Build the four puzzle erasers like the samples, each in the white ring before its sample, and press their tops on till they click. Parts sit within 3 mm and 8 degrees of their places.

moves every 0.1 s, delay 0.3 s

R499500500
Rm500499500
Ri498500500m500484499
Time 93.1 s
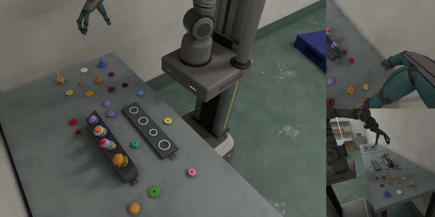C547 R439606450500600500422500437081t513490603i518589604m503590605e534552478

Ri496500500m500463488
Ri496500500m501453468
Ri497500500m502465463
Rm501485474
hold
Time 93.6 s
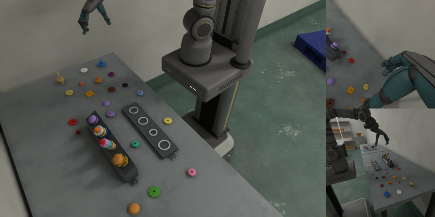C547 R439606450500600500422500437073t513490603i515589604m503561599e534552478

Rm500499494
hold
R498505501500501500500t500506501i500495501
R496514504500502500500t500509500i500490498
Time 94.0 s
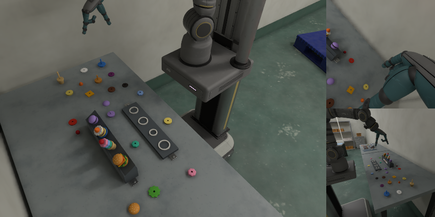C547 R439606450500600500422500437061t513489603i513589604m505537566e534552478

R493527507500504500500t500512495i500488493m500500499
R489538510500506500500t500513488i500487486
R486549513500507500500t500511487i500490489
R484557515500508500500t500505492i500497494
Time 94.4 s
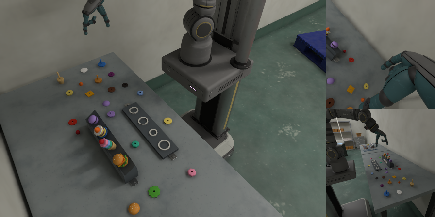C547 R438610451500600500421500439045t513499603i513577602m505536563e534552478

R483562517500509500500t500503496i500498499
R483565517500510500500t500507499i501493498m500500499
R483566518501510500500t500502499i500499500m501500500
R483566517501510500500t500506499i500495499m500500499
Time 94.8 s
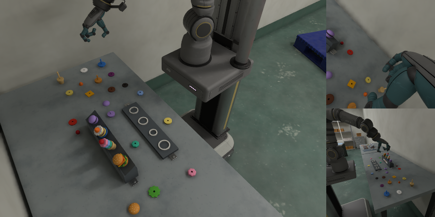C547 R433626455500600499416500445030t513509591i513569592m505536562e526552477

R483565517501510500500t500498500i499503501m500500501
R483564517500510500500
R484561517500509500500
R486555516500508500500
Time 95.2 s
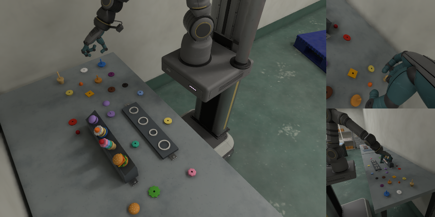C547 R428645460500600500411500454023t513514590i513564591m505536562e517554475

R488546513500507501500
R491535509500506501500
R494523506
R496512503
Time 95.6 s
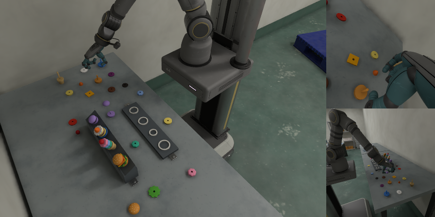C547 R423666466501600500407500463028t513511591i513567592m505536563e499561476

hold
hold
hold
hold
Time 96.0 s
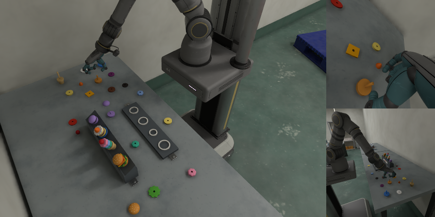C547 R421672467500600500406500466028t513511591i513567592m505536563e495564477

hold
R500501500
R500510500
R500520500
R500526501
R500528501
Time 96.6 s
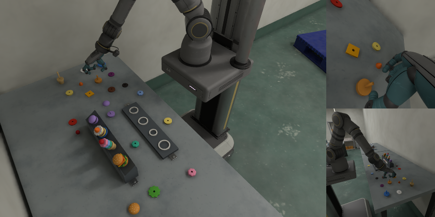C547 R421672467500600500406500466028t513511591i513567592m505536563e494565477

R500523501
R499518500
R499510500
hold
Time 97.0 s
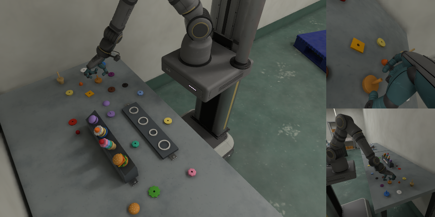C547 R422680468500600500406500466028t513511591i513568592m505536563e489569475

R500502500
hold
hold
hold
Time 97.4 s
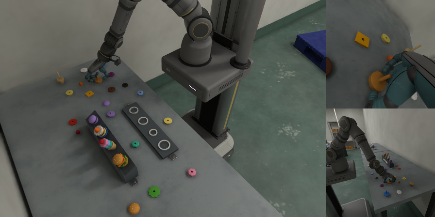C547 R421684468500600500406500466028t513511591i513568592m505536563e487571473

Rt501506500i501495500
hold
Ri501495500
Ri501495500
Ri501495500
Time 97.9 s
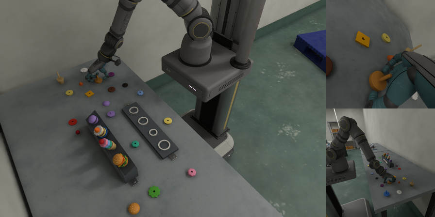C547 R421684468500600500406500466026t513512591i513566592m505536563e487571473

Ri500495500
Rt499498499i499499499m500500499
Rt499501499i500497499m500500498
Rt500505499i501496498m500500497
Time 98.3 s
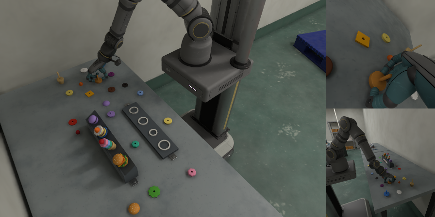C547 R421684468500600500406500466019t514517591i514560592m505536563e487571473

Rm500500497
R500497500t501507498i501494498m500500497
R500493500i501493498m500500497
R502487498500498500500
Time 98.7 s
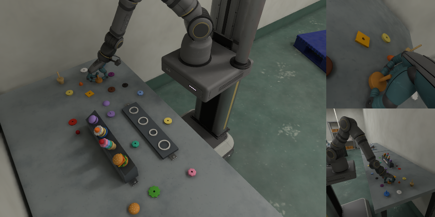C547 R421684468500600500406500466017t513517590i514558591m505536560e487571473

R504481495500496500500m500500497
R510479487500492500500t500505499e517485509
R517480478500490499500m500500498
R525484469500487499500m500500498
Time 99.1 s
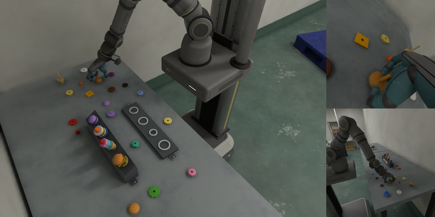C547 R422682467500600500406500466015t514519590i514557591m505536557e488570474

R531489461500484500500
R537493454500482500500
R542495448500480500500m500501499
R545496445500479500500
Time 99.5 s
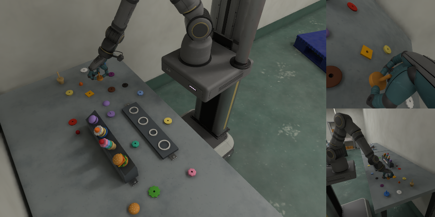C547 R427675460500600500411500455014t514520591i514557591m505537554e495564475

R546496443500478500500
R547496443500478499500
R547496442500478499500
R547496443500478499500
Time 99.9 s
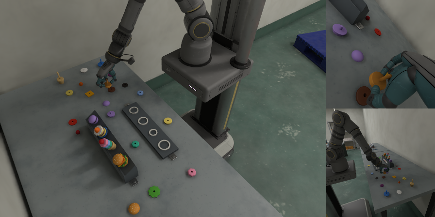C547 R440673444500600500423500437014t514520591i514557591m505537553e501560470

R547496443500478500500e511497490
R547496443500478500500
R546496443500478500500
R546496443499478499500
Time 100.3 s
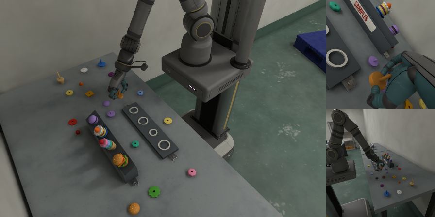C547 R455672426500600500440500420014t514520591i514557591m505537553e506558466

R546496443499478499500
R547496443499478499500
R547496443500478500500e495506485
R546497444500479500500
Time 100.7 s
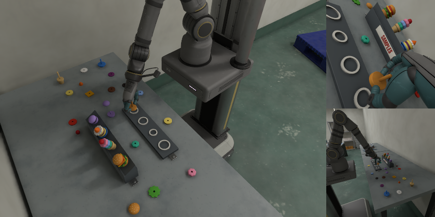C547 R470671407500600501461500408014t514520591i514557591m505537553e508558462

R544497445499479500500
R540502451499481499500
R534508458499483499500
R524514469500487500500
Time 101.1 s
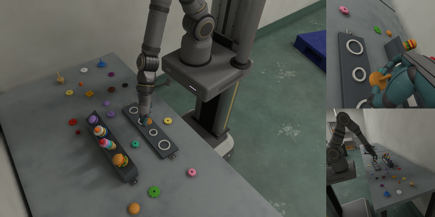C547 R485670389500600501485501401014t514520591i514557591m505537553e506561457

R514517481500490500500
R506515491
R502510497
hold
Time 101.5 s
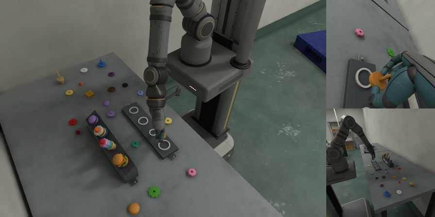C547 R495672377500600500501500400014t514520591i514557591m505537553e503565452

hold
R499499500499500500500
hold
hold
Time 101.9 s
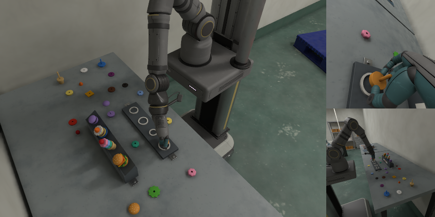C547 R497676374500600501506501400014t514520591i514557591m505537553e500568449

hold
R499500501
hold
hold
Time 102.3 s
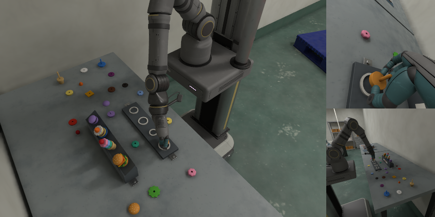C547 R497676374500600500506500400014t514520591i514557591m505537553e500568448

hold
R500504500
R500508500
R500510500
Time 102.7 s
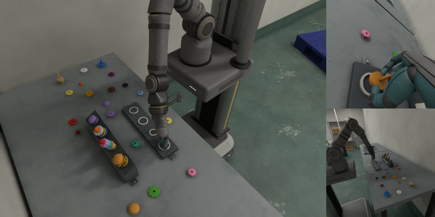C547 R497676374500600500506500400014t514520591i514557591m505537553e500568448

R500509501
R500508501
R500506501
R499504500
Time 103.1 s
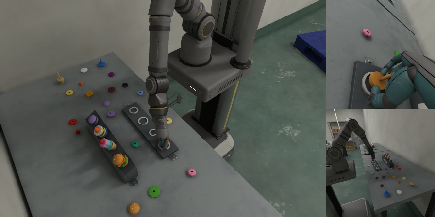C547 R497679374500600500506500400014t514520591i514557591m505537553e502569446

hold
hold
hold
Rt500503499i500496499
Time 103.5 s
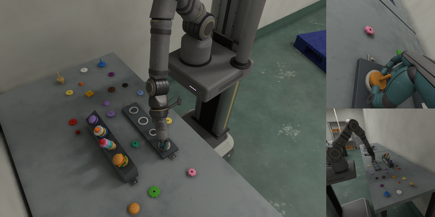C547 R497681375500600500506500400014t514520591i514557591m505537553e502569444

Rt500501500i500499500
Rt500499500i500501500
Rt500498500i500501500
Rt500498500i500502500
Rt500497500i500502500
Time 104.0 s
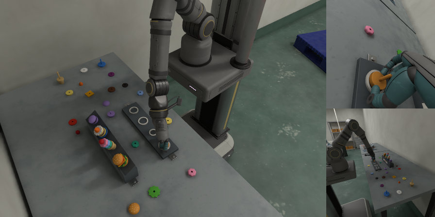C547 R497681374500600500506500400014t514520591i514557592m505537553e502569444

Rt499494500i499506500m500500501
Rt497490500i499512500m500499505
Rt497493500i498512499m500499506
Rt500496500i499507500m500499506
R500499501t501500500i500501500m500500504
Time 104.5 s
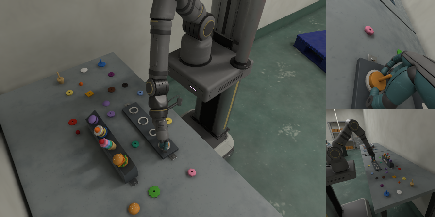C547 R497681374500600500506500400022t514515591i514562591m505537554e502569444

R500492501i500498500m500500503e494498510
R500483499500501500500e490496518
R498474492500506500500e483497524
R496469482500511500500e472505527
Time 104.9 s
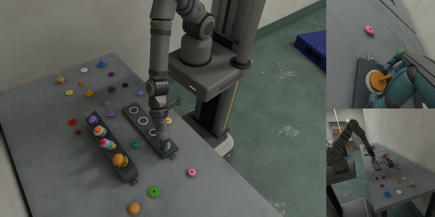C547 R497681374500600500506500400032t512509591i513571591m505536560e502569444

R493471467500518500500e475512512
R489477454499522500500e483517493
R486485444499525500500
R488492441499525500500
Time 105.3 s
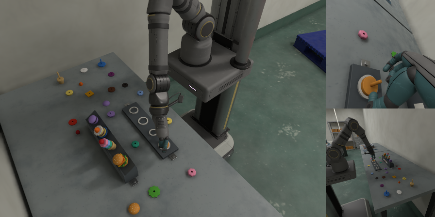C547 R497675373500600501502501400030t513510591i513569591m505536562e498569450

R488497440500526500500
R488499441500525501500
R489505444500524501500
R490511450499522501500
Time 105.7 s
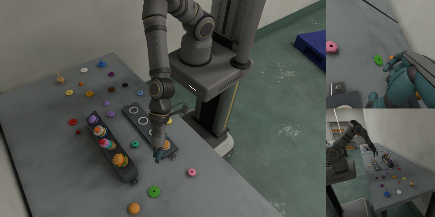C547 R494669357501600501477501403030t513510591i513569591m505536562e493575446

R494517463499519501500
R496520477499514501500
R498515489
hold
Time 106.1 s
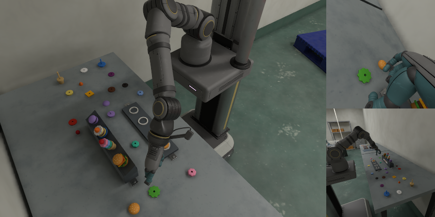C547 R490670337501600501449501414030t513510591i513569591m505536562e497589429

hold
R500501500500500500500
hold
hold
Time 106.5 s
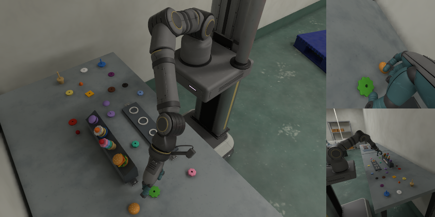C547 R489675333500600500441500419030t513510591i513569591m505536562e499593426

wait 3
R499498501
hold
hold
R499499501
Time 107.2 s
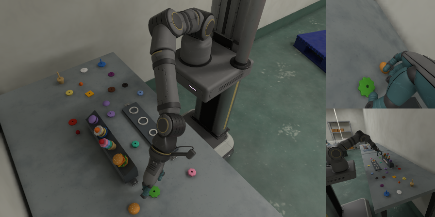C547 R489675332500600500441500419030t513510591i513569591m505536562e499593426

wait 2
R500508501
R501516501
R501522501
R501522501
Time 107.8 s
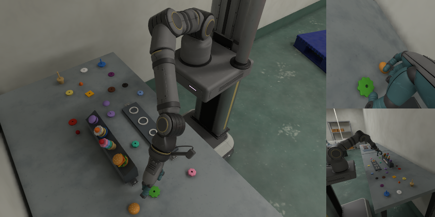C547 R489675333500600500441500419030t513510591i513569591m505536562e499593426

R500518501
R500514501
R500508501
hold
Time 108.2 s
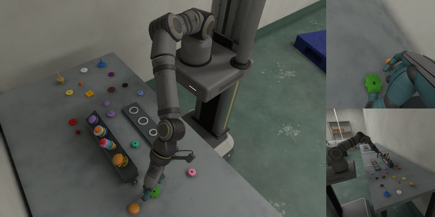C547 R489682333500600500441500419030t513510591i513569591m505536562e500595424

hold
hold
hold
Rt501503499i501495500
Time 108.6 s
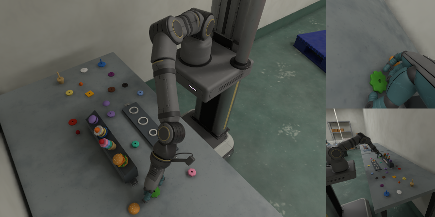C547 R490684333500600500441500419030t513510591i513569591m505536562e500597423

hold
Rt501506499i501495500
Rt500505500i500495500
Ri500495500
Ri500495500
Ri500498500
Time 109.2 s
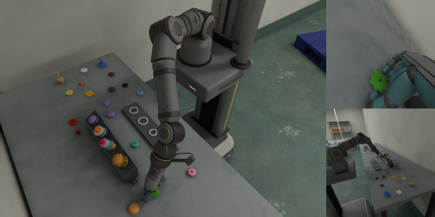C547 R490685333500600500441500419025t514513590i514565591m505536562e500597423

Rt500499500
R499500500t500501499i500498499m500500498
Rm500500497
R499497500t501504499i501495499
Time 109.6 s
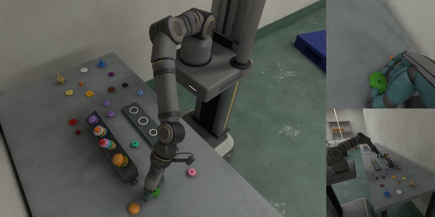C547 R489684333500600500441500419020t513516590i514560591m505536561e500597423

R500493501m500500497
R500486502500501500500
R501480506t500504499m500500498
R502475512500502500500i500494498m500500498
R503472521500502500500t500506499i501492498m500500498
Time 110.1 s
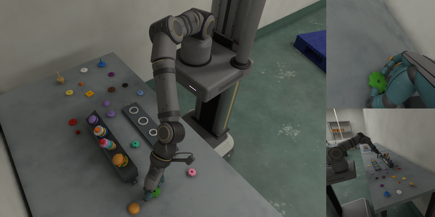C547 R489683333500600500441500419019t514517590i514560592m505536558e500597423

R505472531500503500500
R507472542500504500500i501492497m500501498
R509472551500504499500
R511472558500504499500
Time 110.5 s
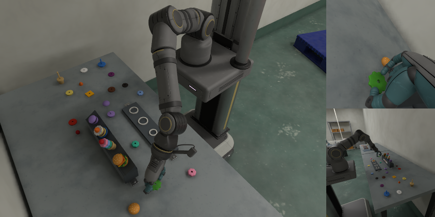C547 R490675338500600500439500421018t514517591i514560592m505536556e499588428

R511472562501504500500m500501498
R512474562501505500500
R511480558501505500500
R509490551
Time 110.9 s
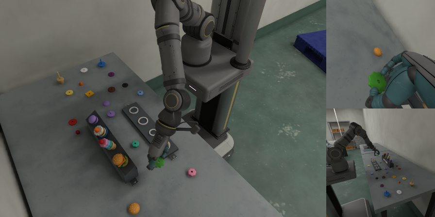C547 R494666355500600499436499423019t514517591i514559592m505538554e502572440

R507501539501503500500
R504510525
R502513513
Rt499507497
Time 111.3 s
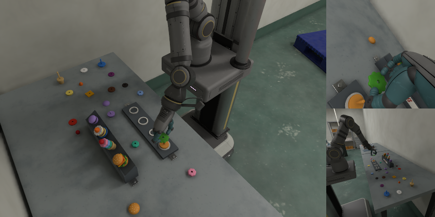C547 R497661370500600499433499426019t514517591i514559592m505538552e508563449

hold
hold
hold
R500507500
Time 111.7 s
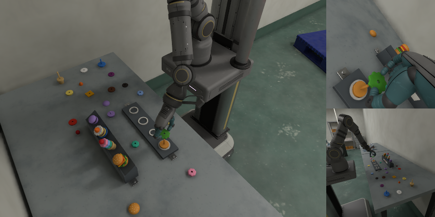C547 R498664375500600500432500427019t514517591i514560592m505538552e510562451

R499514500
R499518500
R499517500
R499513500
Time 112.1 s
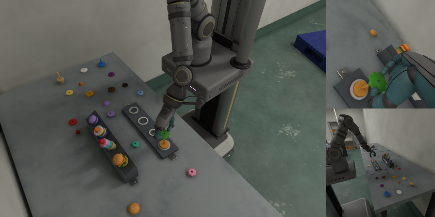C547 R498666375500600500432500427019t514517591i514560592m505538552e509563450

R500509500
R499507500
R499507500
R499511501
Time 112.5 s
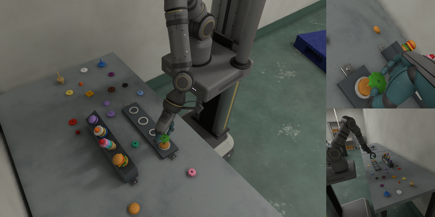C547 R498671375500600500432500427019t514517591i514560592m505538552e507565447

R499514501
R499516501
R500514500
R500510500
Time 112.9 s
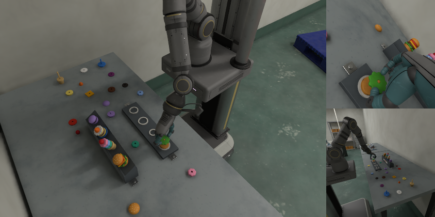C547 R498674375500600500432500427019t514517591i514560592m505538552e505567445

hold
hold
hold
hold
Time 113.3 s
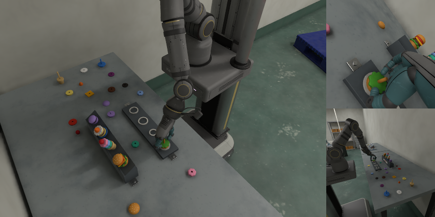C547 R498678375500600500432500427019t514517591i514560592m505538552e504569443

Rt500503499i501496499
Rt500500501i500499500
Rt500499500i500501500
Rt500498500i500502500
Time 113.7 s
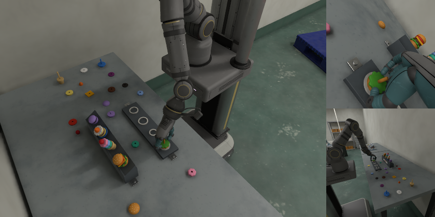C547 R498678375500600500432500427019t514517591i514560592m505538552e503569443

Rt500497500i500503500
Rt499497500i499504500
Rt498494500i499507500m500499504
Rt498496500m500498506
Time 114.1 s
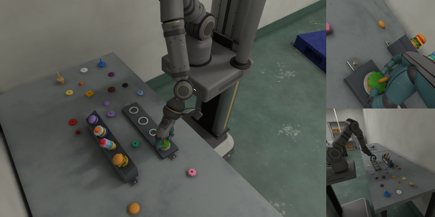C547 R498678375500600500432500427022t514515591i514562592m505538552e503569443

Rt500498499i500504499m500498506
Rm500500505
R499495500500501500500m500501505
R499488501
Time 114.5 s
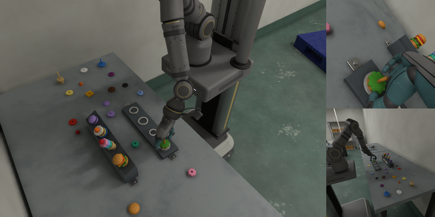C547 R498678375500600500432500427029t512510591i513568592m505536558e503569443

R495480506500503500500m500500502
R488474516500507500500
R477476529500511500500
R468482543500514500500
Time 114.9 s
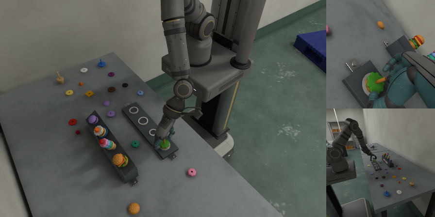C547 R497676375500600500431500428029t513511591i513569591m505537562e505568444

R461490552500516499500
R457495557500517500500
R456498558500517500500
R456499559500518500500
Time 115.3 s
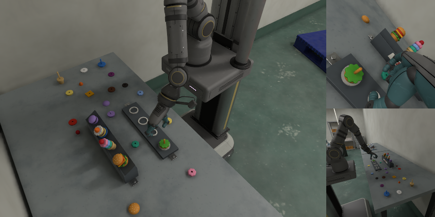C547 R489669386500600500422500438029t513511591i513569591m505537563e510561453

R456499559501518500500
R456499559501518500500
R456499558501517500500
R456499558500517500500
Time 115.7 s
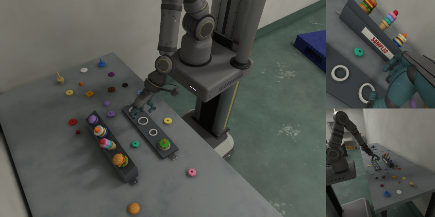C547 R475669405500600500411500454029t513511591i513569591m505537563e512557461

R456499559500517500500
R456499559500518500500
R456499559501518500500
R456499558501518501500e488503514
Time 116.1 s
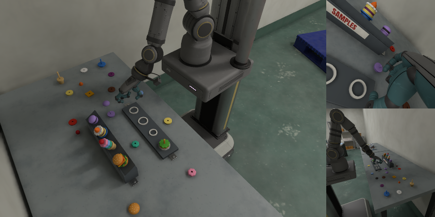C547 R461668423500600500404500471029t513511591i513569591m505537563e513556466

R458503555501516500500
R463508550500515500500
R471514539500513500500
R481519525500510501500
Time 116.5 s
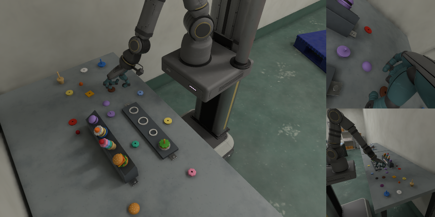C547 R449668439500600500401500488029t513511591i513569591m505537563e511556469

R489518513
R495512506
hold
R500502500500501500500
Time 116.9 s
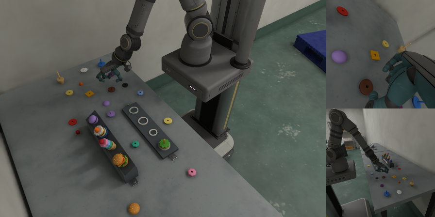C547 R439673452500600500400500503029t513511591i513569591m505537563e502560473

hold
hold
hold
R499508500
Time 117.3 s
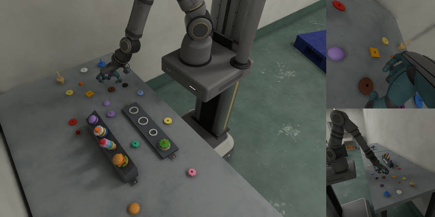C547 R439675452500600500400500504029t513511591i513569591m505537563e501561473

R499516500i500499500
R499522500
R499522500
R500519500
R500514500
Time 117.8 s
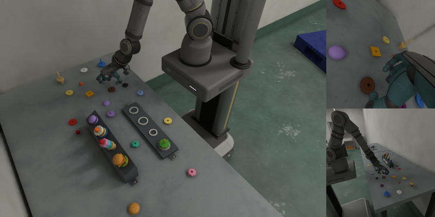C547 R439677452500600500400500504029t513511591i513569591m505537563e499562473

R500509500
hold
hold
hold
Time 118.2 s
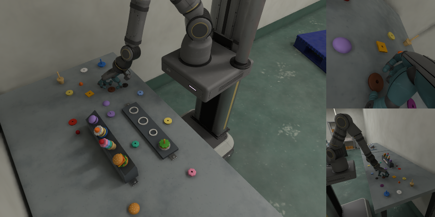C547 R439684452500600500400500504029t513511591i513568591m505537563e492566474

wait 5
Rt500505500i500495500
hold
Rt501505500i501495500
Ri501495500
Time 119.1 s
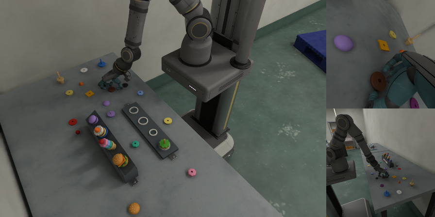C547 R439684452500600500400500504027t513512591i513567591m505537563e492566474

Ri501495500
Rt500501500i500495500
Rt500502500i500495500
Rt500499500i500499500
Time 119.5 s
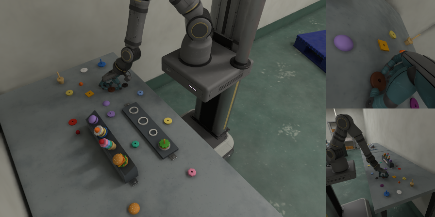C547 R439684452500600500400500504019t514516591i514560591m505537563e492566474

Rt500502499i500498499m500500498
Rt501505499i501496498m500500497
R500498500t500505499
R500493499t500507498i501493498m500500497
R502487497500498500500
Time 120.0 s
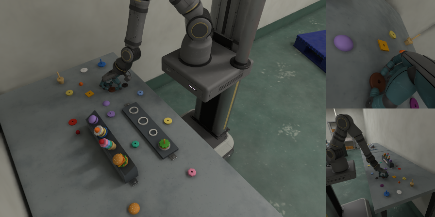C547 R439684452500600500400500504017t514517590i514558591m505537561e492566474

R504480494500495500500m500500497
R509477488500492500500
R516477479500489500500m500500497
R524479468500486500500
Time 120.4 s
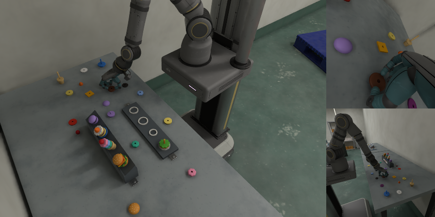C547 R440681452500600500400500502016t514519591i514558592m505537558e495564474

R530482459500484500500
R536485452500482499500m500500498
R540486447500481499500
R543486443500479500500
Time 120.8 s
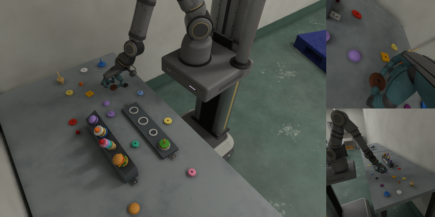C547 R446674443500600500401500489016t514519591i514558592m505537555e503559471

R545486442500479500500t500505498m500501499
R545486441500478500500
R544486441500478499500e516496493
R544486441500478499500e512498493
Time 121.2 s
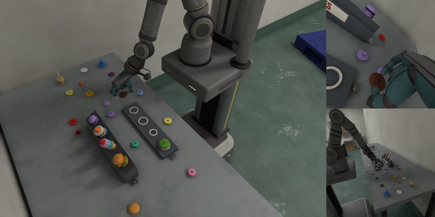C547 R459670426500600500406500467016t514519591i514558592m505537553e511556467

R544485441499478499500
R545485441499478500500
R545485441499478500500
R544486442500479500500
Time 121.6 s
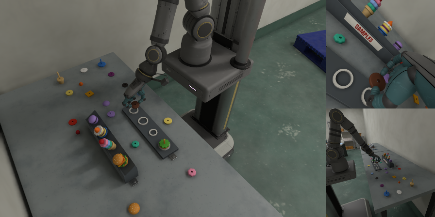C547 R473665407500600501416500445016t514519591i514558592m505538553e516555464

R543488443500479499500
R539493448500481499500
R534500455500483499500
R525508467499486500500
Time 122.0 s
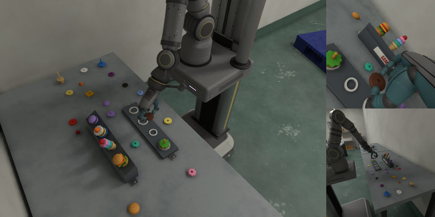C547 R488661388500600501431500427016t514519591i514558592m505538553e516556460

R515514479499490500500
R507515490499494500500
hold
hold
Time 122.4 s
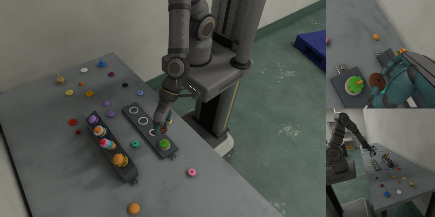C547 R497662376500600500445500417016t514519591i514558592m505538553e512560454

R500501500
hold
hold
R498500501496500498500
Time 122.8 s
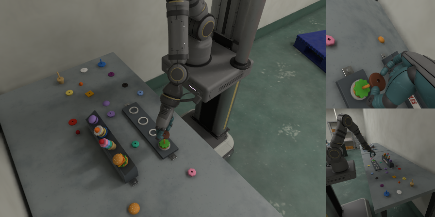C547 R498665375500600500447500415016t514519591i514558592m505538553e511561452

R498500501493500496500
R497500502490500494500
R498500502490500494500
R498500502492500495500
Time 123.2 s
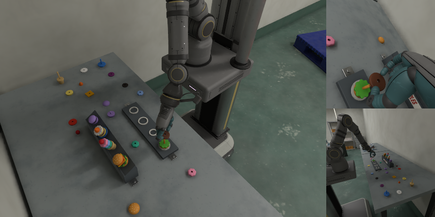C547 R498665374501600497447498415016t514519591i514558592m505538553e510561453

hold
hold
hold
R500499500
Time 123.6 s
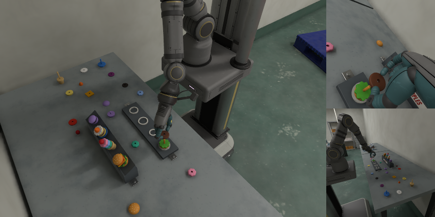C547 R498665375506599488446494416016t514519591i514558592m505538553e507561455

hold
R500503500
R500509500
R500514500
R499515500
R499512500
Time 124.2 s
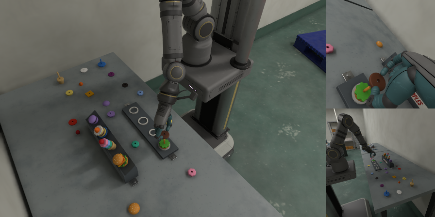C547 R498665375507599487446493416016t514519591i514558592m505538553e506562455

R499509500
R499508501
R499507501
R499508501e489508497
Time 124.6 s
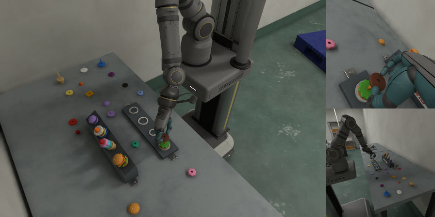C547 R498670374507599487446493416016t514519591i514558592m505538553e501565453

R500510500e488510496
R500512500
R500513500
R499510500
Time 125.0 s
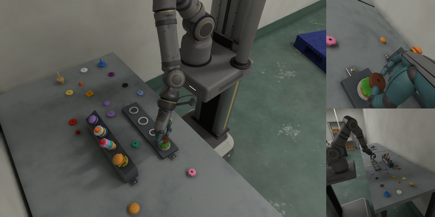C547 R498672375507599487446493416016t514519591i514558592m505538553e499567452

hold
hold
Ri502491496
hold
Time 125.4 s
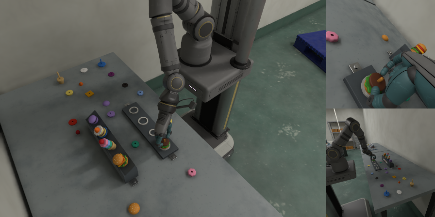C547 R498677374507599487446493416016t514519591i514558592m505538553e495570451

hold
Rt500502499i500496498
Rt500500499i499500500
Rt500499500i500501500
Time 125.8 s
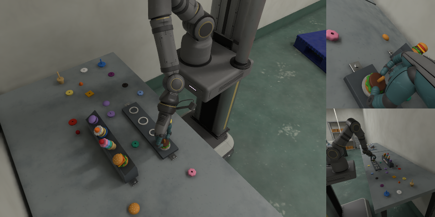C547 R498677374507599487446493416016t514519591i515558592m505538553e495571451

Rt500498500i500502500
Rt500497500i500503500
Rt499497500i499504500
Rt498494500i499507500m500499504
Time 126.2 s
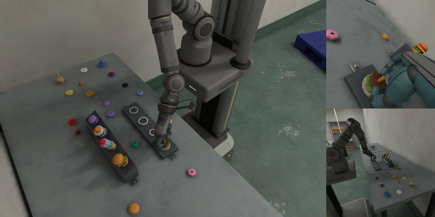C547 R498677374507599487446493416017t514518591i514559592m505538553e495571451

Rt499495500m500498506
Rt500497500m500499506
Rm500500505
R499496501m500501504
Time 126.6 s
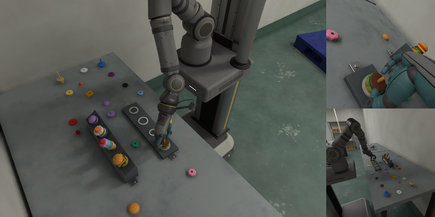C547 R498677374507599487446493416025t512513591i513565592m505537555e495571451

R499488501
R493481506500501500500
R483476515
R470479525502502501500
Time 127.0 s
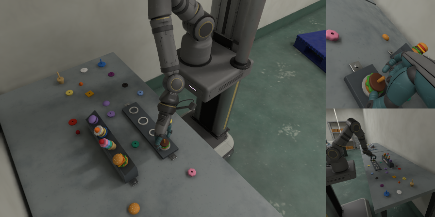C547 R498677374507599487446493416028t513511591i513567592m505536561e495570451

R459485535504503502500
R452492541506504503500
R448496545507504503500
R446498547508504503500
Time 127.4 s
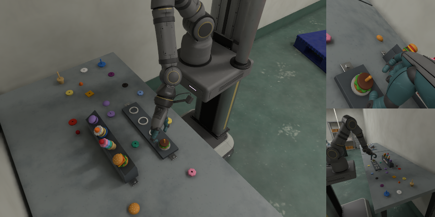C547 R492670379506599488445493417028t513511591i513567592m505537562e501563458

R445499547508504504500
R446499547507504503500
R445499547
R445500548502503501500
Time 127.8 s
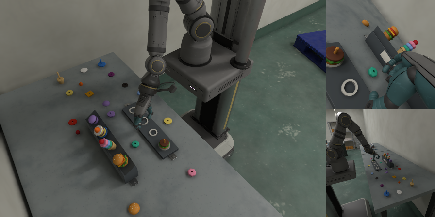C547 R476668394503600495442498419028t513511591i513567592m505537562e503560465

R445500548501504500500
R445500548
R445499548500504500500
R445499548500504501500
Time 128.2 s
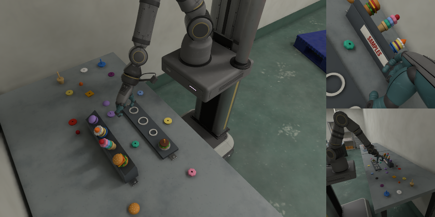C547 R458668409500600500439500421028t513511591i513567592m505537562e499561474

R445499548500504501500
R445500547500504500500
R445501547500504500500e485516518
R449504545
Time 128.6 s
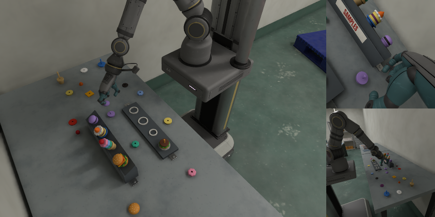C547 R440668424500600500436500423028t513511591i513567592m505537562e494565484

R454509540500503501500
R465514531
R476519521501502500500
R487518511
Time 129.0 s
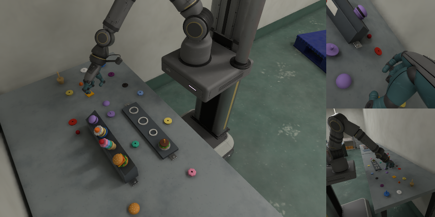C547 R425668437501600500433500426028t513511591i513567592m505537562e490569489

hold
R498505501500501501500
hold
hold
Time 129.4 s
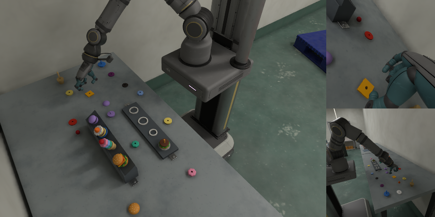C547 R416674445501600500432501427028t513511591i513567592m505537562e484576492

R500500499500500500500
R500501500t500502500i500498500
R500508500t500503499i500497499
R500516500t501501500i500499500
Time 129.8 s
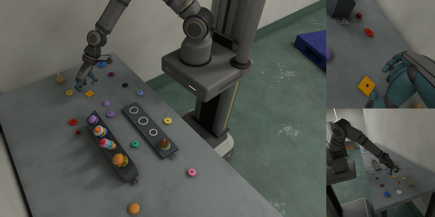C547 R415675446500600500431500428028t513511591i513567592m505537562e484576492

R500521500
R500522499
R500519499500501500500
R500515500
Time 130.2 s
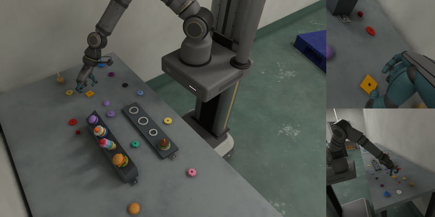C547 R415678446500600500431500427025t513513590i513565591m505537562e483578493

R500509500
hold
hold
hold
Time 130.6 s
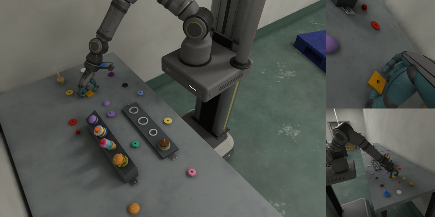C547 R416684445500600500431500428026t514513591i513566592m505537562e480582494

Rt500502500i500497500
Rt500505500i501495500
Ri501495500
Ri500495500
Ri500495500
Rt500501500i500495500
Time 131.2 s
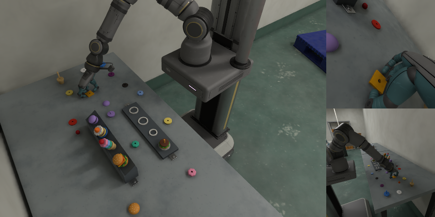C547 R416685445500600500431500428021t513516591i514562592m505537562e480583494

Rt501503500i501495500
Rt500500499i500499499
Rt500503499i500497498m500500499
Rm500500497
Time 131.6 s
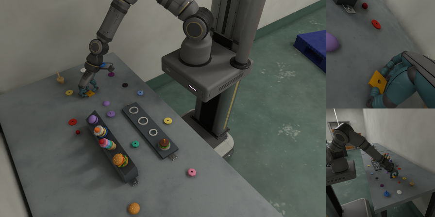C547 R416684445500600500431500428017t513518591i514557592m505537562e480582494

R500499500t500504499i500496499
R500496500t500504499i501495499m500500497
R501491499i501494498m500500497
R503484497t500504498i501493497
R508478493500501500500t500505498i501493497m500500497
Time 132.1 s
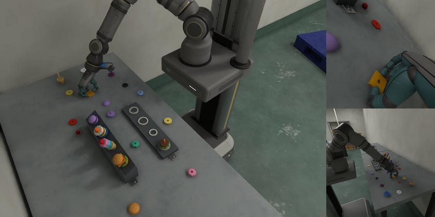C547 R416684446500600500431500428015t514519591i514557592m505537559e480582494

R516477485
R525478478500502500500
R534482470500502500500m500500498
R542485464500503500500
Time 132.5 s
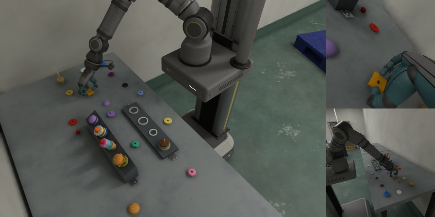C547 R417679444500600500430500428015t514519591i514557592m505537556e483577492

R548487459
R552487455500503500500
R555488453500503499500
R556488452500503499500
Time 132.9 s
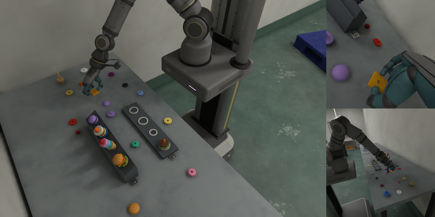C547 R428674435500600500428500430015t514519591i514557592m505537554e490569486

R556488452500503499500
R556488453500503500500
R556487453500503500500e540485462
R556487452500504500500e539489467
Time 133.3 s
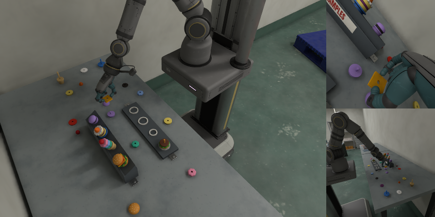C547 R443670422500600500426500432015t514519591i514557592m505537554e496563477

R555487452e535492473
R556488451500503500500
R556488452500503499500
R557488452500504499500
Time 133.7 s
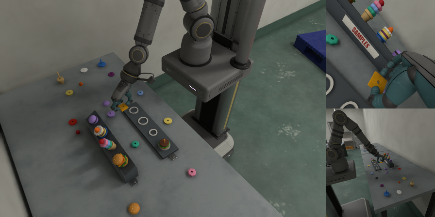C547 R463666404500600500424500435015t514519591i514557592m505537554e511557462

R556489454500504499500
R554492456500503499500
R547499462500503499500
R538507468
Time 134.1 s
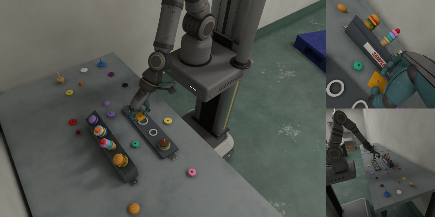C547 R481662389500600500421500438015t514519591i514557592m505537554e517557456

R525514479
R514517488499501500500
R506513495
hold
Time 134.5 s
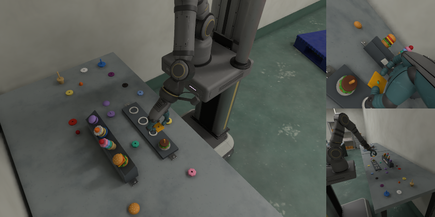C547 R495662377500600501419501441015t514519591i514557592m505537554e517560449

hold
hold
hold
hold
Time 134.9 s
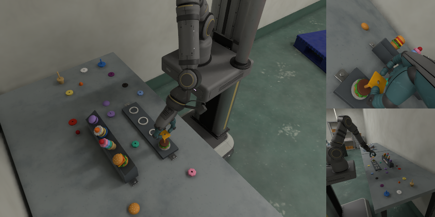C547 R498666375500600500419500441015t514519591i514557592m505537554e516562446

hold
R498499501
hold
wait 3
R499506500501502500500
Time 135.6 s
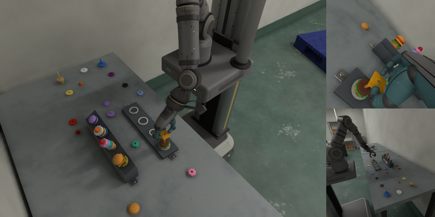C547 R498666375500600500419500441015t514519591i514557592m505537554e516562446

R499511499500503500500
R499514499
R500512499
R500510500
R500508500
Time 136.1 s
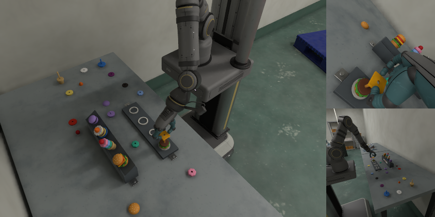C547 R498668375500600500418500443015t514519591i514557592m505537554e515563444

R499507500
R499507500
R499510501
R499512501
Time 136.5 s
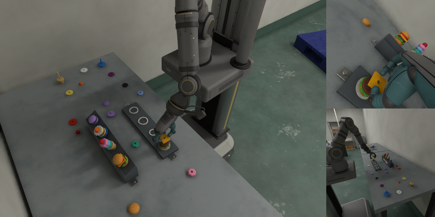C547 R498671374500600500417500444015t514519591i514557592m505537554e515565442

R499510501
hold
hold
hold
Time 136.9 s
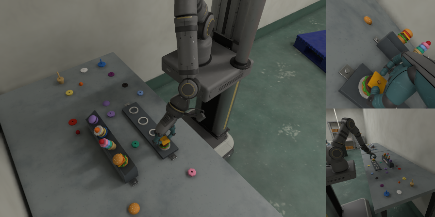C547 R498674374500600500417500444015t514519591i514557592m505537554e514566440

hold
Rt500503499i501496499
Rt500499500i500499500
Ri500501500
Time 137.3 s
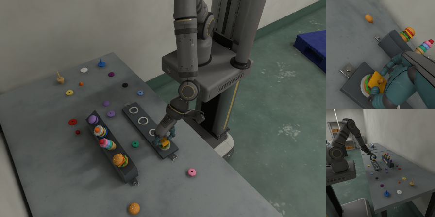C547 R498675374500600500418500443015t514519591i514557592m505537554e514567440

Rt500498500i500502500
Rt499497500i499505500m500500501
Rt499492500i499509500m500499504
Rt499494500m500499506
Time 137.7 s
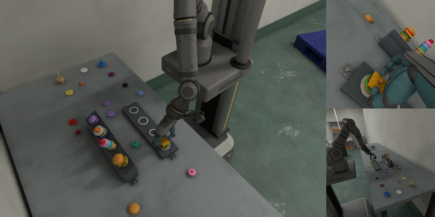C547 R498676374500600500417500443017t514518591i514558592m505537554e514567440

Ri499505499m500500505
Rm500501505
hold
R499495500m500500502
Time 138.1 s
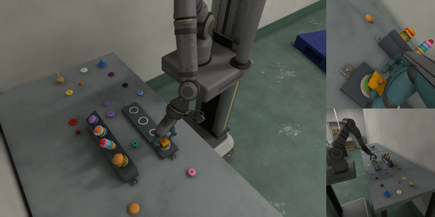C547 R498676374500600500417500443027t513512591i513566592m505536559e514567440

R498487501
R491477503500501500500
R480470507
R465466512500502500500
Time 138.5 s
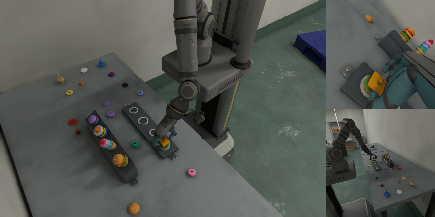C547 R498674374500600500417500444028t513511591i513567591m505537562e514566440

R451467517
R441469520500502500500
R435471522500502500500
R433474523500502500500
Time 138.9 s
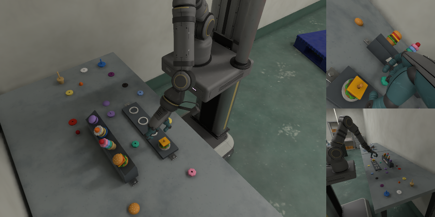C547 R489665377500600500417500445028t513511591i513567591m505537562e515561448

R431479524500502500500
R429485524500502500500
R428491525500503500500
R428498525
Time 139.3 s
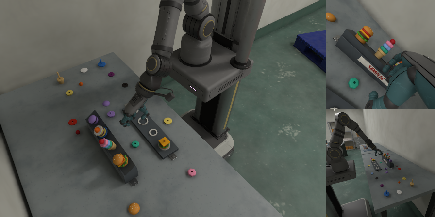C547 R471657383500600500416500446028t513511591i513567591m505537562e513559454

R428505525500502500500
R429512524500502500500
R430518524500502501500
R432523524500503501500
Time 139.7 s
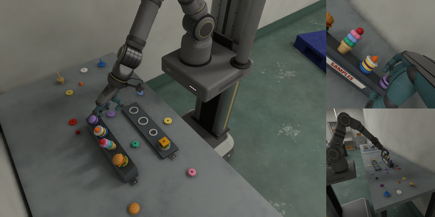C547 R445655392501600500414501449028t513511591i513567591m505537562e503561459

R433527524
R438530522500502501500
R445532519500502500500
R458532515
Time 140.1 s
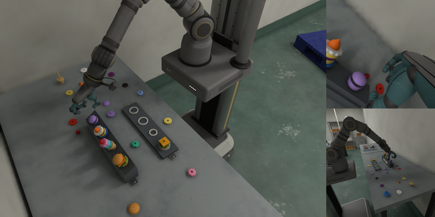C547 R423661399500600500413500451028t513511591i513567591m505537562e490570462

R473530509
R486524505500501501500
hold
hold
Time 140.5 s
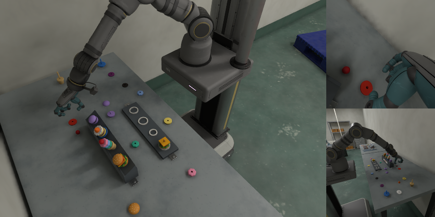C547 R408671404501600500412501453028t513511591i513567591m505537562e479582464

hold
hold
R500500500
hold
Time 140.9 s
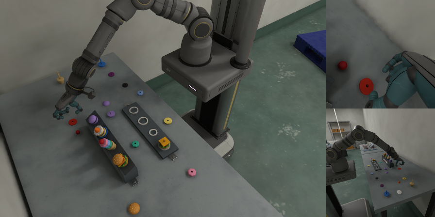C547 R407675405500600500412500453028t513511591i513567591m505537562e478584463

hold
R500500500
hold
R501500500
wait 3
R500508500
R499516500e499507491
R499522500
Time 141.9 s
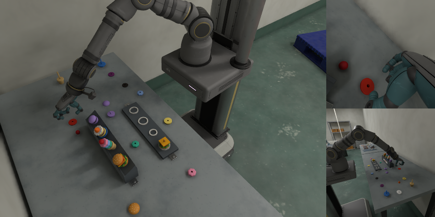C547 R407675405500600500412500453028t513511591i513567591m505537562e478584462

R500522500
R500518500
R500514500
hold
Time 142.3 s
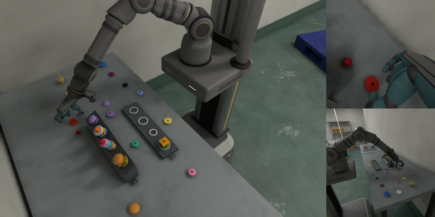C547 R407681405500600500412500453028t513511591i513567591m505537562e477587459

R500504500
hold
hold
hold
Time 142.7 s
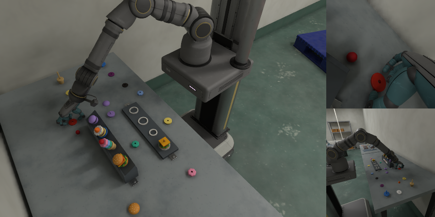C547 R407684405500600500412500453028t513511591i513567591m505537562e477589458

Rt501506499i501495500
hold
Ri501495500
Rt500502500i500495500
Ri500495500
Ri500495500
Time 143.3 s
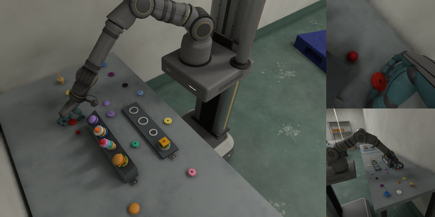C547 R407685405500600500412500453021t514516590i514563591m505537562e477589458

Rt500499500i500500501
Rt500501500i500499500
Rt500504499i500497498m500500497
Rt501505499i501495498
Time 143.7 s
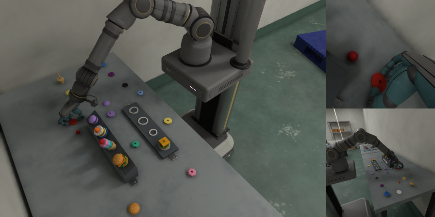C547 R407685405500600500412500453018t513516590i514558592m505537562e477589458

R500497500
R500493500t501506498i501493498m500500497
R501486500500499500500
R502479499500497500500m500500497
R506471498500496500500m500500497
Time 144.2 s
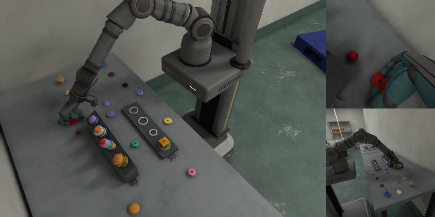C547 R407684405500600500412500453016t514518590i514558591m505537559e477588458

R512465496500494500500
R520460493500493500500
R529457490500491500500t499505498m500501498
R538456487500490500500
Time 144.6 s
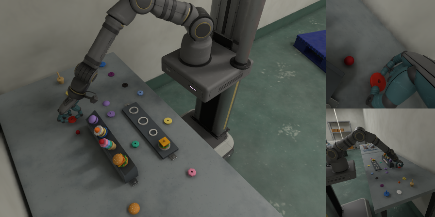C547 R408678405500600500413500451016t515519590i514558592m505537555e478584462

R547456485500489499500e528465511
R555460482500489499500e531466508
R561466480500489499500
R565475479500488500500
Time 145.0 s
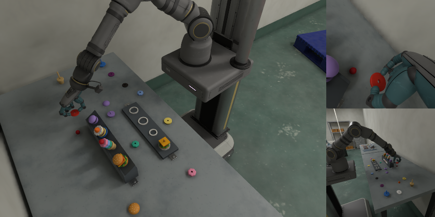C547 R417664401499600500418500443016t514519591i514558592m505538553e485574467

R567484478500488500500
R569492477500488499500
R570498477500488499500
R570503477500488499500
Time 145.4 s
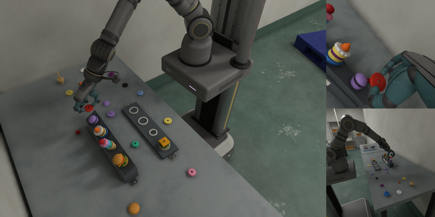C547 R434654396500600500425500434016t514519591i514558592m505538553e493566468

R570506477500488499500
R569508477500488499500
R569509477500489499500e528493482
R568510478500489500500
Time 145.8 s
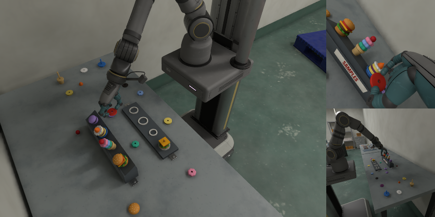C547 R459653388500600500435500424016t514519591i514558592m505538553e505559465

R566511478500489500500
R559514481500489500500
R549519484500491499500
R535522489500493499500
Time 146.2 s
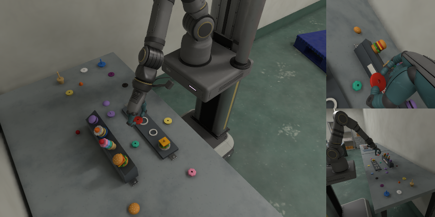C547 R478655381500600500444500417016t514519591i514558592m505538553e512558460

R521523493500495499500
R510518497
R503511499
hold
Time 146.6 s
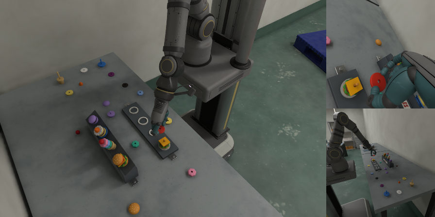C547 R496661375500600500453500412016t514519591i514558592m505538553e515558454

hold
hold
hold
hold
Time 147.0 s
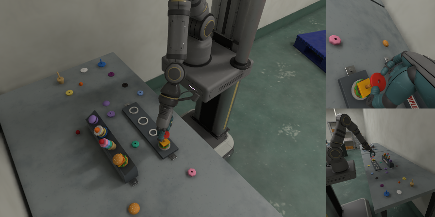C547 R498665374500600500456501410016t514519591i514558592m505538553e514560451

hold
hold
R498499501
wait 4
R499507500
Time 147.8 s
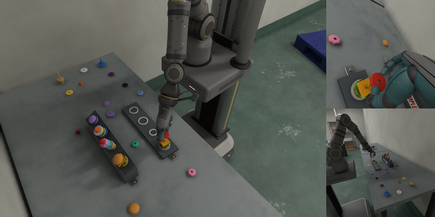C547 R498665375500600500456500410016t514519591i514558592m505538553e514560451

R499514500
R499517500
R499515500
R499511500
R500508500
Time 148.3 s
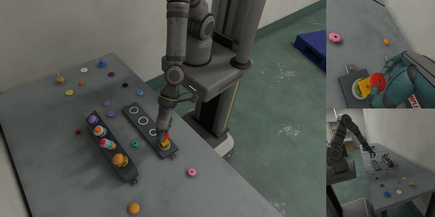C547 R498669375500600500456501410016t514519591i514558592m505538553e511562450

R500507500
R500507500
R499507501
R499507501
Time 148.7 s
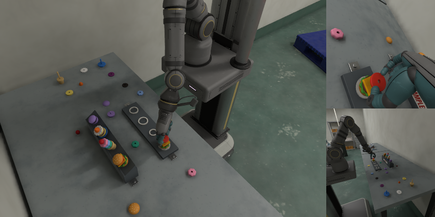C547 R498672374500600500456500410016t514519591i514558592m505538553e509564448

R499505501
hold
Rt498505498i501492497
hold
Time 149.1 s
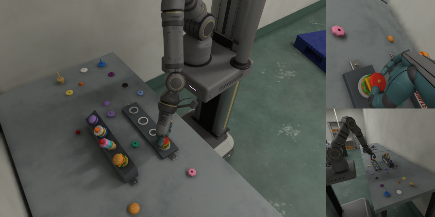C547 R498674375500600500456500410016t514519591i514558592m505538553e507565447

hold
Rt500502499i501496499
Rt501500500i500499500
Rt501499500i500501500
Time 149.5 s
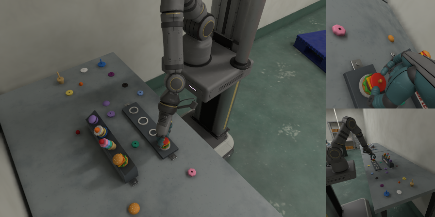C547 R498675375500600500456500410016t513519591i514559592m505538553e506565447

Rt500498500i500502500
Rt500497500i500503500
Rt499496500i499504500
Rt499494500i499506500m500499504
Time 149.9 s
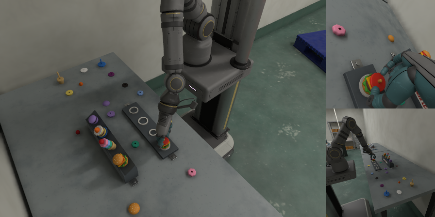C547 R498674375500600500456500410018t514518591i514560592m505538553e506565447

Rm500500505
Rm500500505
Rm500500505
R499495500m500499504
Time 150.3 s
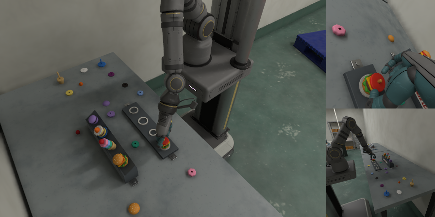C547 R498675375500600500456500410026t513512591i513565592m505537556e506565447

R498487501
R492480506500502500500m500500502
R481475515500504500500
R468477525500506500500
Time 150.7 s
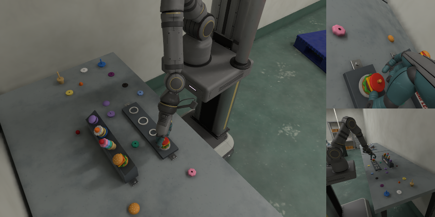C547 R497673375500600500456500410027t513511591i513566592m505536561e507564448

R455483534500507500500
R446489541500508500500
R442493545500509500500
R440495546500510500500
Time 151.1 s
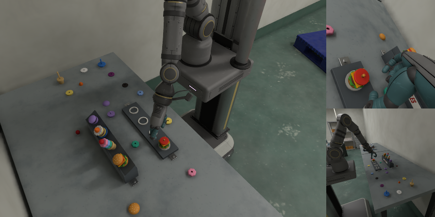C547 R489666381500600500451500413028t513511591i513566592m505537562e512559454

R440496547500510500500
R440497546500509500500
R440496546500509501500
R440496546500509500500
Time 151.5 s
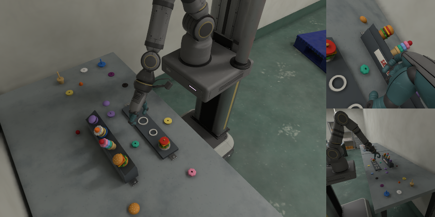C547 R471664395501600500442500418028t513511591i513566592m505537563e509558463

R440496547501509500500
R440496546501509500500
R440496546500509501500
R440496546500510501500
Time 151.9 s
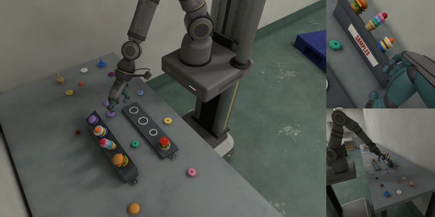C547 R452663409501600500435500424028t513511591i513566592m505537563e504559470

R440496546500510500500
R440496546500509500500e482511503
R440496546500509500500e480513502
R440496546500509501500
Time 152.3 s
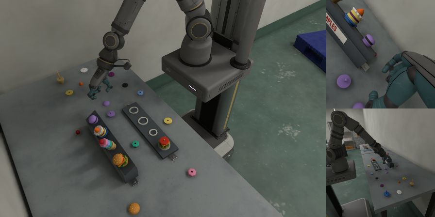C547 R433662424500600500427500432028t513511591i513566592m505537563e499562474

R440496546501509501500
R441496546501510501500
R441496545500510500500
R441496545500510500500
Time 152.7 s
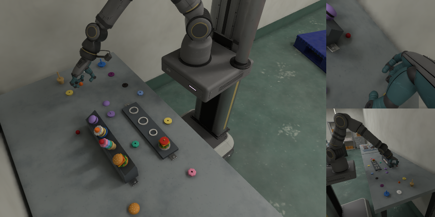C547 R413660439500600500421500439028t513511591i513566592m505537563e492566475

R440496545500509500500
R443500544501509501500
R449505540501508501500
R460512531500507501500
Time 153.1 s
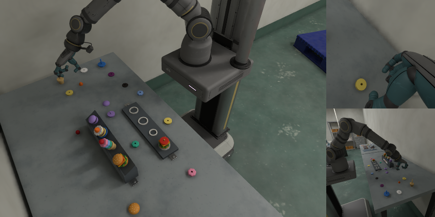C547 R394659453501600500415501448028t513511591i513566592m505537563e483575476

R473517521500505501500
R485517511
hold
hold
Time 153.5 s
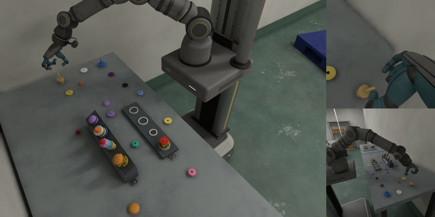C547 R380662464501600500411501455028t513511591i513566592m505537563e475587478

R499502500
hold
hold
R500509500t500502500
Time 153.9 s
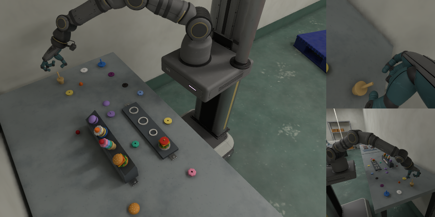C547 R378665465500600500410500456028t513511591i513566592m505537563e473589478

R500519500
R501528500
R501532500500501500500
R501530500
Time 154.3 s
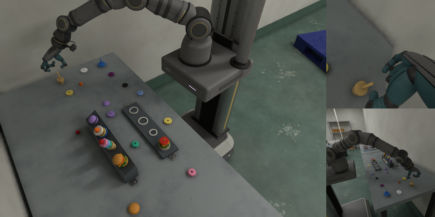C547 R378668466500600500410500456026t513512591i513566592m505537563e473591478

R500526500
R500518500
R500513500
hold
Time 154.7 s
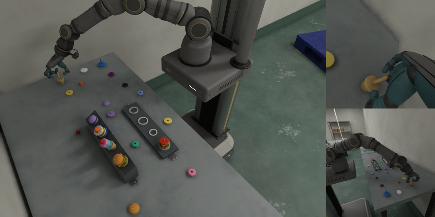C547 R379677466500600500410500457026t513513591i513566592m505537563e471595479

hold
hold
hold
hold
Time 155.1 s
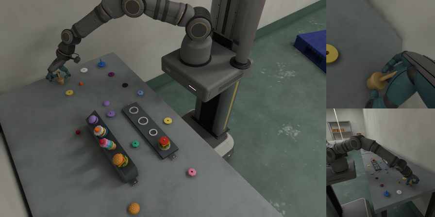C547 R379681466500600500410500457026t513513591i513566592m505537563e470597479

hold
R501500499
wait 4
Rt501504500i501495500
hold
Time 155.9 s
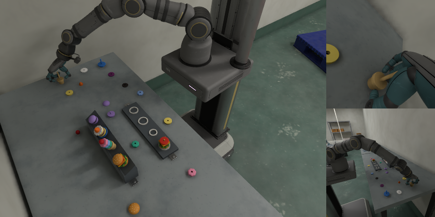C547 R379681465500600500410500457026t513513591i513566592m505537563e470597479

Ri501495500
Ri500495500
Rt500501500i500494500
Rt500502500i500494500
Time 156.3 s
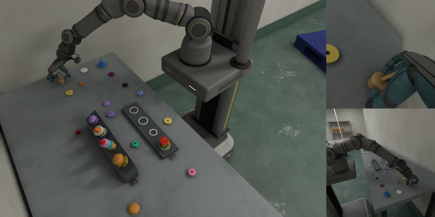C547 R379681465500600500410500457020t514516591i514562592m505537563e470597479

Rt501504500i501494500
Rt500500499i500499499
Rt500502499i501497498m500500499
Rt500505498i501495497m500500497
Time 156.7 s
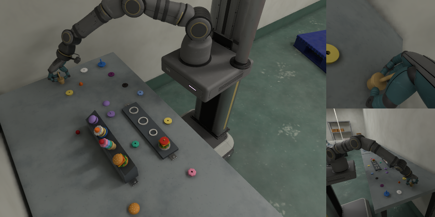C547 R379681465500600500410500457015t514518591i514556593m505537563e470597479

R500497500t500506498i501494497
R500492500t500506499i501493498m500500497
R502486498500499500500t500505499m500500497
R506481495
R514479490500498500500m500500497
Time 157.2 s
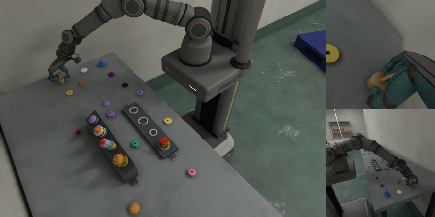C547 R379680465500600500410500457013t514520590i515555591m505537560e471597479

R523480484
R533484477500498500500
R542489470500497500500m500500498
R550492465
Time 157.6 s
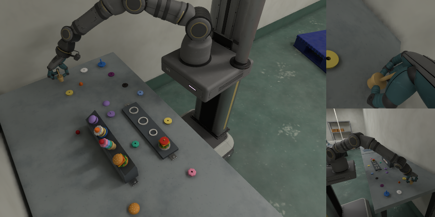C547 R381675464500600500410500455012t514521591i515554592m505537556e473590479

R556494461500496499500
R559495459500496499500m500501498
R561496458500496499500
R561497458500496499500
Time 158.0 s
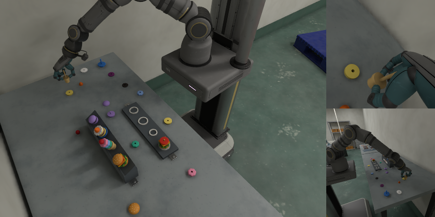C547 R394671454499600500412499453011t514522591i515554592m505537554e481577478

R561497458500496499500
R561497458500496499500
R561497458500496500500
R561496458500496500500
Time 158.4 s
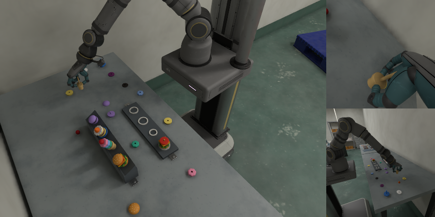C547 R414670441500600500414500449011t514522591i515554592m505538553e489568476

R561496458500496500500
R561496458500496499500e525486483
R561497458500496499500
R561497458500496499500
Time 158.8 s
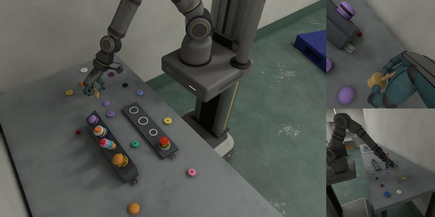C547 R433669427499600500416499446011t514522591i515554592m505538553e497562473

R561497458500496499500
R561496458500496500500
R561496458500496500500
R560497458500496500500
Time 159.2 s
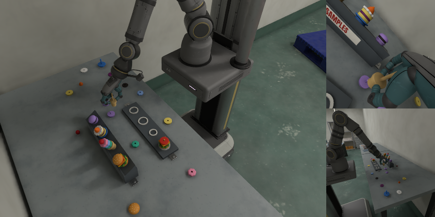C547 R453668413500600500418500442011t514522591i515554592m505538553e505559467

R558498459500496499500
R552503464e503504484
R544509470500497499500
R532515478
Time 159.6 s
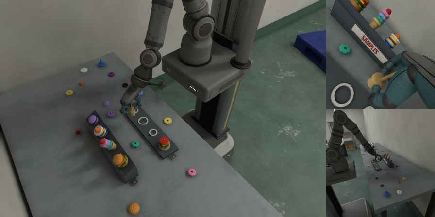C547 R472667400499600500421500439011t514522591i515554592m505538553e512557460

R520518486
R510516493
R503511497499499500500
hold
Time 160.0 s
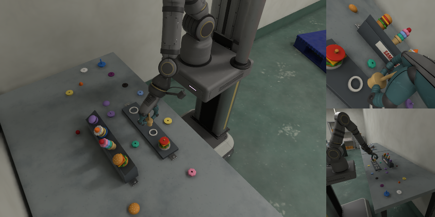C547 R486670390500600500423500437011t514522591i515554592m505538553e510560455

hold
hold
hold
hold
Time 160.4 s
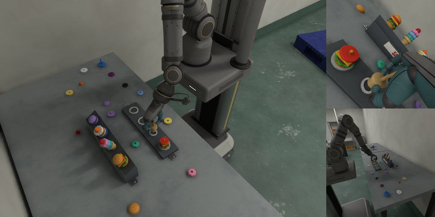C547 R488673389500600500423500436011t514522591i515554592m505538553e507562453

hold
hold
R499499501
R499499501501500500500
hold
R499500501
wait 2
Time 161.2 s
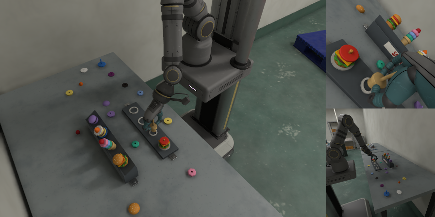C547 R487673389500600500423500436011t514522591i515554592m505538553e507562453

R499504500
R499509500
R498510500
R498510500
R499507500
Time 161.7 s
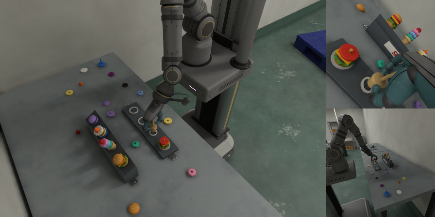C547 R487674389500600500423500436011t514522591i515554592m505538553e507562452

R499506500
R500504500
hold
hold
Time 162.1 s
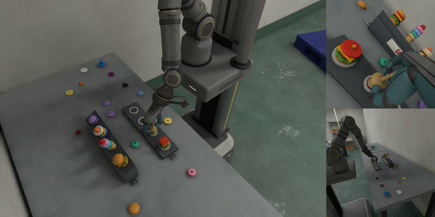C547 R487677389500600501423500436011t514522591i515554592m505538553e504564451

hold
Rt501503498i501496498
Rt500501500i500498500
Rt500499500i500501500
Rt500498500i500501500
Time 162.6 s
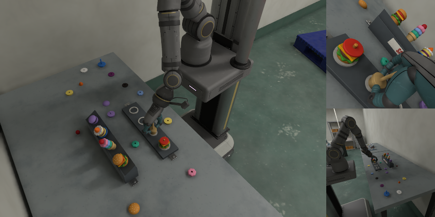C547 R487678389500600500423500436011t514522591i515554592m505538553e504565450

Rt499498500i500501500
Rt499497500i500502500
Rt499494500i499506499m500500501
Rt499491500i499510499m500499505
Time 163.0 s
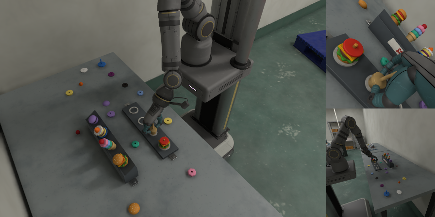C547 R487678389500600500423500436014t514520591i515557592m505538553e504565450

Rt500495499i499507499m500498506
Rt500498500m500499506
R499498500t500501500m500500505
R499492500
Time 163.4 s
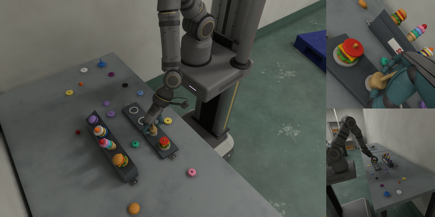C547 R487678389500600500423500436026t513513591i514565591m505537557e504565450

R499483500
R499473500500497500500m500500501
R499467500500493500500
R496468498500487500500
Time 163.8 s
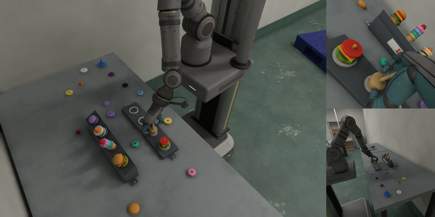C547 R487676389500600500423500436025t513513591i513566591m505536561e506563451

R493473496499481500500
R488483492500477500500
R484491489500476500500
R481499487500475500500
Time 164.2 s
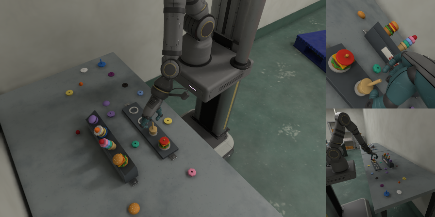C547 R486666388500600500431500428025t513513591i513566591m505536562e513558458

R480504486500475499500
R480507487500475499500
R481509487500476500500
R482510487500476500500
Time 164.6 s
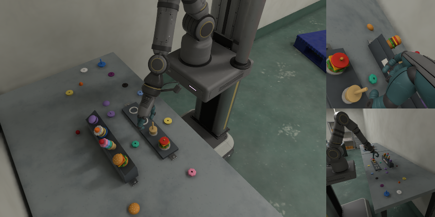C547 R481665385500600500453500412025t513513591i513566591m505536562e509559458

R482511487499476500500
R484513488499475500500
R485516490500476500500
R488518493500478500500
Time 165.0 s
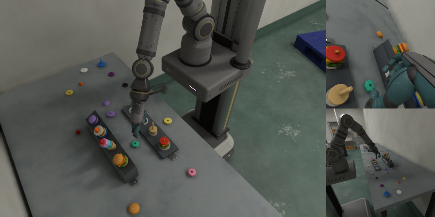C547 R475668380500600500479500402025t513513591i513566591m505536562e501564456

R492518495500481500500
R496514498500487500500
hold
hold
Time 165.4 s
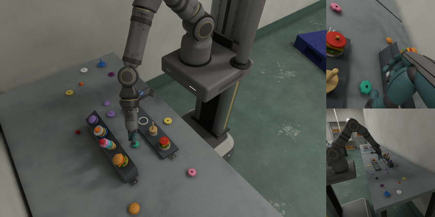C547 R471673377500600500504500400025t513513591i513566591m505536562e493571453

hold
hold
R500508500
R500516500t500502500i500497500
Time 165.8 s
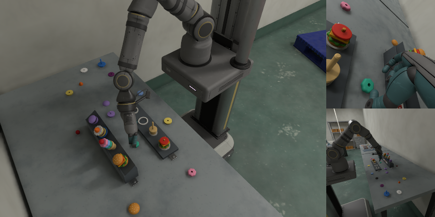C547 R471675377500600500510500401025t513513591i513566591m505536562e491573452

R500521500t500500499i500500501
R499521500t500502500i500498500
R499518500t500499500i500501500e490512497
R500514500e493509498
R500509501t500499500e496506498
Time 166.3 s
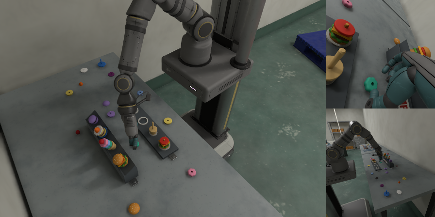C547 R471680377500600501510501401024t513514590i513565592m505536562e488577452

hold
hold
R500500500i500499500
hold
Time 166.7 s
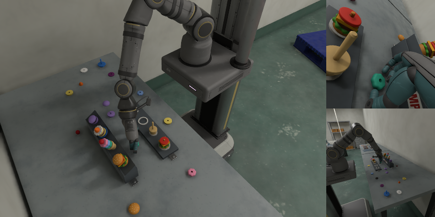C547 R471684377500600500510500401025t513514590i513565591m505536562e486579451

hold
Rt501504500i501495500
hold
Ri500495500
Rt500502500i500495500
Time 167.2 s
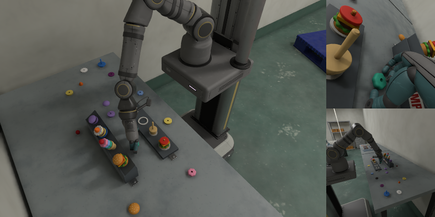C547 R471685377500600500510500401023t513514590i514563591m505536562e486579451

Rt500502500i500495500
Rt500503500i500495500
Rt500504500i500495500
Rt500500499i500499499
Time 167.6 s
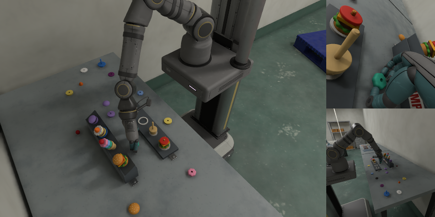C547 R471685377500600500510500401016t514518591i514557591m505536562e486579451

Rt500502499i500497498m500500499
Rt501505498i501495497m500500497
R500497501
R500492501t501506498i501494498m500500497
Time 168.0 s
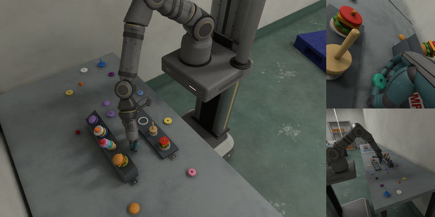C547 R471685377500600500510500401014t514519590i514555591m505536562e486579451

R501486501500505500500i501493498m500500497
R502480501500512500500t500505498
R504475503500519500500m500500497
R505473505500523500500
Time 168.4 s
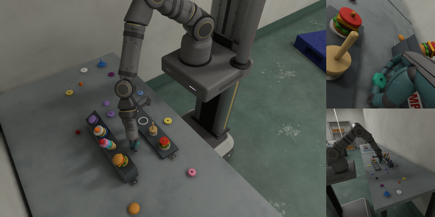C547 R471683377500600500509500400012t515521591i514555591m505536558e487578451

R508472507500525500500
R510474509500525500500m500500498
R513474510500525500500
R514476511500525500500
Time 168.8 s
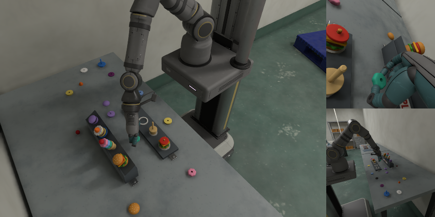C547 R473675378500600500486500401012t514521591i514555592m505536555e493570454

R515477512500526500500m500501499e539477505
R515477512500526500500e540479505
R515478513500526500500e538482507
R516479513500525500500
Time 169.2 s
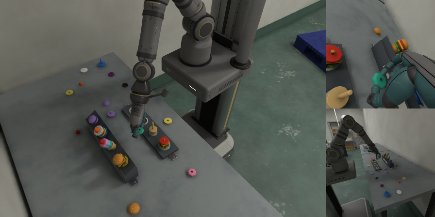C547 R477667381500600500460500409012t514521591i514555592m505537553e504562456

R518481514500525500500
R519483515500526500500
R517490514501524500500
R513500511501519500500
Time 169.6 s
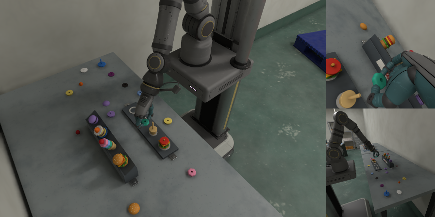C547 R482660385500600500438500421012t514521591i514555592m505537553e514558458

R507507507500513500500
R503507503500507500500
hold
hold
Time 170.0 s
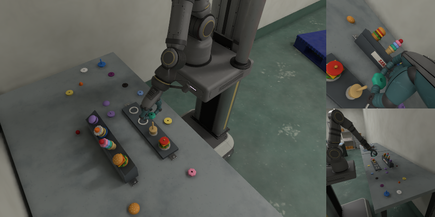C547 R487658389500600500420500441012t514521591i514555592m505537553e521555460

hold
hold
R498506500500502500500
R498512499500504500500
R498515499500504500500
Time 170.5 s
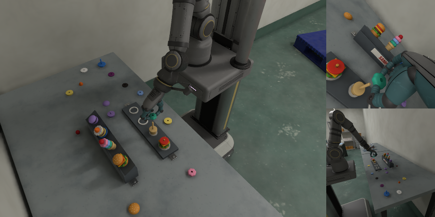C547 R488659389500600500418500443012t514521591i514555592m505537553e520556459

R499514500
R500511500
R500509501
R499507500
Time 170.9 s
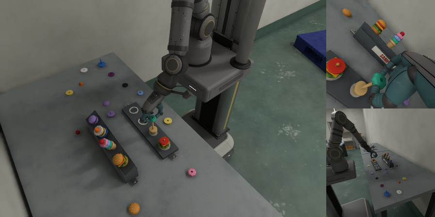C547 R487663389500600500416500446012t514521591i514555592m505537553e517557456

R499508501
R499511500
R499516500
R499518500
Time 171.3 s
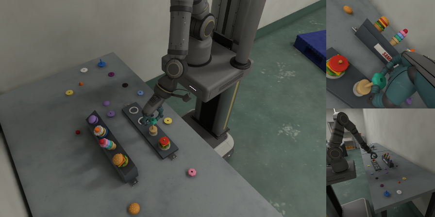C547 R487666389500600500416500446012t514521591i514555592m505537553e516558454

R500517500
R500516501
R500514501
R499510500
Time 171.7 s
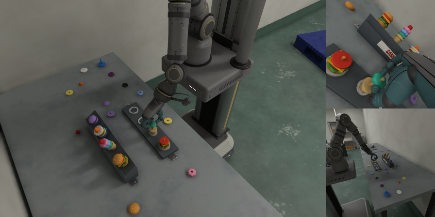C547 R487671389500600500416500446012t514521591i514555592m505537553e514560452

hold
R499502500
hold
hold
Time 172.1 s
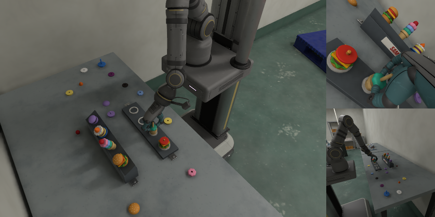C547 R487675389500600500416500446012t514521591i514555592m505537553e511562448

hold
Rt500502499i501496499
Rt500499500i500499500
Ri500501500
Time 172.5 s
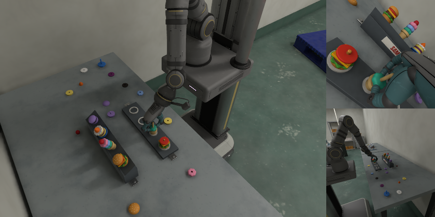C547 R487675389500600500416500446012t514521591i514555592m505537553e511563448

Rt500498500i500502500
Rt500498500i500502500
Rt500497500i500503500
Rt499493499i499507499m500499503
Rt499495499m500499506
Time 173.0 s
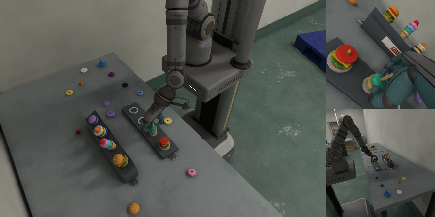C547 R487675389500600500416500446015t514520591i514557592m505537553e511563448

Rt499497500m500499506
Rm500500505
R499495501m500500504
R499487501
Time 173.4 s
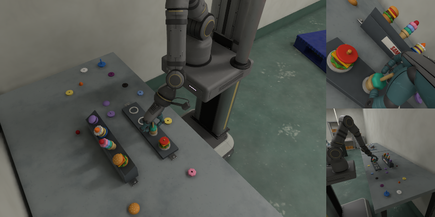C547 R487675389500600500416500446024t513514590i514564591m505536558e511563448

R496477503500498499500
R491468508500493499500
R480468517500487500500
R468476527499481500500
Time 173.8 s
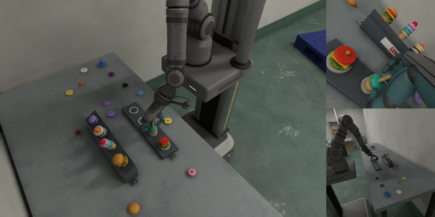C547 R487672389500600500416500446024t513513591i513565591m505536562e513561450

R461488535499478500500
R461498538500479500500
R465504539501480499500
R471505539502482499500
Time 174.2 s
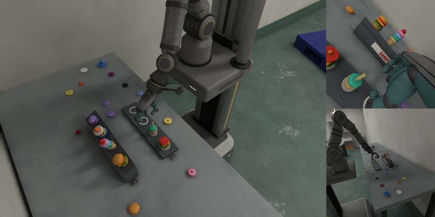C547 R480664394500600499425499434024t513513591i513565591m505536562e517557458

R476504539501482500500
R480503540500483501500
R485503545499482501500
R492503552499479500500
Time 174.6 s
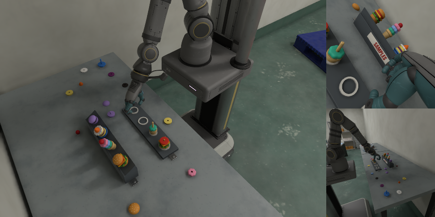C547 R469665408501600501443501418024t513513591i513565591m505536562e508557472

R500503559499477500500
R507503563500476500500
R512507560500476501500
R514513555500477500500
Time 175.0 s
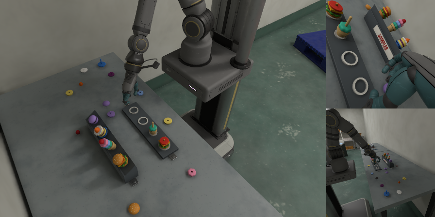C547 R467667423501600500463501407024t513513591i513565591m505536562e501563494

R512519543500480500500
R508523529500485500500
R504519516501490500500
R502512507
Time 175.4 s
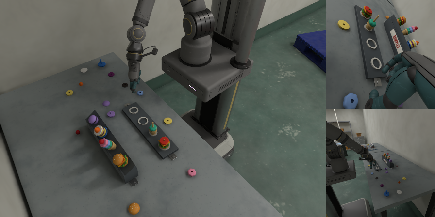C547 R471670441500600500488500401024t513513591i513565591m505536562e506572516

hold
R500502500500500499500
hold
hold
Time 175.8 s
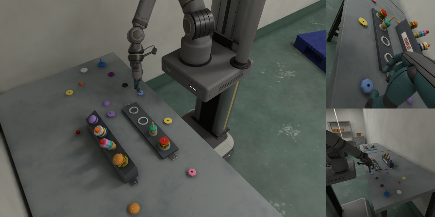C547 R472675445500600500497500400024t513513591i513565591m505536562e504576519

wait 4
R499500499
hold
hold
hold
R500501500
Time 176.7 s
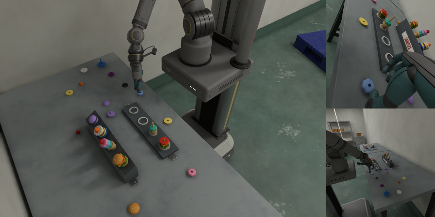C547 R472675445500600500496500400024t513513591i513565591m505536562e504577519

R500508500
R500515500
R500521499
R500522499
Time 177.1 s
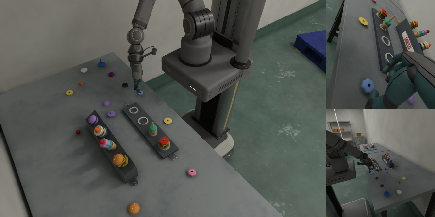C547 R472676445500600500496500400024t513513591i513565591m505536562e504577519

R500519499
R500514500
R499508500
R499504500
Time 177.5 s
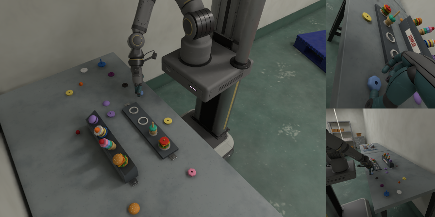C547 R472682445500600500496500400024t513513591i513565591m505536562e499580518

hold
hold
hold
Rt500503500i500498501
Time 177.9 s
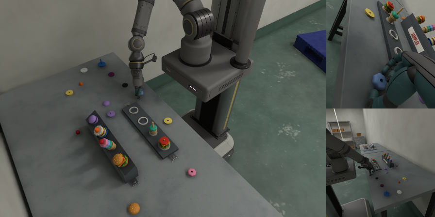C547 R472684445500600500496500400024t513513591i513565591m505536562e497582518

Rt501505500i501495501
hold
Ri501495500
Ri500495500
Rt500501500i500495500
Rt500503500i500495500
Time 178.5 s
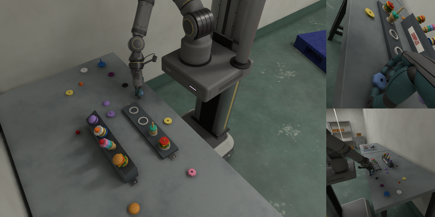C547 R472684445500600500496500400018t514518591i514560592m505536562e497581518

Rt500504500i501495500
Rt500501499i500498499
Rt500503498i501496497m500500499
Rt500506498i501494497m500500497
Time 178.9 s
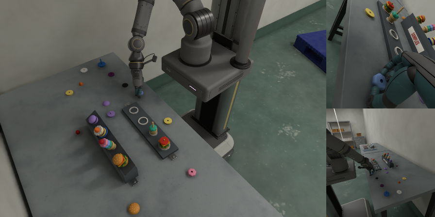C547 R472684445500600500496500400014t514519591i514555592m505536562e497581518

hold
R500499499t501506498i501493497m500500497
R500495499m500500497
R500489499
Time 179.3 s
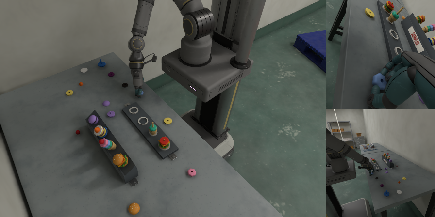C547 R472684445500600500496500400012t514521591i515555592m505536560e497582518

R499482496500502500500
R499476490500504500500m500500497
R499473479500506500500
R500472469500507500500
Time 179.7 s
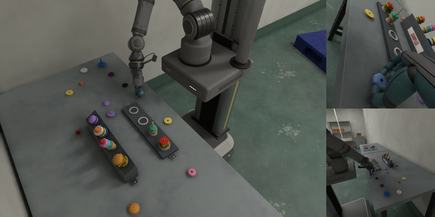C547 R472683445500600500496500400012t515521591i514555592m505536557e499580518

R499473456500509500500
R500473447500510500500t499505498m500501499
R503473438500512500500
R507472433499512500500
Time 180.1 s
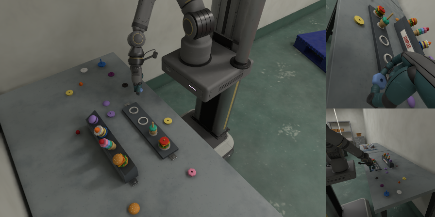C547 R472675440500600500491500400012t515521591i514555592m505536554e501574514

R514471432499513500500
R521471433499513500500
R527473437500513501500
R530475442500512501500
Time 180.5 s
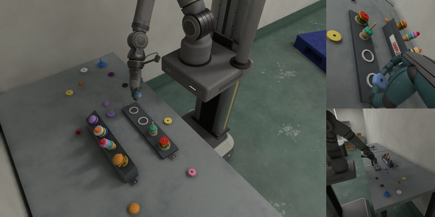C547 R473665419500600501477501403012t514521591i514555592m505537553e501562492

R527482453499509501500
R522489464498507500500
R517496473498505500500
R513501479499504500500
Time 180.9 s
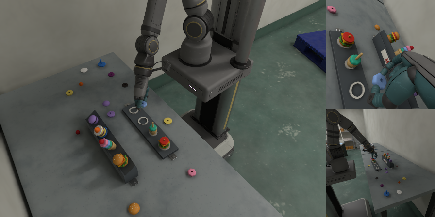C547 R481657399500600502463502407012t514521591i514555592m505537553e514555472

R509508485500503500500
R505512490500503501500
R502511496
hold
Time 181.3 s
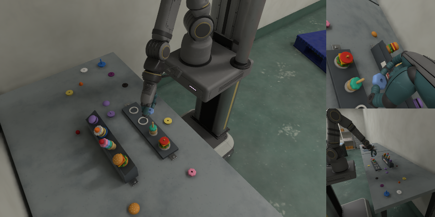C547 R486656391500600500458500409012t514521591i514555592m505537553e519554466

R500502501500500500500
hold
hold
hold
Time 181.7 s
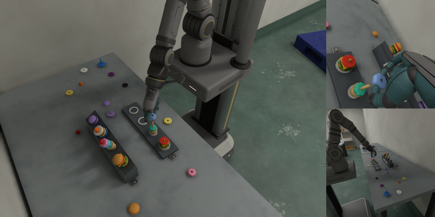C547 R487659389500600500456500410012t514521591i514555592m505537553e520555461

R500507499
R499513499
R499516499
R499514500
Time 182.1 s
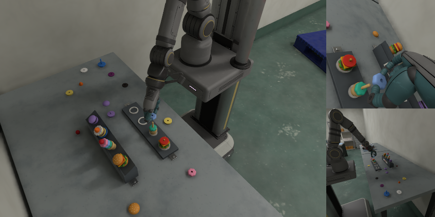C547 R487659389500600500456500410012t514521591i514555592m505537553e520555461

R500511500
R500509500
R500507500
R499507500
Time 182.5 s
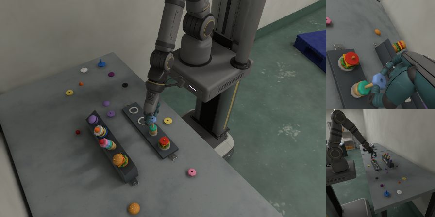C547 R487664389500600500456500410012t514521591i514555592m505537553e518556458

R499511501
R499515501e495506488
R499516500
R500515500
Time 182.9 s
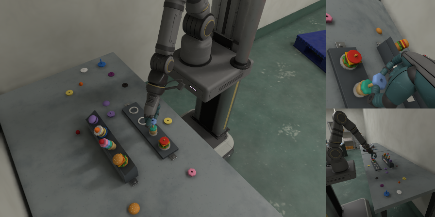C547 R487666388500600500456500410012t514521591i514555592m505537553e517557457

R500510500
hold
hold
hold
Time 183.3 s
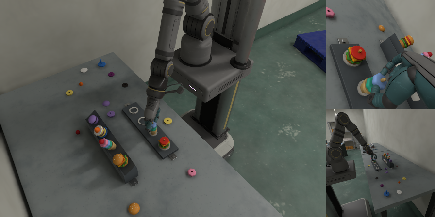C547 R487671388500600500456500410012t514521591i514555592m505537553e515559452

hold
hold
Rt500503499i501496499
Rt500500499i500499500
Rt500499500i500501500
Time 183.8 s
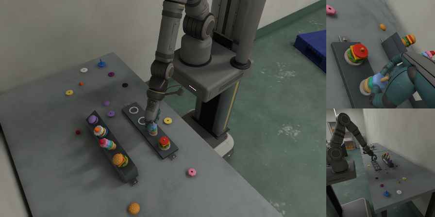C547 R488672389500600500456500410012t514521591i514555592m505537553e515560452

Rt500498500i500502500
R499500500t500497500i500502499
Rt499497500i499503500
Rt499493500i499508500m500500502
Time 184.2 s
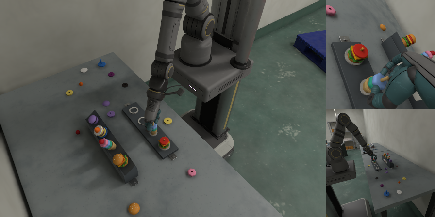C547 R488672389500600500456500410014t514520591i514557592m505537553e515560452

Rt499496500i499507500m500499506
Rm500499506
Rm500500506
R499495501
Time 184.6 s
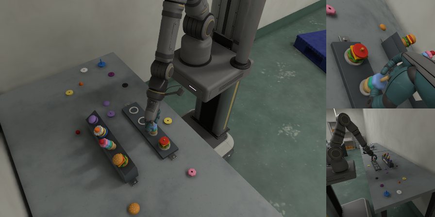C547 R487672388500600500456500410022t513515591i514562592m505537554e514560452

R499487500m500500503
R504479495500499500500
R512474485500498500500
R523477472500496500500
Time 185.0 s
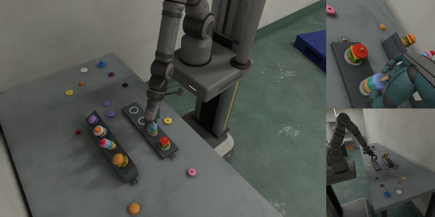C547 R487671389500600500456500410024t513514591i513565592m505537562e515559453

R534487458500495499500
R542496449500494500500
R546504444500494500500
R548507443500493500500
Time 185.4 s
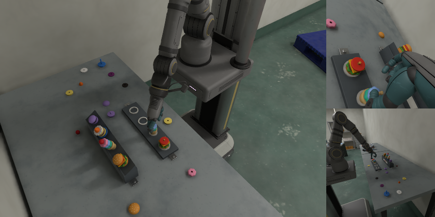C547 R493664381500600500459500409024t513514591i513565592m505536562e521557453

R548508442499493500500
R546511446499493500500
R541515452499494500500
R532520463499495500500
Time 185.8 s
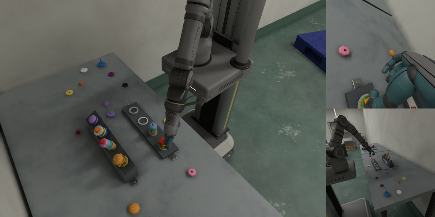C547 R508666363500600501465501406024t513514591i513565592m505536562e531563441

R521523476
R511520487499498500500
hold
hold
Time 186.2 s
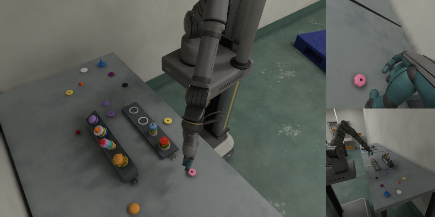C547 R519672350500600501471500404024t513514591i513565592m505536562e538571431

R499501500
hold
hold
hold
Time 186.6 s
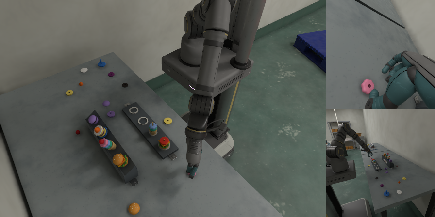C547 R521675348500600500472500404024t513514591i513565592m505536562e538573429

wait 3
R499507501
R499516501
R499522501
R500522501
R500518501
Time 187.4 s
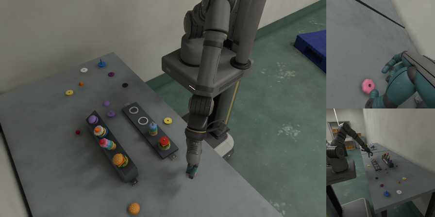C547 R520677348500600500472500404024t513514591i513565592m505536562e538574428

R500514501
hold
hold
hold
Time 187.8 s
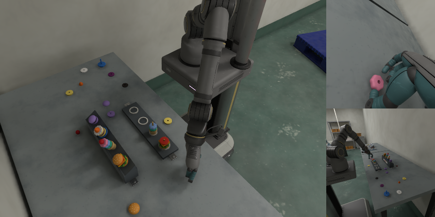C547 R521683349500600500472500404024t513514591i513565592m505536562e537577425

hold
Rt500503500i500497500
Rt501505500i501495500
Ri501495500
Ri501495500
Ri500495500
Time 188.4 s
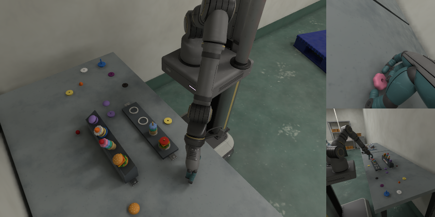C547 R521684349500600500472500404022t513515591i513564592m505536562e537578424

Ri500495500
Rt500503500i500495500
Ri500499500
Rt500501499i500498499m500500499
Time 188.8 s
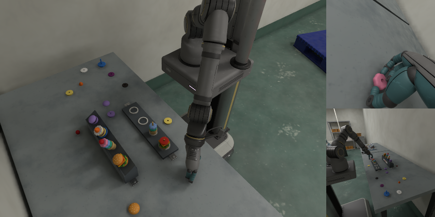C547 R521684349500600500472500404016t514519591i514558592m505536562e537578424

Rt500502498i501497498m500500497
Ri501496498
R499496501t501504499i501495499m500500497
R499490501m500500497
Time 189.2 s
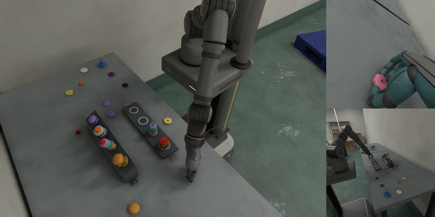C547 R521684349500600500472500404014t514520591i514556592m505536562e537578424

R497483503500502500500t500502499i500496498
R495478506500505500500i500496498m500500498
R490474513501508500500m500501498
R484472519500510500500
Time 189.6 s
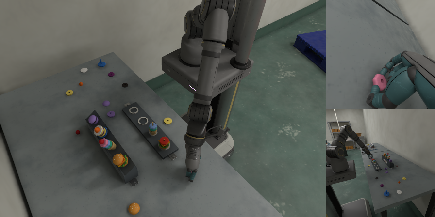C547 R520682349500600500472500404013t515520591i515555592m505536558e537576426

R477471528500512500500
R471471535500514500500
R465471541500516500500
R462471546500517499500t499503499i501495498
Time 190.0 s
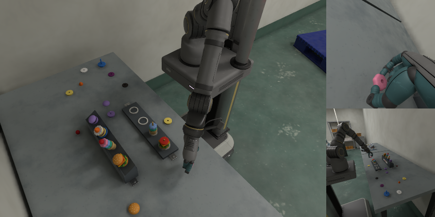C547 R516674354500600500462500407013t515521591i514556592m505537556e541571431

R459471549501518499500i501494498m500500499
R459471550501519500500t500504498m500500498
R460472549501518500500t500505498i501493497
R462475547500518500500t500506498
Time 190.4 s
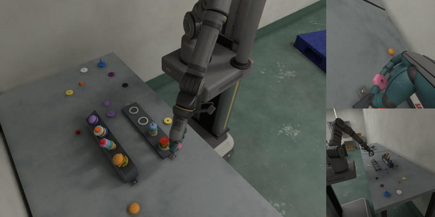C547 R507666366500600499448500414013t514521591i514556592m505537556e542565439

R465484542500516500500i501492497m500500499
R470494536501513500500
R479505524501510500500
R488511514t500505497i501494497
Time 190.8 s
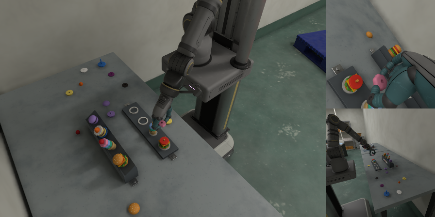C547 R493656383500600499431500428013t514521591i514555592m505537554e544558451

R494511506t500503498i501496498
R497507502500502501500t500502498m500500501
Rt500501499m500500502
hold
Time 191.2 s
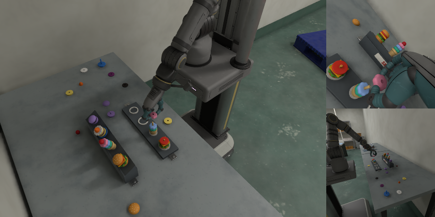C547 R488658389501600500425500434013t514521591i514556592m505537553e544558451

R499500500500500500500m500500502
hold
hold
hold
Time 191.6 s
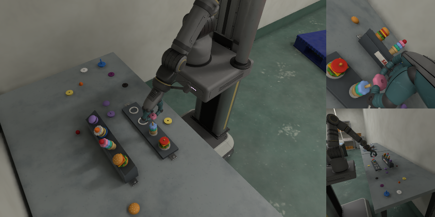C547 R488659389500600500424500435013t514521591i515556592m505537555e545559450

R499506500
R499512499
R499514499
R499513500
R499510500
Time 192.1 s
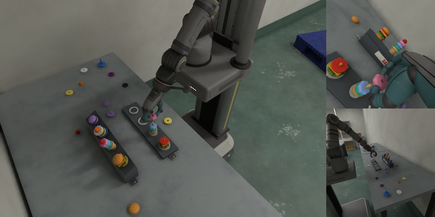C547 R488661389500600500424500435013t514521591i515556592m505537556e544559449

R499508501
R499507500
R499507500
R499510500
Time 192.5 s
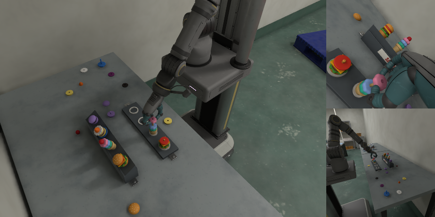C547 R488665389500600500424500435013t514521591i515556592m505537556e542560446

R499513501
R499511501
hold
hold
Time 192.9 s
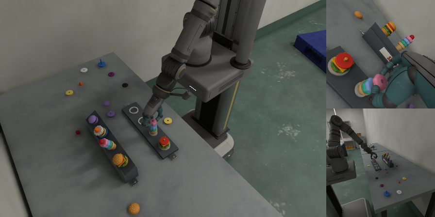C547 R487668388500600500424500435013t514521591i515556592m505537556e541561444

hold
hold
Ri500498499
Rt499500500i500499500
Rt500499500i500501500
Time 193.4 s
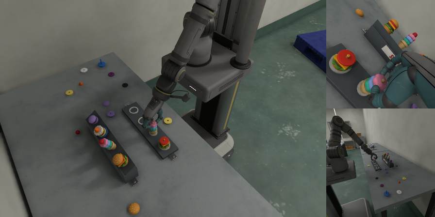C547 R487669389500600500424500435013t514521591i515556592m505537556e540562443

Rt500498500i500502500
Rt500497500i500503500
Rt500497500i500503500
Rt499495500i499507500m500500502
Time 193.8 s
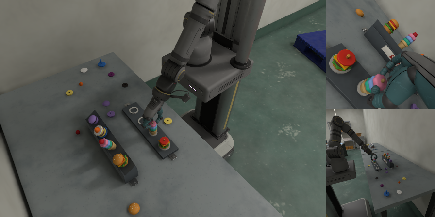C547 R488669389500600500424500435015t514520591i514557592m505537556e540562443

Rm500499504
Ri499504499m500500504
Rm500500504
R499496500
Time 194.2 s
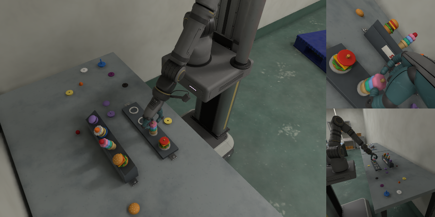C547 R488669389500600500424500435023t513515591i514564592m505537558e540562443

R499488500
R494479501500498500500m500500501
R485472503500495500500
R476473506500493500500t500501499
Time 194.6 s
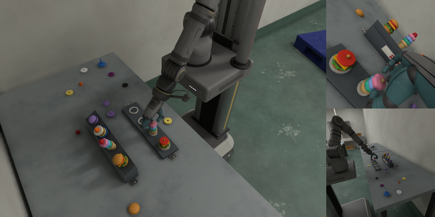C547 R488669389500600500424500435024t513514591i513565591m505537562e540561443

R469479507500492500500
R465486508500492500500
R463490508500492500500
R463492508500492500500
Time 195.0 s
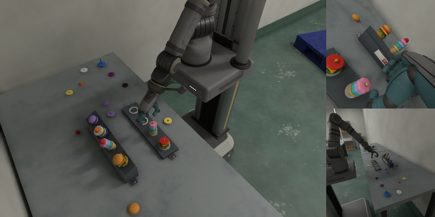C547 R482660390500600500428500430024t513514590i513565591m505537562e535557451

R463492508500493500500
R463494508499493500500
R462494508499493500500e467504515
R454495509499491500500
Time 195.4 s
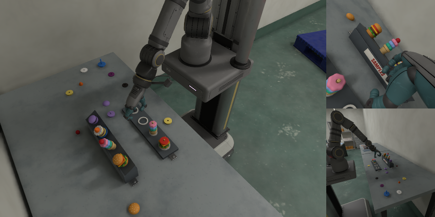C547 R472658392500600501434501425024t513515590i513565591m505537562e525556455

R444495510499489500500
R435497510499487500500
R430499509499486500500
R429503504499486500500
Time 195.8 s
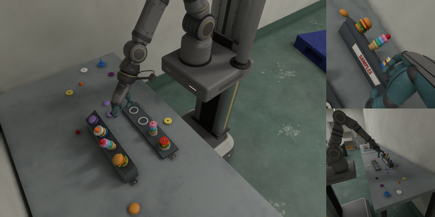C547 R457657395500600501442500418024t513515590i513565591m505537562e510558461

R430509499500486500500
R434518493500486500500
R440527488500486500500
R452535488500487501500
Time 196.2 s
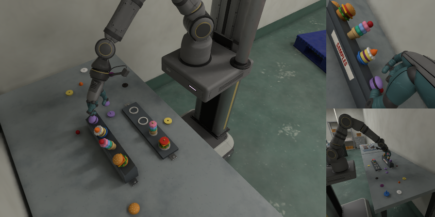C547 R435657396500600500456500410024t513515590i513565591m505537562e493567464

R464539489500488501500
R478537493500491501500
R488531496499494501500
R495520498
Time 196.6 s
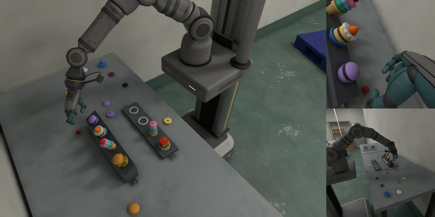C547 R418667393501600501470501405024t513515590i513565591m505537562e479584460

hold
R500503500500499500500
R500501500
hold
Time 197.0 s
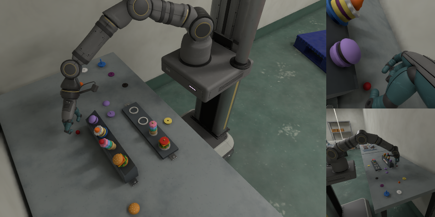C547 R415675391500600500475500403024t513515590i513565591m505537562e475592459

hold
hold
R500508500t501504500i501495500
R500516500
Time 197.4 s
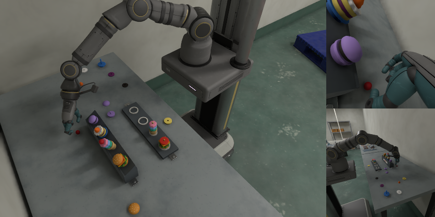C547 R415675391500600500476500403024t513515590i513565591m505537562e475593459

R500522500i500495500
R500522500i500498500
R500518501t500501500
R501514501t499499500i500499500
Rt500501500i501496499m500500499
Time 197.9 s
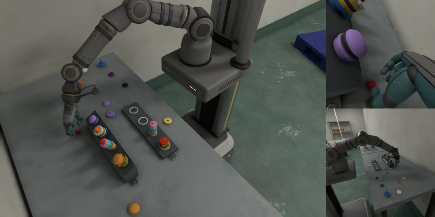C547 R415680391501600500476500403017t514518590i514560591m505537562e473596458

R500504500t500500501i500499500m500499500
Rt500501500i500501500
Rm500500501
hold
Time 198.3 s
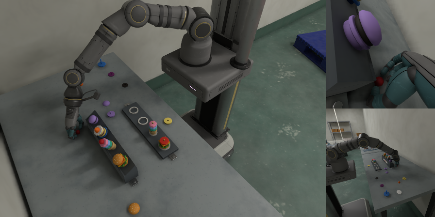C547 R415684391500600500476500403015t514519590i514557591m505537562e473598458

hold
hold
hold
R501499500
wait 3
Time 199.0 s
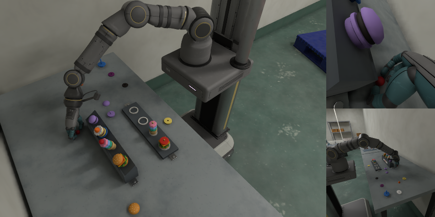C547 R415685391500600500476500403016t514520590i514559591m505537563e473599458

Rt500502500i500498500
R500500500t501505500i501496500
Ri501496500
Ri500496500
Rt500502500i500496500
Ri500496500
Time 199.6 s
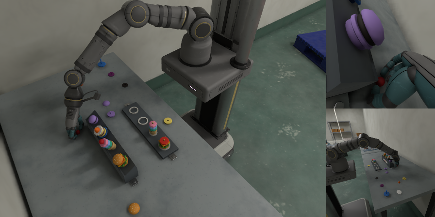C547 R415685391500600500476500403011t514522590i515556591m505537563e473598458

Rt500502500i501496500
Rt500503500i500496500
Rt500501500i500499500
Rt500500499i500499499m500500499
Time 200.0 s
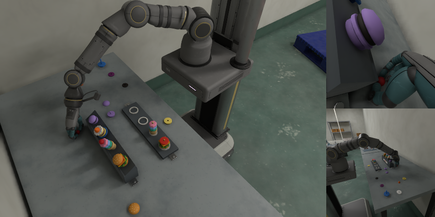C547 R415685391500600500476500403007t515525590i515552591m505537563e473598458

Rt500503498i501497498m500500497
hold
R500499500t501504499i501496499m500500497
R500495500m500500497
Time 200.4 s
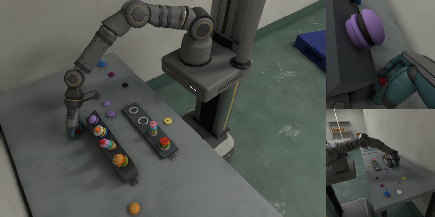C547 R415685391500600500476500403005t515526591i515551591m505537563e473598458

R500489500i500496499
R500482500500501500500t500504498i500495498m500500497
R500475501t500505498
R501466500500502500500m500500497
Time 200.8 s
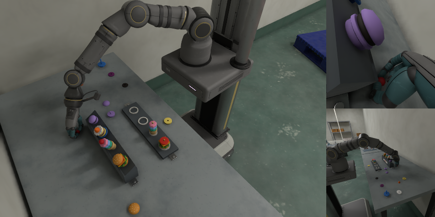C547 R415684391500600500476500403003t515527590i516549591m505537558e473598458

R502458500i501495498
R506450500500502500500t501505498m500500498
R510444500500502500500m500501498
R520441500500503500500t501506498i501495498
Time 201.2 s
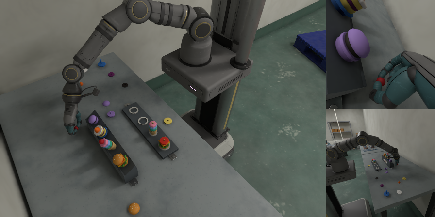C547 R416676391500600500475500403002t514527590i515548591m506537555e475591459

R531442500500503500500
R546452499500503500500
R559466498500503500500i501494497
R568481498500503499500
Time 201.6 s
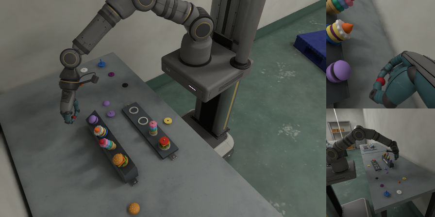C547 R418661391500600500473500404002t515528590i516548591m506538553e480582460

R572492498500503499500
R573500499500503499500
R574505498501503499500
R574509499501503499500
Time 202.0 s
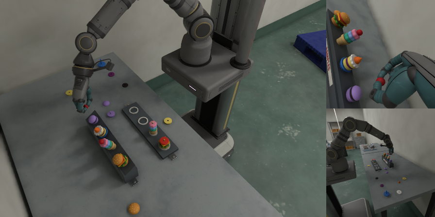C547 R438647390500600500469499405002t515528590i516548591m506538553e497564464

R573511499501503500500
R570513499500503500500
R566515499500503500500
R556519499500503499500
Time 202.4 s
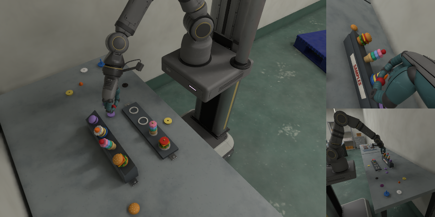C547 R459648390500600500466500406002t515528590i516548591m506538553e507558465

R544523499
R528524499500502499500
R515522500
R506515500
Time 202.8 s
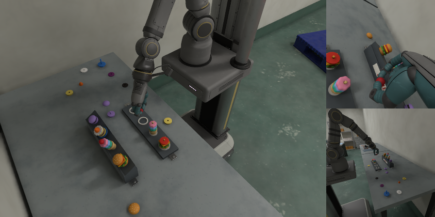C547 R482654389500600500462500408002t515528590i516548591m506538553e518555465

hold
hold
hold
hold
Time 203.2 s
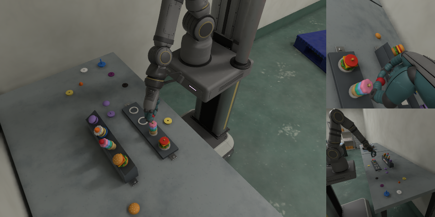C547 R488661389500600500461500408002t515528590i516548591m506538553e516556463

hold
R499505499
R499509499
R499511499
R499510499
R499508500
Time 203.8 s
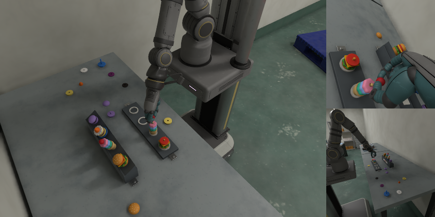C547 R488661389500600500461500408002t515528590i516548591m506538553e515556462

R500507500
R499507500
R500506500
R499505500
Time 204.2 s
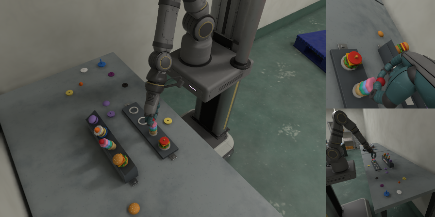C547 R488665388500600500461500408003t515527590i516548592m506538553e512558461

hold
hold
hold
R500500501500499500500t501505498i501495497
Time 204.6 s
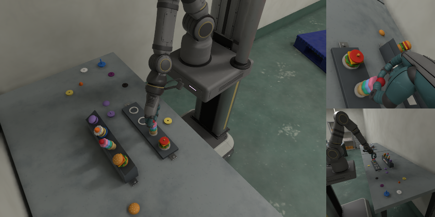C547 R488667388500600500461500408003t515527590i516548592m506538553e510558460

Rt500502499i500498499
Rt500499500i500501500
R499500500t500499500i500501500
Rt500498500i500502500
Rt500497500i500502500
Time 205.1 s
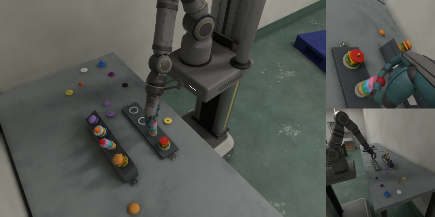C547 R488667388500600500461500408004t515526590i516549592m506538553e510558460

Rt500494500i499507500m500500501
Rt499490500i498512500m500499505
Rt497486502i498515500m500498506
R500498500t498489501i498513499m500499506
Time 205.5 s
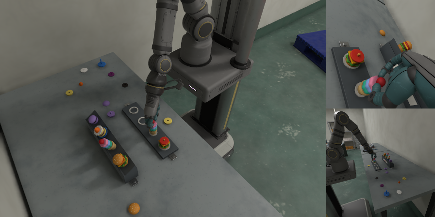C547 R488667388500600500462500408010t514522590i515553592m506538553e510558460

R500492500t499494500m500500505
R499484502500501500500t500499499
R494475508500505500500i500501500
R486470516500509500500
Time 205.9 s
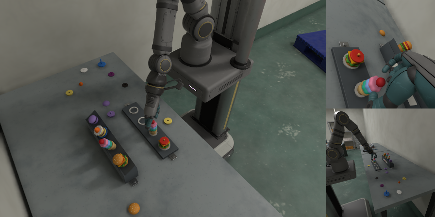C547 R488667388500600500461500408030t512509592i513568591m506536559e510558460

R475475530500513500500
R465484541500515500500
R462494546500516500500
R463500545500515500500m500500501
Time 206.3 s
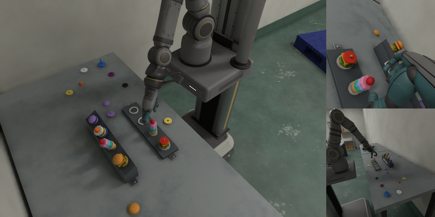C547 R484658392500600500455500411031t513509591i513570591m506536562e519555465

R465503544500514500500
R462504547500516500500
R458504552500517500500
R456504556500519500500
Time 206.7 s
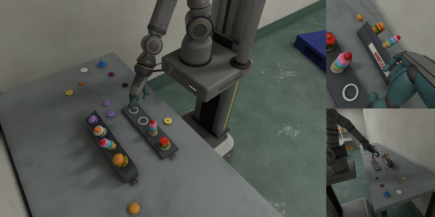C547 R473657406500600500440500420031t512509591i513570591m505536562e520554472

R456504558500519500500
R457505560501519500500
R458505560501519500500
R460505562501520500500
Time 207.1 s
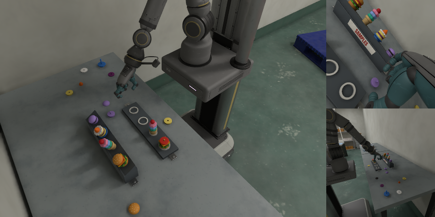C547 R460658423500600499426500433031t512509591i513570591m505536563e517554478

R462504562500520500500
R464504564500520500500
R466504564500519501500
R468505565501519501500
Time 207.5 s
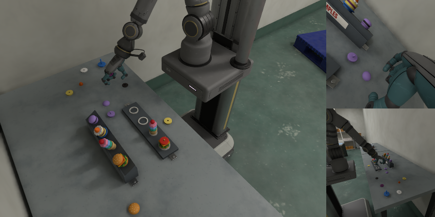C547 R447660442501600500413500450031t512509591i513570591m505536563e514555483

R469505566501519500500
R470505566501519500500
R470505566501519500500
R471505566501519500500
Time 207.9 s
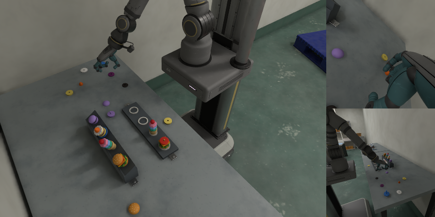C547 R436662463500600499405500470031t512509591i513570591m505536563e511557488

R472507565501519500500
R475511558501518500500
R479516549500515500500
R485520533500512501500
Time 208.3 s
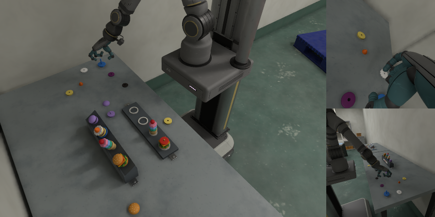C547 R426663484500600500400500490031t512509591i513570591m505536563e506560491

R491521520501508501500
R496515509501505500500
hold
R499503501500501500500
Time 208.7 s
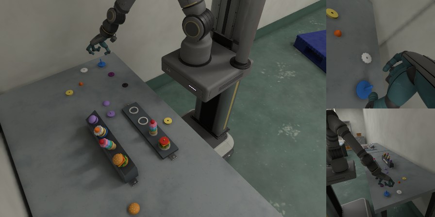C547 R421669497500600500400500505031t512509591i513570591m505536563e500564495

R500501499
hold
hold
hold
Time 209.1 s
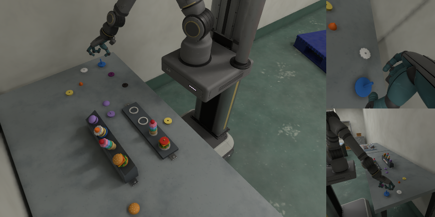C547 R420671498500600500400500507031t512509591i513570591m505536563e498565496

hold
R499508500
R499516500
R500524500
R500526500
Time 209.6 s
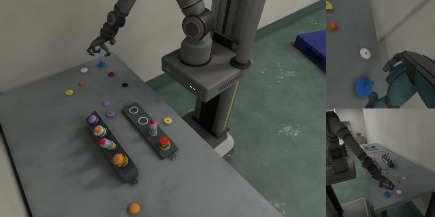C547 R421671498500600500400500507031t512509591i513570591m505536563e498565496

R500524499
R500520500
R500515499
R500510500
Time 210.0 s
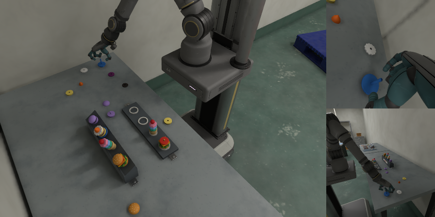C547 R421678498500600500400500507031t512509591i513570591m505536563e495569500

R500506500
hold
hold
hold
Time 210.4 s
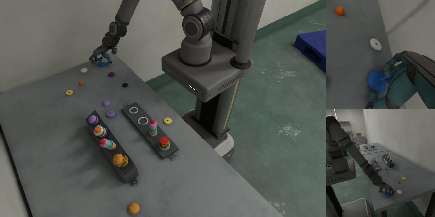C547 R421683498500600500400500507031t512509591i513570591m505536563e493573503

Rt500502500i500497500
Rt501505499i501495500
hold
Rt501505500i500495500
Ri500495500
Ri500495500
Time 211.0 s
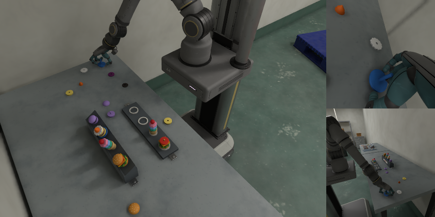C547 R421684498500600500400500507026t513512590i513566591m505536563e493573503

Rt500498500i500499500
Rt500501499i501498499m500500498
Rt500504499i501496498m500500497
Rt500505499
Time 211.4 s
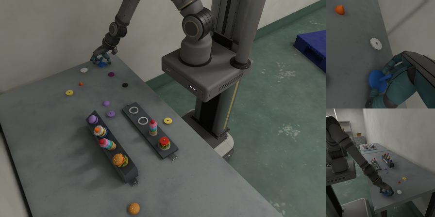C547 R421683498500600500400500507022t513515591i514562591m505536563e493573503

Rt500506499i500494499m500500497
R499495500t501506499m500500497
R500490499t501506499i501494499
R501483495500499500500t500503500i500496500m500500497
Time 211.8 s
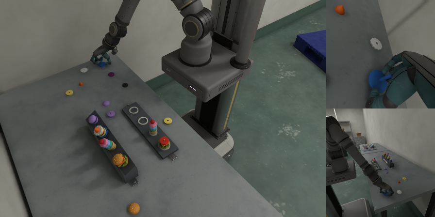C547 R421684498500600500400500507020t513516590i514561590m506536559e493573503

R504479489500498500500
R509479478500496500500t500503499
R513482467500495500500t501505499i501495499
R518487455500494500500
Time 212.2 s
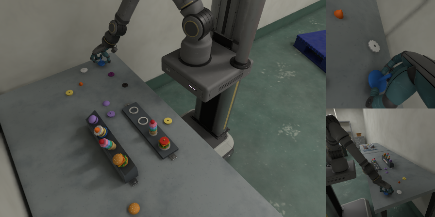C547 R421679497500600500400500506019t514517591i514560592m506537556e495570501

R521491446500494500500
R524494439500493500500
R527495434500492499500
R529496432500491499500e508489472
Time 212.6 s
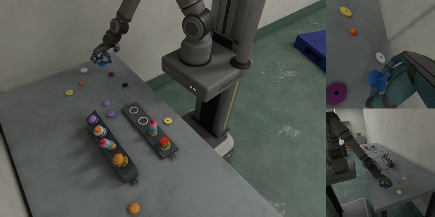C547 R426674485500600500400500501018t514517591i514560592m506537555e498565494

R531496432500491500500
R533496433500491500500
R536495434500492500500
R538495435500492499500
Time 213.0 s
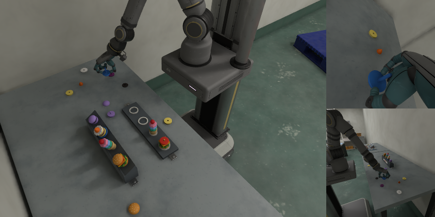C547 R435673463500600500400500491018t514517591i514560592m506537555e501561485

R540495436500492500500
R542496438500491500500
R544496439500491500500e509497481
R546496441500491499500
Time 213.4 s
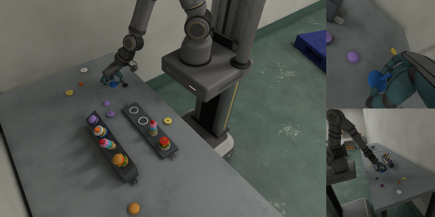C547 R445672445500600500401500484018t514517591i514559592m506537555e504559478

R547496442500492499500
R547497444499492499500
R545499447499492500500
R539505454500493500500
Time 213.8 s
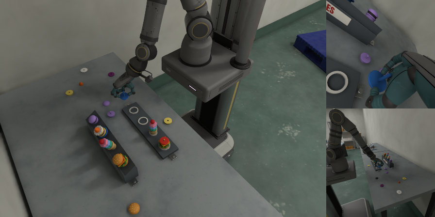C547 R459670425500600501403500474018t514517591i514559592m506537555e507558471

R532511462500494500500
R521516475500495499500
R512518486
R504514494
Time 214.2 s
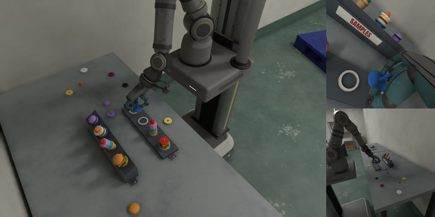C547 R474671407500600500406500466018t514517591i514559592m506537555e505560462

R501508498499499500500
hold
hold
hold
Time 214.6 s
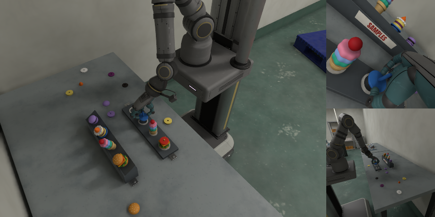C547 R477676404500600500407500463018t514517591i514559592m506537555e501563459

hold
R498503500
R497506500
R497508500e489508498
R498508500
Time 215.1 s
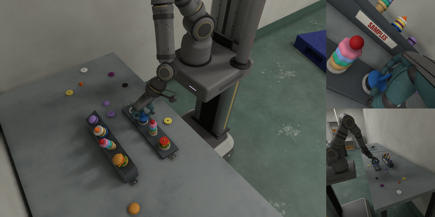C547 R477676404500600500407500463018t514517591i514559592m506537555e500563459

R499507500
R500506500
R500504500
hold
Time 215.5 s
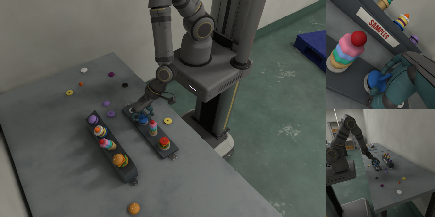C547 R477679404500600500407500463018t514517591i514559592m506537555e498565458

hold
hold
Rt500503499i500497498m500500501
Rt500501500i500499500
Rt500499500i500501500m500500499
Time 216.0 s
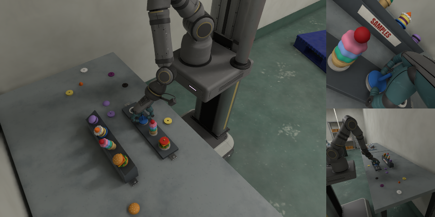C547 R477680403500600500407500463018t514517591i514559592m506537555e496567457

Rt500498500i500501500m500500499
Rt500497500i500502500
Rt500497500i500502500
Rt498495500i500506500m500500501
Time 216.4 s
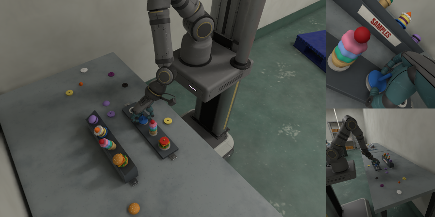C547 R477680403500600500407500463020t514516591i514561592m506537555e496567457

Rt497495500i499507499m500500504
Rt499496500m500500505
Rm500500505
R499499501
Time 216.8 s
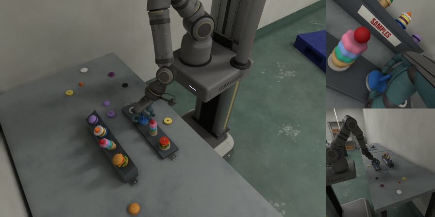C547 R477680403500600500407500463028t512511591i514567592m506536556e496567457

R499492501m500500502
R500483500500501500500
R504472500500506500500
R510466501500513500500
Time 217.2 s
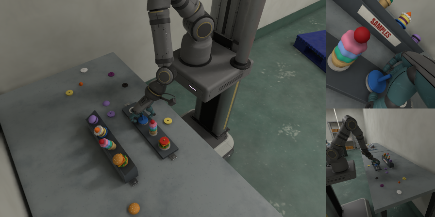C547 R477680404500600500407500463031t513509591i513569591m506536561e497566458

R522469501500519500500
R533478502500523500500
R541489503501524500500
R545499504501525499500
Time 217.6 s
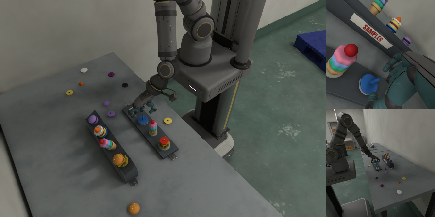C547 R479670404500600499404500473031t513509591i513569591m506536562e506560460

R545507504501525499500
R542514503501524499500
R532519502500520500500
R521520502500516500500
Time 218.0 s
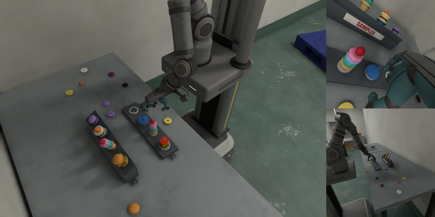C547 R493668405500600500400500500031t513509591i513569591m506536562e509560456

R510516501
hold
hold
hold
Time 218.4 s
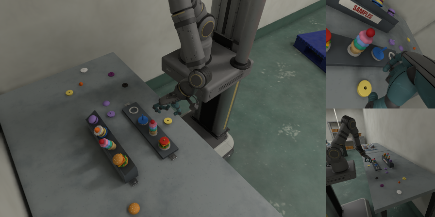C547 R502674405500600500402500520031t513509591i513569591m506536562e506566446

hold
R499508501t500502499i500498500
R499516501t500502500
R499522500t500505500i500495500m500500498
R499522500t500501500i500499500m500500501
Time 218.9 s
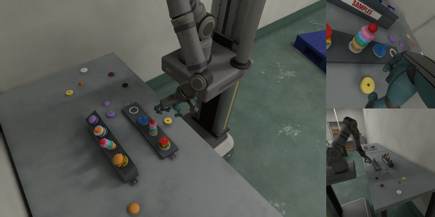C547 R502675405500600500402500521031t513509591i513569591m506536562e505567445

R499518500
R500514501
R500508500500500500500
hold
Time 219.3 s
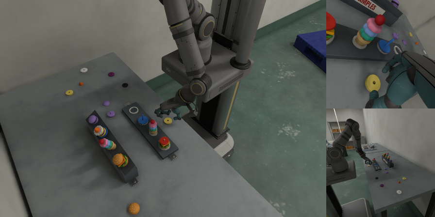C547 R502682405500600500402500521026t513513591i513566591m506536562e503572440

R499501500
hold
hold
hold
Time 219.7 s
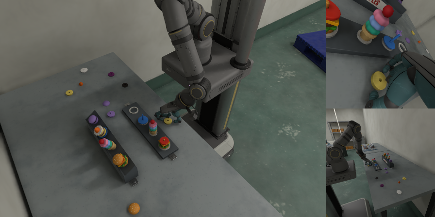C547 R502685405500600500402500521027t513512591i513567591m506536563e502573439

Rt500503500i500497500
Rt501505500i501495500
hold
Rt501503500i501495500
Ri500495500
Rt500501500i500495500
Rt500502500i500495500
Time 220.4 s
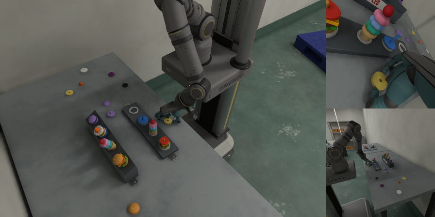C547 R502685405500600500402500521021t513516591i514562591m506536563e502573439

Rt500500499i500499500
Rt500502499i500498499m500500499
Rt501505498i501496498m500500497
Rt501506499i501495498
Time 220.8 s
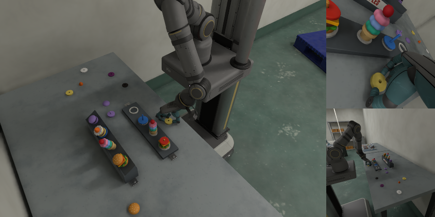C547 R502685405500600500402500521017t514517591i514557592m506536563e502573439

R499496501t500506499i501494498m500500497e498499503
R499491501t500506499i501493498m500500497
R497484500500497500500
R494479500500493500500m500500497
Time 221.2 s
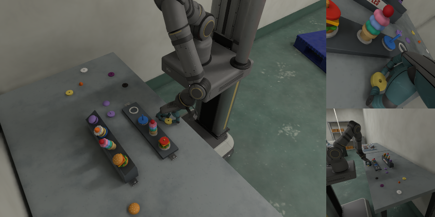C547 R502685405500600500402500521015t514519590i514557591m506536560e502573439

R488475499500489500500
R481472499500486500500
R472469498500482500500m500500498
R466467497500480500500
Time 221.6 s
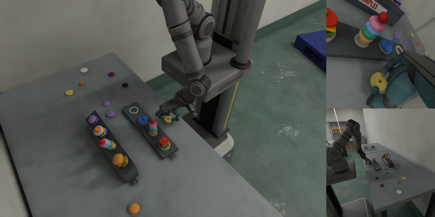C547 R501680405500600500401500517015t514519591i514557591m506536557e503569444

R461467497500478500500
R459469497500478500500m500501498
R460475497500479501500
R463483497500482501500
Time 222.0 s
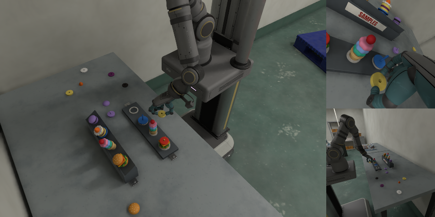C547 R493670404500600500400500497015t514519591i514557591m506536554e508560456

R473496498500486501500
R484506499500491500500
R493508500500495500500
hold
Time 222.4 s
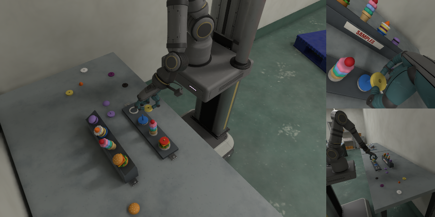C547 R480663403500600500403500475015t514519591i514557591m506537553e513557463

R499502500
hold
hold
hold
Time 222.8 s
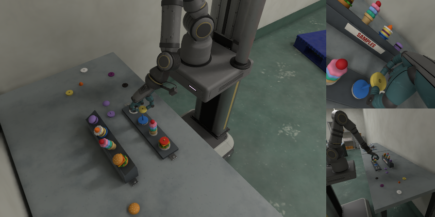C547 R478665403500600500405500469015t514519591i514557591m506537553e510557463

R498507501
R497514501
R497517501
R498516501
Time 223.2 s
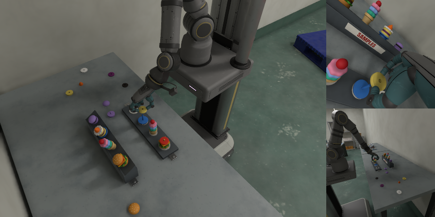C547 R478665403500600500405500469015t514519591i514557591m506537553e510557463

R499512501
R500509500
R500507500
R500508500
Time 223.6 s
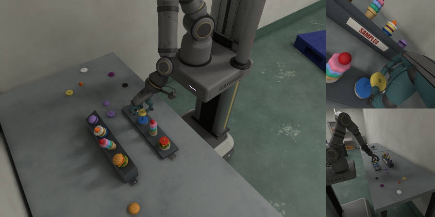C547 R477670403500600500405500469015t514519591i514557591m506537553e506560461

R499512501
R499516500
R500518500e482513493
R500517500
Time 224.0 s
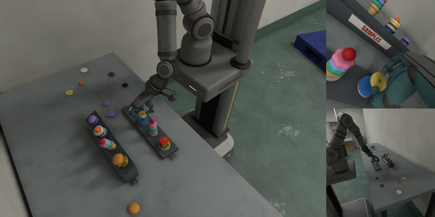C547 R477673403500600500405500469015t514519591i514557591m506537553e503562459

R500512501
hold
hold
hold
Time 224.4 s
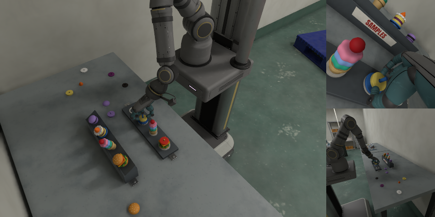C547 R477678403500600500405500469015t514519591i514557591m506537553e497566457

hold
Rt500503499i500497499
Rt500499500i500499500
Ri500501500
Rt500498500i500501500
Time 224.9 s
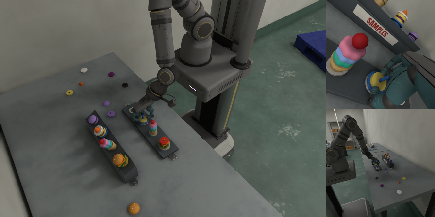C547 R477679403500600500405500469015t514519591i514557591m506537553e497566457

Rt500498500i500502500
Rt500497500i500503500
Rt499493499i499508499m500499504
Rt499495499m500499506
Rt499498500i499504500m500499506
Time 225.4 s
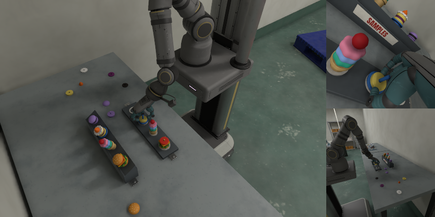C547 R477679403500600500405500469019t514517591i514560592m506537553e497566457

Rm500500505
R499495500m500500504
R499487500
R495478505
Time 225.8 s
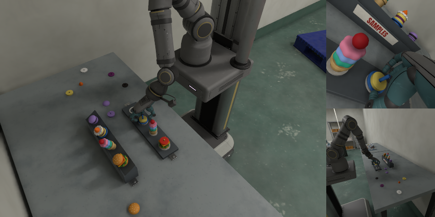C547 R477679403500600500405500469027t513512591i513567591m506536559e497566456

R488472514
R477473527
R465480540
R457488550
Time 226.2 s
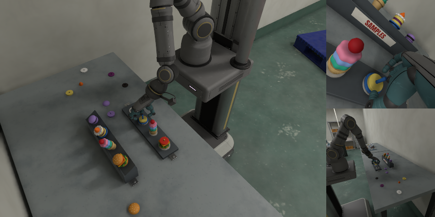C547 R476675404500600500405500469026t513512591i513566592m506536562e502562460

R454495556
R454498559
R456499561
R459500563e496500527
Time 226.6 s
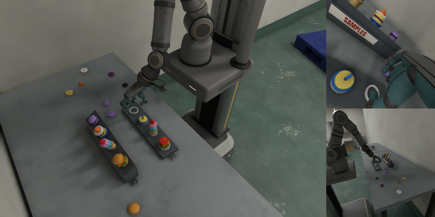C547 R466669416500600500405500469026t513512591i513566592m506536562e509557468

R462500565
R465500568
R469499569
R472500571
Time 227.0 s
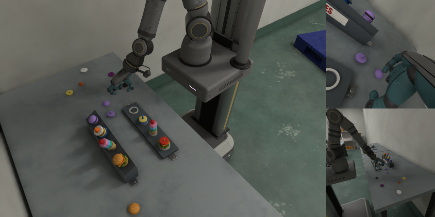C547 R453668433500600500405500469026t513512591i513566592m506536562e510556473

R475500572
R477503569
R480508563
R484514549
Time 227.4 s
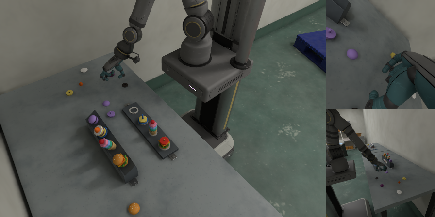C547 R443668454500600500405500469026t513512591i513566592m506536562e508558485

R490520533
R494519518
hold
hold
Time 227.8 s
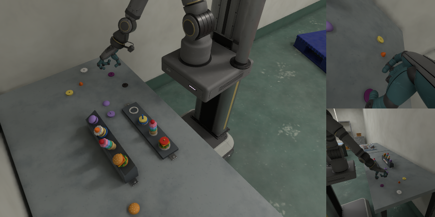C547 R436671476500600500405500469026t513512591i513566592m506536562e506564503

hold
hold
R500508499
R500516499
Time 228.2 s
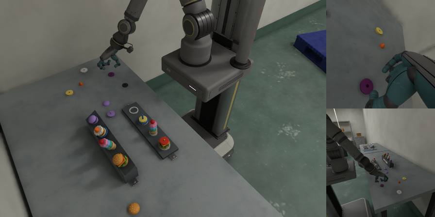C547 R435675479500600500405500469026t513512591i513566592m506536562e504566505

R499522499
R499523500
R500519500
R500515500e492511508
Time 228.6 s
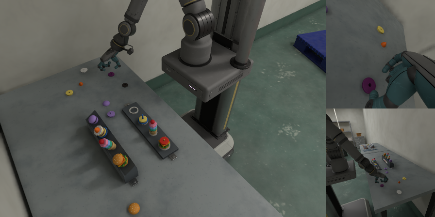C547 R435679479500600500405500469026t513512591i513566592m506536562e501568506

Re495507506
hold
R500501500
hold
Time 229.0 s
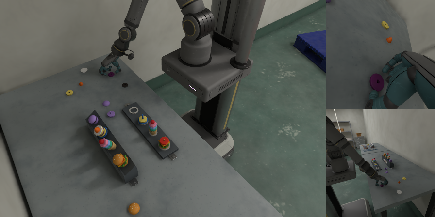C547 R435684479500600500405500469026t513512591i513566592m506536562e498572508

hold
hold
Rt500500499
Rt501500499
R499501499
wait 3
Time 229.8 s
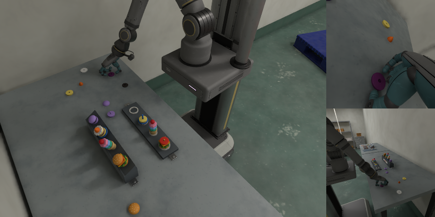C547 R435685479500600500405500469026t514513590i513566591m506536562e498573509

Rt499501500i500497500
Rt500504500i501495500
hold
Rt501503500i501495500
Rt500502500i500495500
R500500500i500495500
Rt500502500i500496500
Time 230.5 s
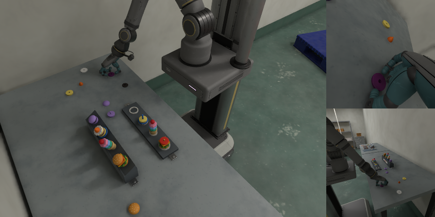C547 R435685479500600500405500469021t513516590i514562591m506536562e498573509

Rt500499500i500500501
Rt500502499i500499499
Rt500505499i500496498m500500498
Rt501506499i501495498m500500497
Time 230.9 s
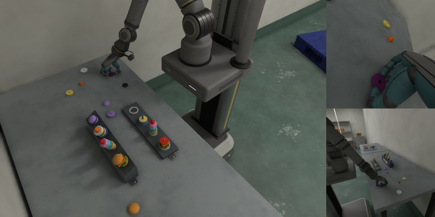C547 R435685479500600500405500469017t514518590i514557591m506536562e498573509

R500496499
R500491499t500506499i501493498m500500497
R501484496
R502479492t500506498m500500497
R505478483
R508478473
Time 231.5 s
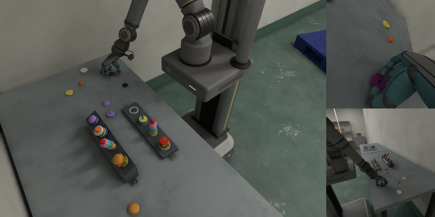C547 R435684479500600500405500469015t514519591i514557591m506536559e498572509

R512480462m500500498
R515483453
R518485445t500503499i501494498m500501498
R520486440i501495498
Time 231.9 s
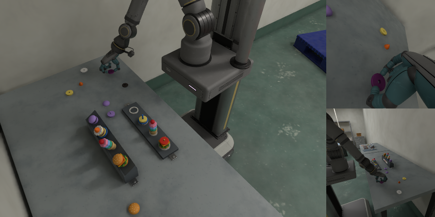C547 R437676473500600500405500469015t514519591i514558592m506536556e502565501

R523485437i501494498m500501499
R525485437t499504498
R529485437t499505498i501493498
R531485438i501493497
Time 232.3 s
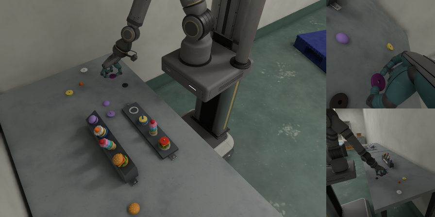C547 R442671456500600500405500469016t514519591i514557592m506537554e505559485

R535485439
R537485441
R541485443
R543485446
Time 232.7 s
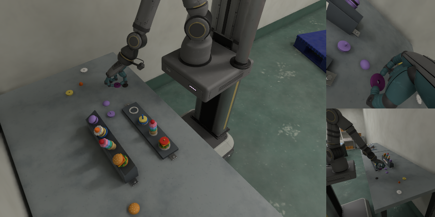C547 R451667436499600500405500470016t514519591i514557592m506538553e512555472

R543487449e510499492
R542491452
R536499459
R530506466
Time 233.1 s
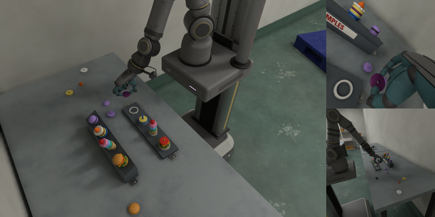C547 R464662418499600500405499469016t514519591i514557592m506538553e519554468

R519513478
R510515487
R504512495m500500499
Rt499503498i501495498
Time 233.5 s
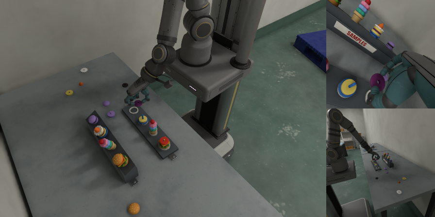C547 R476661405500600500405500469016t514519591i514557592m506538553e515556464

Rt499502498i501496498m500500501
Rm500500502
Rm500500503
R499500500
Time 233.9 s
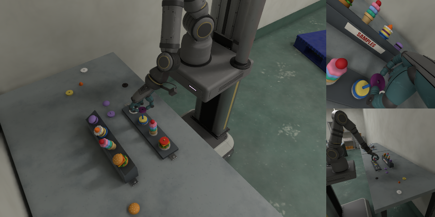C547 R478665403500600500405500469016t514519591i514557592m506538553e511557462

R499504500
R498510500
R498514500
R498514500
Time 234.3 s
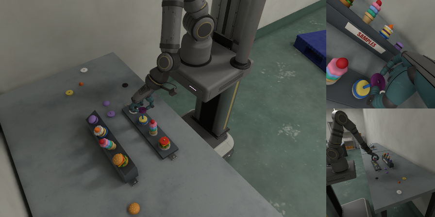C547 R478665403500600500405500469016t514519591i514558592m506538555e511557462

R498512501
R499509501
R499508500
R500507500
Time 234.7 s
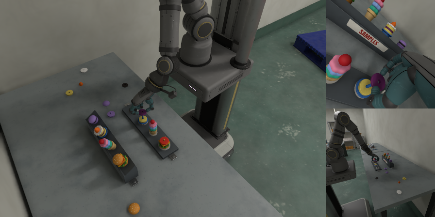C547 R477669403500600500405500469016t514519591i514558592m506538556e507560460

R499508500
R499511500
R499513500
R500513500
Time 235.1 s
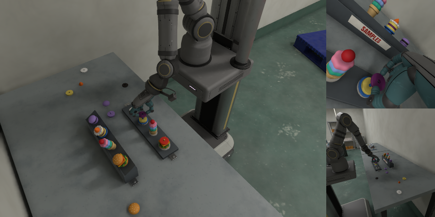C547 R477672403500600500405500469016t514519591i514558592m506538556e505561458

R500510500
R500506501
hold
hold
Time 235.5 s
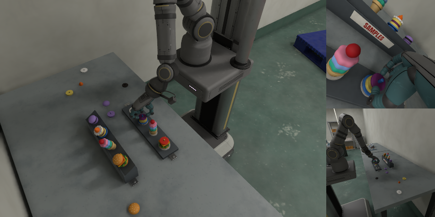C547 R477676403500600500405500469016t514519591i514558592m506538556e501564456

hold
hold
hold
hold
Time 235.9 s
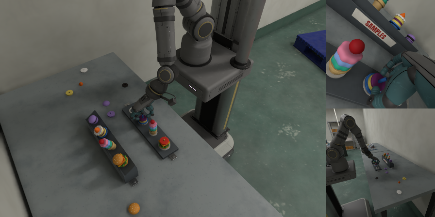C547 R477677403500600500405500469016t514519590i514558592m506538556e501564456

R499500501
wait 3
Rt500501500i500496499
Ri500499500
Rt500499500i500501500
Ri500502500
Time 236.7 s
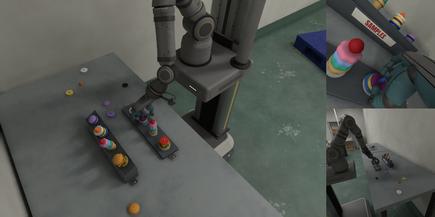C547 R477677403500600500405500469016t514519591i514558592m506538556e501564456

Rt499497500i500502500
Rt499497500i500503500
Rt499494500i499506500m500500502
Ri499507499m500499504
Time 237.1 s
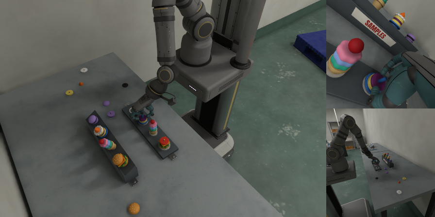C547 R477677403500600500405500469017t514519590i514559592m506538556e501564456

Rm500499504
Rm500499504
R499498500m500500502
R499492500m500500502
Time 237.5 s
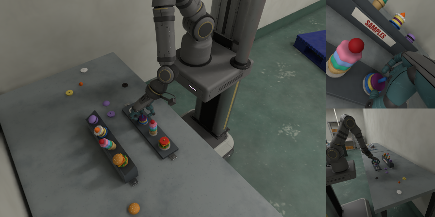C547 R477677403500600500405500469026t513513591i513566591m506537558e501564456

R496485502500499500500m500500502
R487479507500498500500
R475477513500497500500
R460482521500497500500
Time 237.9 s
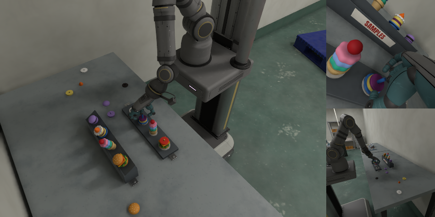C547 R477675403500600500405500469027t513512591i513567591m506536562e503563457

R448488527500496500500
R441494531500495500500
R437497533500495500500e486504519
R437499534500495500500e481507518
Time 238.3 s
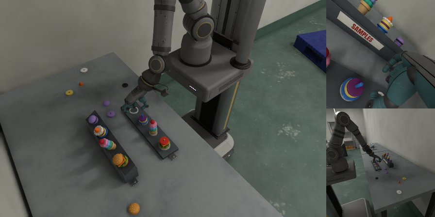C547 R467669408500600500406500466027t513512591i513567591m506536563e507559463

R436499534500495500500e479509517
R437499534500495500500
R437499533500495500500
R437500533500496500500
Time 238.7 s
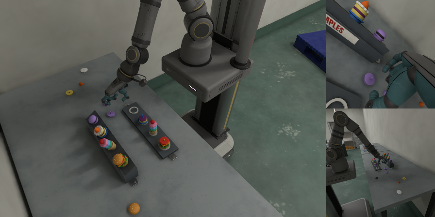C547 R447668419500600500408500461027t513512591i513567591m506536563e502560469

R436500533500495500500
R436499533500495501500
R436497533500495501500
R436498534500496501500
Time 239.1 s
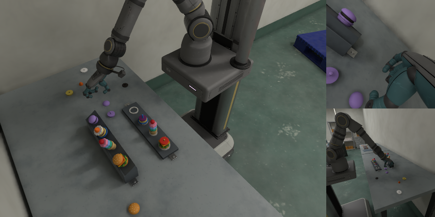C547 R427669429501600500410501456027t513512591i513567591m506536563e496564468

R438501533500496501500
R444506530501496500500
R453512526501496500500
R467517518
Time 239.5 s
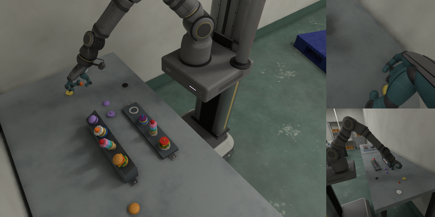C547 R406669440500600500413500451027t513512591i513567591m506536563e487572463

R480519511500498501500
R490515505
hold
hold
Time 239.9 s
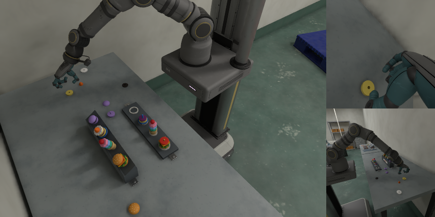C547 R394673447501600501415501448027t513512591i513567591m506536563e479582465

hold
hold
R500508500
R500516500
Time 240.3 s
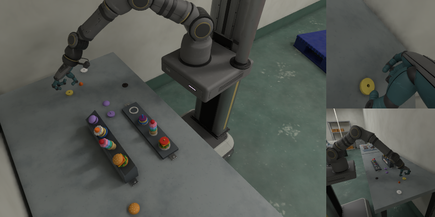C547 R393675447500600500415500447027t513512591i513567591m506536563e478584466

R500522500
R500522499
R500519500
R500514500
hold
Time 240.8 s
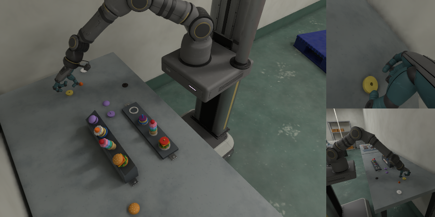C547 R393680447500600500415500447027t513512591i513567591m506536563e476587467

hold
hold
R500500500
hold
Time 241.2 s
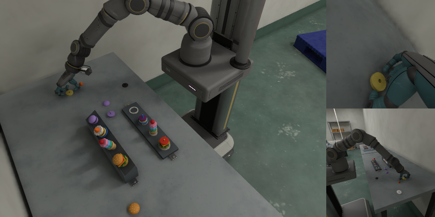C547 R393685447500600500415500447027t513512591i513567591m506536563e474589468

hold
Rt501505500i500495501
hold
Ri501495500
Ri501495500
Ri500495500
Rt500499500i500495500
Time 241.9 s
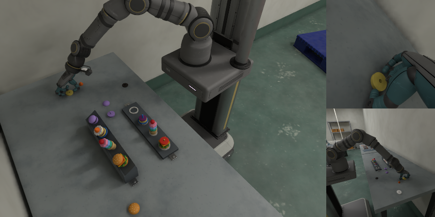C547 R393685447500600500415500447021t513516591i513563592m506536563e474589468

Rt500496500i501495500
Rt500501500i500499500
Rt500505499i500499499m500500498
Rt500508498i500497498m500500497
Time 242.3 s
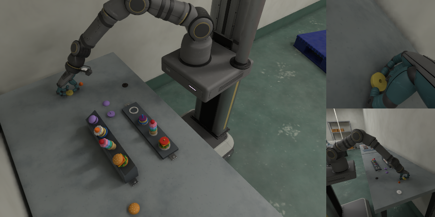C547 R393685447500600500415500447018t514516591i514558591m506536563e474589468

R500498500i501496498
R500493500t501506499i501494498m500500497
R502486499500498500500m500500497
R506480497500495500500
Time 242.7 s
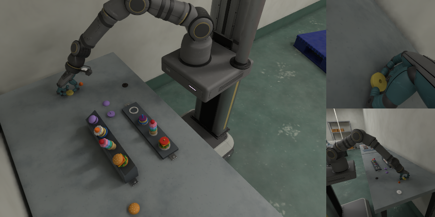C547 R393685447500600500415500447016t513519590i514557591m506536560e474589468

R514477493500491500500i501494498m500500497
R523477488500488500500
R534479482500486500500
R543481477500483499500m500500498e521471502
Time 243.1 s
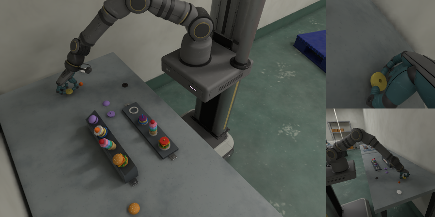C547 R394681447500600500416500445015t514519591i514557591m506536557e476585468

R552484473500481499500e524470502
R558485470500479499500e526470502
R562486468500478500500t500505498m500501499e527471502
R564485467500477500500
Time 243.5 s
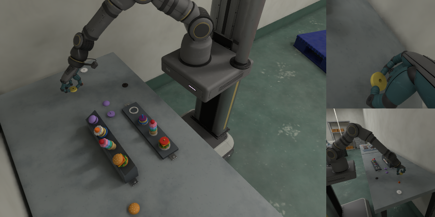C547 R404674441500600500426500433015t514519591i514557591m506536555e483576469

R565486466500476499500
R566486466500476499500
R566486466500476499500
R565485466500476499500
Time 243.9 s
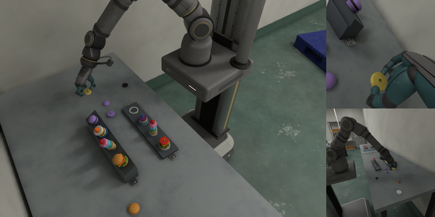C547 R424669431499600500444500417015t514520591i514557591m506537553e491567469

R565486466500477499500
R565486466500477499500
R564487467500477499500
R562487468500477499500
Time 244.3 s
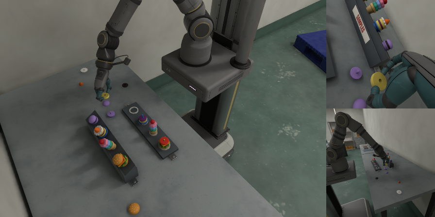C547 R445665420499600500468500405015t514520591i514557591m506537553e501561469

R556493471500479499500
R548500475500482499500
R536509481500486500500
R522515489499490500500
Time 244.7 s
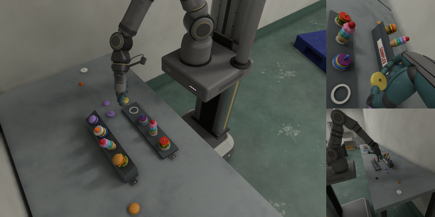C547 R465660409500600500493500400015t514520591i514557591m506537553e509557467

R511515495499494500500
R503510498
hold
hold
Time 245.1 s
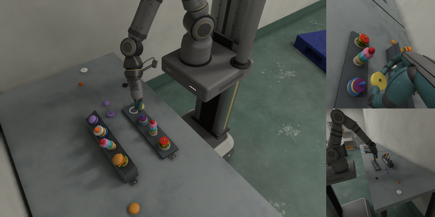C547 R477663403500600500508500400015t514520591i514557591m506537553e508558465

hold
hold
R499507500
R499514500
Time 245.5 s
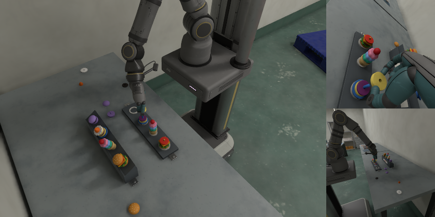C547 R477665403500600500510500400015t514520591i514557591m506537553e507558465

R499517500
R499515500
R500512500
R500509500
R500508500
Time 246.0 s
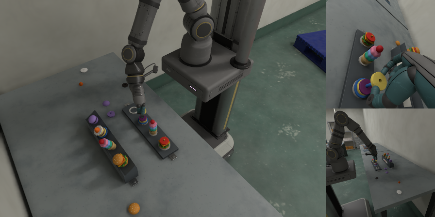C547 R477669403500600500510500400015t514520591i514557591m506537553e503560464

R499508501
R499511501
R500513500
R500511500
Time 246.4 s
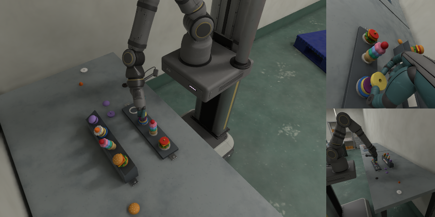C547 R477672403500600500510500400015t514520591i514557591m506537553e500562464

hold
hold
hold
hold
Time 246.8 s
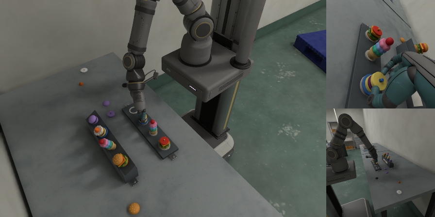C547 R477676403500600500510500400015t514520591i514557591m506537553e497564464

Rt500503499i500497500
Rt500499500i500499500
Ri500501500
Rt500498500i500501499
Rt500498500i500502500
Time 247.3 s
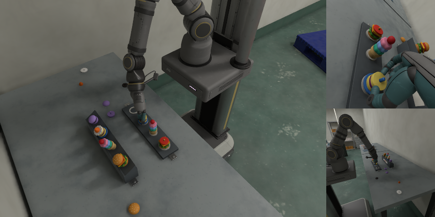C547 R477676403500600500510500400015t514520591i514558592m506537553e497564464

Rt500497500i500503500
Rt498492500i499509500m500499503
Rt498494500m500499506
Ri499505500m500499506
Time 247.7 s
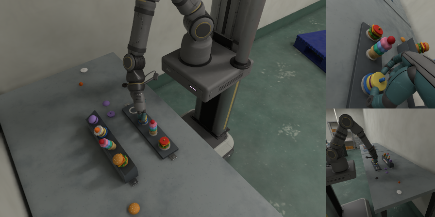C547 R477676403500600500510500400019t514517591i514560591m506537553e497564464

Rt500499500m500500505
R499495500m500500503
R499487501m500500502
R494479506500504500500
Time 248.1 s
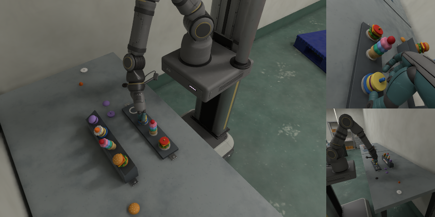C547 R477676403500600500510500400029t512511591i513568591m506536559e497564464

R485475516500509500500
R473477529500514500500
R462484542500518500500
R455492550500520499500
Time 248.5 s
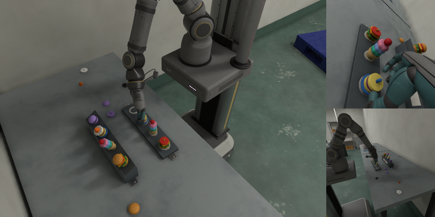C547 R476672404500600500508500400029t513511591i513568591m506536562e502561465

R450497555500522499500
R449500556501522500500
R449501556501522500500
R449501556501522500500
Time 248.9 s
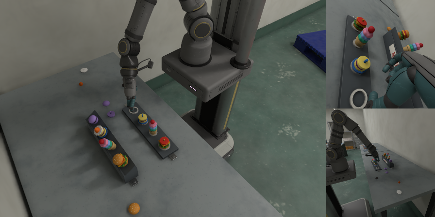C547 R465667416500600500489500401029t513511591i513568591m506536562e504559470

R449501556500522500500
R449501557500522500500
R449501557500522501500
R449501557501522501500
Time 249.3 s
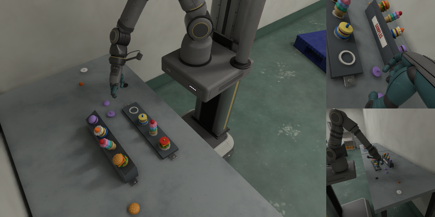C547 R448667434501600500465500406029t513511591i513568591m506536562e501560475

R449501556501523500500
R449501556501522500500
R449501556500522500500
R449501556500522501500
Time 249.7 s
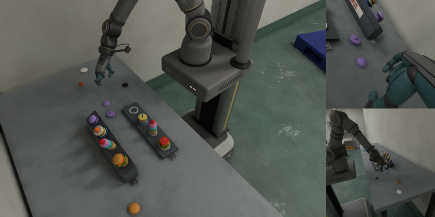C547 R432668452500600500443500418029t513511591i513568591m506536562e496563479

R449501556500523501500
R452504553501522501500
R457509548501520501500
R466515537501516500500
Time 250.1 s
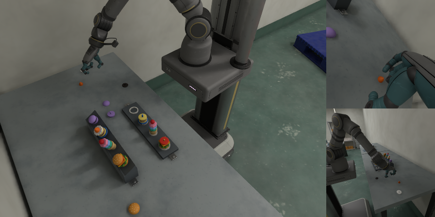C547 R416668470501600500425500434029t513511591i513568591m506536562e489569482

R477520524500512500500
R487519513500508501500
R494512505500505501500
Re497504498
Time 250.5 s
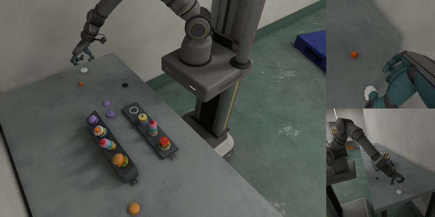C547 R402671485501600500413501451029t513511591i513568591m506536562e482577484

hold
hold
hold
R500500500
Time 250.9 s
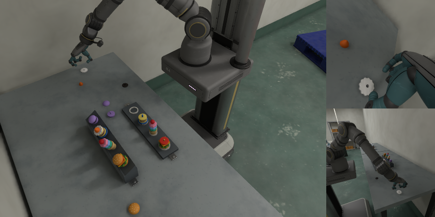C547 R400675487500600500410500457029t513511591i513568591m506536562e481579485

R500501500
R500508500
R500516500
R500521500
R500522500
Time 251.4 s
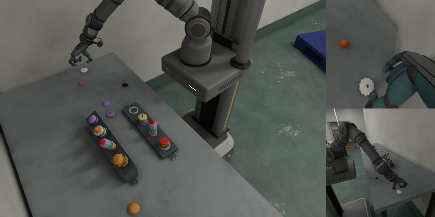C547 R400675487500600500410500457029t513511591i513568591m506536562e480579484

R500519500
R500514500
R500509499
hold
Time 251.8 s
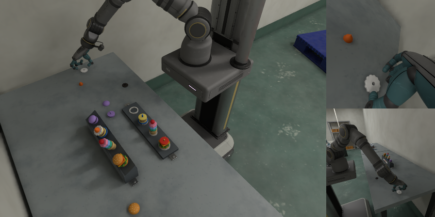C547 R400682487500600500410500457029t513511591i513568591m506536562e478583486

hold
hold
Rt500503500i500497500
Rt501506500i501495500
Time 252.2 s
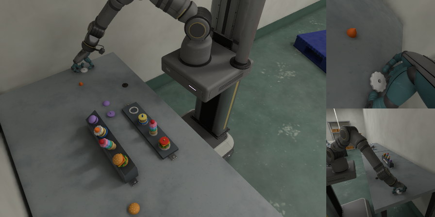C547 R400685487500600500410500457029t513511591i513568591m506536562e477584487

R500500500
Ri501495500
Ri500495500
R500500500i500495500
Rt499496499i500495500
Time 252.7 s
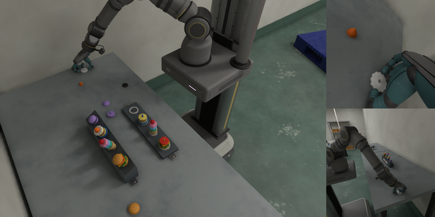C547 R400685487500600500410500457021t513516591i514563591m506536562e477584487

Rt500499499i500499499
Rt500503499i500498499m500501499
Rt501507499i501497499m500500497
R500499500
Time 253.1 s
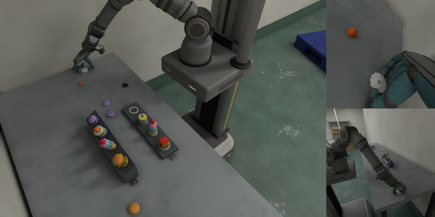C547 R400685487500600500410500457021t513514590i514558591m506536562e477584487

R500495500t501506499i501494499m500500497
R500491499500499500500i501493498m500500497
R502484496500498500500t501506498
R506479493500496500500m500500497
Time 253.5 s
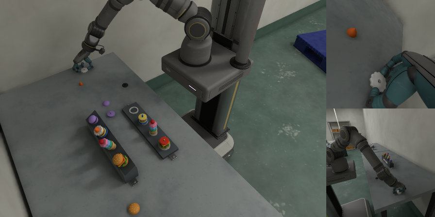C547 R400684488500600500410500457018t514517591i515559591m506536559e478584487

R513477486500494500500
R520478478500493500500
R528482469500491500500t500506498m500501498
R534485462500489500500
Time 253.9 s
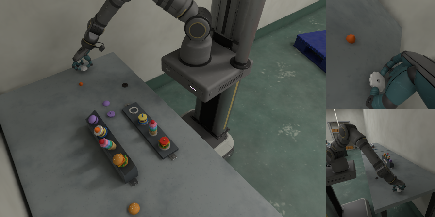C547 R402679486500600500411500453017t514518591i514559592m506536555e480580486

R540487455500488499500
R544487452500487499500
R547488449500486499500
R548488448500486500500
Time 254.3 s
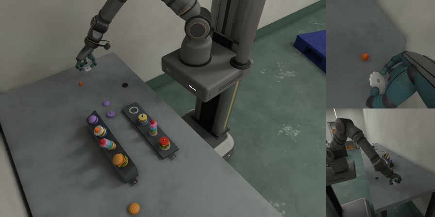C547 R412673475500600500417500444018t514518591i514559592m506537553e487571483

R549488447500486500500
R548488447500486499500
R548488447500486499500
R548488447500485499500
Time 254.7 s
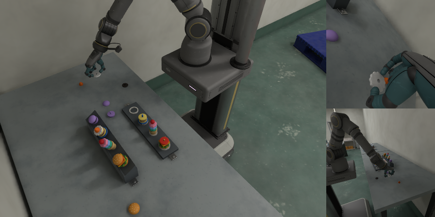C547 R427669458499600500426500432018t514518591i514559592m506537553e496564480

R548488448500486499500
R548489448499486499500
R548489448499486500500
R548488448499486500500
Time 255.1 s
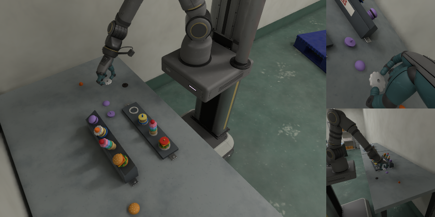C547 R442665441500600501438500422018t514518591i514559592m506537553e505558476

R548488448500486500500
R548488448500486499500
R546490450500486499500
R544492452500487499500
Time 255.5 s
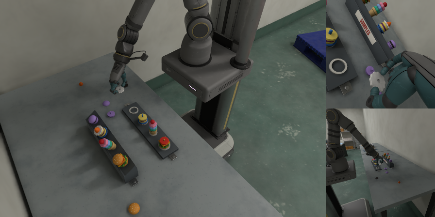C547 R458662424500600500450500413018t514518591i514559592m506537553e513555472

R538500459500488500500
R530507466500490500500
R520514478499493500500
R511516487499495499500
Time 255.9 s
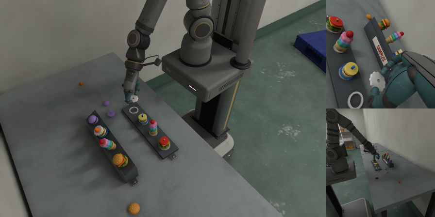C547 R472659409500600501464501407018t514518591i514559592m506537553e518554469

R504512495
R501507499
hold
R500501500500500500500
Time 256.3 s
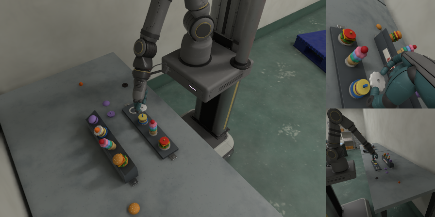C547 R477664403500600500470500405017t514518591i514559592m506537553e513556467

R499500500
hold
hold
hold
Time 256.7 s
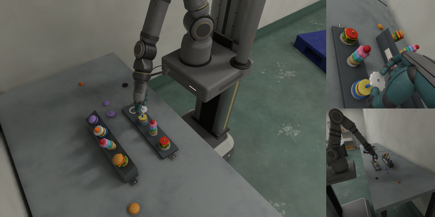C547 R477664403500600500471500404017t514518591i514559592m506537553e512556467

R498499500500506500500
R498499500500511500500
R498500500500511500500
hold
hold
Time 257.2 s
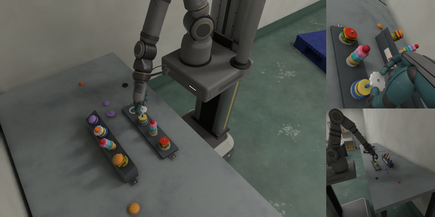C547 R477664403500600500468500405017t514518591i514559592m506537553e512556467

hold
hold
hold
R500506500
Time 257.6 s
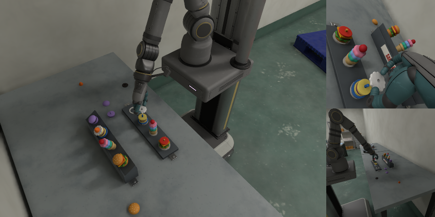C547 R477664403500600500460500408017t514518591i514559592m506537553e514556466

R500513500
R500516500
R499516500
R499512500
R499509501
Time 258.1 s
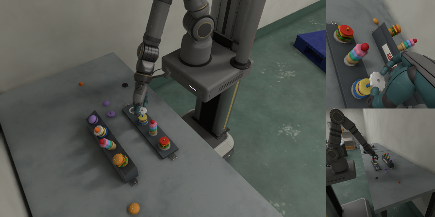C547 R477667403500600500461500408017t514518591i514559592m506537553e512557464

R499507501
R499507501
R499508500
R499507500
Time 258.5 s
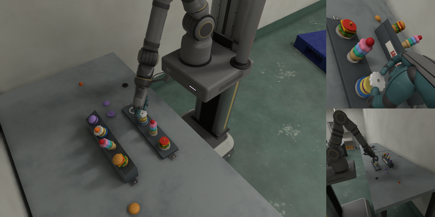C547 R477671403500600500461500408017t514518591i514559592m506537553e510558461

R499505500
hold
R500501500
hold
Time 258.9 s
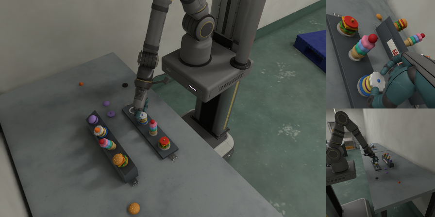C547 R477673403500600500461500408017t514518591i514559592m506537553e509559459

Rt502505498
hold
Rt500503499i500496499
Rt499500500i500499500
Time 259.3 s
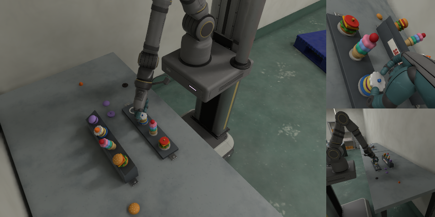C547 R477674403500600500461500408018t514518591i514559592m506537553e509559459

Rt499499500i500501500
Rt499498500i500502500
Rt499497500i500503500
Rt500497500i500503500
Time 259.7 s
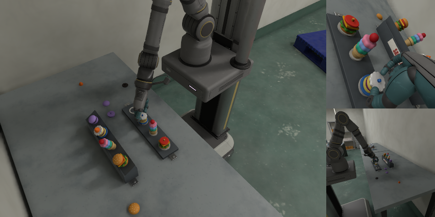C547 R477674403500600500461500408018t514518591i514559592m506537553e509559459

Rt499494500i499507500m500499504
Rt499496500m500499506
Rm500499506
Rt500500499m500500505
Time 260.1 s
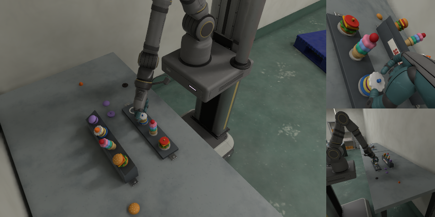C547 R477674403500600500461500408024t513513591i514563592m506537554e509559459

R499496501500501500500
R499488501500502500500
R493482506500504500500m500500501
R483478513500507500500
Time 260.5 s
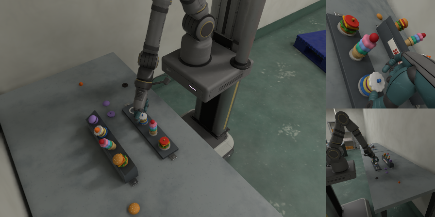C547 R477673403500600500460500408028t513511591i513567592m506536561e509559459

R470481523500510500500
R458487532500513500500
R450493539500515500500
R446498543500516500500
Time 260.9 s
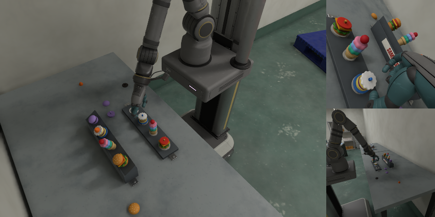C547 R473668406500600500455500411028t513511590i513567592m506536562e512557465

R445501544500516500500
R444502545500516500500
R444502544501517500500
R444502545501517500500
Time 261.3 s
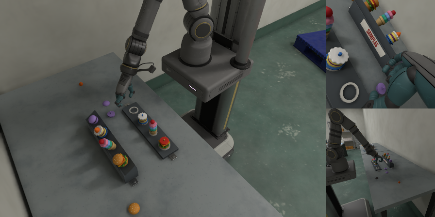C547 R456666419500600500440500420028t513511590i513567592m506536562e509557469

R444501544501517500500
R444501544500517500500
R444501544500516501500
R444502544500516501500
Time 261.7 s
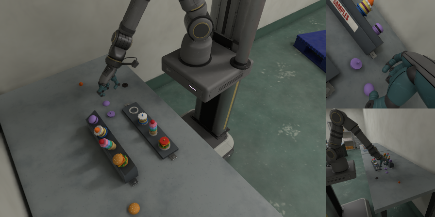C547 R439667433501600500427501432028t513511590i513567592m506536562e502560472

R444502544500516501500
R444502544500517500500
R448506541501516500500
R454511536501515500500
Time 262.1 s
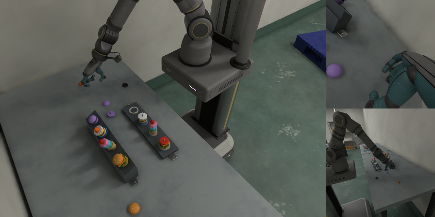C547 R421668447500600500416500446028t513511590i513567592m506536562e495564473

R464516528501512501500
R476519518500509501500
R487517510500506501500
R495512504
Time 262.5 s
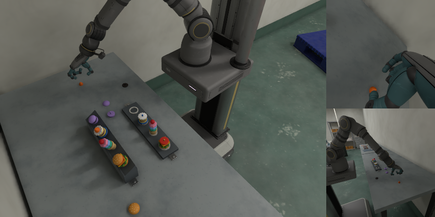C547 R406671459501600500408501461028t513511590i513567592m506536562e487571472

hold
hold
hold
hold
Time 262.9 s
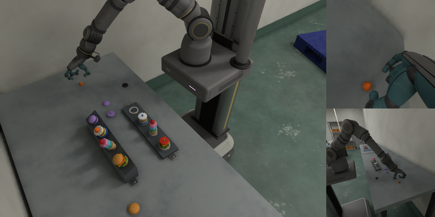C547 R402675462500600500406500466028t513511590i513567592m506536562e483575473

hold
R500499499
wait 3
R500508499t500502500i500497499
R500516500t501505500i501495499e493508504
R500522500i501495500e490512508
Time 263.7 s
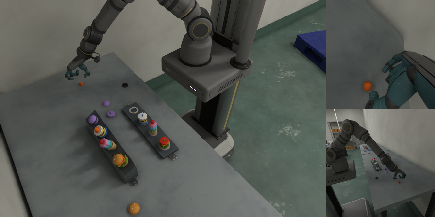C547 R402675462500600500406500466028t513511590i513567592m506536562e483575473

R500522501i501496500e490513511
R500519500t500502500i500497500e491511512
R500514500e493509511
R500508500t500502500e496505507
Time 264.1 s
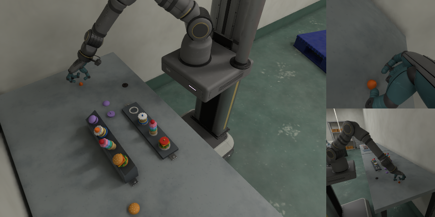C547 R403681461500600500406500466021t514516590i514562591m506536562e481578475

Rt500500499i500498500e498503504
R500501500t500501500i500500501
hold
Ri500501500
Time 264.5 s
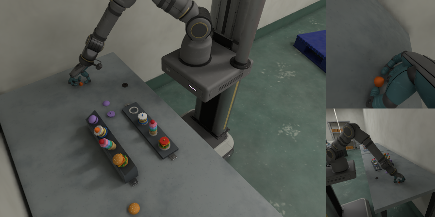C547 R403684462500600500406500466018t514518590i514560591m506536562e479580478

hold
Rt501504500i501495500
Rt501505500
Ri501495500
Ri500495500
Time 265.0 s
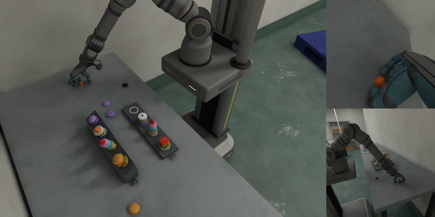C547 R403685462500600500406500466016t514519590i514559592m506536562e479580478

Rt500502500i500495500
Rt500502500i500495500
Rt500503500i500495500
Rt500503500i500495500
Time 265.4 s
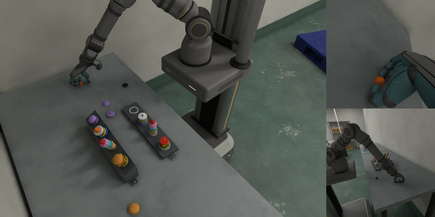C547 R403685462500600500406500466008t514524590i515552592m506536562e479580478

Rt500500499i500499499
Rt501502498i501497497m500500499
Rt501504498i501496497m500500497
hold
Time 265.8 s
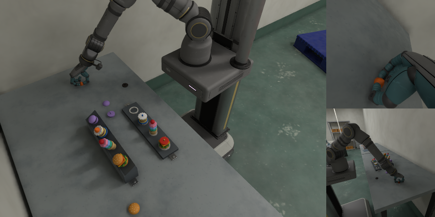C547 R403684462500600500406500466005t514525591i515549592m506536562e479580478

R500497500t500505498i501495498m500500497
R500493500t500503499i501496499m500500497
R502486498500498500500t500502499i500497499
R505480496500495500500m500500498
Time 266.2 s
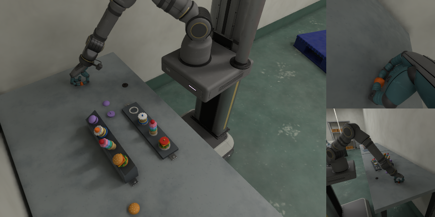C547 R403685462500600500406500466004t515526590i515549591m506536559e479580478

R512477490500491500500m500501499
R520478484500488500500
R530480476500485500500
R539483470500482500500
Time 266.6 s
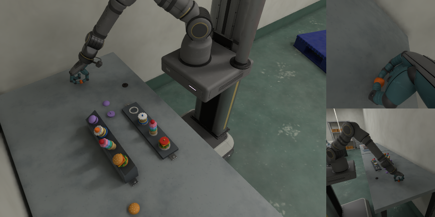C547 R404679460500600500408500462004t515526590i515549592m506537556e482576476

R546486464500479499500
R552487460500477499500t500503499i501496498
R555488457500476499500m500500499
R557488455500475500500t500504498i501495497m500500498
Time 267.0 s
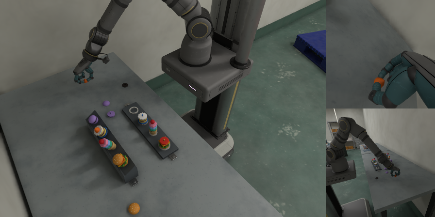C547 R415673452500600500416500446005t515526590i515549592m506537556e488569476

R558488455500475500500t500505498i501494497
R558487455500475500500m500500498
R558487455500475499500t500506498
R558487455500475499500
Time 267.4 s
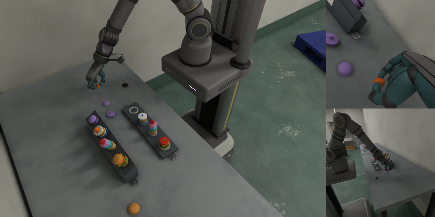C547 R430670440500600500431500428005t515526590i515549592m506537555e494564475

R558488455500474499500
R558488455500474499500
R557489456500475499500
R555489457500476499500
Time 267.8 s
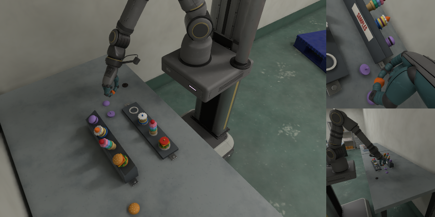C547 R449666425500600500453500412005t514526590i515549592m506537553e503559473

R550494461500478499500
R543502467500481499500t501505498m500501499
R532510476499485500500t501503499i501496498
R519516485499489500500t501502499i501497498m500500501
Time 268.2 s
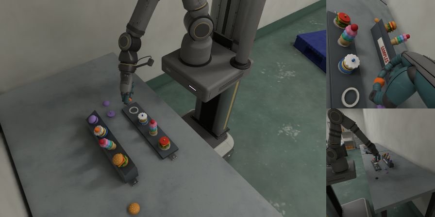C547 R469662409500600501482501402005t514526590i515549592m506537553e511556469

R509515493499493500500m500499503
R503510497
Ri500497499
hold
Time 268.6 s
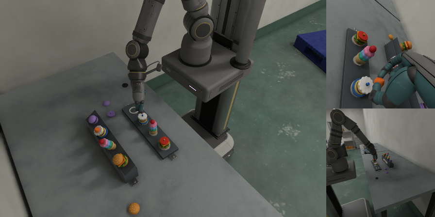C547 R477666403500600500497500400005t515526590i516549592m506537554e507558467

hold
hold
hold
hold
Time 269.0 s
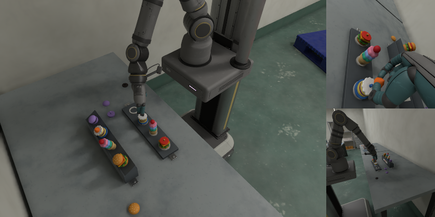C547 R478667403500600500498500400005t515526590i515549592m506537555e506558466

R499500501
Rt500503499i500496498
Rt500504499i501495498
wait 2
R500505499t500503499i500496498
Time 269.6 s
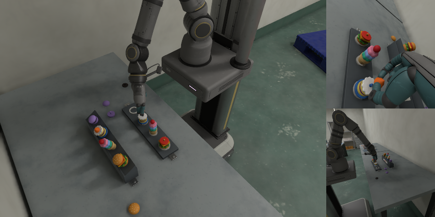C547 R478667403500600500498500400005t515526590i515549592m506537555e506559466

R500509499
R500510499
R499508499
R499507500
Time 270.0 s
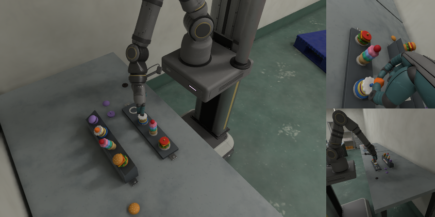C547 R478668403500600500498500400005t515525591i515548592m506537555e505559466

R499507500
R500507500
R500506500
R500504500
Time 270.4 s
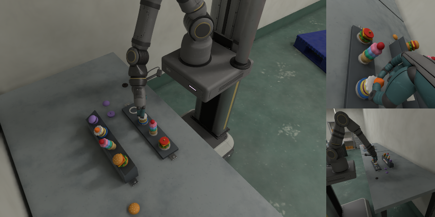C547 R478670403500600500498500400005t515525591i515548592m506537555e503560466

hold
hold
hold
Ri500497498m500500501
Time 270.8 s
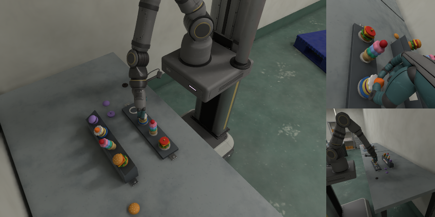C547 R478672403500600500498500400005t515525591i515548592m506537555e501561466

Rt500501500i500499500m500500501
Rt500499500i500501500m500500499
Rt500498500i500501500m500500499
Rt500498500i500502500
Rt500497500i500503500
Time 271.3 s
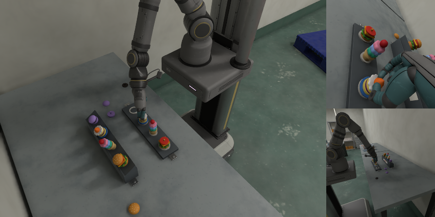C547 R478672403500600500498500400005t515525591i515549592m506537556e500561466

Rt499495500i499507500m500500501
Rt499494500i499509499m500500504
Rt500497500m500500505
Rm500500505
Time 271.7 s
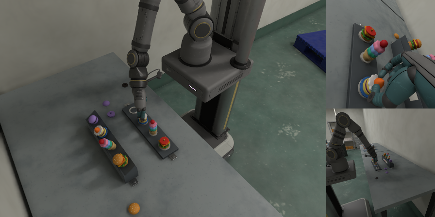C547 R478672403500600500498500400011t514521591i515553592m506537555e500561466

R499499500t500501500
R499494500m499500502
R499487500
R500476500m500500501
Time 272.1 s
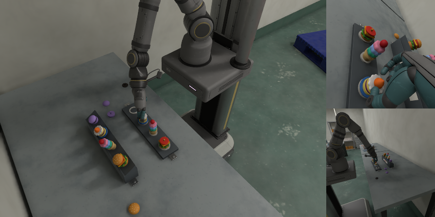C547 R478672403500600500498500400017t514518591i514560591m506537561e500561466

R500468501
R500461501
R500458501
R499461500
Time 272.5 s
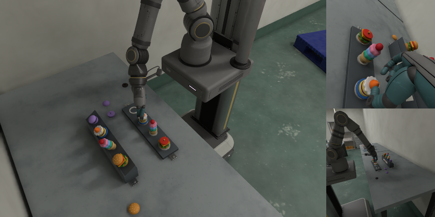C547 R478666402500600500498500400017t514519591i514560591m505537562e506558466

R499468500
R499480500
hold
R499496500
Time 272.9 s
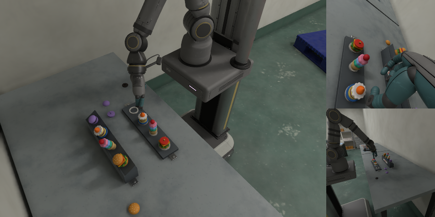C547 R478654403500600500498500400017t514519591i514560591m505537562e517554468

hold
hold
hold
B499503499
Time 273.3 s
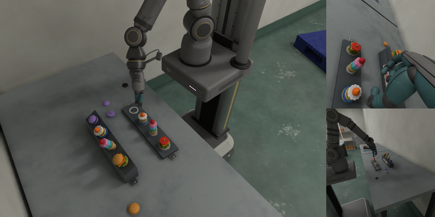C547 R478652403500600500498500400017t514519591i514560591m505537562e519554469

B496513498
B492527496
B487541494
B484551492
B483557491
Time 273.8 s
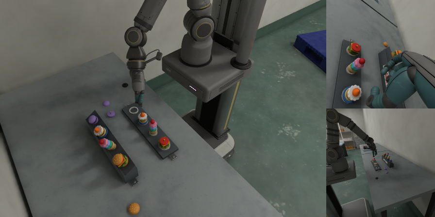C547 R479652401500600500498500400017t514519591i514560591m505537562e523554466

B482559490
B483557490
B484551492
B487542494
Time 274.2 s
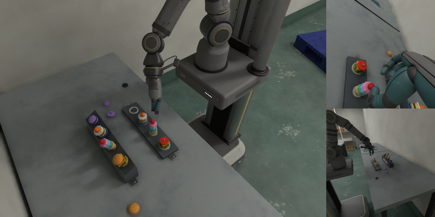C547 R497651390500600500495500400017t514519591i514560591m505537562e543554453

B491529495
B496515497
hold
hold
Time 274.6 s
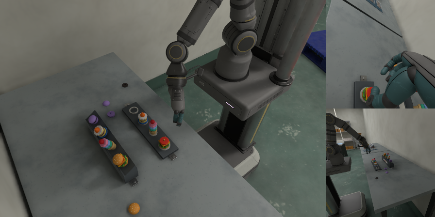C547 R512651379500600500493500400017t514519591i514560591m505537562e558554443

hold
hold
hold
hold
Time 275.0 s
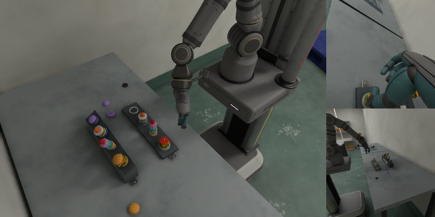C547 R513652378500600500493500400017t514519591i514560591m505537562e558554442

R494502492500503500500t500499500i500501500
R487505482500506500500t499494500i499507500
R478509469500510500500t498492500i499508500
R471512459500513500500
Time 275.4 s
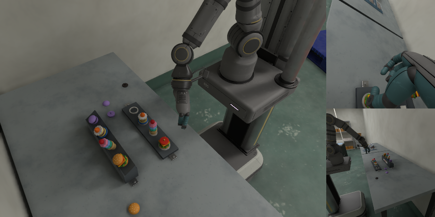C547 R513652378500600500492500400017t514518591i514560591m505537562e558554442

R465514451500515500500t500497500
R461515445500517500500
R460516441499518500500
R459517440499519501500
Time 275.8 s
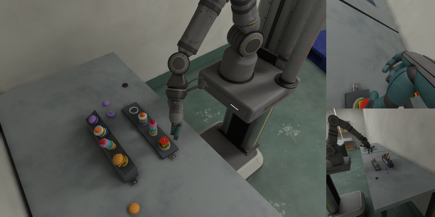C547 R505655366500600500480500402028t512511591i513568591m505537562e548558436

R459517439499520501500
R458517440500520501500
R458517440500520501500
R459517441500519502500
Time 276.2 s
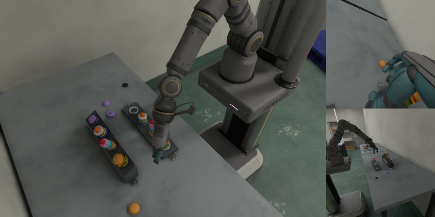C547 R492660348501600500461501408029t513511591i513568591m505537562e541567421

R463520446500518502500
R470523454499515502500
R480525467499512501500
R489525480499509501500
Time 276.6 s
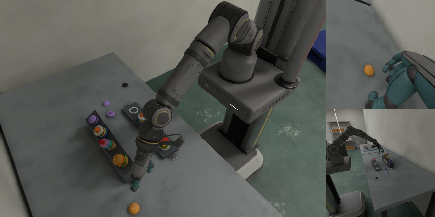C547 R479666329501600501442501419029t513511591i513568591m505537562e541584401

R494518491
hold
hold
hold
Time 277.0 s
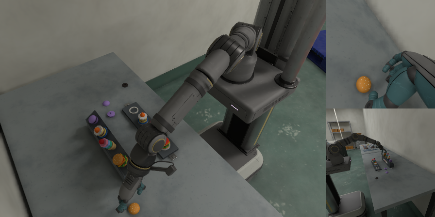C547 R474674320500600500433501426029t513511591i513568591m505537562e541600394

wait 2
R500499501
R501504500
R502511500
R502519499
R502521499
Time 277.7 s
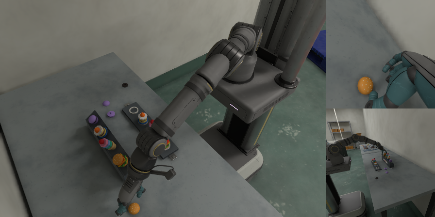C547 R474675320500600500432500426029t513511591i513568591m505537562e541600394

R501520500
R501516500
R500511500
hold
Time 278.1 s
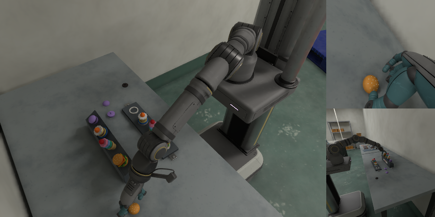C547 R474681320500600500432500426029t513511591i513568591m505537562e540604393

hold
hold
R500500501
hold
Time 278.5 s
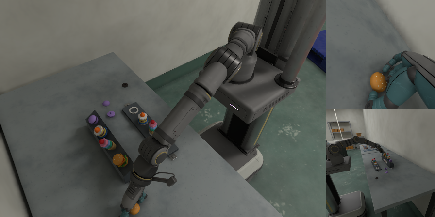C547 R474684319500600500432500426029t513511591i513568591m505537562e540606393

hold
Rt500503500i500497500
Rt501506500i501495500
hold
Ri500495500
Ri500495500
Ri500495500
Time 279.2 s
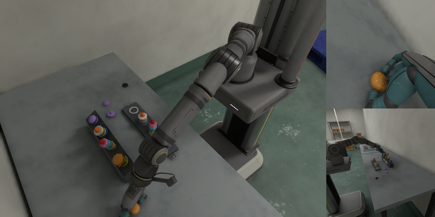C547 R475685320500600500432500426023t513515591i514564591m505537562e540606393

Rt499496500i500495500
Rt499499499i500499499
Rt500503499i500499499m500500498
Rt500503499m500500497
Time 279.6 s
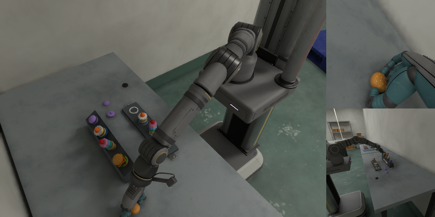C547 R475685320500600500432500426019t514516591i514559592m505537562e540606393

R499498501t500503499i500497499
R499494501t500502500m500500497
R500489502
R502483505m500500497
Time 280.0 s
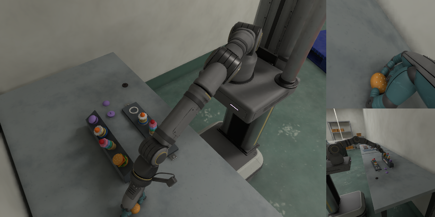C547 R475685320500600500432500426018t513517590i514559591m505537560e540606393

R504477509i500496499
R507474519
R511473529
R516475541
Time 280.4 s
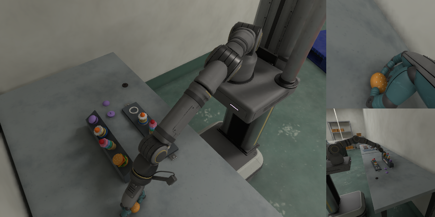C547 R475681320500600500432500426017t514518591i514558591m505537557e541602393

R520477551t500502499
R524478559i501496499
R526478564t500503499i501495499m500500499
R528478566t500504498i501494498m500500498
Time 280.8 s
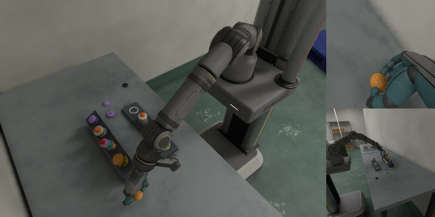C547 R478673329500600499432499426017t514517591i514558591m505537556e543585400

R528478567
R527479566t500505498i501493498m500501498
R525482564
R522490557
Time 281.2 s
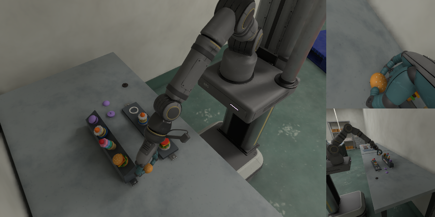C547 R486666349499600499432499426017t514518591i514558592m506537555e546568415

R519499548i501493497m500500499
R512509533
R507514520
R502512509t500503498i501495498
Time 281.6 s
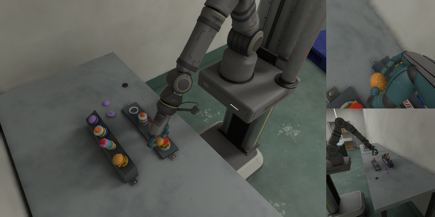C547 R494661367499600499432499426017t514518591i514558592m505538553e549560428

R500507503t499501499i500497499m500500501
Rm500500502
hold
Rt500501499m500499502
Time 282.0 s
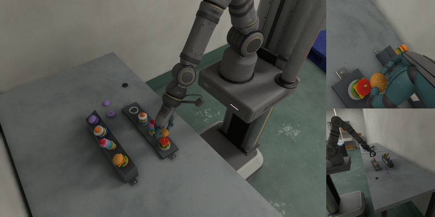C547 R497665375500600500432500426017t514518591i514558592m506538553e546559436

hold
R500504499
R501511498
R501516497
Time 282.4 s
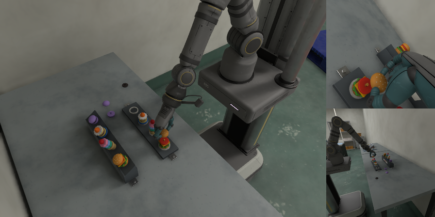C547 R497665375500600500432500426017t513518591i514558592m506537555e546559436

R501517497e483509499
R500514498
R500511500
R500509501
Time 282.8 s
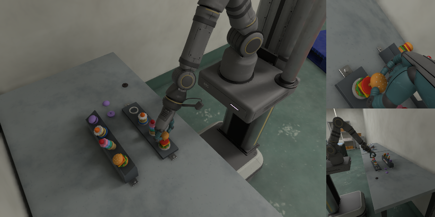C547 R498669374500600500432500426017t514518591i514558592m506537555e543561435

R500507500
R499506500
hold
hold
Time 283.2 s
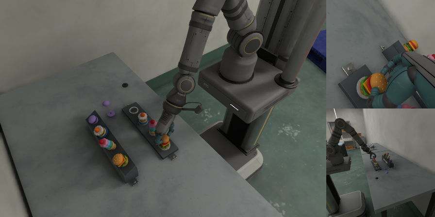C547 R498672374500600500432500426017t514518591i514558592m506537555e539563435

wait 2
Rt500501500i500499500
Rt500499500i500501500
Rt500498500
Rt500497500i500502500
Rt500497500i500503500
Rt499495500i499507500m500500501
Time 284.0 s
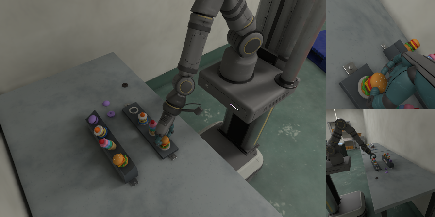C547 R498673374500600500432500426019t514517591i514560592m506537555e538563435

Ri499507500m500500504
Rm500500505
Rm500500505
R500498500
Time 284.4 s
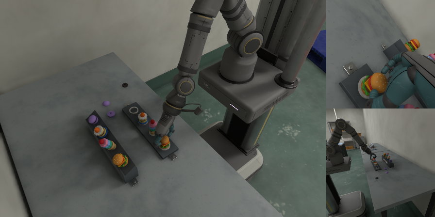C547 R498673374500600500432500426025t513513591i513565592m506537556e538563435

R500492500
R499484502500501500500
R493474506501506500500m500500501
R486468512501512500500
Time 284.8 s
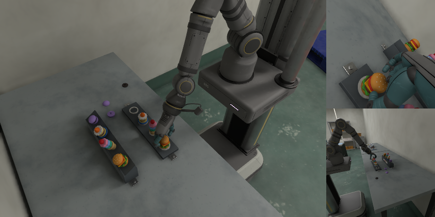C547 R498673374500600500432500426029t513511591i513568592m506537562e539563435

R475468519500518500500
R465472526499522500500
R457479531499524500500
R453485535499525500500
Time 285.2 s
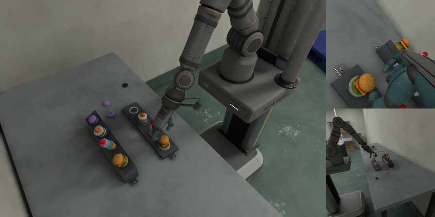C547 R494664377500600501425501434029t513511591i513568592m505536562e549559432

R452490537500526501500
R451495538500526501500
R451500538501526501500
R451504537501525501500
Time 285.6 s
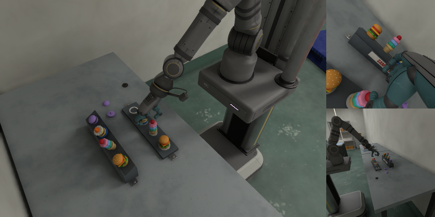C547 R480659387501600499410500456029t513511591i513568592m505536563e555559426

R452508537501525501500
R453512536500525500500
R454516536500525500500
R455519534500525501500
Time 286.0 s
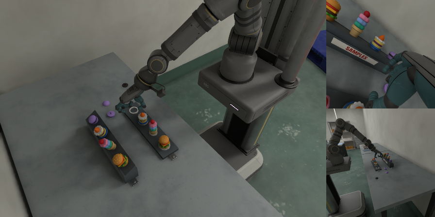C547 R465659399500600500402500482029t513511591i513568592m505536563e551565416

R459523532500524501500e475546469
R465527528501522501500e476549472
R475528520500518500500
R485526512500513500500
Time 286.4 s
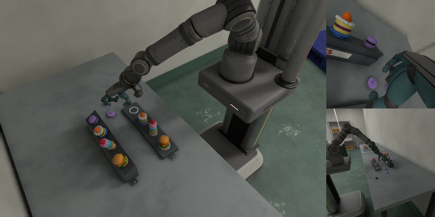C547 R452664409500600500400500507029t513511591i513568592m505536563e545573409

R492518506500508501500
hold
hold
R500500500
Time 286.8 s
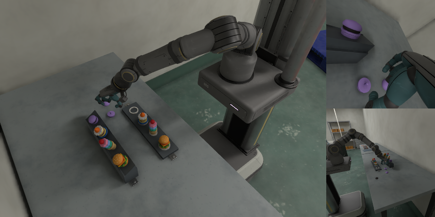C547 R444673415500600500404501527029t513511591i513568592m505536563e538588401

hold
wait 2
R500508499t500501500i500499500
R501516499i500498500
R501522498
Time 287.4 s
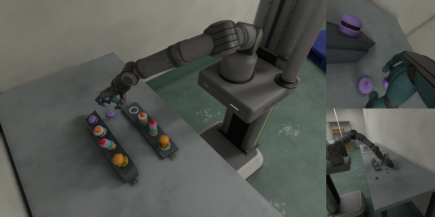C547 R444674415500600500404500528029t513511591i513568592m505536563e538589401

R501522499
R500519499t500501500
R500514500
R500509500
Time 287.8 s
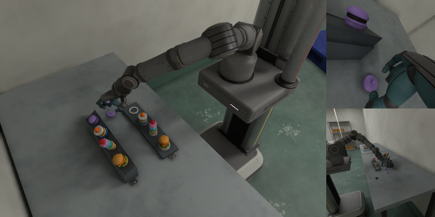C547 R444680415500600500404500528027t513512591i513566592m505536563e536592400

hold
hold
hold
hold
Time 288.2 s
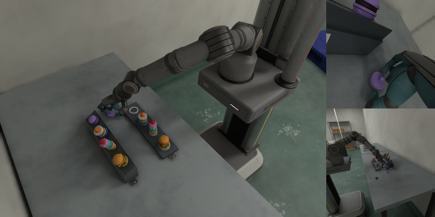C547 R444684415500600500404500528026t513512591i513566592m505536563e535593400

Rt501505500i501494500
hold
Ri501494500
Ri501494500
Ri500494500
Rt500502500i500494500
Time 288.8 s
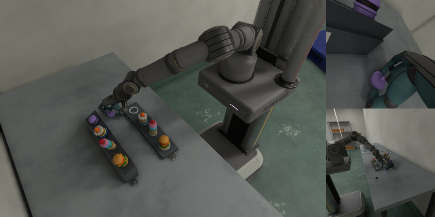C547 R444684415500600500404500528020t513516591i514561592m505536563e535593401

Rt500500499i500498499
Rt500502499i501497498m500500498
Rt500505498i501495497m500500497
hold
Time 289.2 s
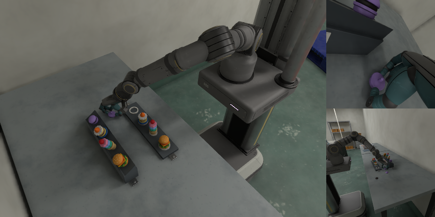C547 R444684415500600500404500528016t513517591i514556593m506536563e535593401

R500497500t501506498i501493497m500500497
R500493500
R502488501m500500497
R505482501500498500500
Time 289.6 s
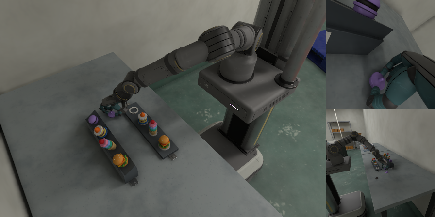C547 R444684415500600500404500528014t514519590i514556592m506537560e535593400

R513479502500495500500
R522478504500493499500t499504498i501492497m500500497
R533480506500491499500
R542482507500490499500
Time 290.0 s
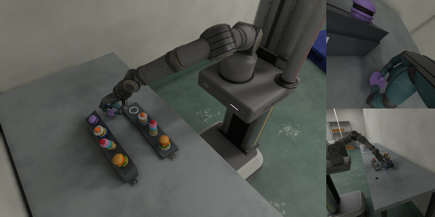C547 R445680415499600500404499527013t515520591i514556592m506537557e537589401

R546488507500490500500
R545496507500490500500m500501499
R536504505500491499500
R522510503500493499500
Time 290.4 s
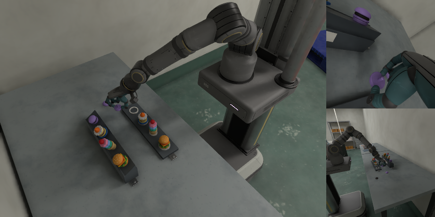C547 R456673416500600500402500518013t514520591i514556592m506537554e542574410

R511511501
R504508500500498500500
hold
hold
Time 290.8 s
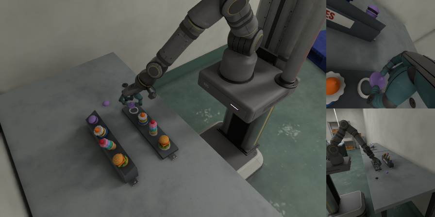C547 R467675418500600500400500509014t514520591i514556592m506538553e541566422

hold
hold
R498505501
R498509502
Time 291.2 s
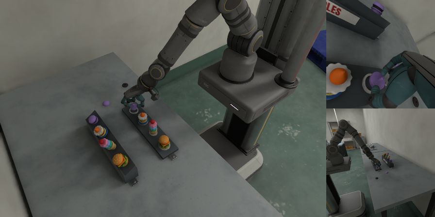C547 R467676418500600500400500507014t514520591i514556592m506538553e540566423

R498510502
R498509501
R499507500
R499506500
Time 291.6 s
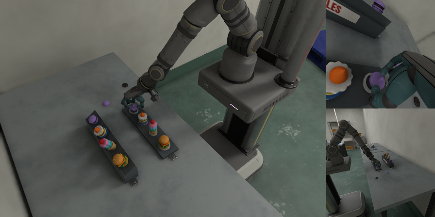C547 R467678418500600500400500508014t514520591i514556592m506538553e539567423

R500504500
hold
hold
hold
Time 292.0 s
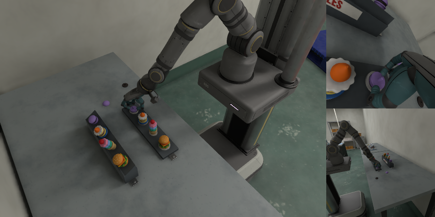C547 R467680418500600500400500508014t514520591i514556592m506538553e536568424

Rt499503498i501494498
Rt500501500i501498500
Rt500499500i500501500
Rt500498500
Rt500498499i500501499
Rt500497500i500502500
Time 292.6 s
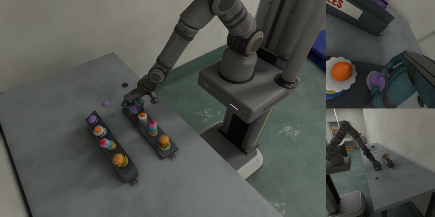C547 R467681418500600500400500508014t514520591i515557592m506538553e536568424

Rt499494500i499507500m500500501
Rt499493500i499509500m500499505
Rt499497499i498508499m500500505
Ri500503500m500500505
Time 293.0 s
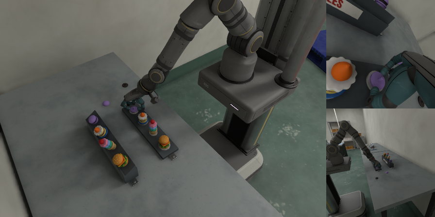C547 R467681418500600500400500508019t514517591i514559592m506538553e536568424

R499499500t500501500i500499500m500500505
R499493500
R499486502i500499500
R497478509
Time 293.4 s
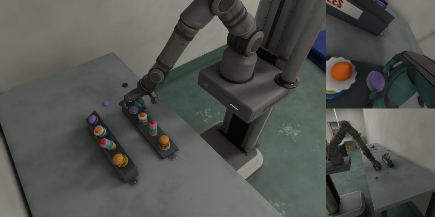C547 R467681418500600500400500508027t513512590i513567591m506537558e536568424

R494474519
R489476534
R485481548
R482488558
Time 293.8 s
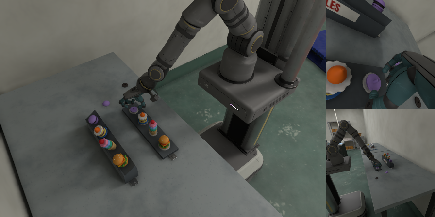C547 R466676420500600500400500508026t513513591i513566591m506537562e540566425

R481491562
R480494562
R481497561
R482503555
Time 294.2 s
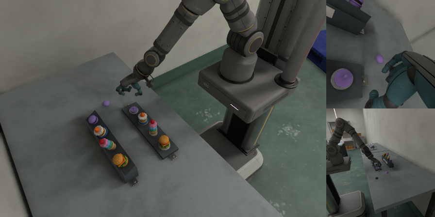C547 R463671432500600500400500508026t513513591i513566591m506537562e539563434

R485509547
R490514533
R494516520
R497513509
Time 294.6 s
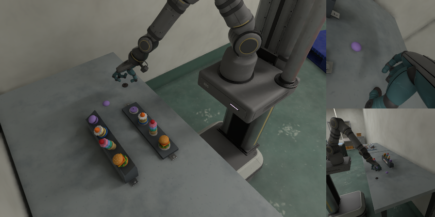C547 R456670453500600500400500507026t513513591i513566591m506537562e533565453

hold
hold
hold
hold
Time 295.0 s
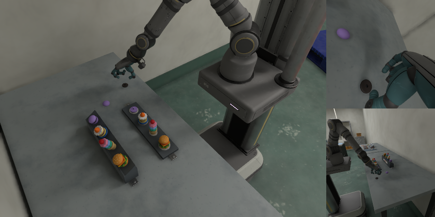C547 R454675460500600500400500507026t513513591i513566591m506537562e531568458

R500508500t500501500
R500516499t500502499i500497499
R500522499t500501500i500499500
R499523500t500502500i500498500
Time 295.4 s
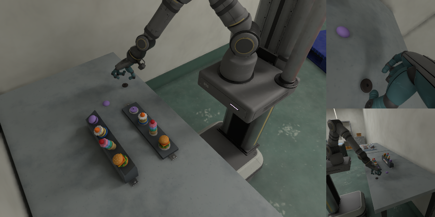C547 R454675460500600500400500508026t513513591i513566591m506537562e530568459

R499519500t500500501i500501500
R500515500
Rt500499500i500501500
R500504500
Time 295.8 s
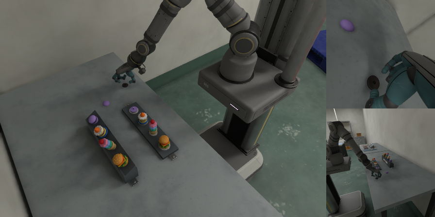C547 R454682460500600500400500508023t513515591i513564591m506537562e526572461

hold
hold
hold
Rt501505500i501495500
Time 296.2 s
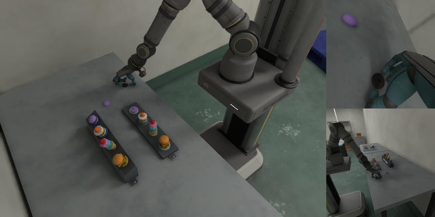C547 R454685460500600500400500508024t513514591i513565591m506537562e525574462

hold
Ri501495500
Ri500495500
Ri500495501
Rt500502500i500495501
Ri500499500
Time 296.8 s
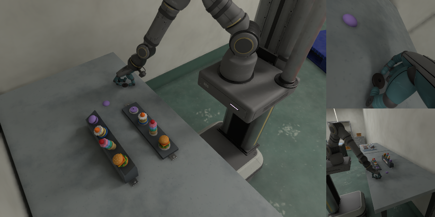C547 R454685460500600500400500508018t514518591i514560591m506537562e525574462

Rt500501499i500499499
Rt500503499i501496498m500500498
Rt500505498i501494497m500500497
R500498500
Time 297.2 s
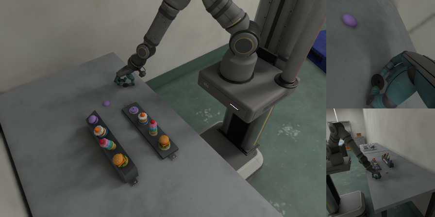C547 R454685460500600500400500508015t514519591i514556592m506537562e525574462

R500493499t501506498i501493497m500500497
R500487498
R501481495500499500500m500500497
R503477488500498500500
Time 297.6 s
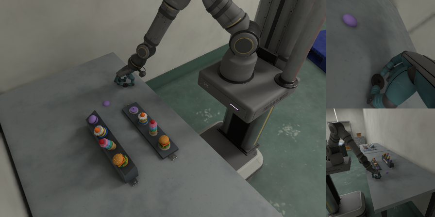C547 R454684460500600500400500508013t514520591i514556591m506537559e526573462

R507475479500496500500
R510475468500496500500t499505498m500500498
R514477458500495500500
R516479449500494500500
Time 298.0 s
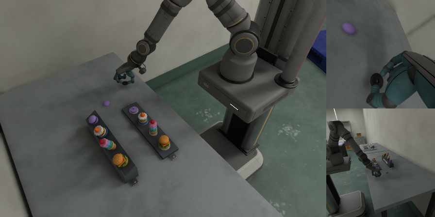C547 R454679458500600500400500506013t515521591i514556591m506537556e528570460

R518479443500494500500m500501498
R519480439500493500500
R520481439500494500500
R518488443500494499500
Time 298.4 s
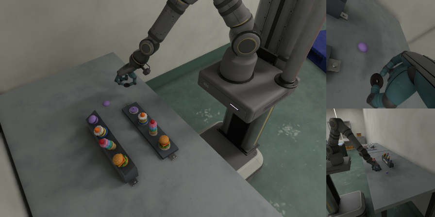C547 R459670442500600500400500500013t515521591i514556591m506537554e536563448

R516496450500495500500
R512505462500495500500
R507513476
R503514488
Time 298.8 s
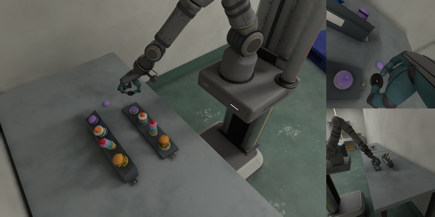C547 R465666424500600500400500493013t515521591i514556591m506538553e543561435

hold
hold
R500501500
hold
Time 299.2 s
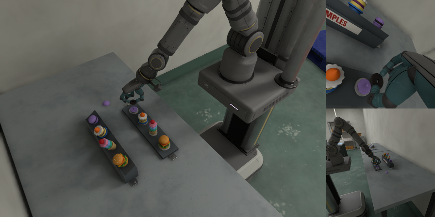C547 R467670418500600500400500490013t515521591i514556591m506538553e542562432

hold
R499506501e493502507
R498512502
R498514503
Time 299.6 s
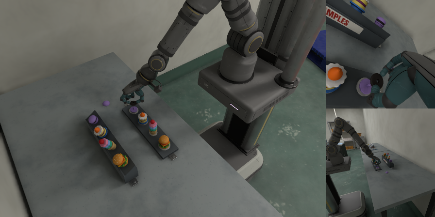C547 R467670417500600500400500490013t515521591i514556591m506538553e541562433

R498513502
R499510500
R500508500
R500507500
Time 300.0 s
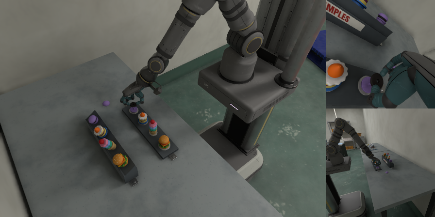C547 R467674418500600500400500490013t515521591i514556591m506538553e538564435

R500507500
R500507500
R500508500
hold
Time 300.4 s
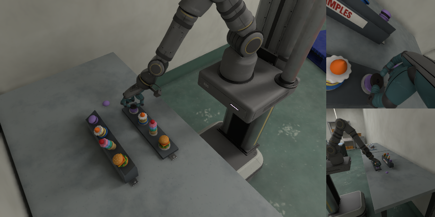C547 R467676418500600500400500490013t515521591i514556591m506538553e535565436

hold
hold
hold
hold
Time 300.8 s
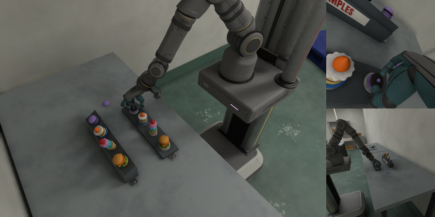C547 R467678418500600500400500490013t515521591i514556591m506538553e534566436

Ri501493498
Rt500502499i501497499
Rt500499500i500500499
Ri500501500
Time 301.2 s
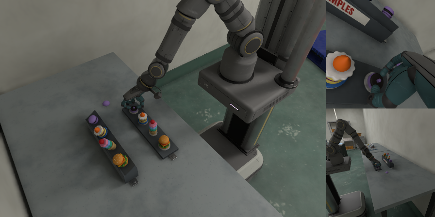C547 R467678418500600500400500490013t515521591i514556591m506538553e534566436

Rt500498500i500502500
Rt500497500i500503500
Rt499496500i499504500
Rt499492500i499509500m500499504
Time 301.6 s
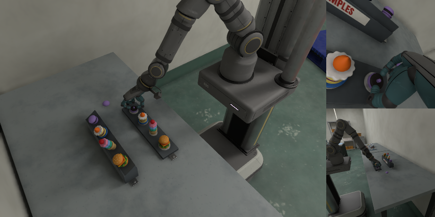C547 R467678418500600500400500490015t515520591i514557591m506538553e534566436

Rt499494500m500500505
Rm500500505
Rm500500505
R499496500m500499504
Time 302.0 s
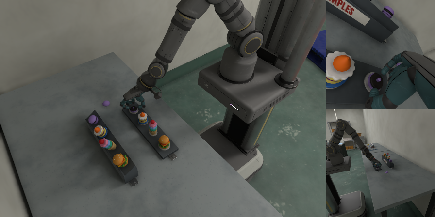C547 R467678418500600500400500490026t514513591i514565591m506537556e534566436

R499489500m500499503
R493482503
R485477507m500500501
R471477512
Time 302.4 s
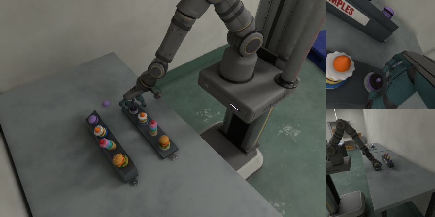C547 R467678418500600500400500490027t513512591i513567591m506537561e534566436

R457481517
R448488521
R443494524
R446500523
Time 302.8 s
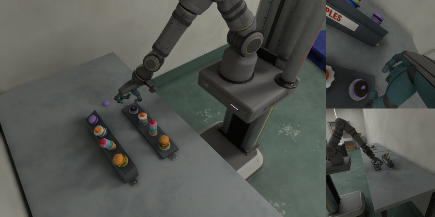C547 R460671421500600500400500490027t514512591i513567591m506537562e536565435

R452507521500500500500
R464513515
R477517510
R488515505
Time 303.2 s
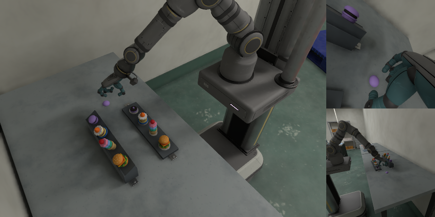C547 R442670428500600500400500490027t514512591i513567591m506537562e527572437

R495510502
hold
hold
hold
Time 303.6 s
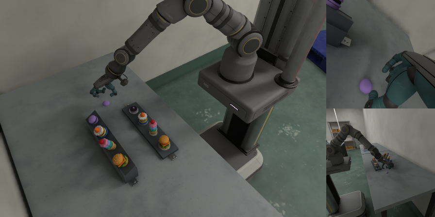C547 R436675431500600500400500490027t514512591i513567591m506537562e522577438

R500501500
R500508500
R500516500
R500521500
R500522500
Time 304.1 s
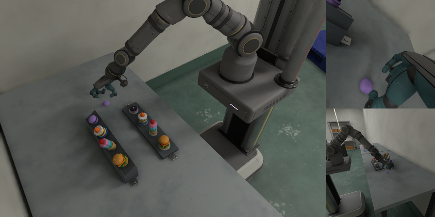C547 R436675431500600500400500490027t514512591i513567591m506537562e521578439

R500519500
R500514500
R500508500
R500504500
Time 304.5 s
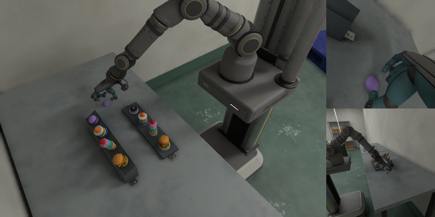C547 R436682431500600500400500490027t514512591i513567591m506537562e518581440

hold
hold
hold
Rt500505500i500495500
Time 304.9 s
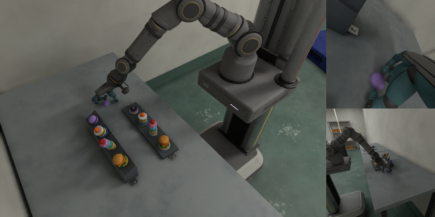C547 R436684431500600500400500490027t514512591i513567591m506537562e518582441

hold
Ri500495500
Rt500502500i500495500
Ri500495500
Ri501495500
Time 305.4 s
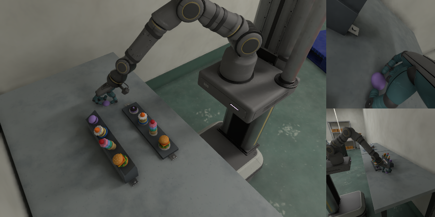C547 R436685431500600500400500490021t514516591i514562591m506537562e517582441

Rt500496500i501495500
Ri501495500
Ri501495500
Ri500495500
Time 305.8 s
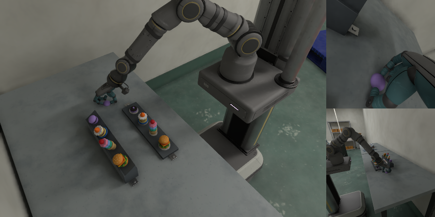C547 R436685431500600500400500490017t513516591i515556592m506537562e517582441

Ri500495500
Ri500495500
Rt500503499i500499499
Rt500506499i500498498m500500499
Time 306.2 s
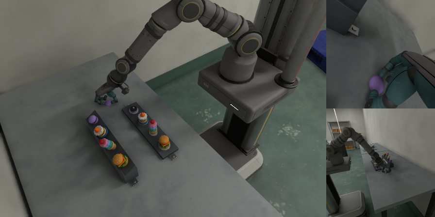C547 R436685431500600500400500490018t513513591i515550592m506537562e518582441

Rt500508498i501496497m500500497
hold
R500498500t500504499i501494497m500500497
R500493500m500500497
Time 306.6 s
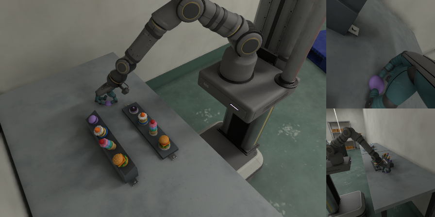C547 R436685431500600500400500490014t513517591i515550592m506537561e518582441

R501487499
R505480498t500502498m500500497
R511476495
R520473492
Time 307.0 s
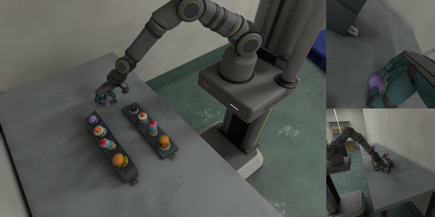C547 R436683431500600500400500490013t514518591i515551592m506537557e518581440

R530472487m500500498
R540473484
R548474480
R553476478m500501499
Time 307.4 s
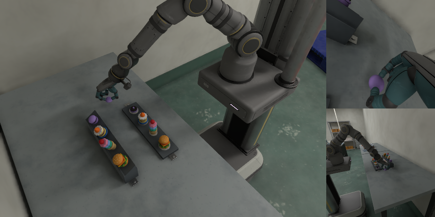C547 R440676429500600500400500490013t514518591i515551592m506537555e522577439

R552481478
R548491480
R536501485
R523511491
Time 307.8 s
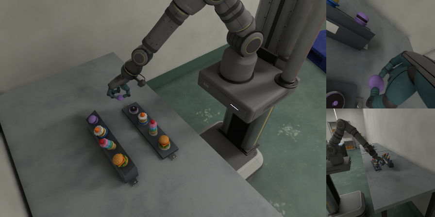C547 R455668423499600500400499490014t514518591i515551592m506537553e534566435

R511513495
hold
hold
R500501500
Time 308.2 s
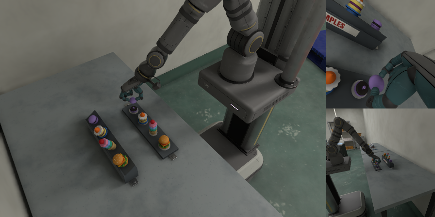C547 R467668418500600500400500490014t514518591i515551592m506538553e542562432

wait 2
R497500500
R495500500
R495500501
hold
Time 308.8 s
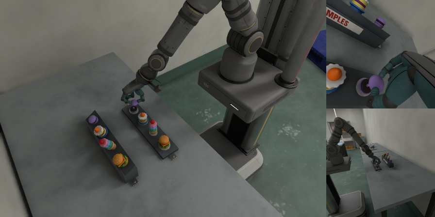C547 R467670417500600500400500490014t514518591i515551592m506538553e541562432

hold
R499500500
hold
hold
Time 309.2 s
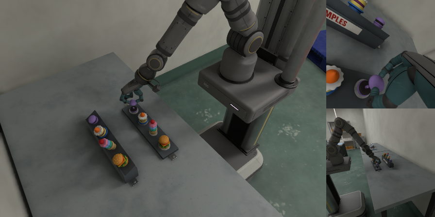C547 R466670418500600500400500490014t514518591i515551592m506538553e541562432

R500506499
R500513499
R500516499
R499515500
R499511500
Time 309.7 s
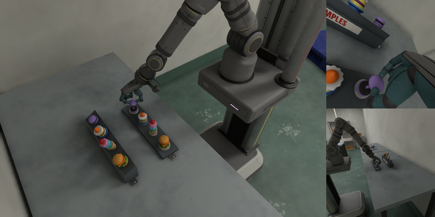C547 R466671417500600500400500490014t514518591i515551592m506538553e540563433

R500509500
R500507500
R500507500
hold
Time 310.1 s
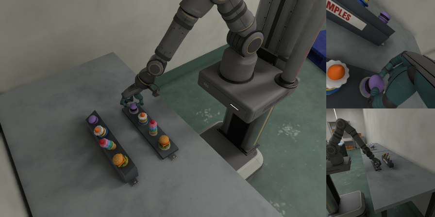C547 R466676417500600500400500490014t514517591i515551592m506538553e536565433

hold
hold
Ri501495498
Rt500501499i500498499
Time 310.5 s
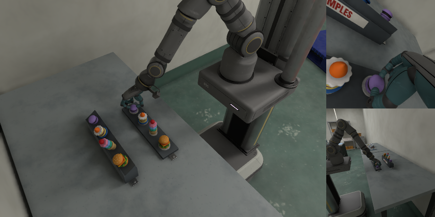C547 R466677417500600500400500490014t513517591i515551592m506538553e535566434

Rt500499500i500501500
Rt500498500
Rt500497500i500502500
Rt500497501i500502500
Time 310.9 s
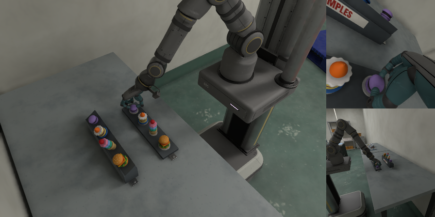C547 R466677417500600500400500490015t513517591i515552592m506538553e535566434

Rt499495500i499507499m500500501
Rt499493501i498513499m500499505
Rt500496500i499511500m500500505
Rt500500499i499506500m500500505
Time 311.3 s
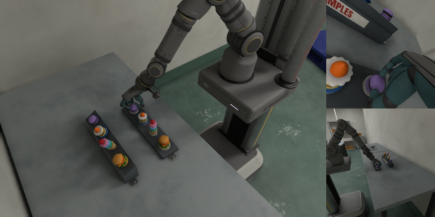C547 R466677417500600500400500490021t513513591i515556592m506538553e535566434

Rt501503499m500500505
R499496500
R499491500t500502500
R500487500
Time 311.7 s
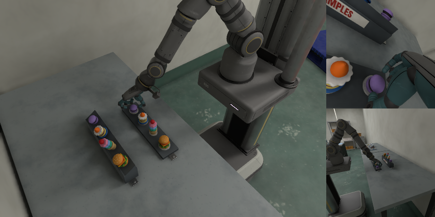C547 R466677417500600500400500490028t513511591i513566591m506537560e535566434

R500486500
R500489500
hold
hold
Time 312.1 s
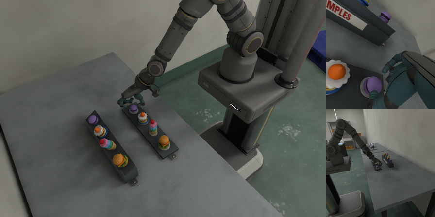C547 R466674417500600500400500490026t513512591i513566591m506537562e537564433

hold
hold
R505495494500498500500t501505500i501495500
R511490486500495500500
R519483474500492500500i501495500
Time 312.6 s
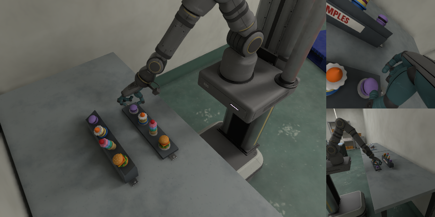C547 R466673417500600500400500490026t513512591i513566591m506537562e539564433

R526479465500490500500i500495500
R532475456500488500500i500495500
R537475450500486500500t500502500i500495500
R540478446500485500500t500503500i500495500
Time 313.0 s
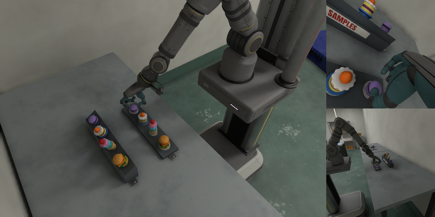C547 R471668411500600500401500483018t514517591i514560592m506537562e544561431

R542483444500485499500t501504500i501495500
R542492444500485499500t501504500i501495500
R540500446500486500500t501504500i501495500
R534510453500488500500t500504500i500495500
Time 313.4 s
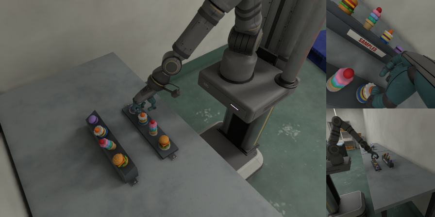C547 R483661395500600500405500468012t514520591i515554592m506537562e558558425

R527517462500489500500t500504500i500495500
R518521475500492500500t500504500i501495500
R510520486499494500500t500504500i501495500
R505514494t500503500
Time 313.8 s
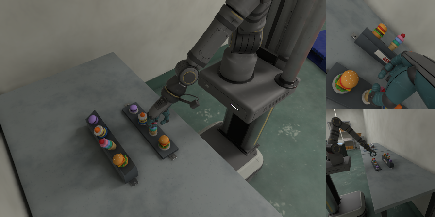C547 R493662380500600500410500456006t515524591i515548592m506537562e564559421

Rt500504500
Rt500505499
Rt500505500
Rt500505500
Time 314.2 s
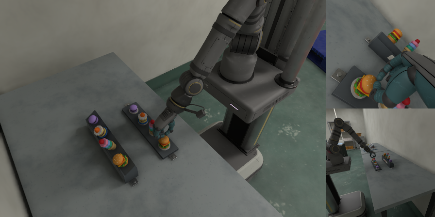C547 R497668375500600500413500451000t515529591i516543592m506537562e558560420

Rt500505500
R499502501t500503497i500496497
R500506501t500502498i500496498m500500498
R500510501m500500497
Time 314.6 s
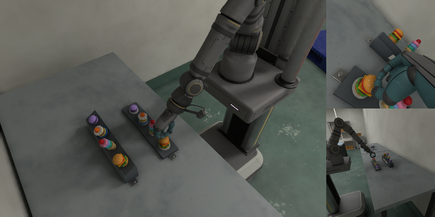C547 R497668375500600500413499451000t515533591i516543592m506537562e558560420

R500513501e486504500
R500513501m500500498
R501515501t501507496i501493496
R501515501t504518488i504484488
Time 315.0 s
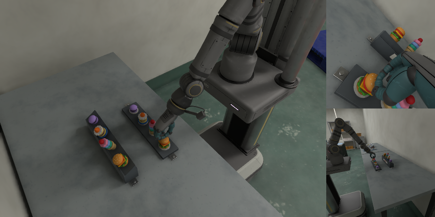C547 R497670375499600499413499451000t514533590i516542591m506537559e556561420

R502515501t506527480i506477479m500500498
R502511501t506528478i506477477m500500497
R501506501i506477478
R500501500t506527478m500500498
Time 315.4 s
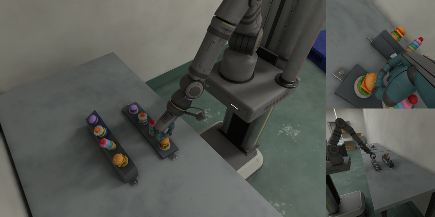C547 R497671375499600498413498451000t515534588i517542589m506537558e554561420

R500496500i506476477m500500498
R499489501m500500498
R497481503t506526476i506476475m500501498
R492473510t506525477i506477476
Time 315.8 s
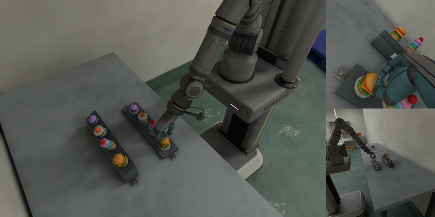C547 R497671375500600499413499451000t514535590i516542591m506537555e555561420

R485470521t505523480i505478479
R478474531m500500501
R474481536t505522482i505479481
R476491532t505521482
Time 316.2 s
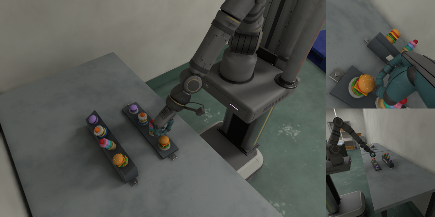C547 R495664378500600500413499451000t514536590i516542591m506538553e560559423

R482502523i505480482
R489507513t504517486i504483485m500500498
R495507506t504515488i504485488
Rt503512490i503488490m500500498
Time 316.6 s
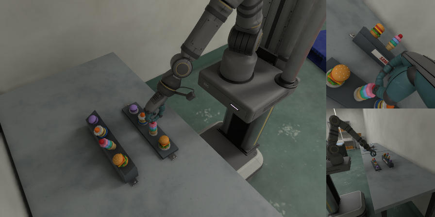C547 R488660388500600500413500451000t514536590i516542591m506538554e556556431

Rt502510492i503490492m500501498
Rt502508494i503493494m500501498
Rt501503497i502497497m500501498
R499501501t501498499i501502500
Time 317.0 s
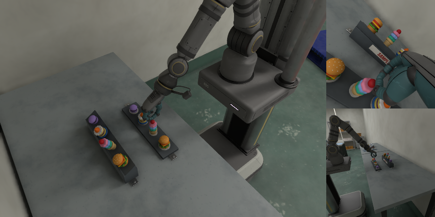C547 R487661389500600500413499451000t514535590i516542591m506538551e553557433

R499505501t500498499m500499502
R500509501m500498504
R500513501t501505497i501496497m500498506
R501514501t503517489i503485488
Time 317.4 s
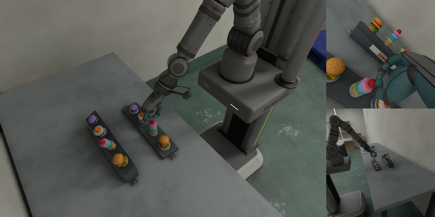C547 R487662389500600500413499451000t515533589i518543590m506539550e553557433

R500513501t505524480i504479479m500500502
R501514500t506525479i504479480m500501498
R502514500t507525480i506478479
R502513500t501499503i499501503m499499507
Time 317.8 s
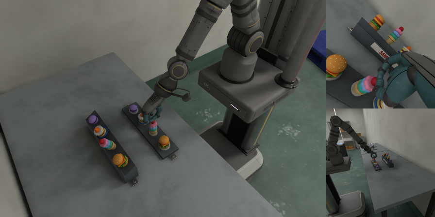C547 R487665390499600499413499451000t514535587i517542588m506537556e549558434

R502508500t501500503
R501503500
R501498500
R500493501i500500503
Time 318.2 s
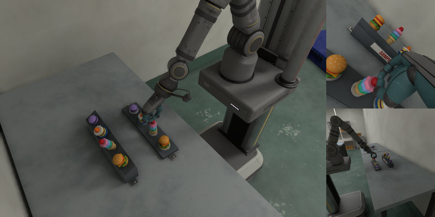C547 R487665390499600499413498451000t513535587i517543588m505536560e549558434

R498486503501502499500t502502502i500499502
R494481507501504499500t503510494i502490494m500501499
R486485518500509500500t505522483i505480482m500500498
R478495529500513500500t507527474i507475473m500500497
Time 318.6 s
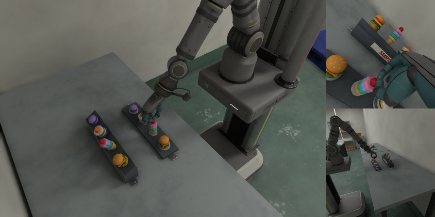C547 R487663390500600500413500451000t514535590i516544592m505536562e552557434

R474507535500516500500t507526476i507476475
R475516534500515500500m500500497
R482520525500512500500t507526475
R489520516500509500500t506524478i506477477m500500497e478507506
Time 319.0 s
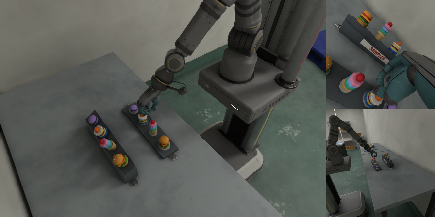C547 R482660397500600500408500462000t514537590i516543591m505536559e554557432

R495514507t505519483i505481482e485505505
Rt504514488i504485488m500500497e492503503
Rt503512490i504488490
Rt502509492i503490492m500500498
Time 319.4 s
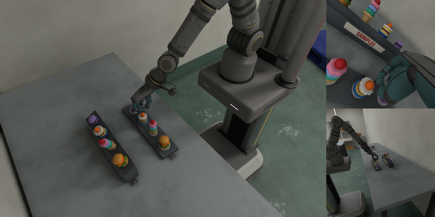C547 R477666404500600500404500473000t514537590i516543591m505536556e547559433

Rt502505495i502495495m500500498
Rt501500498i501499498m500500498
R500503501t500498499i500502500m500501499
R500507501t500498500m500501501
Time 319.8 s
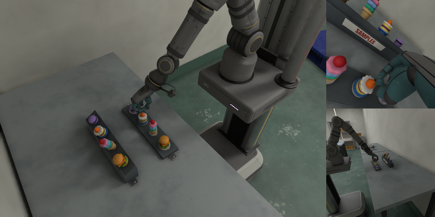C547 R477667404500600500404500473000t514536589i516543591m505536553e547559433

R500512501m500501503
R500514500t501505497i501495497m500500504
R500515500t503517489i503485488
R501515500500500500500t506524479i505479480m500500501
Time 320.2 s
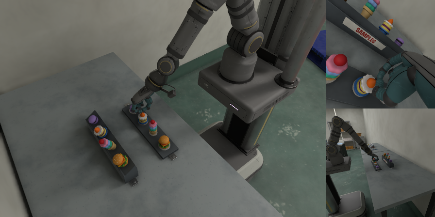C547 R477669404500600500404500473000t514534589i517545591m505537553e545560434

R502515500t506526479i504478480m500500498
Ri506477480
R501511501
R501506501t507526480i506476480m500501499
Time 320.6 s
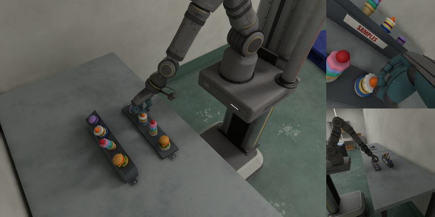C547 R477670404499600500404499473000t513536587i517543588m505537556e543561435

R501501500m500501499
R500496500
R499490502t508525478i507475477
R496483505t508525476
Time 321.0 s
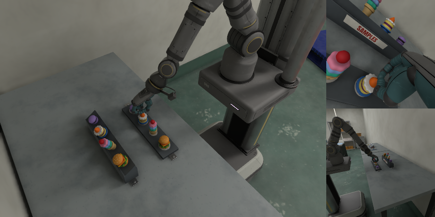C547 R477670404499600499404499473000t513537588i516544589m505538553e543561435

R490483513t508524477i507476476
R481491524t507522481i506478480
R475504533
R474514535t506519485i505481484m500499501
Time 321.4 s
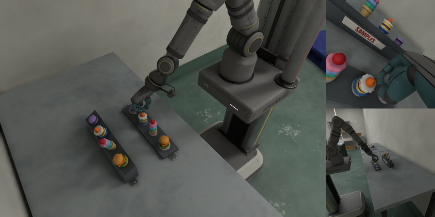C547 R476666405500600500404500473000t513538590i516543591m505538553e547559434

R479519529t505516488i504484487
R486520519t505517487i504483486m500499502
R492517510t505518486m500501499
Rt505517487i504484487m500500498
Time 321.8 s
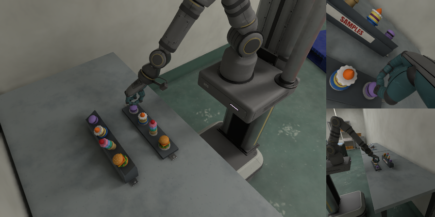C547 R469669415500600500404500473000t513537590i516543592m505537554e540561442

Rt504513490i504487490m500500498
Rt503510492i503491492m500500498
Rt503507494i503494494m500501498
Rt502504496i502497496m500501498
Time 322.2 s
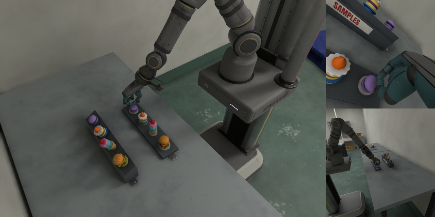C547 R467673418500600500404500473000t513537590i516542591m505537552e535564446

R500501500t501499500i501501500
R500504500t501498500m500500502
R500509501m500499504
R500512501m500499505
R501514501t502506497i501495497m500499504
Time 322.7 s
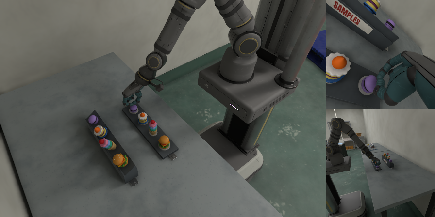C547 R467673418500600500404500473000t513536589i517544591m505538550e535564446

R501513501t504517488i504486488
R502515501t507525478i505479479
Rt507526478i505478479m500501498
Rm500500498
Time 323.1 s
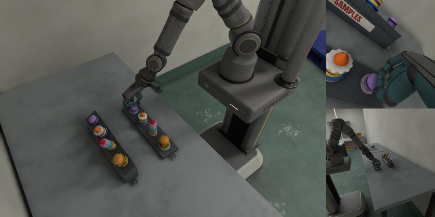C547 R467676418500600500404500473000t513535588i518543589m505537556e532566447

R501508500i506476479m500500498
R501503500t509526479m500500498
R501499500t509526478
R500493500t509526477i507475477m500501499
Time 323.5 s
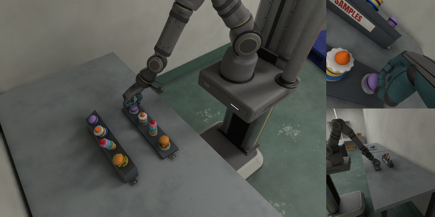C547 R467676418499600500404498473000t512536587i516544589m505537554e532566448

R500484500t509526476i507475476
R500475500i507475474
R500469500t504497502i499503502m500500502
R500471500m500499505
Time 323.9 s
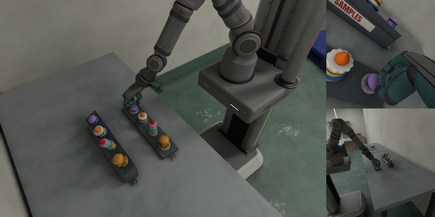C547 R467675418500600500404500473000t512538589i516543591m505538553e534565447

R499479500i496517515m500499506
Rm500499506
hold
Rm500500503
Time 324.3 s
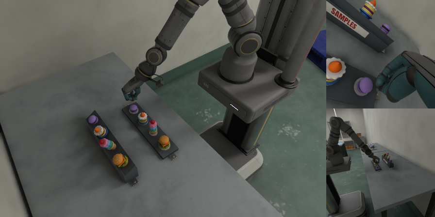C547 R467666418500600500404500473000t509544587i519528581m505537556e541560443

hold
hold
Rm500500501
hold
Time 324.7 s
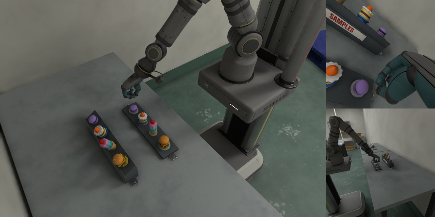C547 R467664418500600500404500473000t510539590i518533585m505537562e542560443

Rt505497501
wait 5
R500490500i499510506
R500478500t504492502i498515508
R500461500t503479504i496528510
R500448500t501470503i496536509
R500440500t502476501i496527504
R500439500t501486499
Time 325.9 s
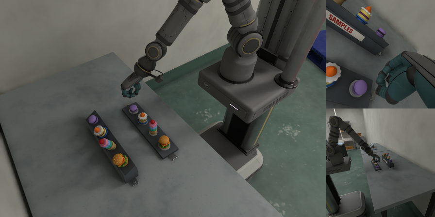C547 R467661418500600500404500473000t509536591i517538587m505537562e546558441

R500447501i499505499
R499457501t501498499
R499473501
hold
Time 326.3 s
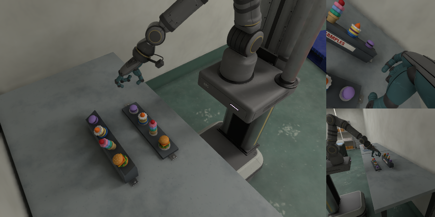C547 R467645418500600500404500473031t512509594i513570594m505537562e556555440

hold
hold
hold
hold
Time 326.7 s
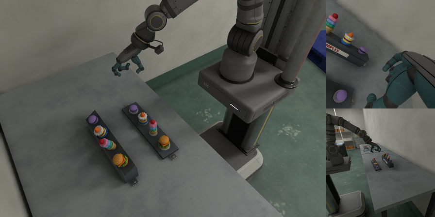C547 R467634418500600500404500473034t513507593i513572594m505537562e561553443

hold
hold
hold
hold
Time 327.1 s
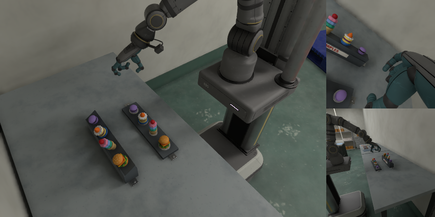C547 R467634418500600500404500473034t513507593i513572594m505537562e561553443

hold
hold
hold
hold
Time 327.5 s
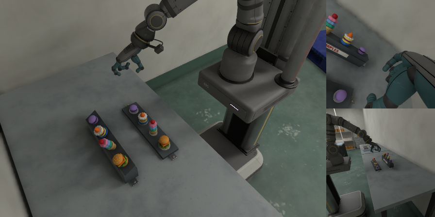C547 R467634418500600500404500473034t513507593i513572594m505537562e561553443

done
